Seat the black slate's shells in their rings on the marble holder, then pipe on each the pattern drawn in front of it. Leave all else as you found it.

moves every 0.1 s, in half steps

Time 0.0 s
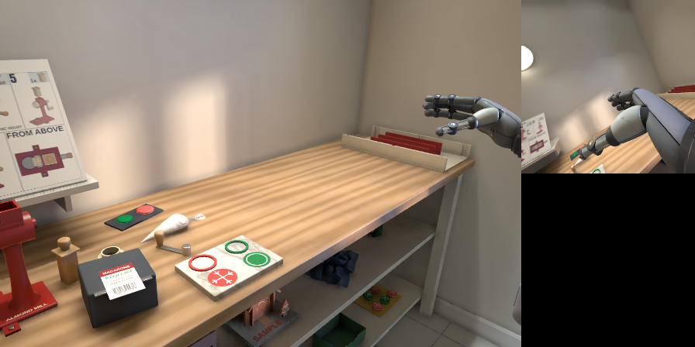C521 R574531400403512521516470594081t513490603i518589604m503590605r489590602e653529430

hold
R500494500
R500482500e500484500
R500466500e500466500
R500448500e500450500
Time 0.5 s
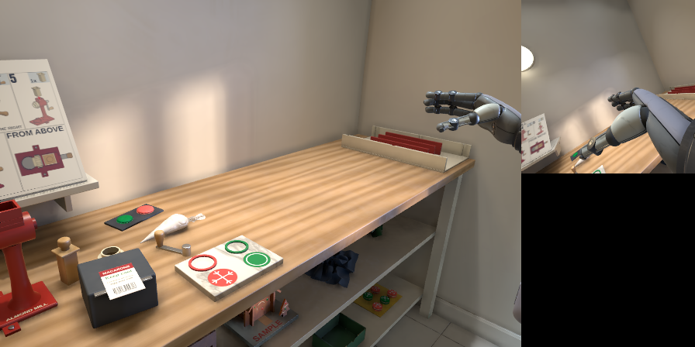C521 R574528400403512521516471594081t513490603i518589604m503590605r489590602e654527430

R498434500e502444500
R498434500e502444500
R500440500e502444500
R500446500e500444500
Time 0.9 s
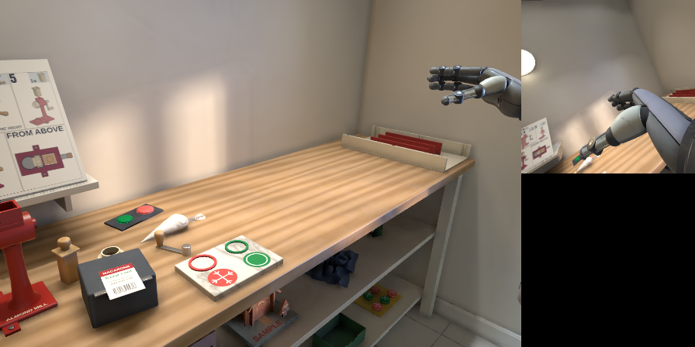C521 R574518400403512521516470594081t513490603i518589604m503590605r489590602e654518430

R500444500e500444500
R498446500e500444500
R498450500e498446500
R498464500e496452501
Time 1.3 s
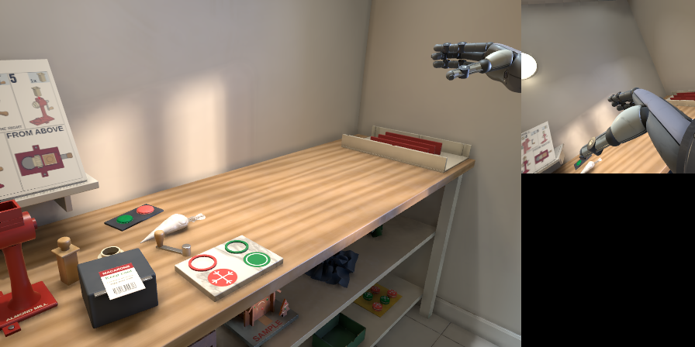C521 R574509400403512521516471594081t513490603i518589604m503590605r489590602e654509430

hold
hold
hold
hold
hold
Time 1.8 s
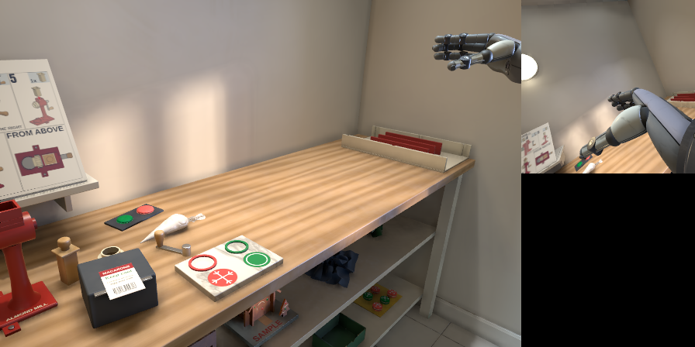C521 R574507400403512521516470594081t513490603i518589604m503590605r489590602e653505430

Re487506508
Re475514519
Re467520522
hold
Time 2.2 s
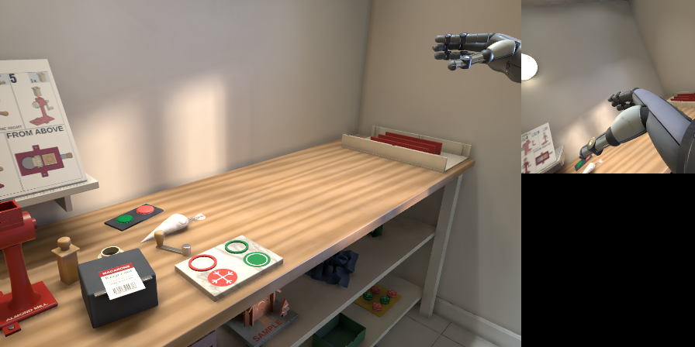C521 R574507400403512521516471594081t513490603i518589604m503590605r489590602e650507432

hold
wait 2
R500500500
hold
hold
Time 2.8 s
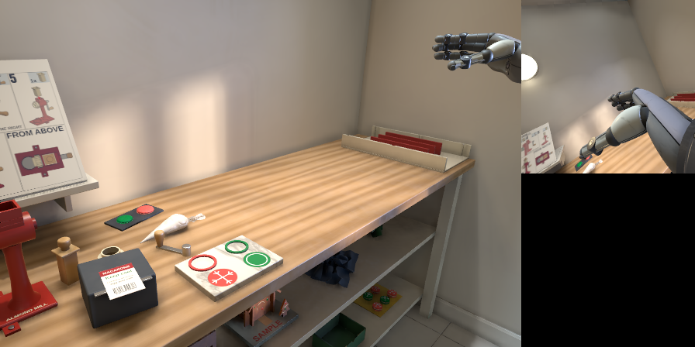C521 R574507400403512521516471594081t513490603i518589604m503590605r489590602e649508433

B501501501
B505507502
B510515505
B515523508
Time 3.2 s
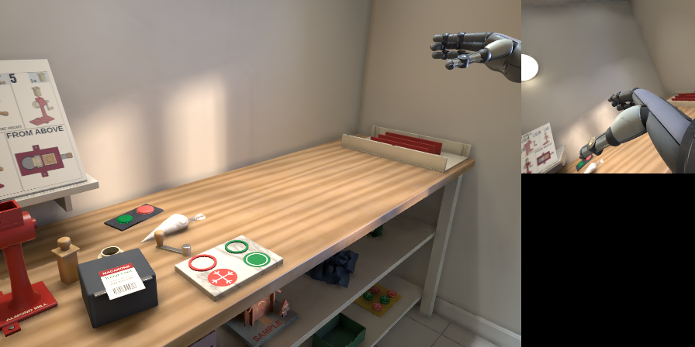C521 R571507400403511520516471594081t513490603i518589604m503590605r489590602e645508433

B521531511
B526538513
B529544515
B532548516
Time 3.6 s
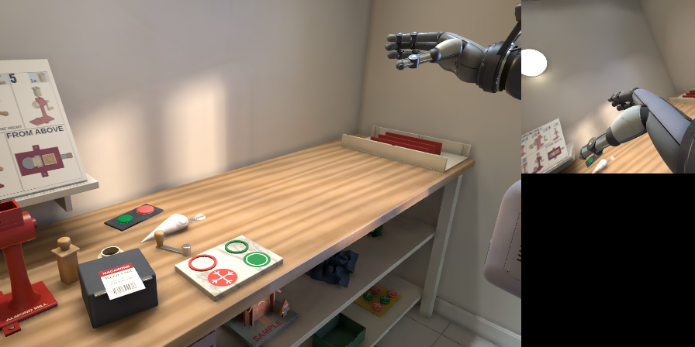C521 R551507397402512516512471595081t513490603i518589604m503590605r489590602e624508433

B535552518
B537555519
B537557520
B537557519
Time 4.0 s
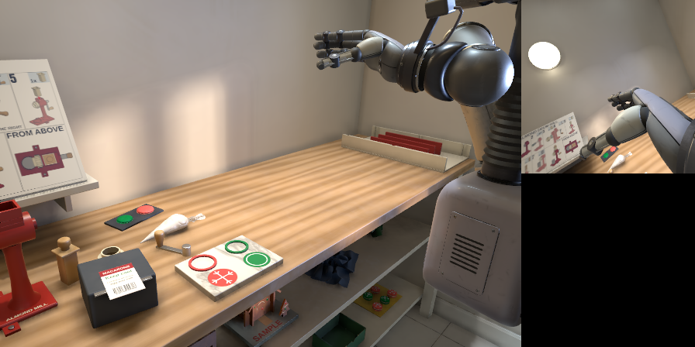C521 R521507391401512511507471595081t513490603i518589604m503590605r489590602e593508431

B537556519
B536554519
B534551518
B531546516
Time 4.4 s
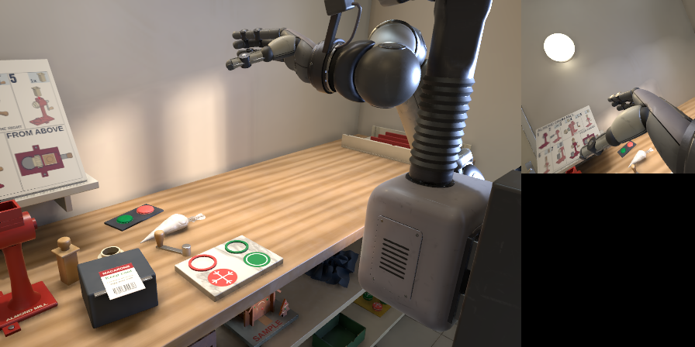C521 R492507383401512505501471596081t513490603i518589604m503590605r489590602e562508427

B527540514
B522534511
B518527509
B513519507
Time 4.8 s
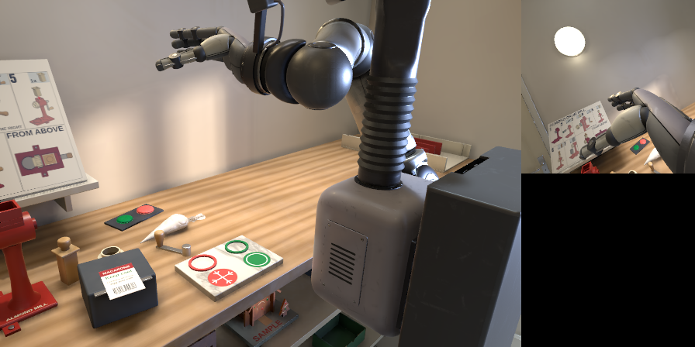C521 R473507377401512501498470596081t513490603i518589604m503590605r489590602e541508424

B507510504
hold
hold
hold
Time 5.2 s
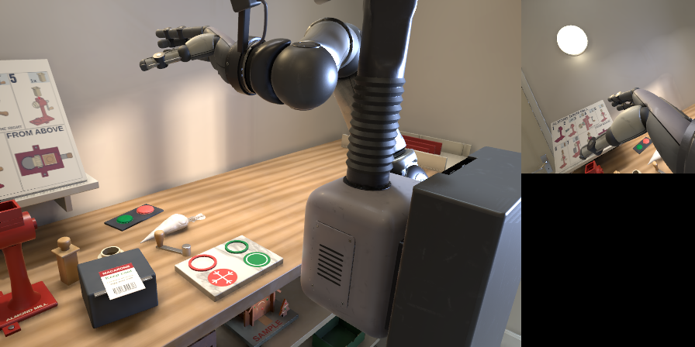C521 R471507376401512501497470596081t513490603i518589604m503590605r489590602e538508424

hold
hold
hold
Ri499500500m500489500r500496501
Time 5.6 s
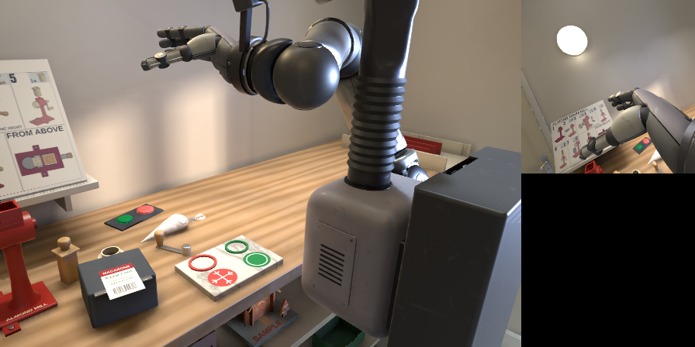C521 R471507376401512501497470596081t513490603i518589604m503590605r489590602e538508424

Ri497500500m500467492r500476499
Ri496500500m501452473r501449481
Ri496500500m502460461r502450459
Rm502479466r503470459
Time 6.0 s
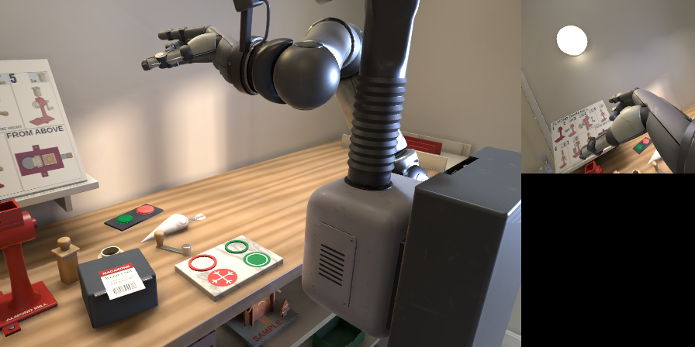C521 R471507376401512501497471596063t513490603i514589604m504542582r490541585e538508424

Rm501494481r502492471
hold
Rr500500495
R498504504t500506501i500494501r500500498
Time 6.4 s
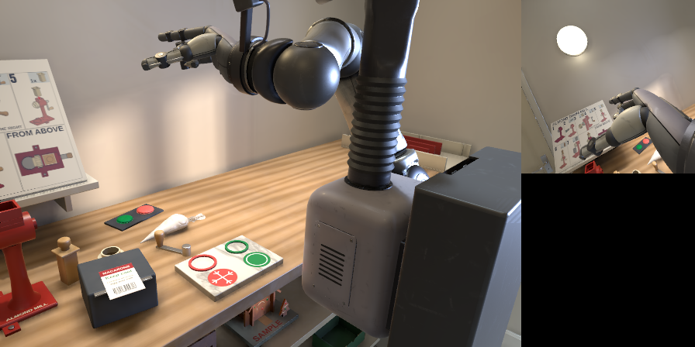C521 R471507376401512501497470596060t513489603i513588604m505537563r492534557e538508424

R494512516500500496500t500510499i500488494e512496508
R489524530498500494500t500512495i500488491e520494518
R485532542498500492500t500512489i500491488
R481544556498500488500t500504494i500499493
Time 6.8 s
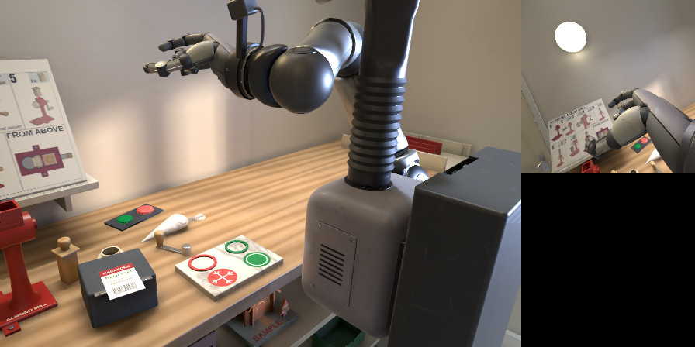C521 R470510380401514501497471596039t513503599i513573597m505536563r492534556e540507426

R474558573496498484500t500504494i500500498e507514560
R468572589496498482500t500503500i500496499m500500499r500500499e516514566
R466582599496498480500t500501498i500499499
R463586605497498478500t500501500i500498500
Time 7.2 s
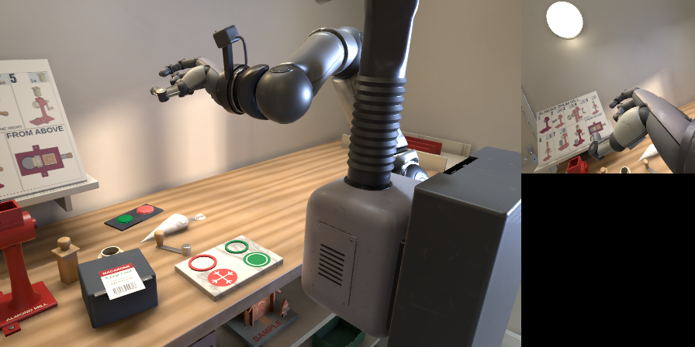C521 R465521393403523499493473596034t513507595i513570594m505536562r492534555e542510436

R463586605497498478500t500504500i500497500m500500499r500500499
R461588605497500478500t500500499i500501500m500500501r500500501
R463588605495500478500t500499498m500500501r500500501
R463588605495498478500
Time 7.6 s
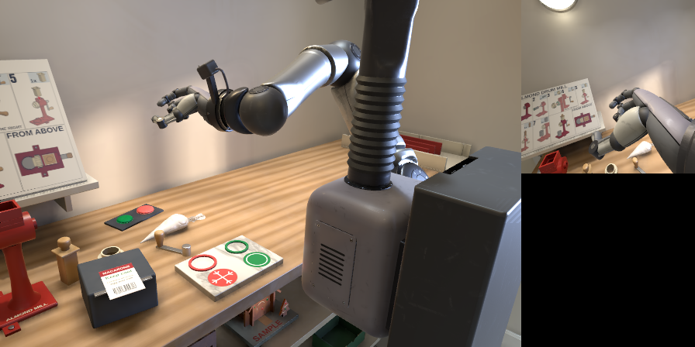C521 R459535410406534498489476596033t513508594i513570594m505536562r492534555e543516449

R463588605497498476500
R461588605497498476500
R461588605497498478500
R461586605497498478500
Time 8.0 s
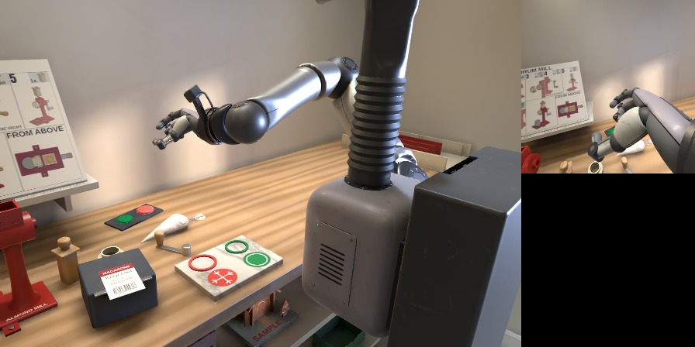C521 R453550427411546496485480597035t513507593i513571594m505536563r492534556e545524460

R463586605497500478500
R463586605497500478500e509556546
R461588605497498478500
R461588605497498478500
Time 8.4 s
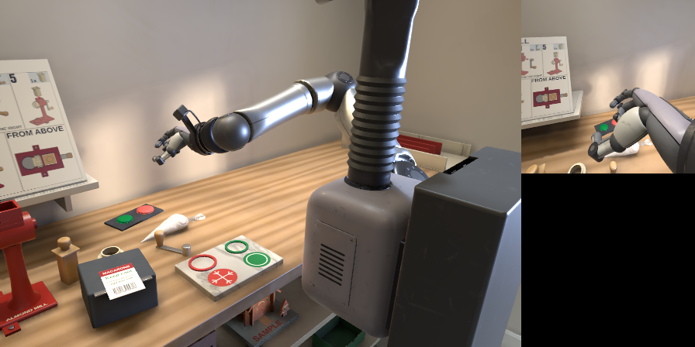C521 R447565444418556494482484597035t513507593i513571594m505536563r492534556e547533468

R461588605497498478500
R463586605497498478500
R463586605497498478500
R461586605497498478500
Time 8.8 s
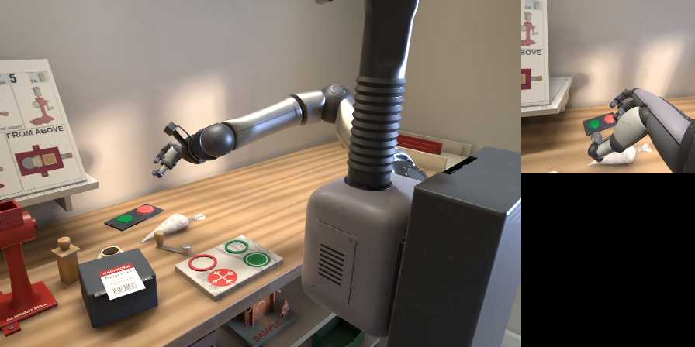C521 R441579462426566492479489597035t513507593i513571594m505536563r492534556e546540472

R461588605496500480500
R462588603496500480500e470546507
R462588603496500480500e466552505
R462586603497498478500
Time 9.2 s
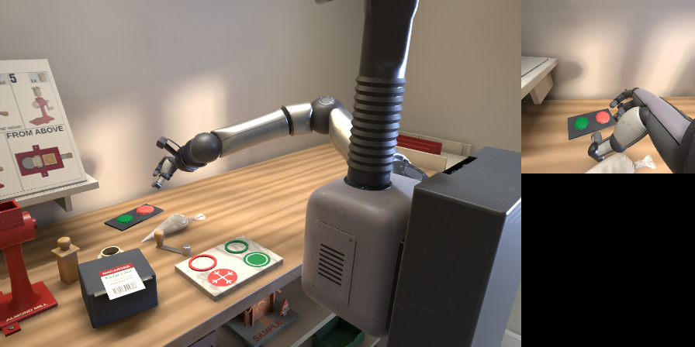C521 R435594479434574490478494597035t513507593i513571594m505536563r492534556e542547473

R464584601497498478500
R466578595496498480500
R470564581498500484500
R476552565498500488500
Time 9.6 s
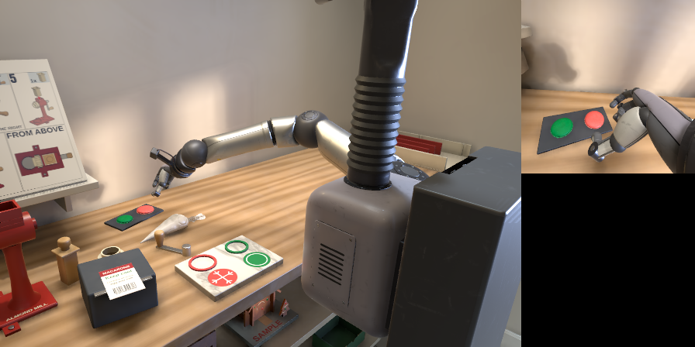C521 R429608495444582487476499597035t513507593i513571594m505536563r492534556e534556472

R481540550500500490500
R487530538
R491518522500500496500
hold
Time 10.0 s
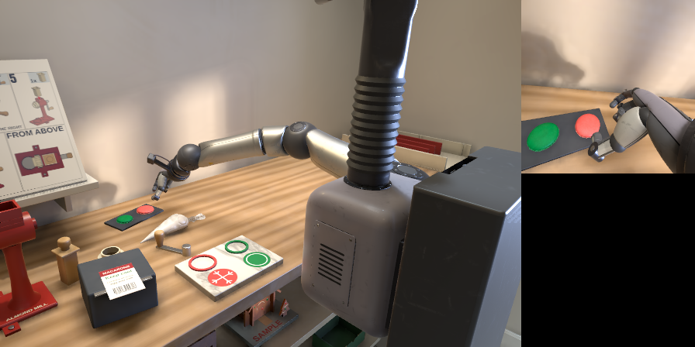C521 R427614502447584487476500597035t513507593i513571594m505536563r492534556e528561469

hold
hold
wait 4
R502496496
hold
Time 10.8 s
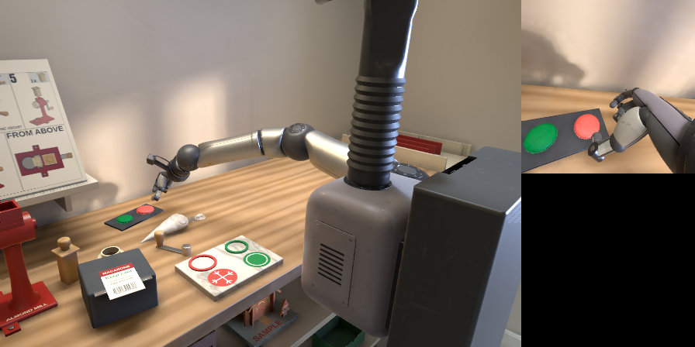C521 R427614503448584487476500597035t513507593i513571594m505536563r492534556e528562469

hold
hold
hold
E486507
E459522
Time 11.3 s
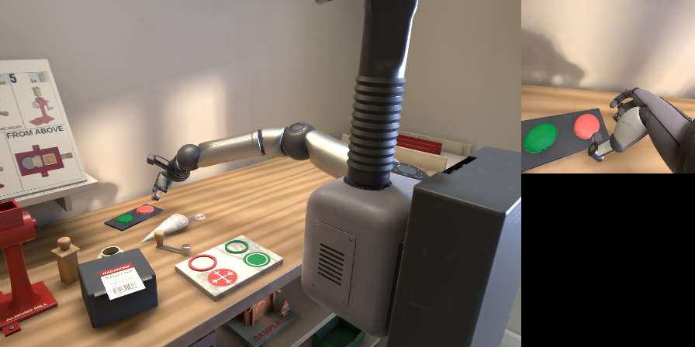C521 R427614503448584487476500597035t513507593i513571594m505536563r492534556e528562469

E425541
E394558
E376567
E374568
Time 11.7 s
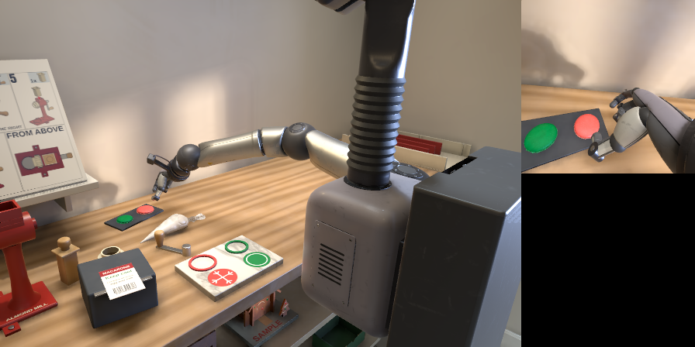C521 R427614503448584487476500597035t513507593i513571594m505536563r492534556e528562469

E390560
E421543
hold
hold
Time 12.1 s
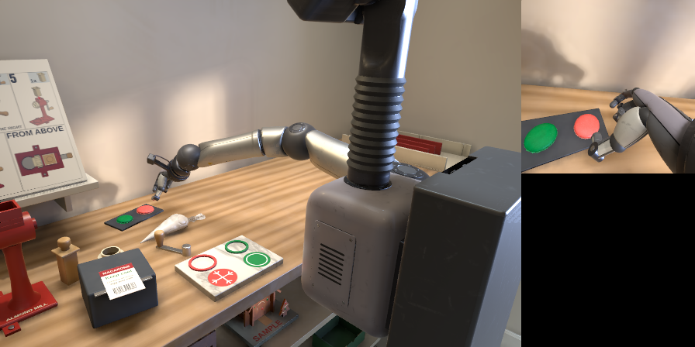C521 R427614503448584487476500597035t513507593i513571594m505536563r492534556e528562469

hold
hold
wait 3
R494502494
R487510493
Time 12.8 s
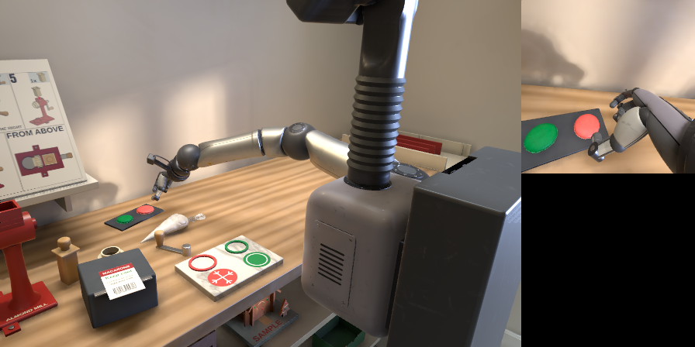C521 R427614502448584487476500597035t513507593i513571594m505536563r492534556e528562469

R474524489
R465536487
R463544486
R470546487
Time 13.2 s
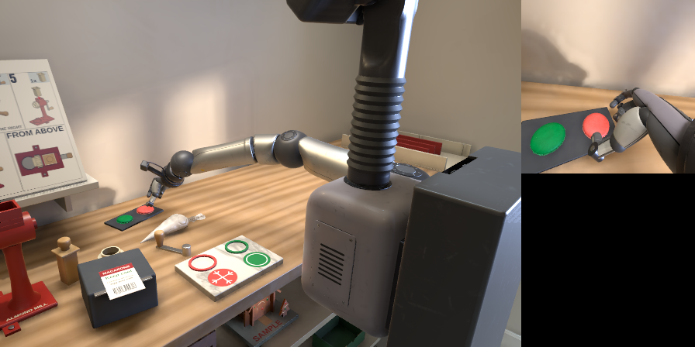C521 R422619501448584487476501597035t513507593i513571594m505536563r492534556e522567465

R483538492
R491528494
R497516497
hold
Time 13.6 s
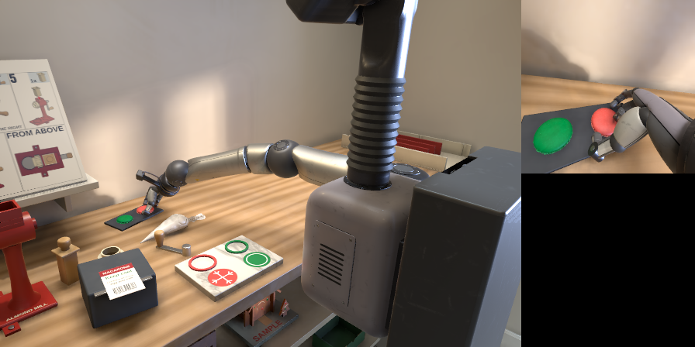C521 R420625500448584487476500597035t513507593i513571594m505536563r492534556e519571462

hold
hold
Rt500504498i500496497
Rt500506497
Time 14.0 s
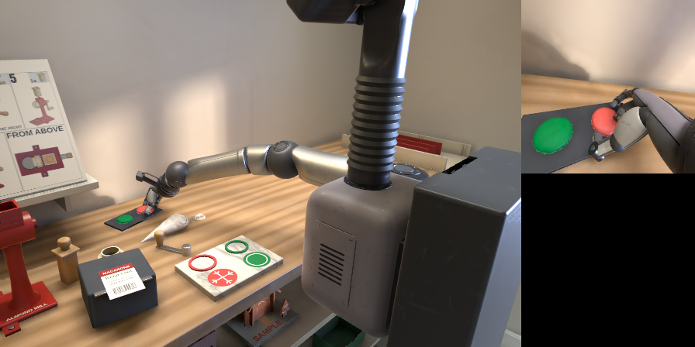C521 R420625500448584487476500597032t513509592i513569593m505536563r492534556e519571462

Rt500505498i500496498
Rt500503499i500496500
Ri500498500
Rt500504499i500496499m500500498r500500498
R501498499m500500497
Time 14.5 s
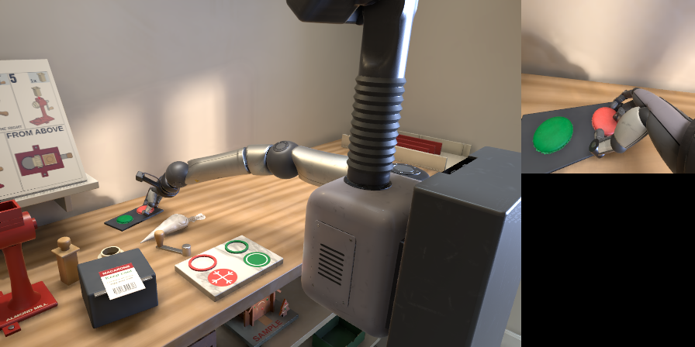C521 R420625500448584487476500597027t513512591i513567592m505537562r492534555e519571462

Rt500505500i501496499r500500497
R501498499m500500497
Rm500500497r500500498
Rt500504499r500500498
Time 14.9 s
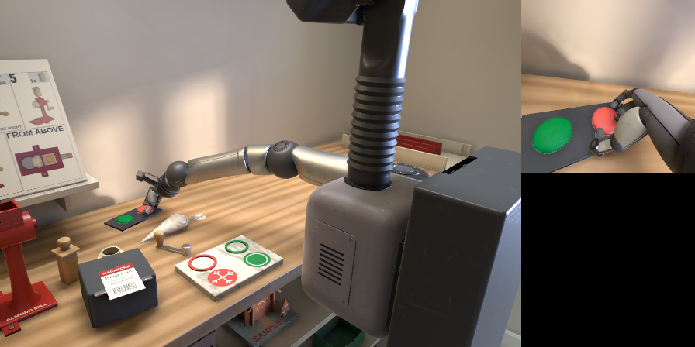C521 R420625500448584487476500597026t513513591i514567591m505537558r492534552e519571462

Rm500500497r500500498
hold
Rm500500498r500500498
hold
Ri500495499m500501498r500501498
hold
R500492497
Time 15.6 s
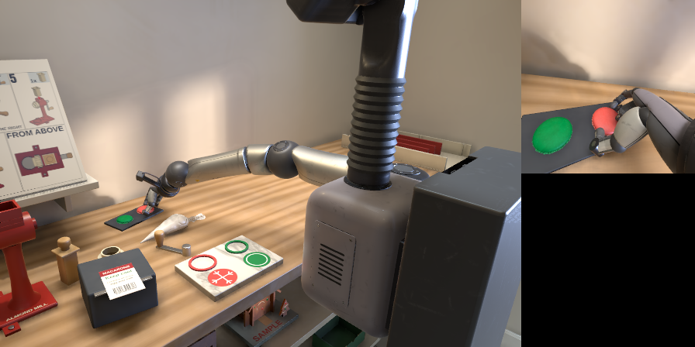C521 R420625500448584487476500597027t513513591i513567591m505538554r492535549e519571462

R500484497
R504470493
R513456482500502500500
R528442463500506500500
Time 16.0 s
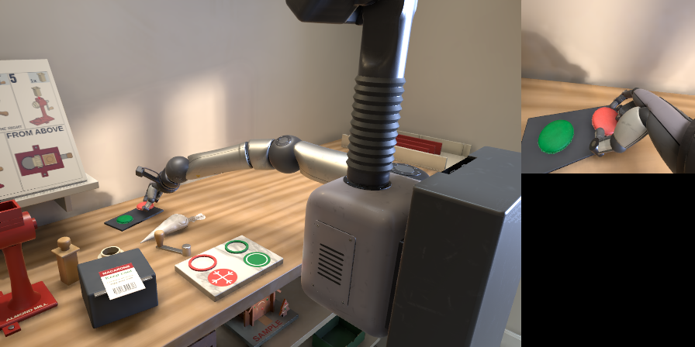C521 R421620499448584487477500597027t513513591i513567591m505538554r492535549e521568464

R549434442500510500500
R565430420500512500500
R577434408500514500500e568416528
R584442398500516500500e562426520
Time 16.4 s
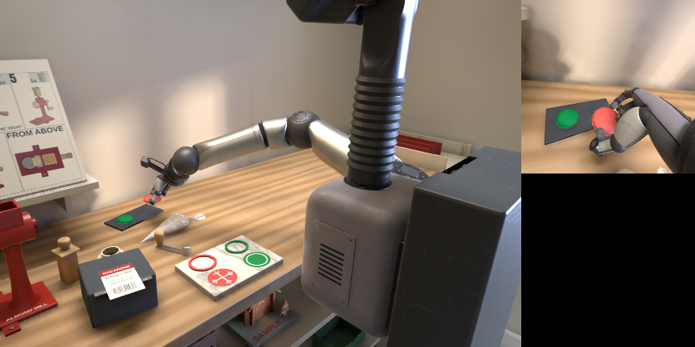C521 R431610487447584491483500599027t513513591i513567591m505538554r492535548e530554469

R589452391500518500500e555436512
R590464386500518500500
R591476385500518500500
R594486385501518499500
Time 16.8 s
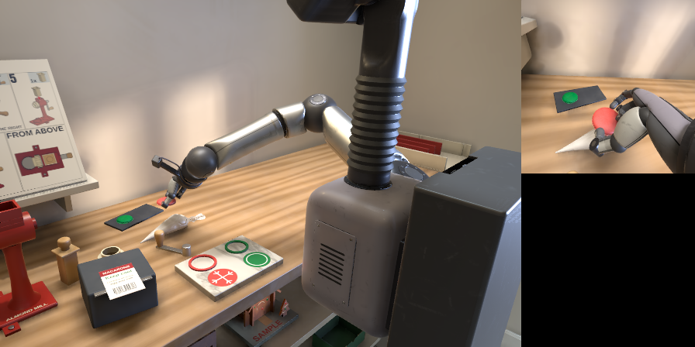C521 R445604469445584496493500600027t513513591i513567591m505538554r492535548e538545470

R594496385500518497500
R594504385500518497500
R591512385499518499500e487480482
R591520385500518500500e472490478
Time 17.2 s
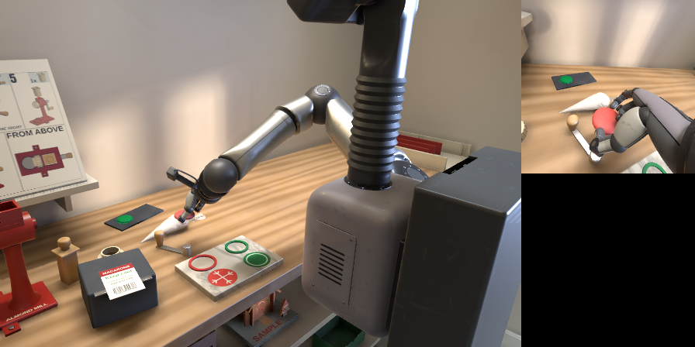C521 R460605451446584502503500600027t513513591i513567591m505538554r492535548e538539468

R589528388500518500500
R583534396501518499500
R573536409500516497500
R559534426500512497500
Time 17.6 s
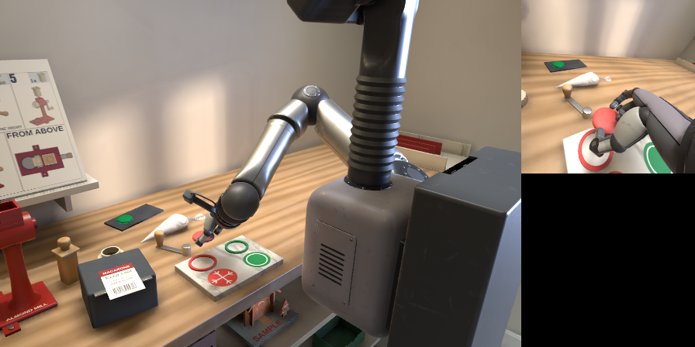C521 R473610435446584507513500599027t513513591i513567591m505538554r492535548e531539463

R542526446
R527516467500504500500
R514508483
hold
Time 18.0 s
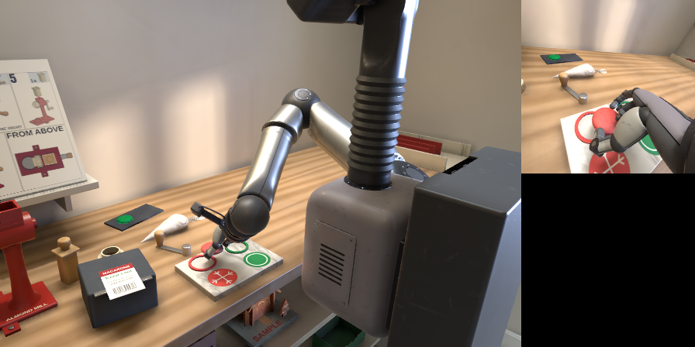C521 R477613430446584508515500599027t513513591i513567591m505538554r492535548e526540460

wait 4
R499500499
R499502499
hold
hold
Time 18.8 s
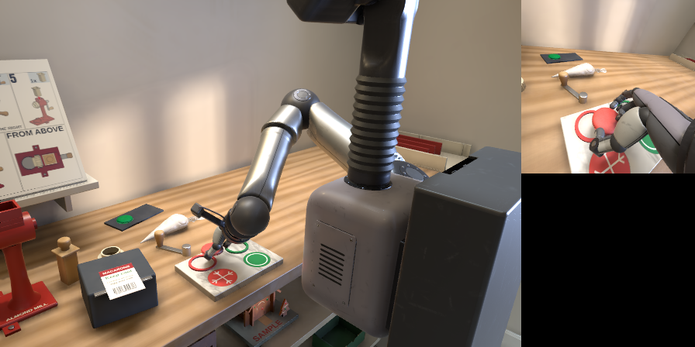C521 R477613430446584508515500599027t513513591i513567591m505538554r492535548e526541460

hold
R494504500
R487510501
R476522502
R469530503
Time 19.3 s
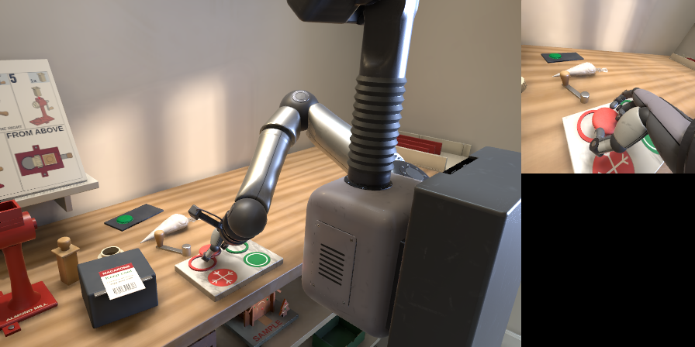C521 R476615430446584508515500599027t513513591i513567591m505538554r492535548e525542459

R472534503
R479530502
R490526501
R496518499
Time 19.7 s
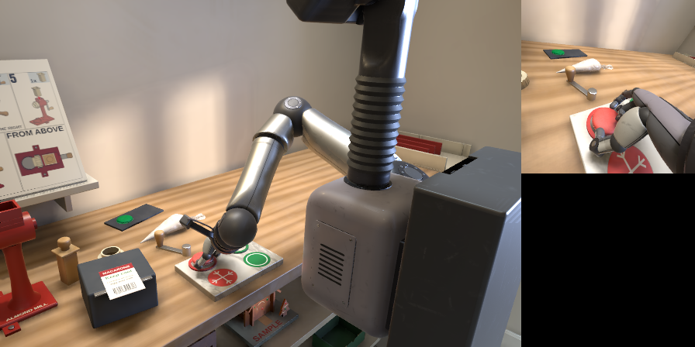C521 R472620431446584508515500599027t513513591i513567591m505538554r492535548e522545458

R500512500
R501506499
hold
R500500497
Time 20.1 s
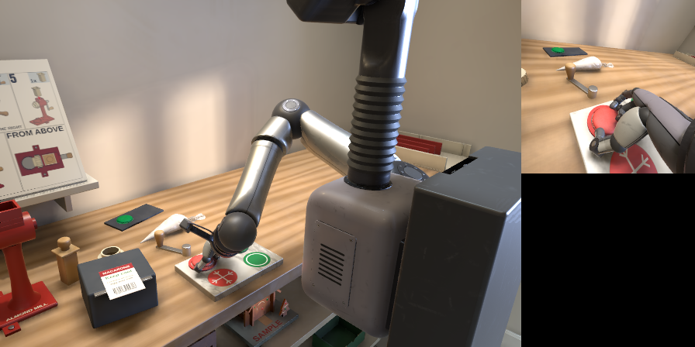C521 R472622431446584508515500599027t513513591i513567591m505538554r492535548e521546458

hold
hold
Rt500502500i501498500
Rt499500500i500499500
Rt499498500i500502500
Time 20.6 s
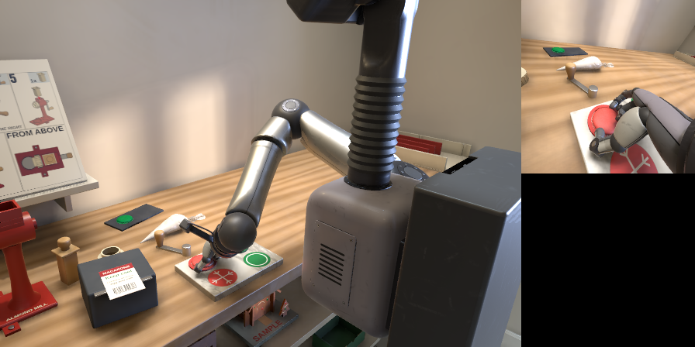C521 R472622431446584508515500599027t513513591i513567591m505538554r492535548e521546458

Rt498497500i499503500
Rt500497500m500500501r500500501
Rm500499504r500499503
Rt501498501
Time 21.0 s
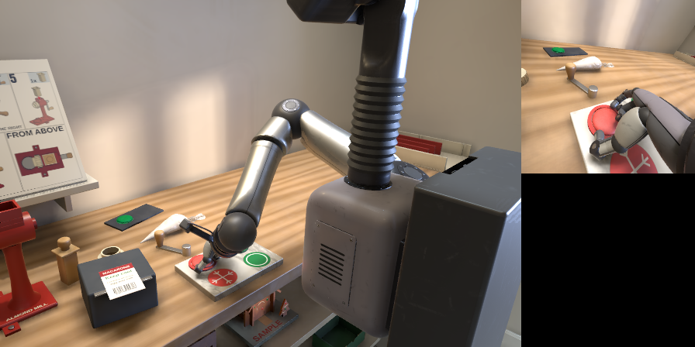C521 R472622431446584508515500599031t513510591i513570591m505537555r492534550e521546458

Rm500499504r500500503
Rt500499500m500500503r500500503
R500498500r500500502
hold
Rm500500501
R501494499m500500502r500500501
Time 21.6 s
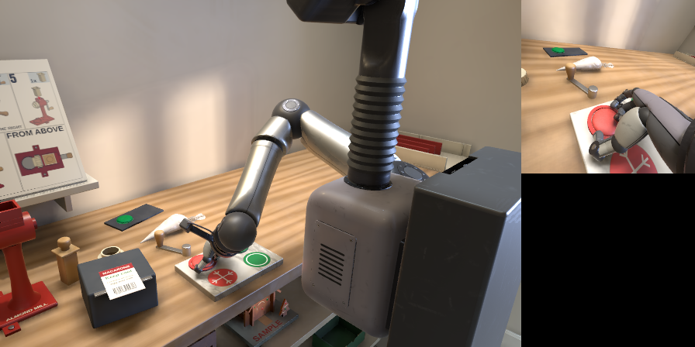C521 R472622431446584508515500599032t513509591i513570591m505537560r492534553e521546458

R500486497r500500502
R496472501m500500502
R492456509500498500500
R477442523500494500500
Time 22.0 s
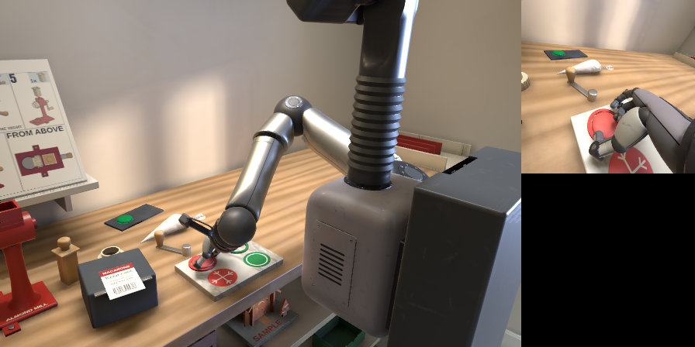C521 R471618431446584508515500599032t513509591i513570591m505537562r492534555e522544458

R459430541500490500500e550470527
R444428560500486500500
R431428572500482500500
R421434582500478500500
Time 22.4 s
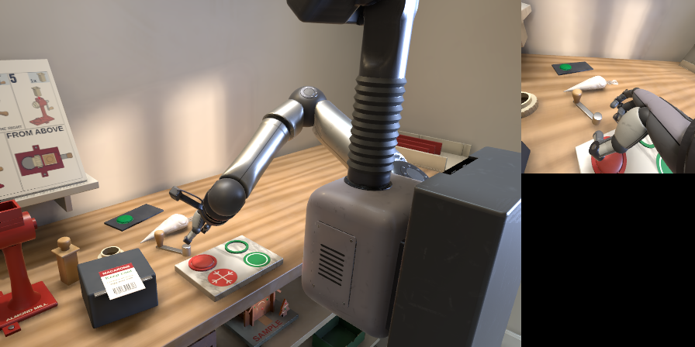C521 R463607439446584504508500600032t513509591i513570591m505537562r492534555e531539463

R416446588500476500500
R411460592500476500500
R409472595501476501500
R407486597501474501500
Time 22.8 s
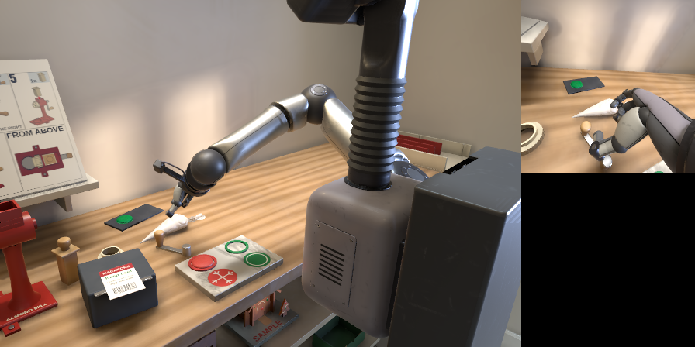C521 R449600454447584497495501600032t513509591i513570591m505537562r492534555e536539466

R407498597501474501500
R407512597501474501500
R409522595501476501500
R411536592501476501500
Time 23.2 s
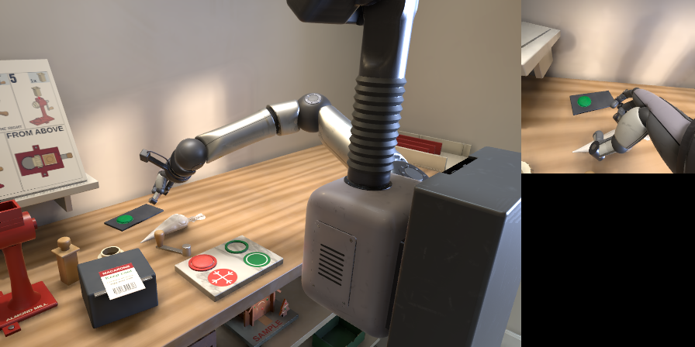C521 R434601469447584489481500598032t513509591i513570591m505537562r492534555e533545467

R416550585501478501500
R425558575500480503500
R438558563500482503500
R451548547501486501500
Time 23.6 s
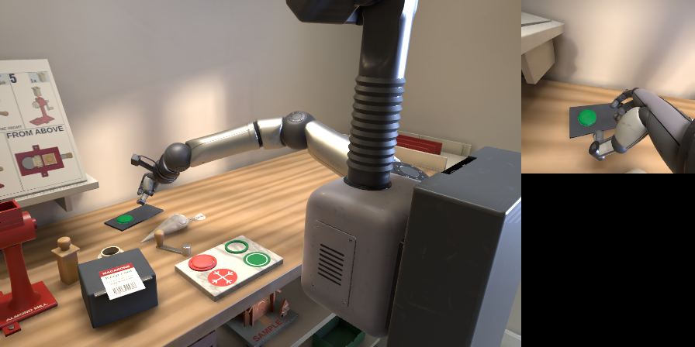C521 R422609483449584483470500595032t513509591i513570591m505537562r492534555e526556466

R466536531
R480522517500496500500
R490512507
hold
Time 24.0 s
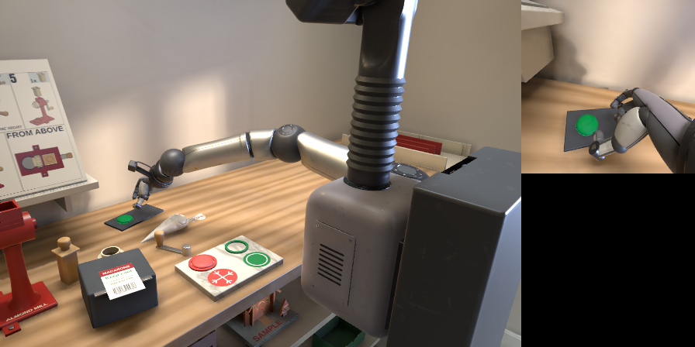C521 R417614487449584481466500594032t513509591i513570591m505537562r492534555e522562464

hold
hold
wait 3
R501496496
hold
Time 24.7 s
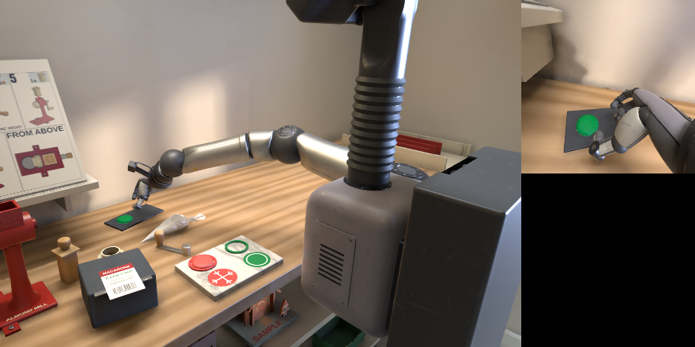C521 R417614487449584481466500594032t513509591i513570591m505537562r492534555e521562464

hold
hold
R496502496
R487510493
R474524489
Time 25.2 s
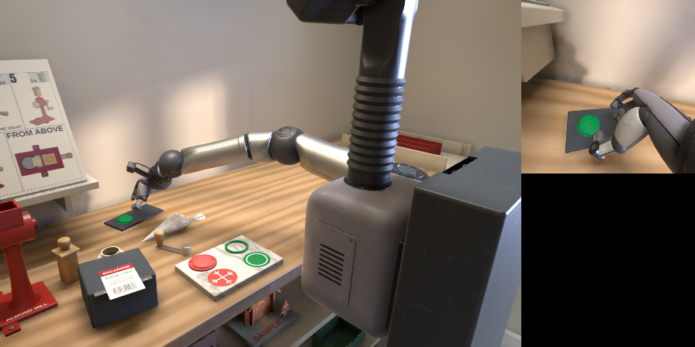C521 R416615487449584481466501594032t513509591i513570591m505537562r492534555e521563463

R465536485
R465544485
R472546486
R483538492
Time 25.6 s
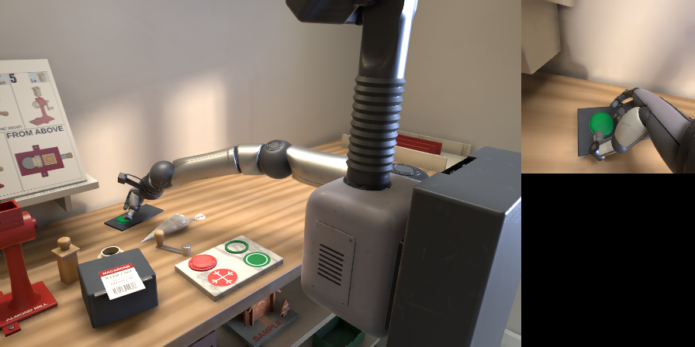C521 R411622485449584481466501594032t513509591i513570591m505537562r492534555e515569457

R491528494
R497516497
hold
hold
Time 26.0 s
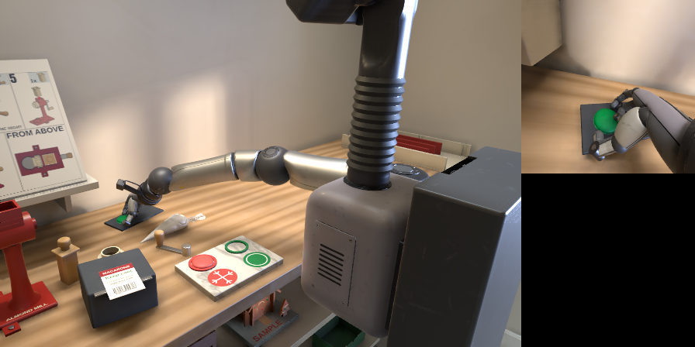C521 R410625484449584481466501594032t513509591i513570591m505537562r492534555e513573455

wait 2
Rt501505500i501495500
hold
Ri500495500
Rt500504500i500495500
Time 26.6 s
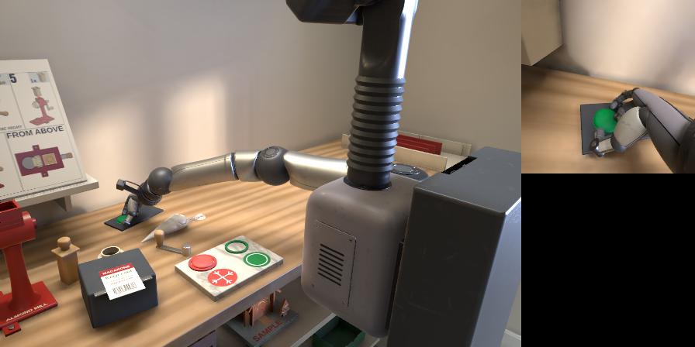C521 R410625484449584481466500594025t514513591i513565592m505537562r492534555e513573455

Ri501495500
Rt499500500i500499500
Rt499501499i500498499m500500499r500500499
Rt500503499i500497499m500500497r500500497
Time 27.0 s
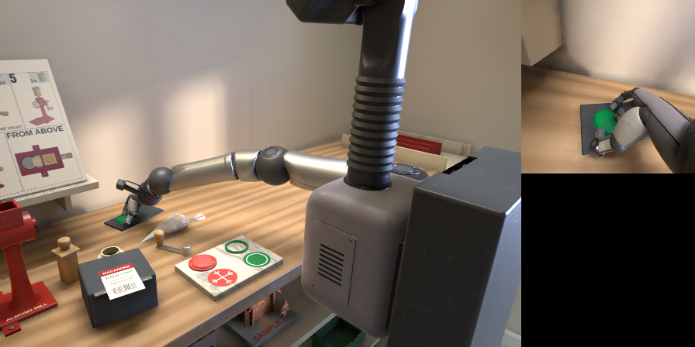C521 R410625484449584481466500594024t513514591i513563591m505537562r492534555e513573455

Ri501496499
Rt501504499m500500497
R501496499m500500497r500500498
Ri500496499r500500498
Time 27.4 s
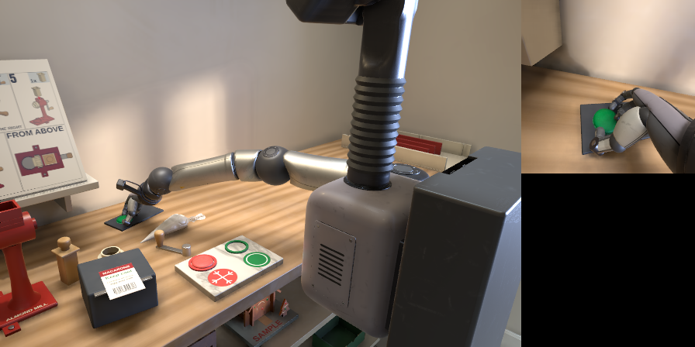C521 R410625484449584481466500594023t514514591i514563592m505537558r492534552e513572455

Rm500500497r500500498
Rt500502499i500497499r500501498
Rm500500499r500501499
Rm500500501r500501500
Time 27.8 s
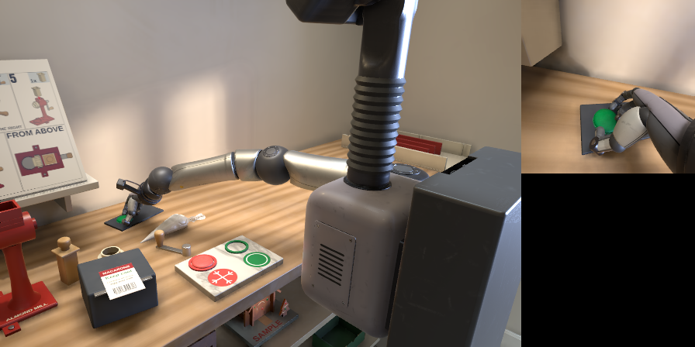C521 R410625485449584481466500594023t514514591i513563592m505537556r492535550e513572455

hold
hold
R500490497
R503480497500498500500
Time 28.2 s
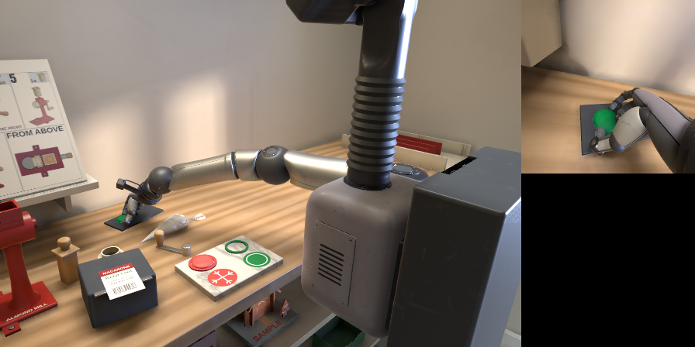C521 R410624484449584481466500594023t514514591i513563592m505537557r492535550e513572455

R511464494500496500500
R527450490500492500500
R552438479500484500500
R579430469500478500500e592424577
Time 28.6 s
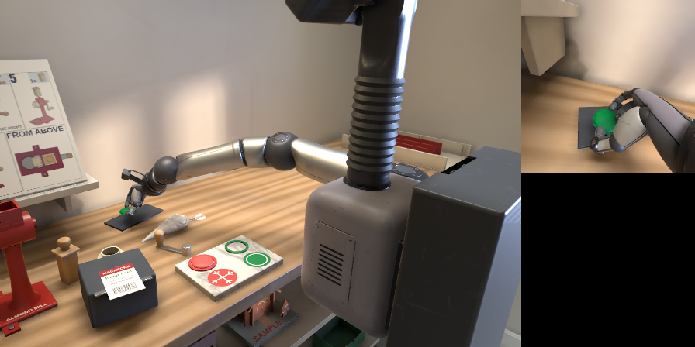C521 R415617483450584479461500592023t514514591i513563592m505537557r492535550e518565461

R602432460500472500500e615426580
R616436454500468500500
R624446451500464500500
R630456448500462500500t500503499i501496499
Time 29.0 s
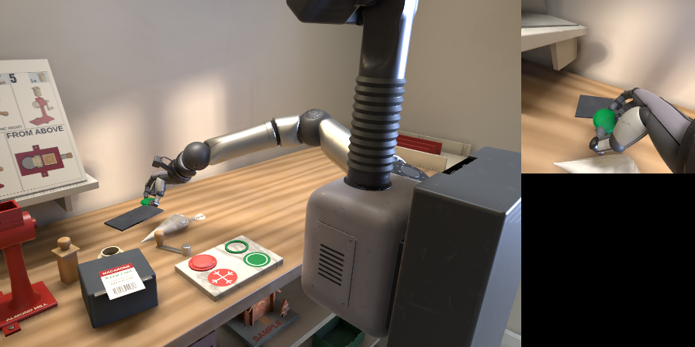C521 R433607476454584471446500584023t514514591i513563592m505537557r492535550e537554473

R631470447499462499500i501495499m500500499
R633482446499460499500t500504499r500500499
R634492444499460499500m500501498
R636502446499460499500r500500498e633510519
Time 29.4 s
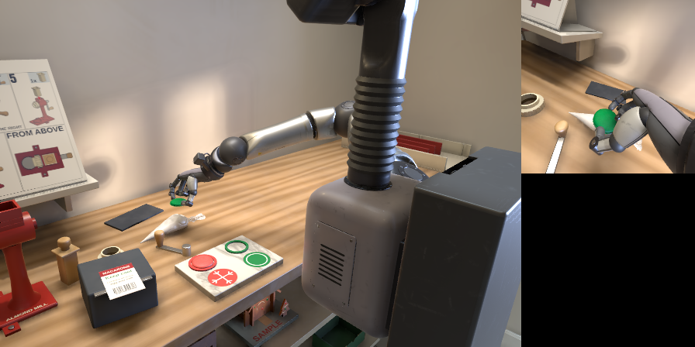C521 R455604468462584462429500571023t514514591i514563592m505537555r492535549e558550479

R634508444500460500500
R633516446500462500500
R628526447500462500500
R623532450499464499500
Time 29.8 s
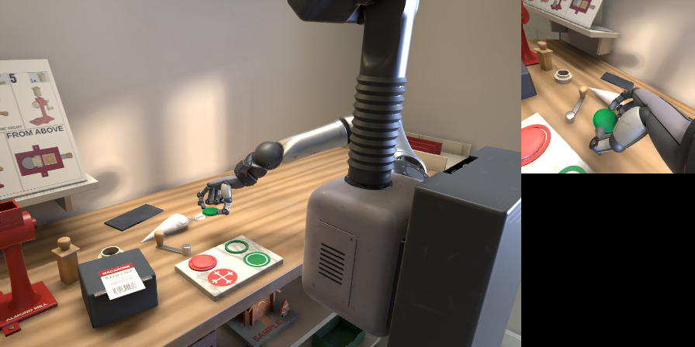C521 R476607459470584455416499555023t514514591i514563592m505538555r492535548e579553480

R609538456499466499500
R589536461499472499500
R565530471500480500500
R544520479500486500500
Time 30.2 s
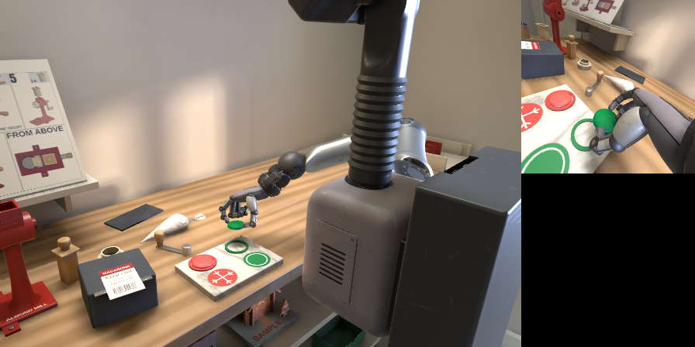C521 R491612454477584451409500542023t514514591i514563592m505538555r492535548e594559477

R524512487t500502500i500496499r500500501
Rm500499501
Rm500499502r500500502
hold
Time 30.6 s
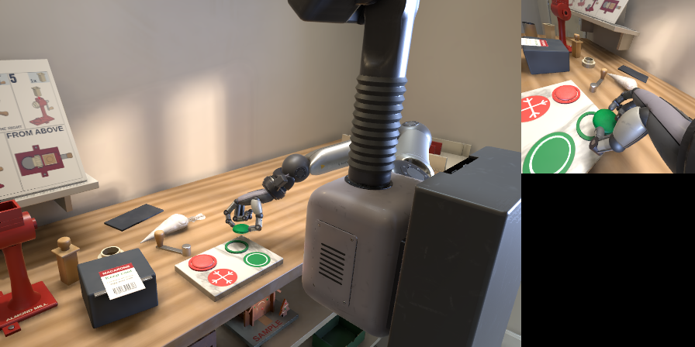C521 R493613453478584450408500539023t514514591i513563592m505537556r492535550e596561476

hold
hold
hold
R497500500
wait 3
R497504494
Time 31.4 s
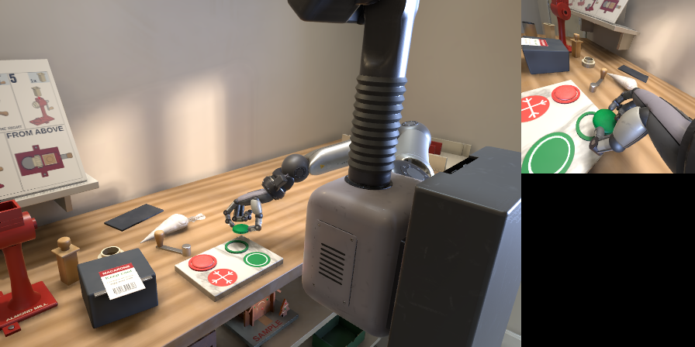C521 R493613453478584450408500539023t514514591i513563592m505537557r492535550e596561476

R496510487
R490522476
R487532470
R489534472
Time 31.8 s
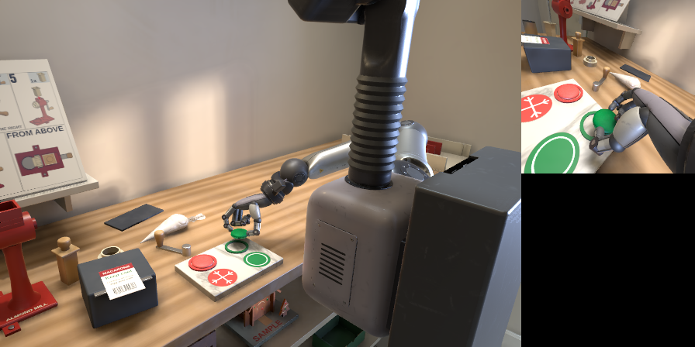C521 R492616450478584450408500540023t514514591i513563592m505537557r492535550e594561477

R493532479
R496526487
R497520494
hold
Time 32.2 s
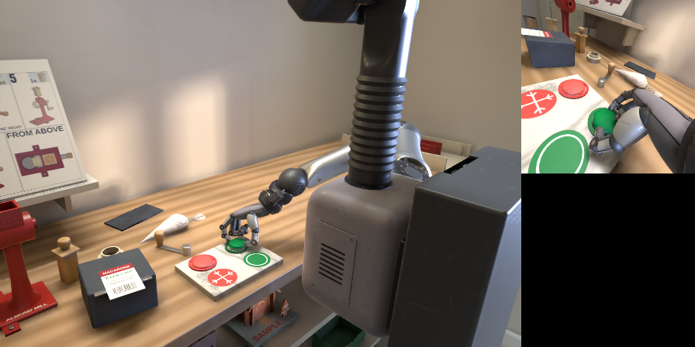C521 R491621448478584450408500539023t514514591i513563592m505537557r492535550e591562479

R499506499
hold
hold
hold
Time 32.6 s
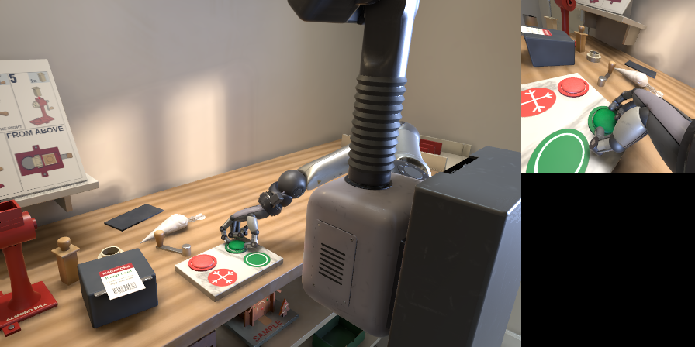C521 R491622448478584450408500539023t514514591i513563592m505537557r492535550e590562479

Rt499502499i500498499
Rt500501500i500499500
Rt500499500i500501500
Rt500497500i500502500
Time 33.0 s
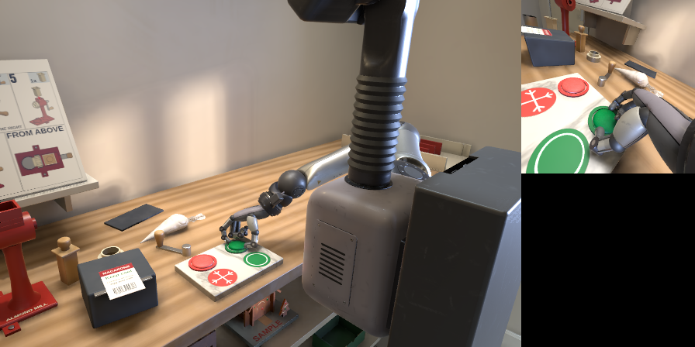C521 R491622448478584450408500539023t514514591i513563592m505537557r492535550e590562479

Rt499496500i500504500
Rt499492504i499510504m500500502r500499502
Rm500500504r500499504
Rm500500504r500499504
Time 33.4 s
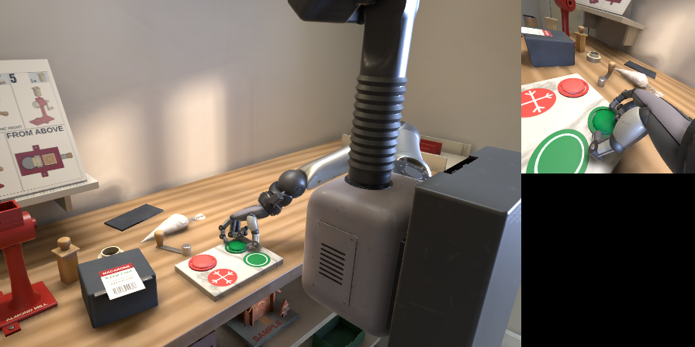C521 R491621448478584450408500539033t513507594i513570594m505537558r492534552e591562479

Rt499497501i499505502m500500503
R499502499i499505502m500500502r500500502
Ri499505502
Ri500502501m500500501
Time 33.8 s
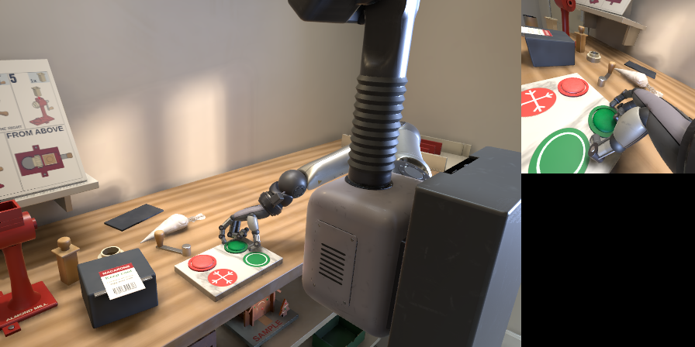C521 R491622448478584450408500539038t512505595i512575597m505536562r492534555e591562479

R499498499
Ri500499499
R499496499
R499490499
R499482499
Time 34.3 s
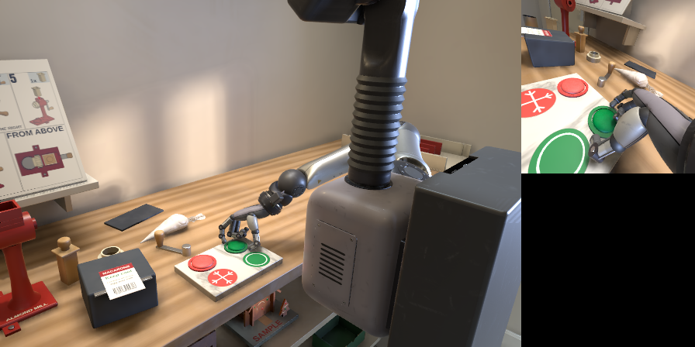C521 R491621448478584450408500540038t512505595i512574596m505536562r492534555e591562479

R492466503501502499500
R482454513501504499500
R461444531503508497500e477476503
R441444548506514497500
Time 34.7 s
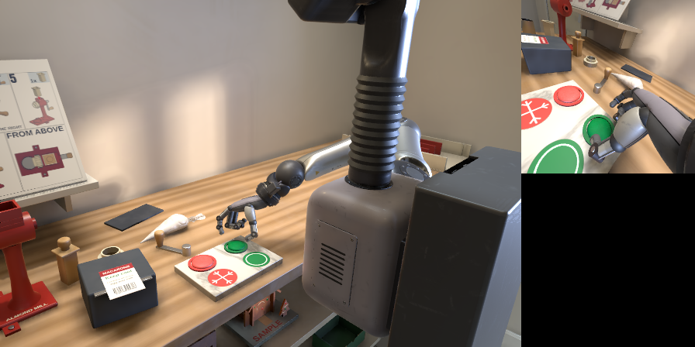C521 R488615450478584451409500541038t512505595i512574596m505536562r492534555e590559478

R423452567507520496500
R411462575508522494500
R404474582508524494500
R401484583508524494500
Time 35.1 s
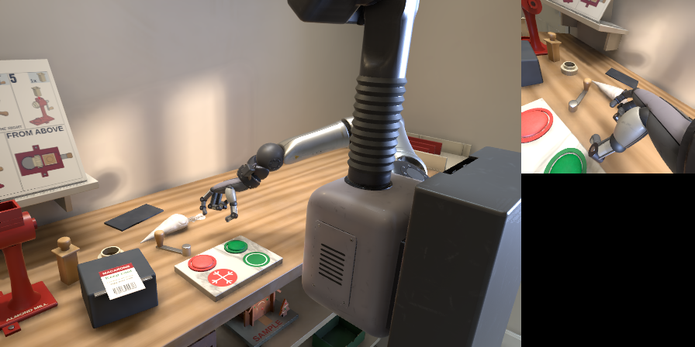C521 R475608462476587457414501551038t512505595i512574596m505536562r492534555e578553480

R401490583510526496500
R406494581510524496500
R415492571508522497500
R430492560507518496500
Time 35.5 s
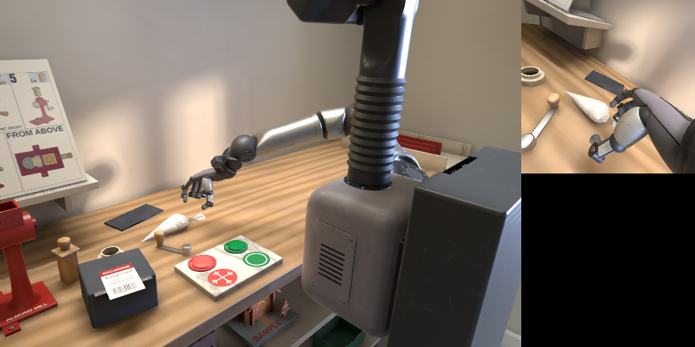C521 R460607475473590465422501562038t512505595i512574596m505537562r492534555e563550479

R449494543506514497500
R466496528504510499500
R480496514
hold
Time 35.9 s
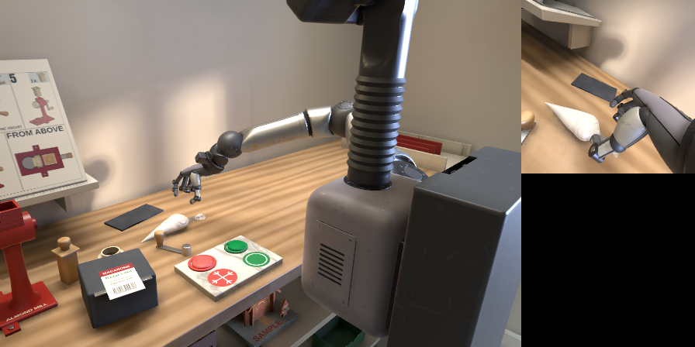C521 R453607482472591468426501567038t512505595i512574596m505537562r492534555e556550478

hold
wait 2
Rt500500501i500501501m500500501
Rt501497504i501504505m500501510r500499504
Rt501492508i503510508m499508527r499500521
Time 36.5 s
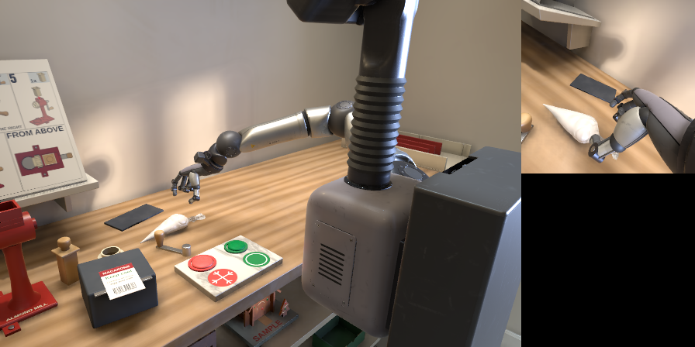C521 R452607482472591469426500567039t512504596i513575597m505536565r492534556e556550478

Rt501488507i504510507m498532539r498522542
Rt501489504i504507504m498550532r498546543
Rm499545516r499555525
Rt500498500i502503500m500523502r500533507
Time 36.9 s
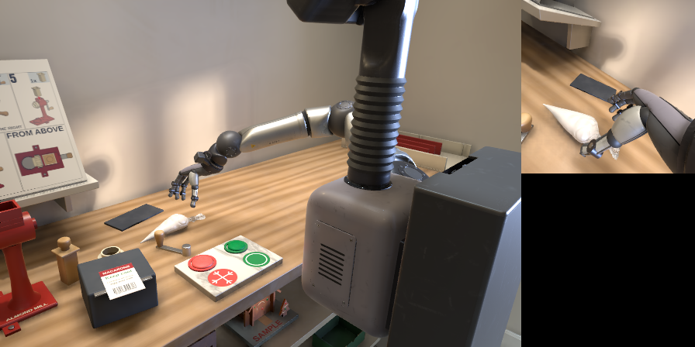C521 R452607482472591469426500567079t514491603i517586605m503580606r490571604e556550478

Rt499498500m500510500r500516498
Rm500504500r500507499
Ri500501500
hold
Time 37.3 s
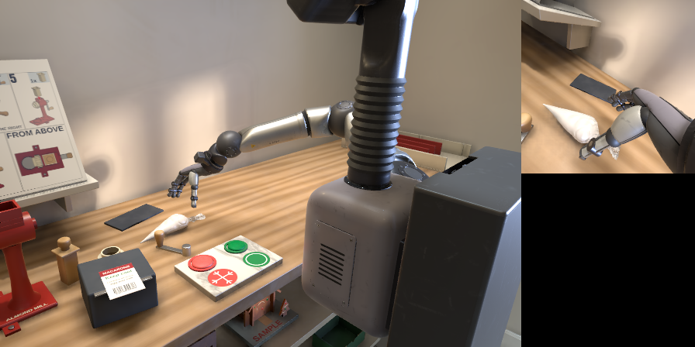C521 R452607482472591469426500567081t513489603i518589604m503589605r490589603e556550478

hold
R496506493t500508501i500491501m500492500r500492500
R490516487500498500500t500506501i500494501m500499500r500494500
R479534479t500508502i500495501m500496500r500492499
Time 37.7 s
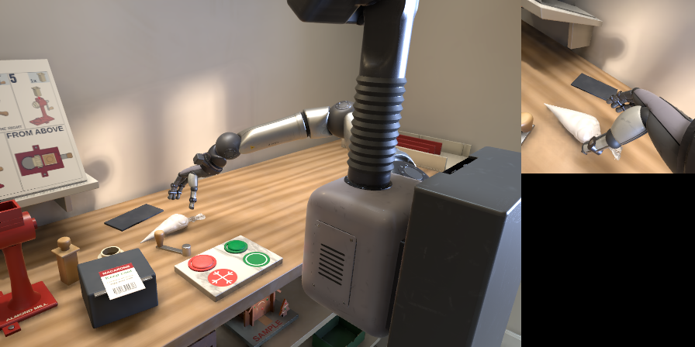C521 R452608481472591468426500567076t513495604i518583605m503586605r490584603e555550478

R472548472500496500500t500506500i500495500m500495500r500497499
R473558473m500495500r500496500
R480558480m500495500r500497500e472530500
R489550489i499500500m500499500
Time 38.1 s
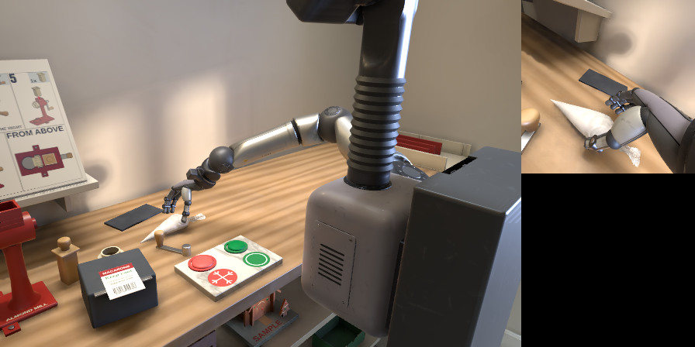C521 R448617478473591468425501566066t513501604i518578605m503580605r490579602e549553478

R496538493t500506500i500496500m500497500
R499522496t499500500i500499500
Rt500499500
Ri500502500
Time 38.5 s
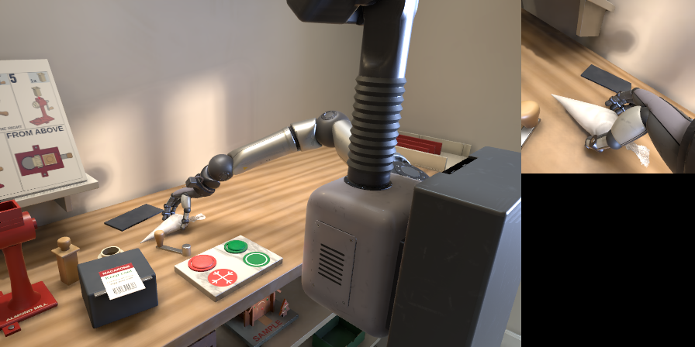C521 R447621477472591468425500566063t513502604i518576605m503578605r490578602e548556478

hold
hold
Rt500505500i500496500m500496500r500496500
Rt500513500i500489500m500488500r500488500
Ri500489500m500488500r500488500
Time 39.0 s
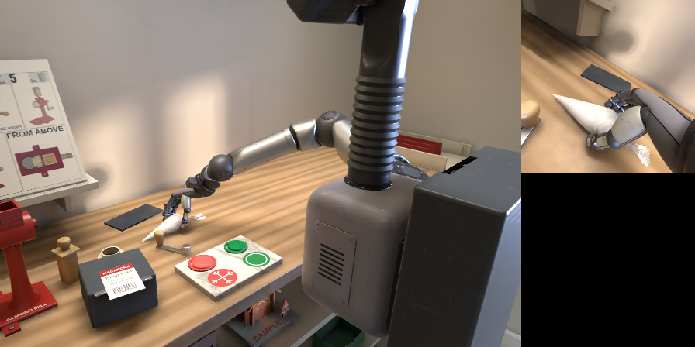C521 R447621477472591468425500566051t513507605i518571606m503571605r490571602e548556478

Rt500502500i500501500m500500499r500495500
Rt500506500i500498500m500499500r500496500
Rt500511499i500495499m500497499r500497500
Rt501513498i500492499
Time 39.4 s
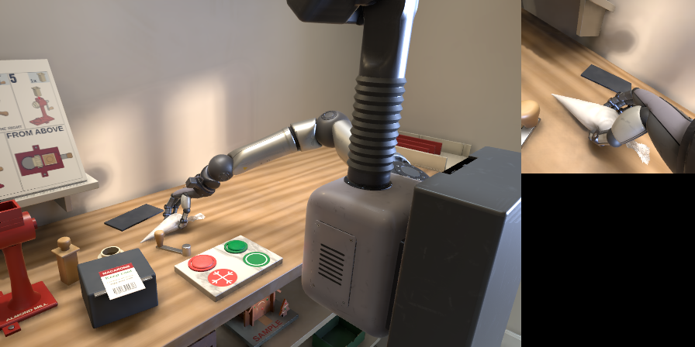C521 R447621477472591468425500566042t513513604i517568605m503569605r490566602e548556478

Rt501511498i500493499m500496499r500497500
Rt500511499i500494500m500495500r500496500
Rt500510499i500494500
Rr500495500
Rt500510498i500494499m500496499r500495500
Rt499507499i500496500m500496500r500495500
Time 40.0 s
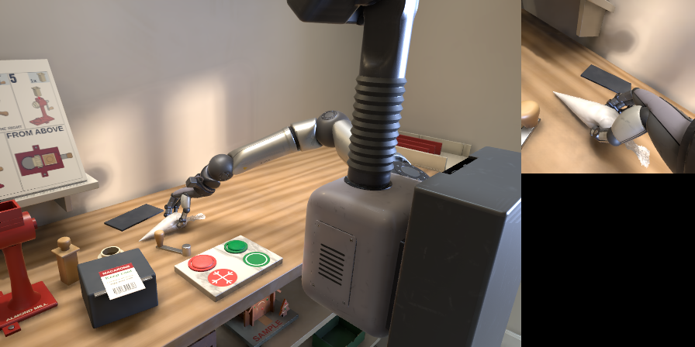C521 R447621477472591468425500566034t514517604i517563605m503565605r490563603e548556478

R500496497t499504500i500498500m500498500
R500486497t499503500r500495499
R500468497t499503500
R500442497503500500500i500499500
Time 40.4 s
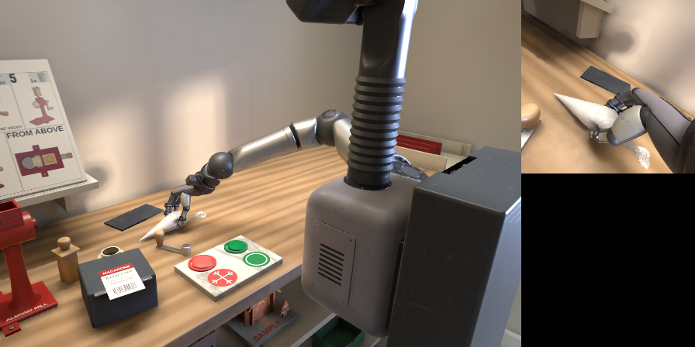C521 R447619477472591468425501566036t514515605i517563605m503564605r490562602e548555478

R508416494506500497500t499503500
R520396486508502491500
R538394476514504483500
R558410464521506476500i500499500
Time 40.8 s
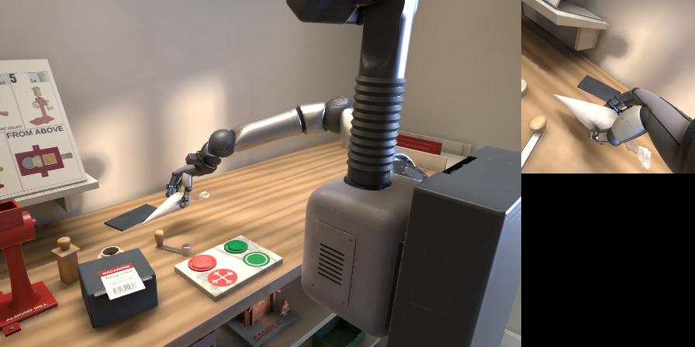C521 R451603476477594473426501567037t513513605i517563606m503564605r489561602e552547476

R575432456528508469500t499504499r500497500
R582454452531510466500
R585468452532512464500
R585478452532512464500
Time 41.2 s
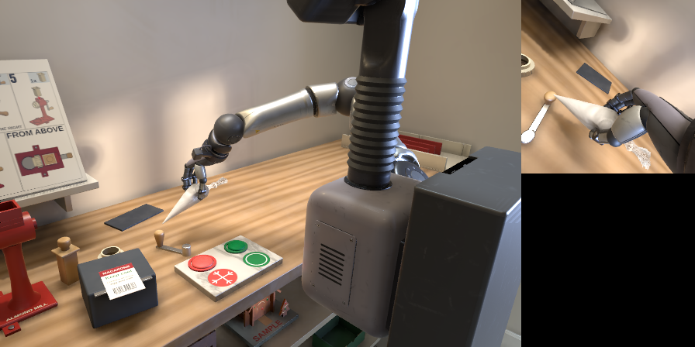C521 R465596469494599490430503571038t513513605i517564606m503564605r489561603e556535472

R585480452534510463500
R585482452534510463500
R583482453532510462500t499503500
R583484453532510462500e490454459
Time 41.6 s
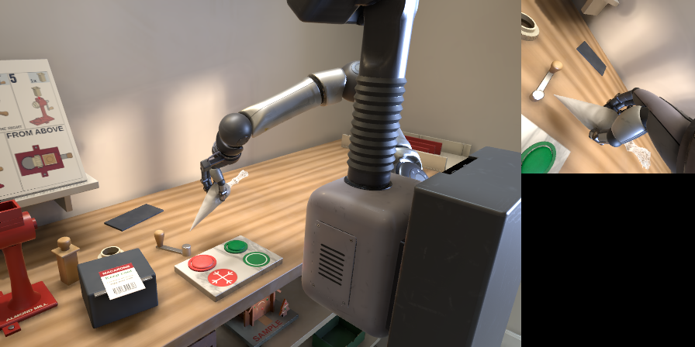C521 R479594462514599509435503576038t513513605i517564606m503564605r489561603e557526465

R583484453531510463500
R582484452532510464500
R579484454531510466500
R573486457530510467500
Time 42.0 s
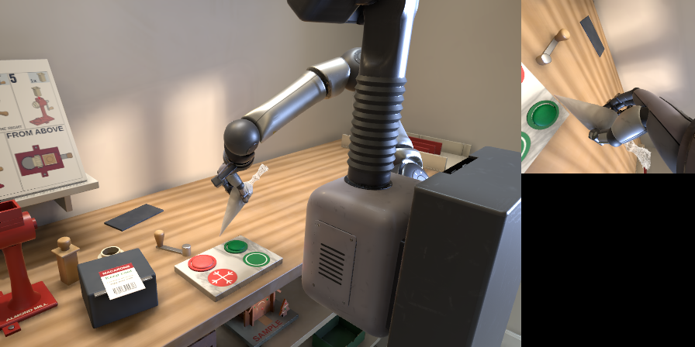C521 R493591455533591524439501580038t513513605i517563606m503564605r489561603e555519458

R559488466524508473500
R542492474517506480500
R527494484510504487500
hold
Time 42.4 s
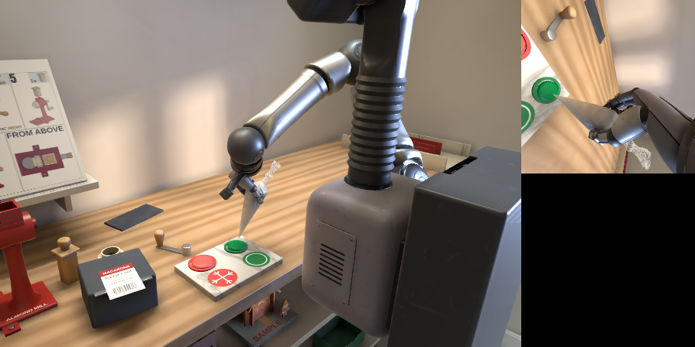C521 R500590452544584531442500582038t513513605i517563606m503563605r489561603e552515452

hold
hold
hold
R499506493t500506499
R499514487t500512498i500495499m500498500
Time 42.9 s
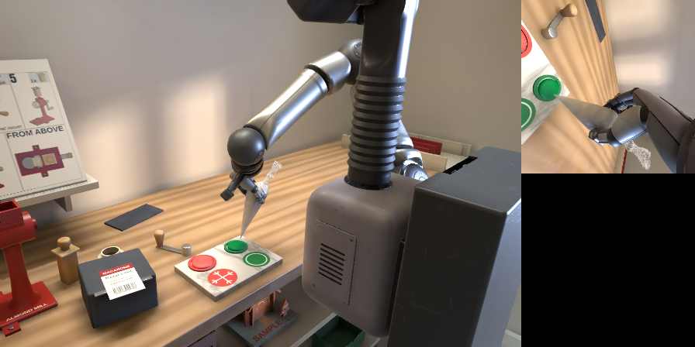C521 R501590451545584531442500582037t514514605i517563606m503563605r489561603e552515452

R499520484t500518496i500492498m500496499
R499522487t501521495i500489498m500494499
R500516492
R500510494t500518496r500496499
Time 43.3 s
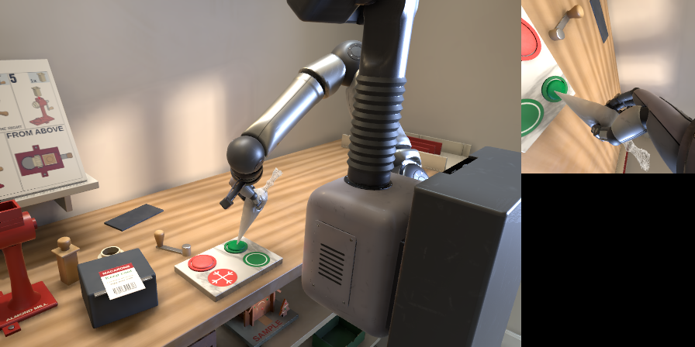C521 R501593449545584531442500582028t515521604i517560605m503561605r489561603e549515451

R500506497i500491498m500495499
Rr500495499
R499502499t500516496i500490498m500494499
hold
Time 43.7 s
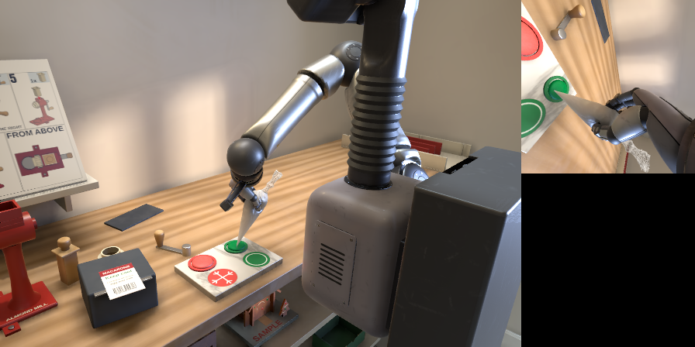C521 R501594449545584531442500582026t515522604i517560605m503561605r489560603e548515451

R499500499r501495499
Ri500490498r501495499
Rt500517496m500494499
Rt500517495
Rr500495499
Rt500518495i500490498r500494499
R501500499
R506500500m501494498r501495498
R507500501i500489497
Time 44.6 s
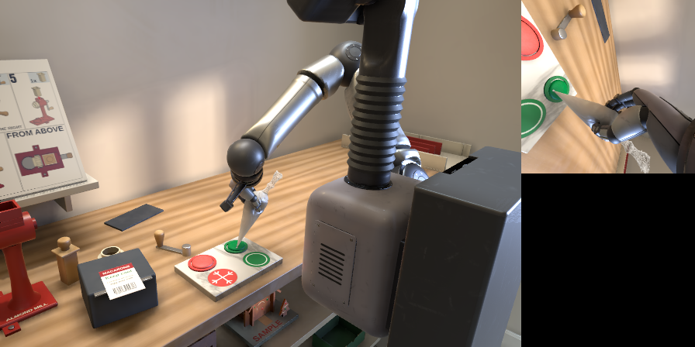C521 R501595449545584531442500582025t515522604i518559605m503560605r489559603e548515452

R508500503
R508500503r501496499
R507500504
R507498504
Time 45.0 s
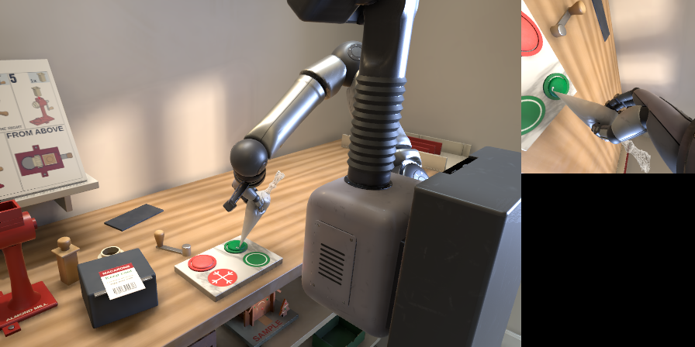C521 R502595450544584531442500582024t515522604i518558605m504559605r490559603e549515452

R506498506r500496499
R507498507
R507498507
R504498507
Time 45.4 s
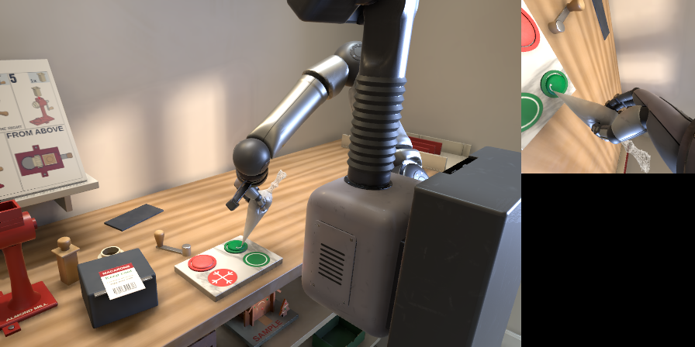C521 R503595451544584531442500582024t515522604i518558605m504559605r489560603e551515453

R504498507
R501498507
R500498508
R500498508
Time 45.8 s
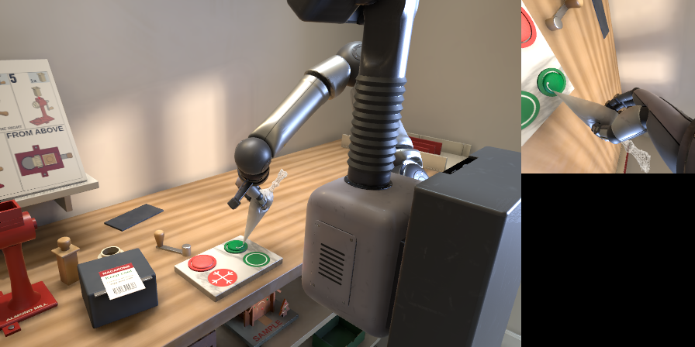C521 R504595453545584531442500582024t515522604i518558605m504559605r489560603e552516454

R499498510
R497498508
R497498508
R496498507
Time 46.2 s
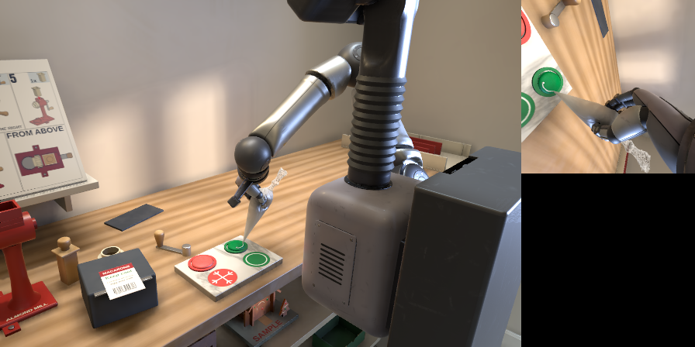C521 R504595455545584531442500582024t515522604i518558605m504559605r489560603e553516454

R496498507
R493498507
R493500507
R492500506
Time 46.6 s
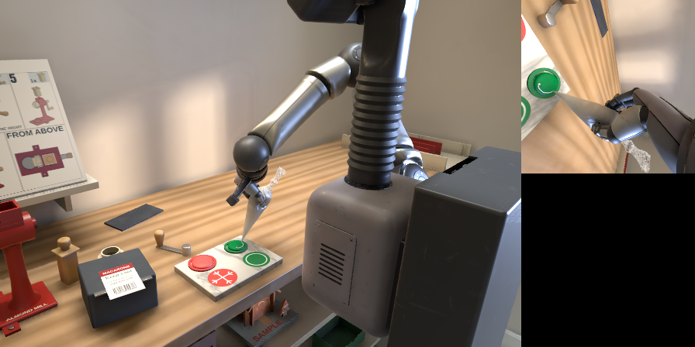C521 R503595456545584531442500582024t515522604i518558605m504559605r489560603e553516455

R492500503
R492498503
R490498501
R490498501
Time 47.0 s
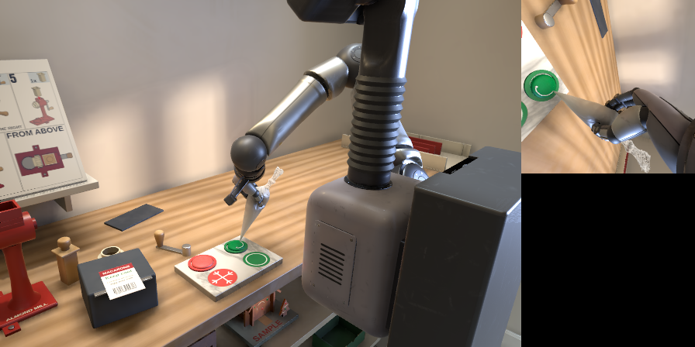C521 R502595457545584531442500582024t515522604i518558605m504559605r489560603e552517455

R489498500
R489498500
R489498500
R489498497
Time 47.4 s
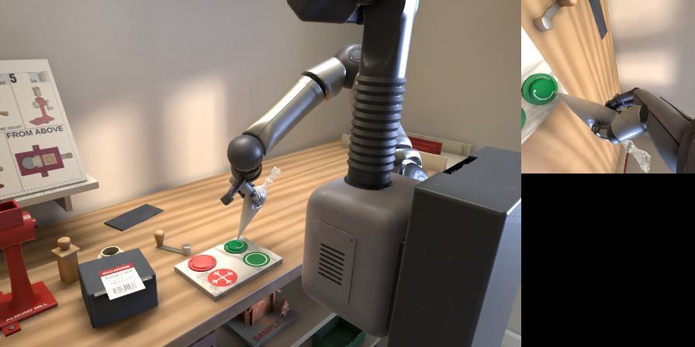C521 R500595457545584531442500582024t515522604i518558605m504559605r489560603e551517455

R489498497
R490498496
R491498494
R490498493
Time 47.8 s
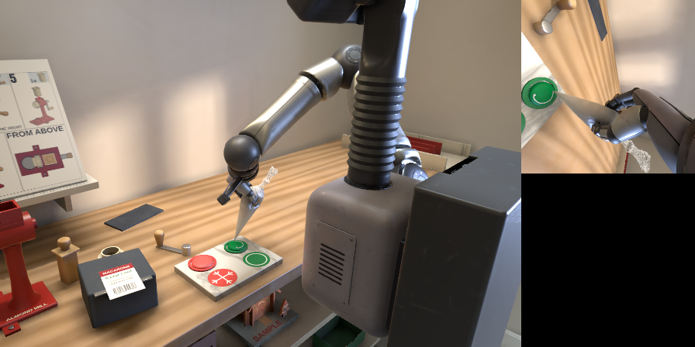C521 R498595457545584531442500582024t515522604i518558605m504559605r489560603e550517454

R491498492
R491498492
R493498490
R493498490
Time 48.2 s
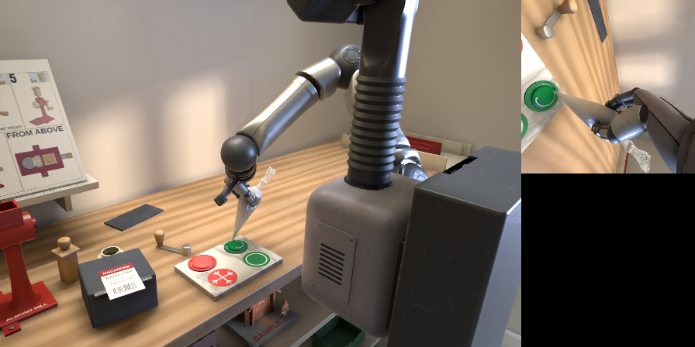C521 R497595456545584531442500582024t515522604i518558605m504559605r489560603e548517454

R494498489
R494498489
R497498489
R497498489
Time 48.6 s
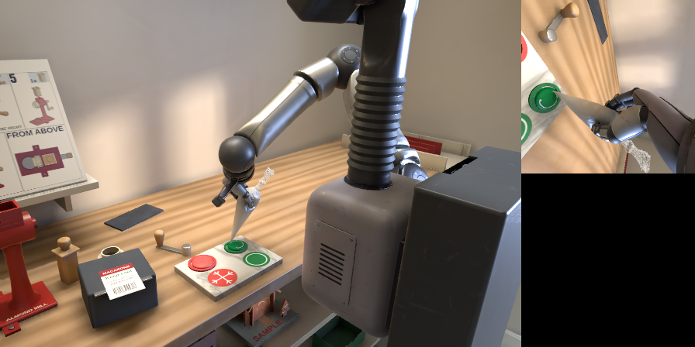C521 R496595454545584531442500582024t515522604i518558605m504559605r489560603e547517453

R497498489
R499498487
R500498489
R503498489
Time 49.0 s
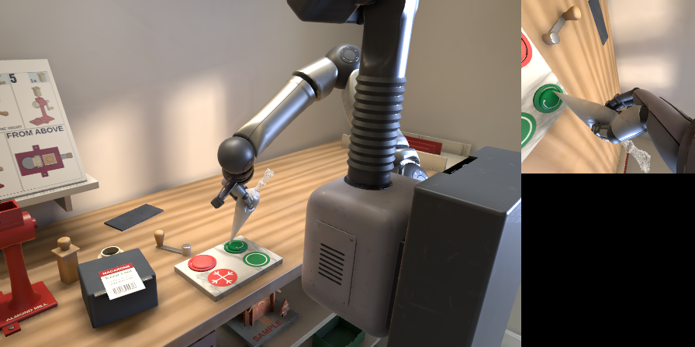C521 R496595453545584531442500582024t515522604i518558605m504559605r489560603e546517452

R503498489
R504500487
R504500487
R506498489
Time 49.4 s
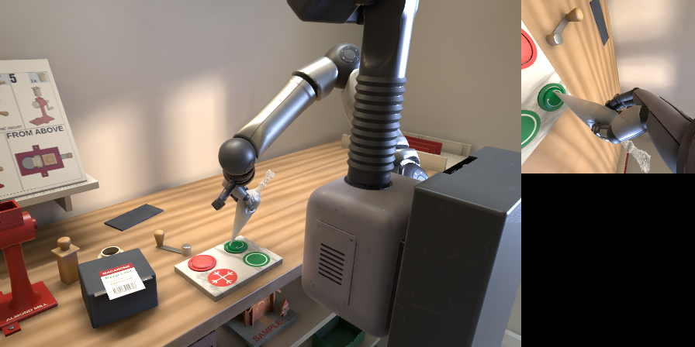C521 R497595451544584531442500582024t515522604i518558605m504559605r489560603e546516452

R506498491
R507498493
R507498493
R508498494
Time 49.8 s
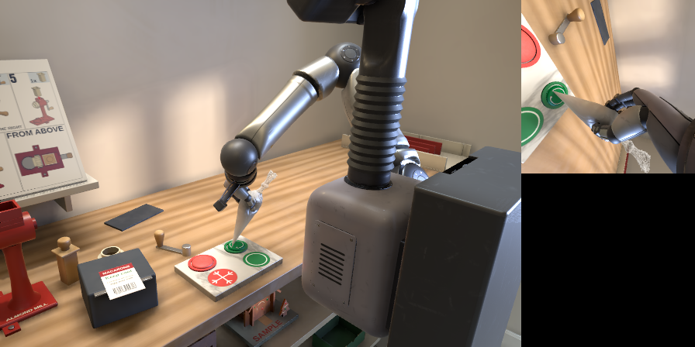C521 R498595450544584531442500582024t515522604i518558605m504559605r489560603e546516451

R510498493
R510498496
R510498496
R508498497
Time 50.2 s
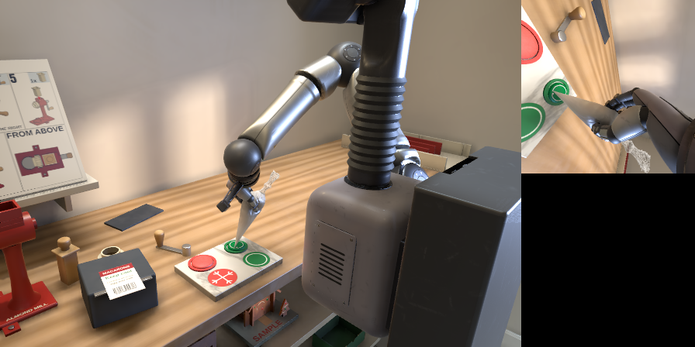C521 R499595450545584531442500582024t515522604i518558605m504559605r489560603e547516451

R510498499
hold
hold
hold
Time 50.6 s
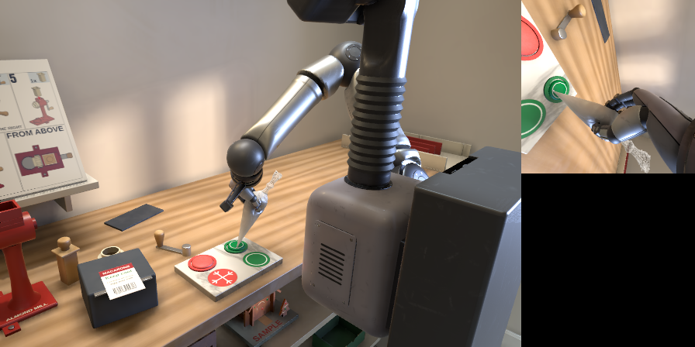C521 R501595450544584531442500582024t515522604i518558605m504559605r489560603e548516451

R501500499
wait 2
R497496497t499515496i499492498m500495499
R494496497t499511497i499494498m500496499r500497499
R494494497t499508498i499496499m500497499
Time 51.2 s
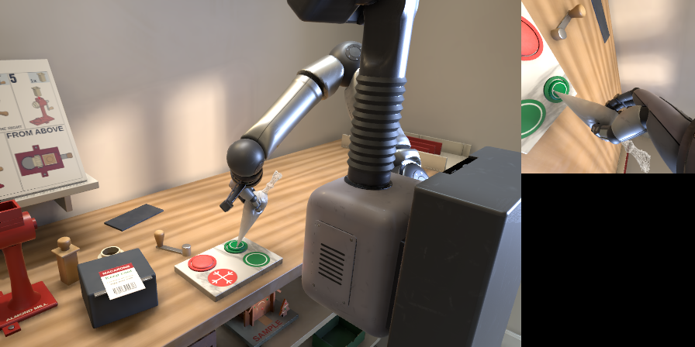C521 R500595449544584531442500582026t515521604i518559605m504560605r489560603e548516451

R494494497t498507499m500497500
R497490497t498506499i500497500m500498500r501498499
R499486499t498506499
R500480497t499506499
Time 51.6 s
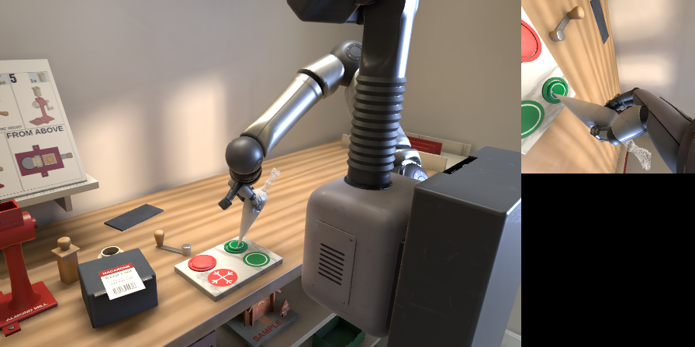C521 R500593449545584531442500582030t514518605i518560606m504560605r490560603e548515451

R496476496t499506499i500497499r500498499
R480478486t499506499r500499499
R459480476t499506499
R435488464m500498500
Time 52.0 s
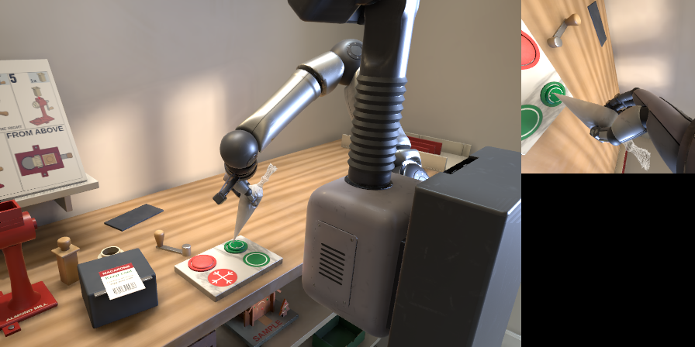C521 R496590447544584531442500582031t514517605i518560605m504560605r489561602e548515450

R416496454r500499500
R415500452t499506500i500498500
R422502457
R440502466t499506499r500499500
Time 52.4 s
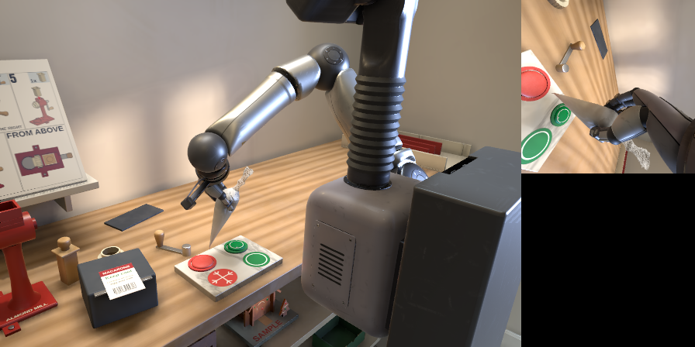C521 R483590440545584531443500582032t514516605i518561606m504561606r489562603e536516444

R460500478t499506499
R479500487
hold
hold
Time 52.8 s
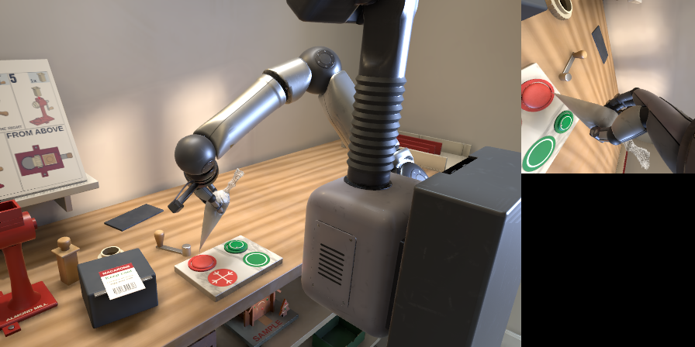C521 R479590438545584531442500582032t514516605i518561606m504561606r489562603e531518441

R500498497
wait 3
R500506500t499507499i500496499m500497499
R501512501t500513498i500493499m500496499r500498499
R501520501t500520495i500489497m500494498r500497499
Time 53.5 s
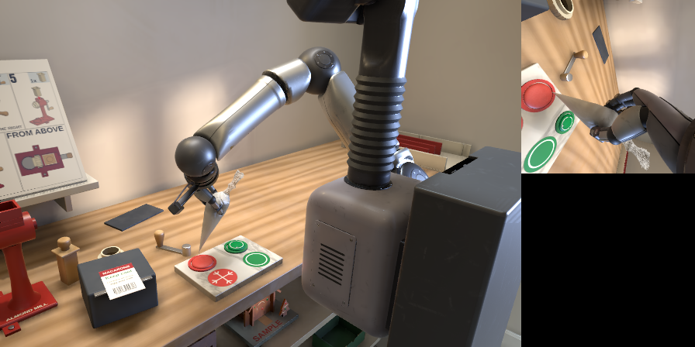C521 R479591438545584531442500582030t514518605i518560606m504561606r489562602e531518441

R501520501t501523494i500488497m500493498r500496499
R501516501
hold
R501504499
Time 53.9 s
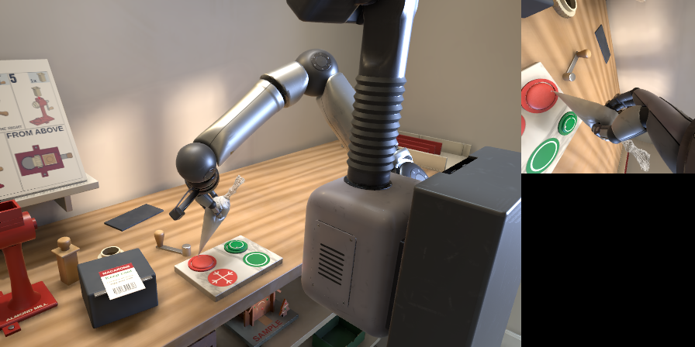C521 R480594439545584531442500582025t514522604i518559605m503560605r489561602e530519441

hold
R500502497
hold
hold
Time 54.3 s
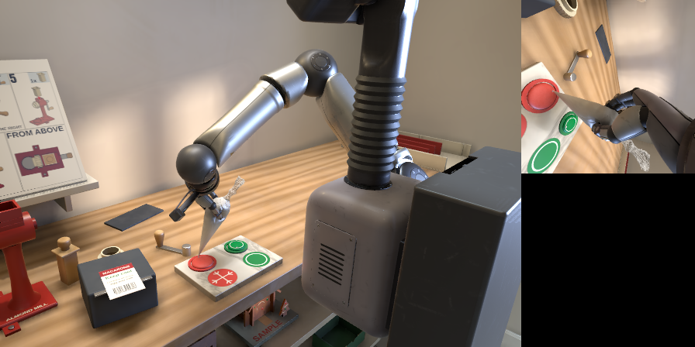C521 R480594439545584531442500582025t514522604i518559605m503560605r489561602e530519441

hold
R496502504
R492502506
R494502503
R500498497
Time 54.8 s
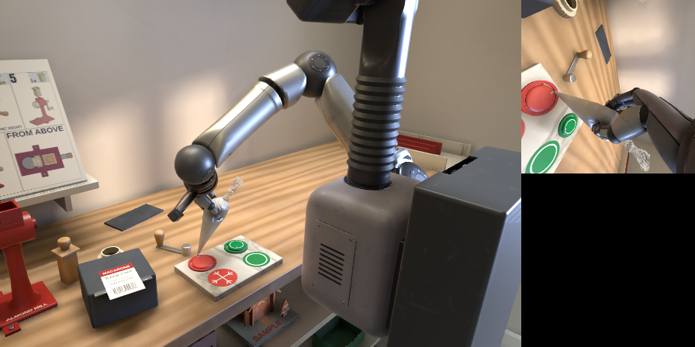C521 R479595439545584531442500582025t514522604i518559605m503560605r489561602e529520442

R506496491
R508496489
R503496492
R496498496
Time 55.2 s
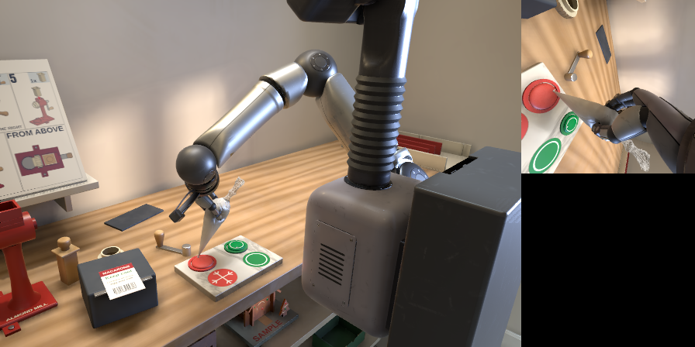C521 R480595438544584531442500582025t514522604i518559605m503560605r489561602e529520441

R490500499
R490500499
R496500499
R504498499
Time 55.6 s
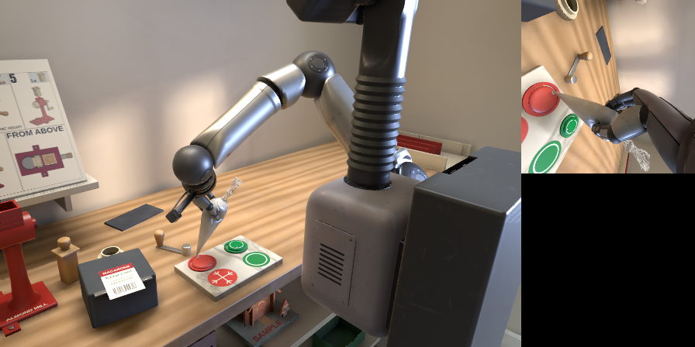C521 R478595438545584531442500582025t514522604i518559605m503560605r489561602e528520441

R510498499
R511496500
R508498503
R504498507
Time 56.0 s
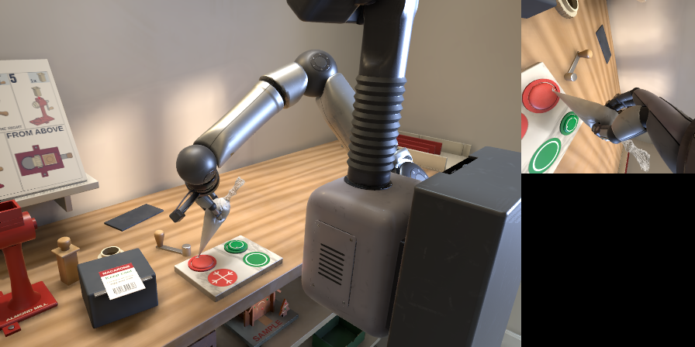C521 R480595438545584531442500582025t514522604i518559605m503560605r489561602e529519441

R501500510
R501500510
R500500503
R500498494
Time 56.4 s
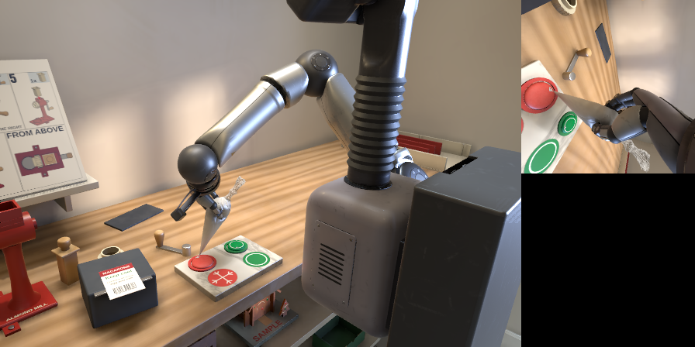C521 R480595440545584531442500582025t514522604i518559605m503560605r489561602e530520442

R500496489
R500496486
R503496486
R506498489
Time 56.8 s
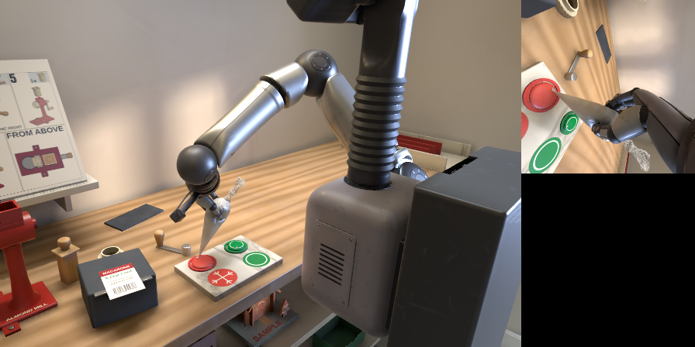C521 R480595438545584531442500582025t514522604i518559605m503560605r489561602e530519441

R508498489
R510498490
R510498490
R510498490
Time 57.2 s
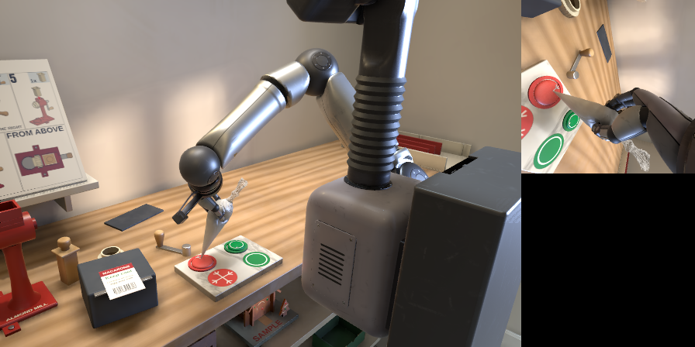C521 R482595436544584531442500582025t514522604i518559605m503560605r489561602e530519441

R510498490
R511498489
R511498489
R511498486
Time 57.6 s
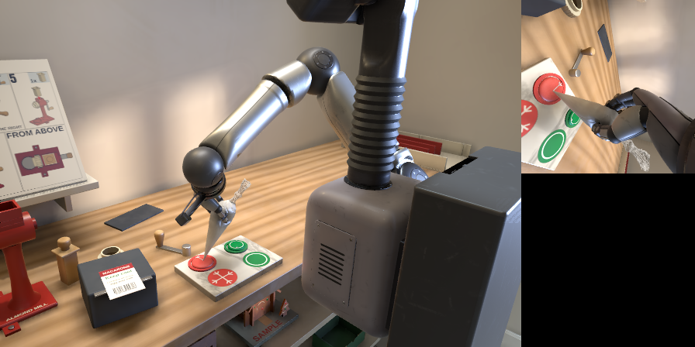C521 R483595435544584531442500582025t514522604i518559605m503560605r489561602e530518441

R511500486
R513500487
R513502487
R511502489
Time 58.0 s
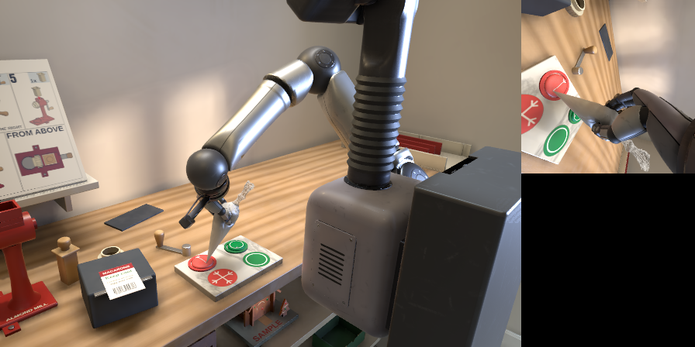C521 R485595433544584531442500582025t514522604i518559605m503560605r489561602e531518440

R506500494
R497496500
R493496504
R492496509
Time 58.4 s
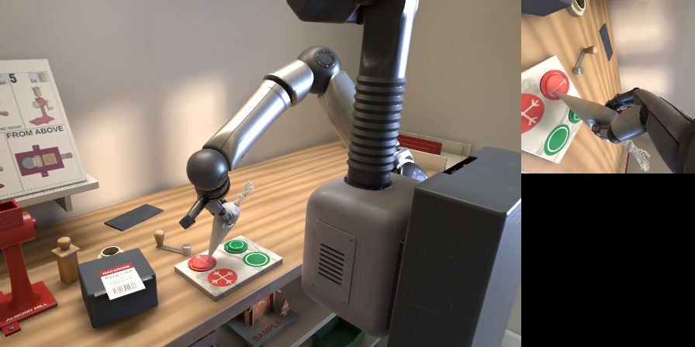C521 R485595433545584531442500582025t514522604i518559605m503560605r489561602e531518440

R497498506
R504498504
R511500500
R513500499
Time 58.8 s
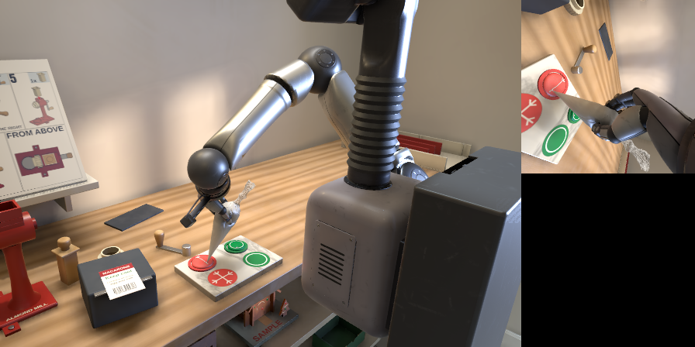C521 R486595434545584531442500582025t514522604i518559605m503560605r489561602e531518440

R506500497
R496498499
R490496499
R487496499
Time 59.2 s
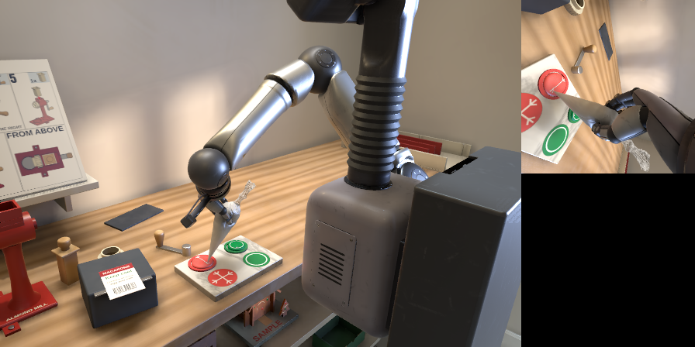C521 R485595434545584531442500582025t514522604i518559605m503560605r489561602e531518440

R491498494
R496500490
R499500487
R499500487
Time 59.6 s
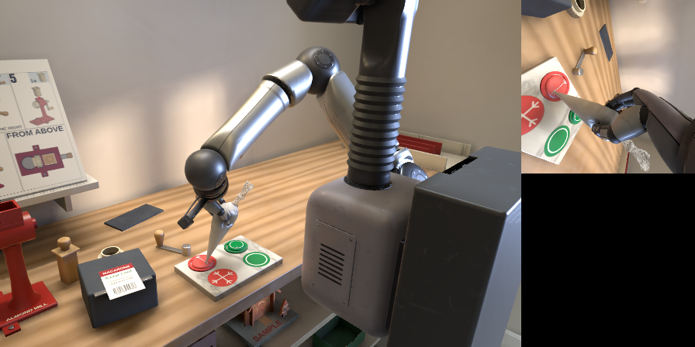C521 R484595433545584531442500582025t514522604i518559605m503560605r489561602e530518440

R499498493
R499498501
R500498508
R500498511
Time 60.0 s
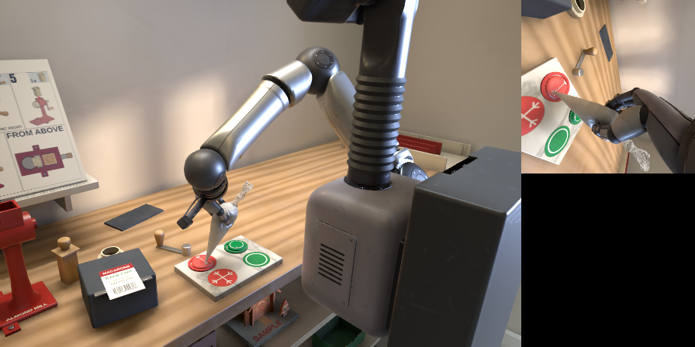C521 R484595433545584531442500582025t514522604i518559605m503560605r489561602e530518440

R496498513
R492496514
R487496513
R487498513
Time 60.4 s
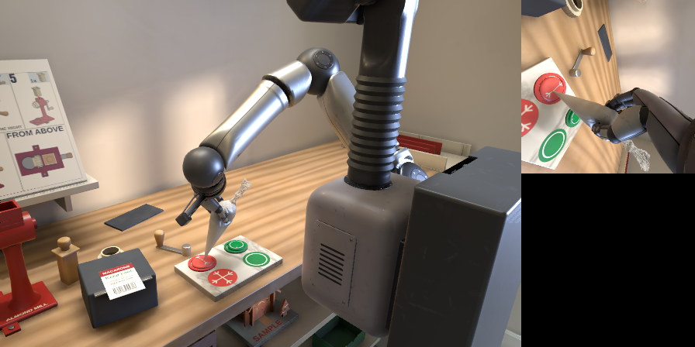C521 R483595435545584531442500582024t514522604i518559605m503560605r489561602e530518441

hold
hold
hold
hold
R503498503
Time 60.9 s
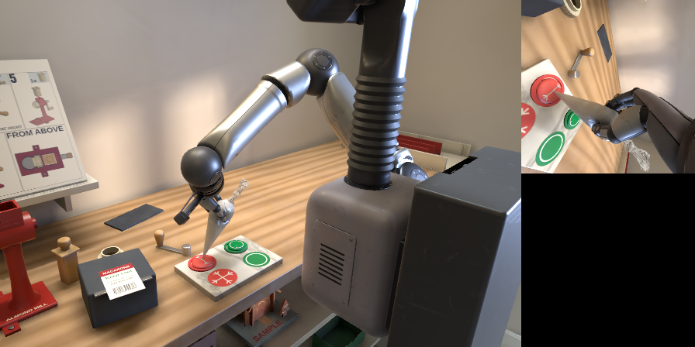C521 R482595436545584531442500582024t514522604i518559605m503560605r489561602e530519441

R506498506
R507498507
R510498507
R510498507
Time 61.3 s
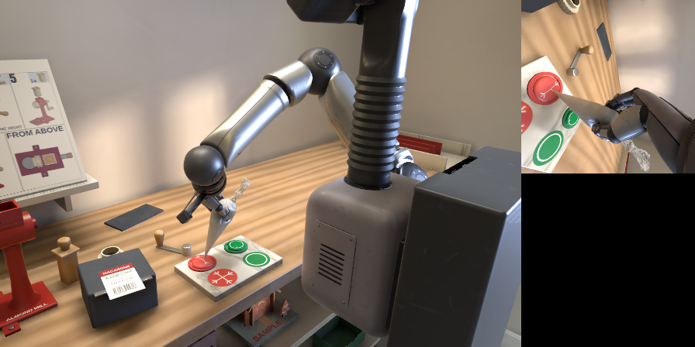C521 R483595437545584531442500582024t514522604i518559605m503560605r489561602e531519442

R510498507
R509500508
R509500508
R510502510
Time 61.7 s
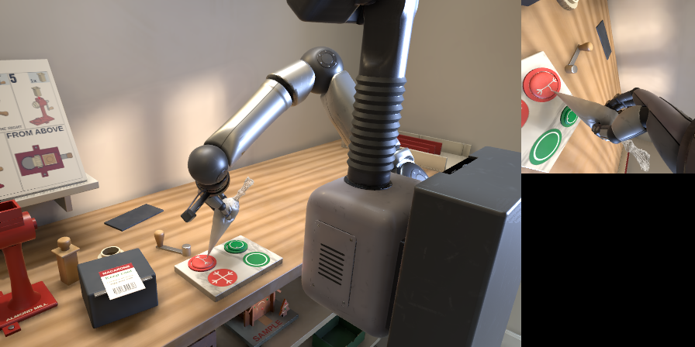C521 R485595439544584531442500582024t514522604i518559605m503560605r489561602e533518443

R510502507
R504500501
R499496496
R491496492
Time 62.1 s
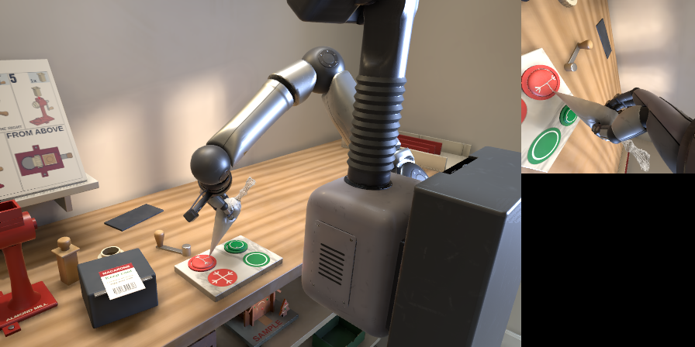C521 R485595439544584531442500582024t514522604i518559605m503560605r489561602e533518444

R490496490
R493498496
R497498503
R500500508
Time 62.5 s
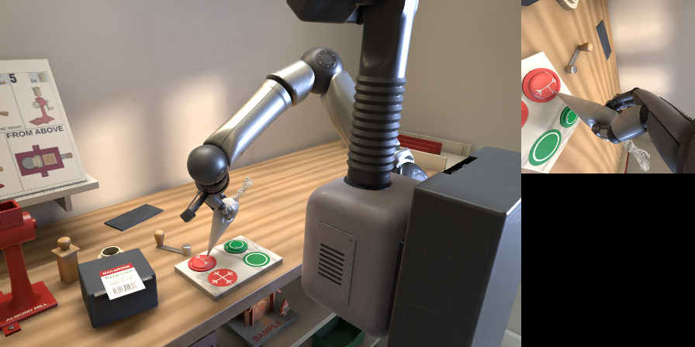C521 R484595439545584531442500582024t514522604i518559605m503560605r489561602e532518443

R500500511
R500500503
R500498494
R500496489
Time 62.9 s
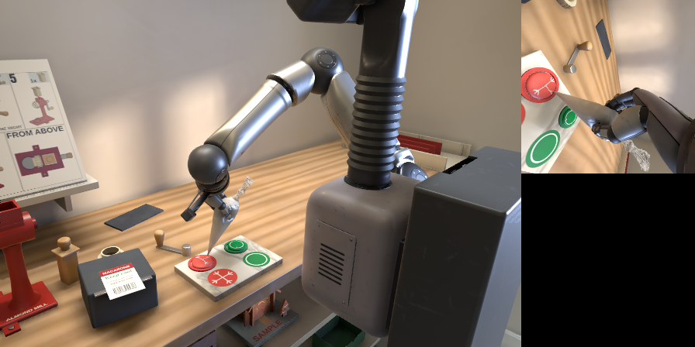C521 R484595440545584531442500582024t514522604i518559605m503560605r489561602e533518444

R500496486
R504498490
R508498494
R511500497
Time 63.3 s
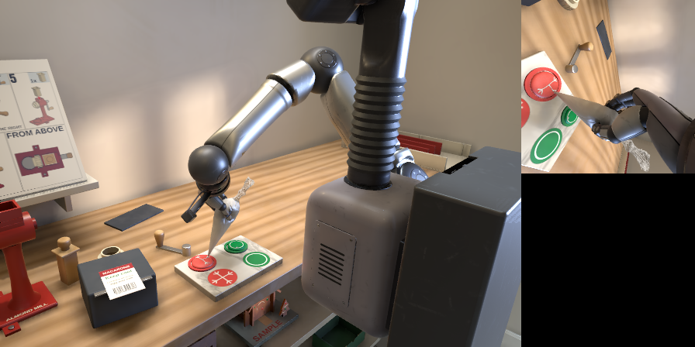C521 R485595438545584531442500582024t514522604i518559605m503560605r489561602e533518443

R513500499
R504500499
R496498499
R490496499
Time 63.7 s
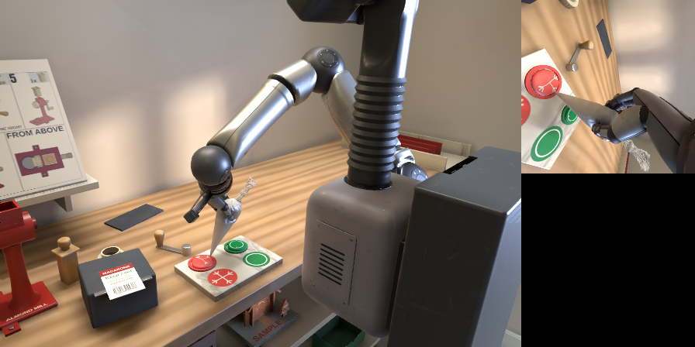C521 R486595438544584531442500582024t514522604i518559605m503560605r489561602e533518443

R487496499
R486498494
R486498489
R486498486
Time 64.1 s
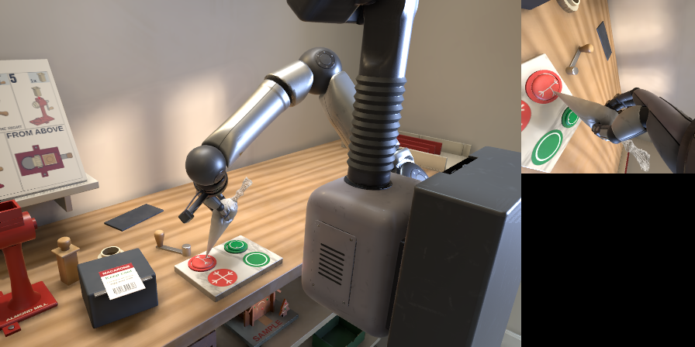C521 R484595437545584531442500582024t514522604i518559605m503560605r489561602e532518442

R487498485
R489498486
R490498487
R490498487
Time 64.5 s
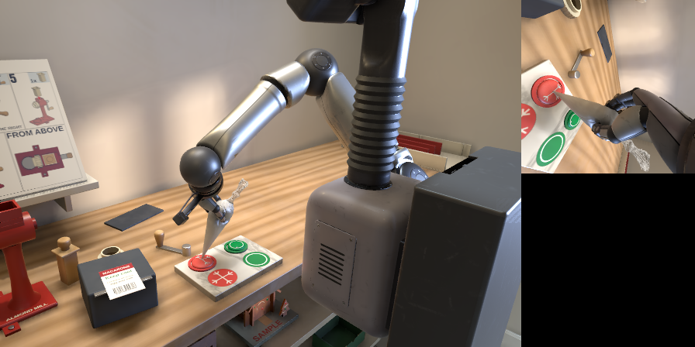C521 R482595435545584531442500582024t514522604i518559605m503560605r489561602e530519441

R491498489
R491498489
R491498489
R493500487
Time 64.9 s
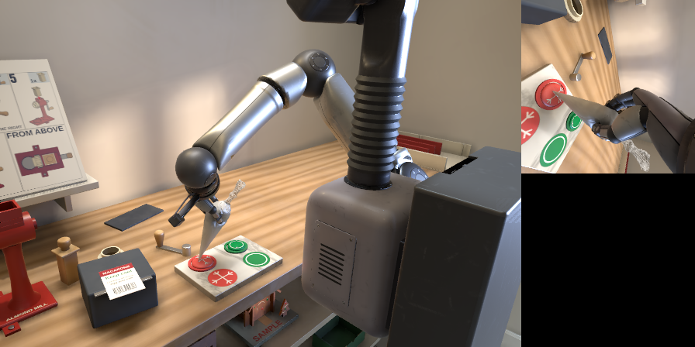C521 R480595434545584531442500582024t514522604i518559605m503560605r489561602e528519439

R496500487
R499500487
R500500489
R500500494
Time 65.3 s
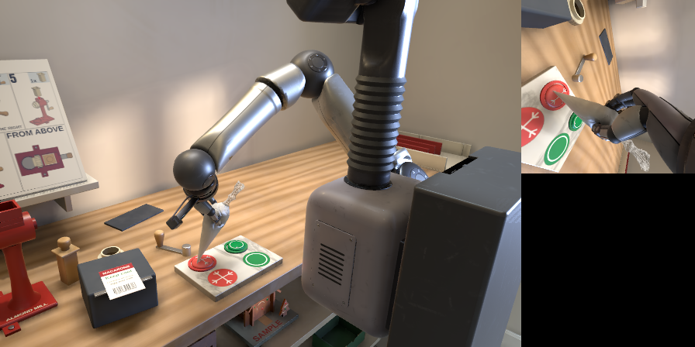C521 R480595432545584531442500582024t514522604i518559605m503560605r489561602e527520438

R500498503
R500498508
R500496511
R497498508
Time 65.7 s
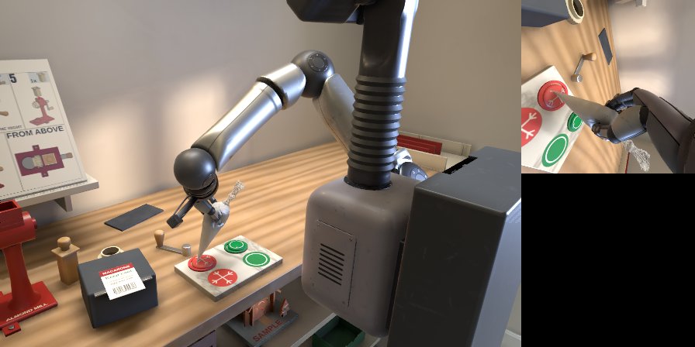C521 R480595433545584531442500582024t514522604i518559605m503560605r489561602e528520439

R492498503
R489500500
R487500499
R496500499
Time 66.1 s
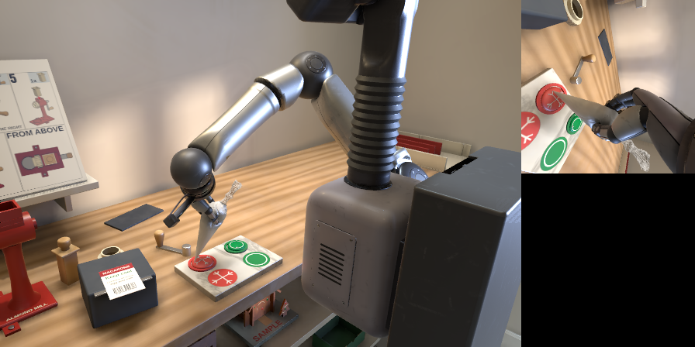C521 R478595434545584531442500582024t514522604i518559605m503560605r489561602e527520439

R504498499
R510496499
R513496499
R507498496
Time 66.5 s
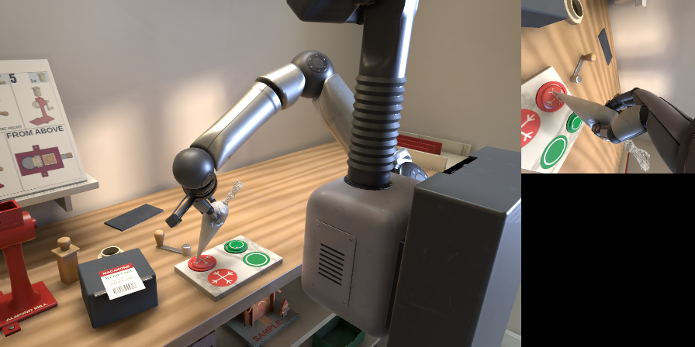C521 R479595434545584531442500582024t514522604i518559605m503560605r489561602e527520439

R501500493
R494500492
R493502490
R493500493
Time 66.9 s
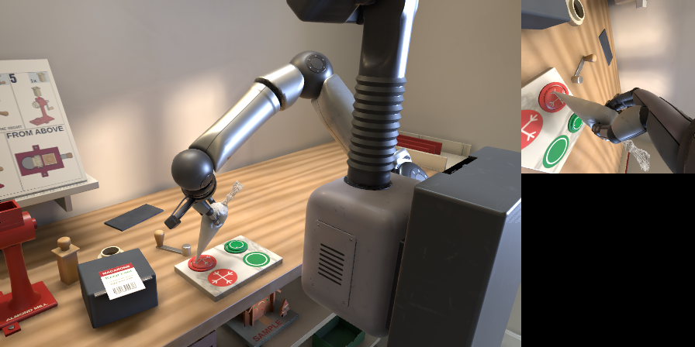C521 R479595433545584531442500582024t514522604i518559605m503560605r489561602e527520438

hold
hold
hold
R497498497t500515496i499491498
R496496499t499511497i499493499m500496499r501498499
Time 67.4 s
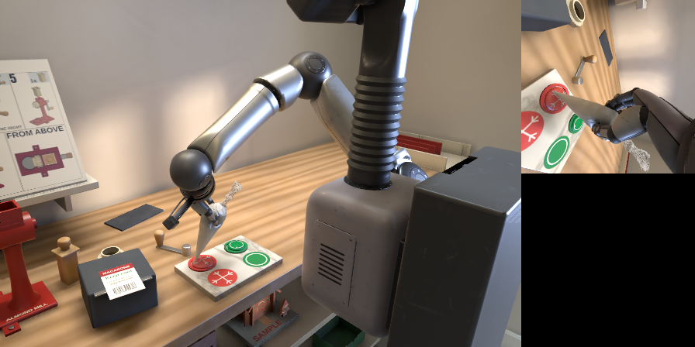C521 R478595432545584531442500582025t514522604i518559605m503560605r489561602e526520438

R494496497t499508498i500495499
R497494497t499506499i500496499m500497499
R499490499t499505499i500496499r500499500
R499484499t499505499i500497499m500497499
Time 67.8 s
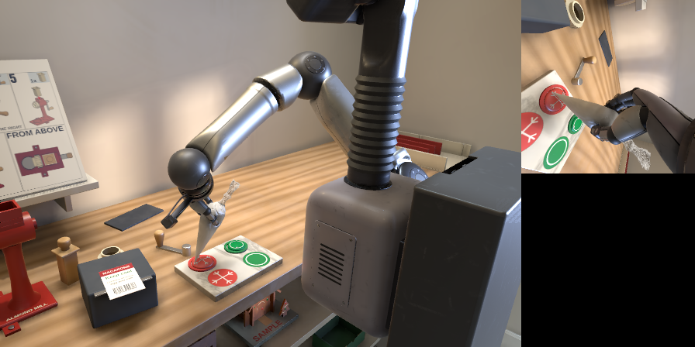C521 R478594432545584531442500582029t514519605i518560605m503560605r489562602e526520438

R500476500
R501472499t499505500i500497500m500498500r500499500
R501476499
Ri500497500
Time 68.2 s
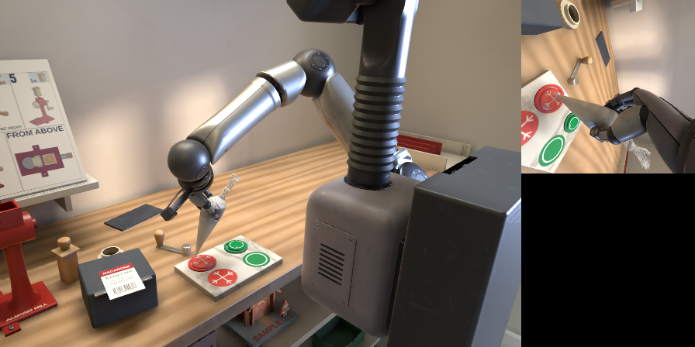C521 R478590432544584531442500582031t514517605i518561606m503561606r489562603e528519438

Rt499506499
Ri500497499
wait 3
R499488499t499505499
R497480503499500501500
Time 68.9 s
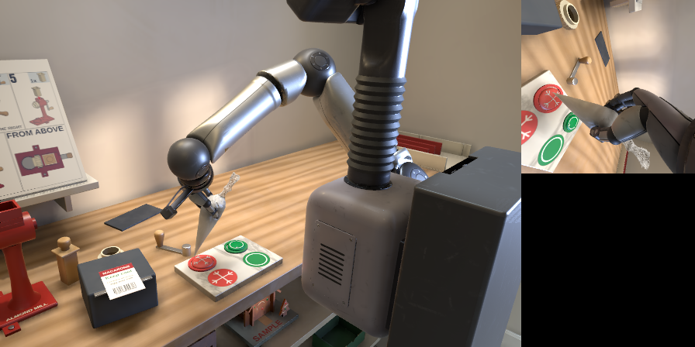C521 R478590432545584531442500582032t514517605i518561606m503561606r489562603e528519438

R489480517493498510500
R479490535486496517500
R469502554477492526500
R462512567472490531500
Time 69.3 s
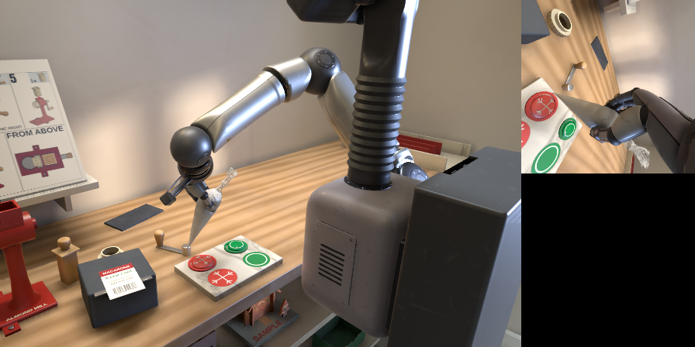C521 R475588436538589526441501581032t513516605i518561606m503561606r489562603e532519443

R459518572469490534500
R458520574468490536500
R457522575468490536500
R457522575469490537500
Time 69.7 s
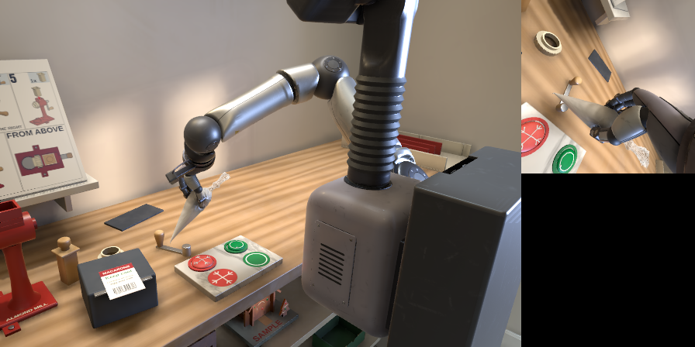C521 R467592448518598511436503577032t513516605i518561606m503561606r489562603e540523456

R457524575469490537500
R457522575469490537500
R457522575469490537500
R457524575468490536500
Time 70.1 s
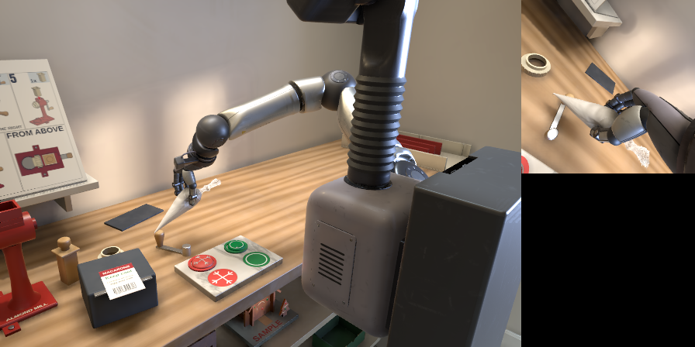C521 R459596460498600494431503572032t513516605i518561606m503561606r489562603e547532467

R457528575468490536500
R455534574469490537500
R459550569472492534500
R464566562475494531500
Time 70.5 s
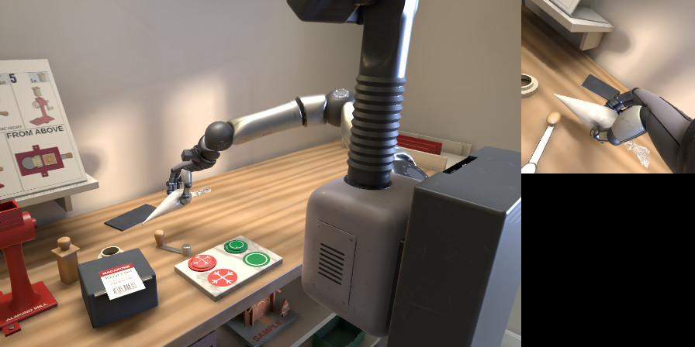C521 R451601471480595475426502568032t513516605i518561606m503561606r489562603e551544475

R475578545482496521500
R485580527489496514500
R493568513
R497554503
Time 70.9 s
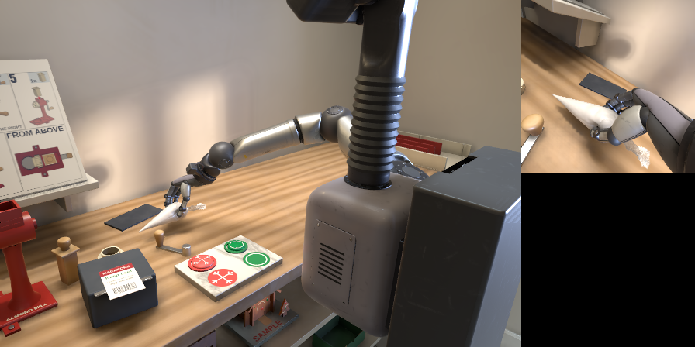C521 R448614477472590467425500566032t513516605i518561606m503561606r489562603e550554478

R499538499
R500530497
hold
R500508497
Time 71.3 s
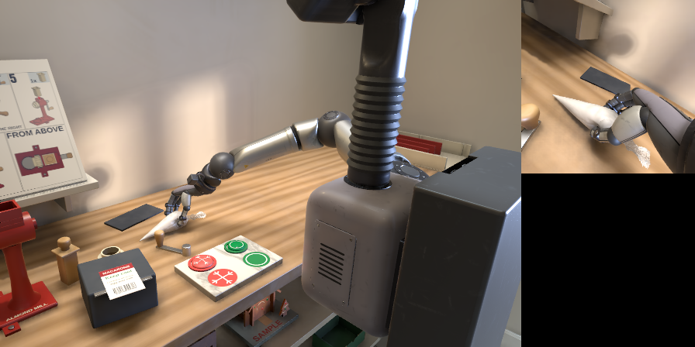C521 R448620478471590467425500566032t513516605i518561606m503561606r489562603e549556479

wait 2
Ri500498500
R500500497t500501500i500502500m500502500r500503500
Rt500493500i500510500m500510500r500510500
Rt500487500i500515500m500515500r500513500
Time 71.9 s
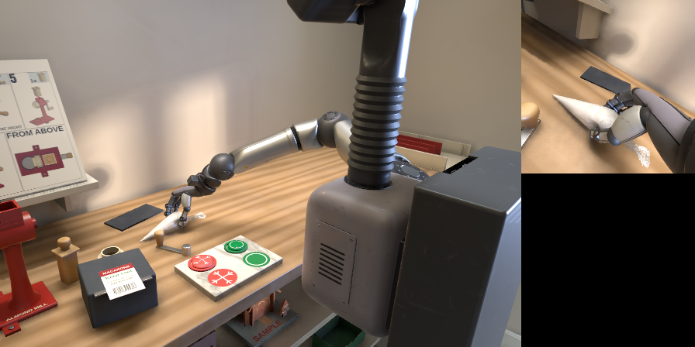C521 R448620478471590467425500566037t513515605i518564606m503564606r489565603e549556478

Rt500486499m500513499r500512500
Rt500491499
hold
Rt500499500
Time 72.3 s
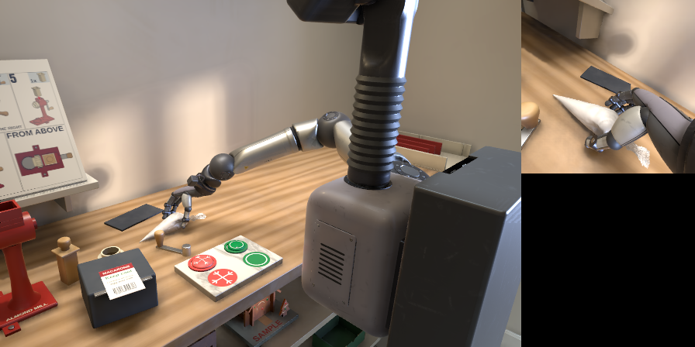C521 R448620478471590467425500566062t513502604i518576606m503577605r489577603e549556478

hold
R500490497
R500478497
R500460497
R501444496
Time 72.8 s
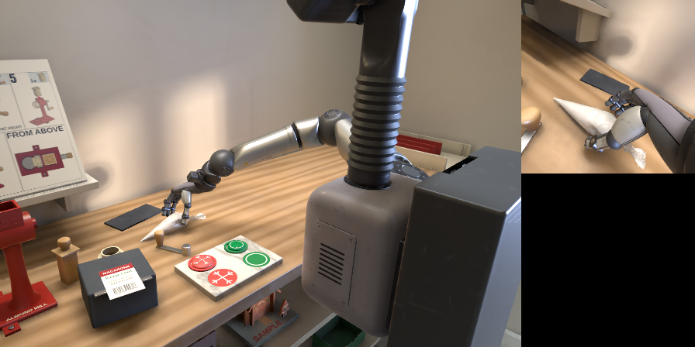C521 R448617477471590467424500566062t513502604i518576606m503577605r489577603e550555478

R508426494
R517414489
R531400480
R544396473
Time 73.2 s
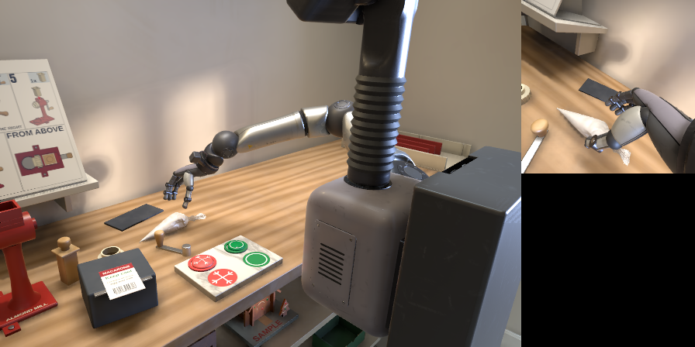C521 R451603476471590467425500566062t513502604i518576606m503577605r489577603e554549478

R548402471
R544414473
R534436477
R523456483
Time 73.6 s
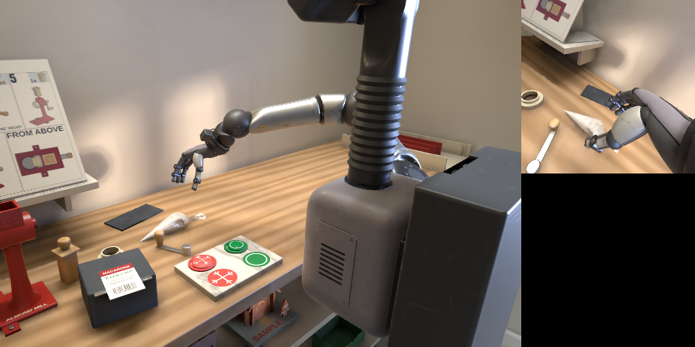C521 R457590472471590467425500566062t513502604i518576606m503577605r489577603e562543477

R513476490
hold
hold
hold
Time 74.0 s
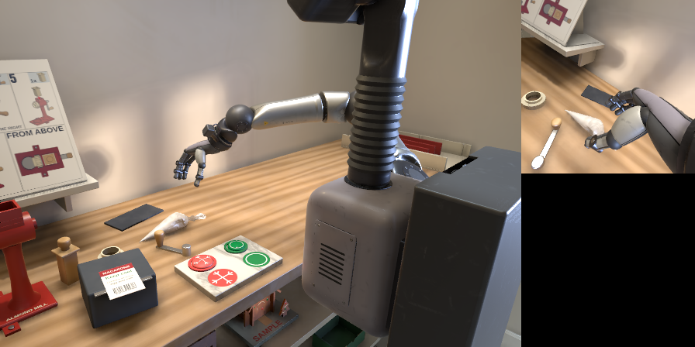C521 R459588471471590467425500566062t513502604i518576606m503577605r489577603e564542477

hold
hold
hold
hold
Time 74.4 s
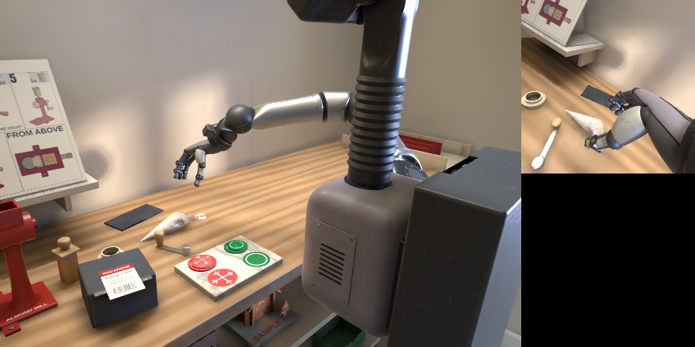C521 R459588471471590467425500566062t513502604i518576606m503577605r489577603e564542477

hold
hold
hold
hold
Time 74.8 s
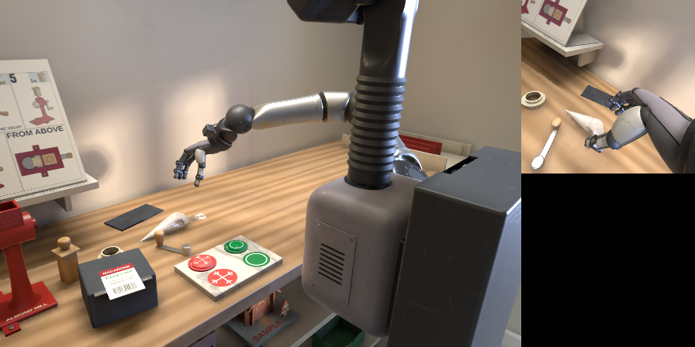C521 R459588472471590467425500566062t513502604i518576606m503577605r489577603e564542477

done
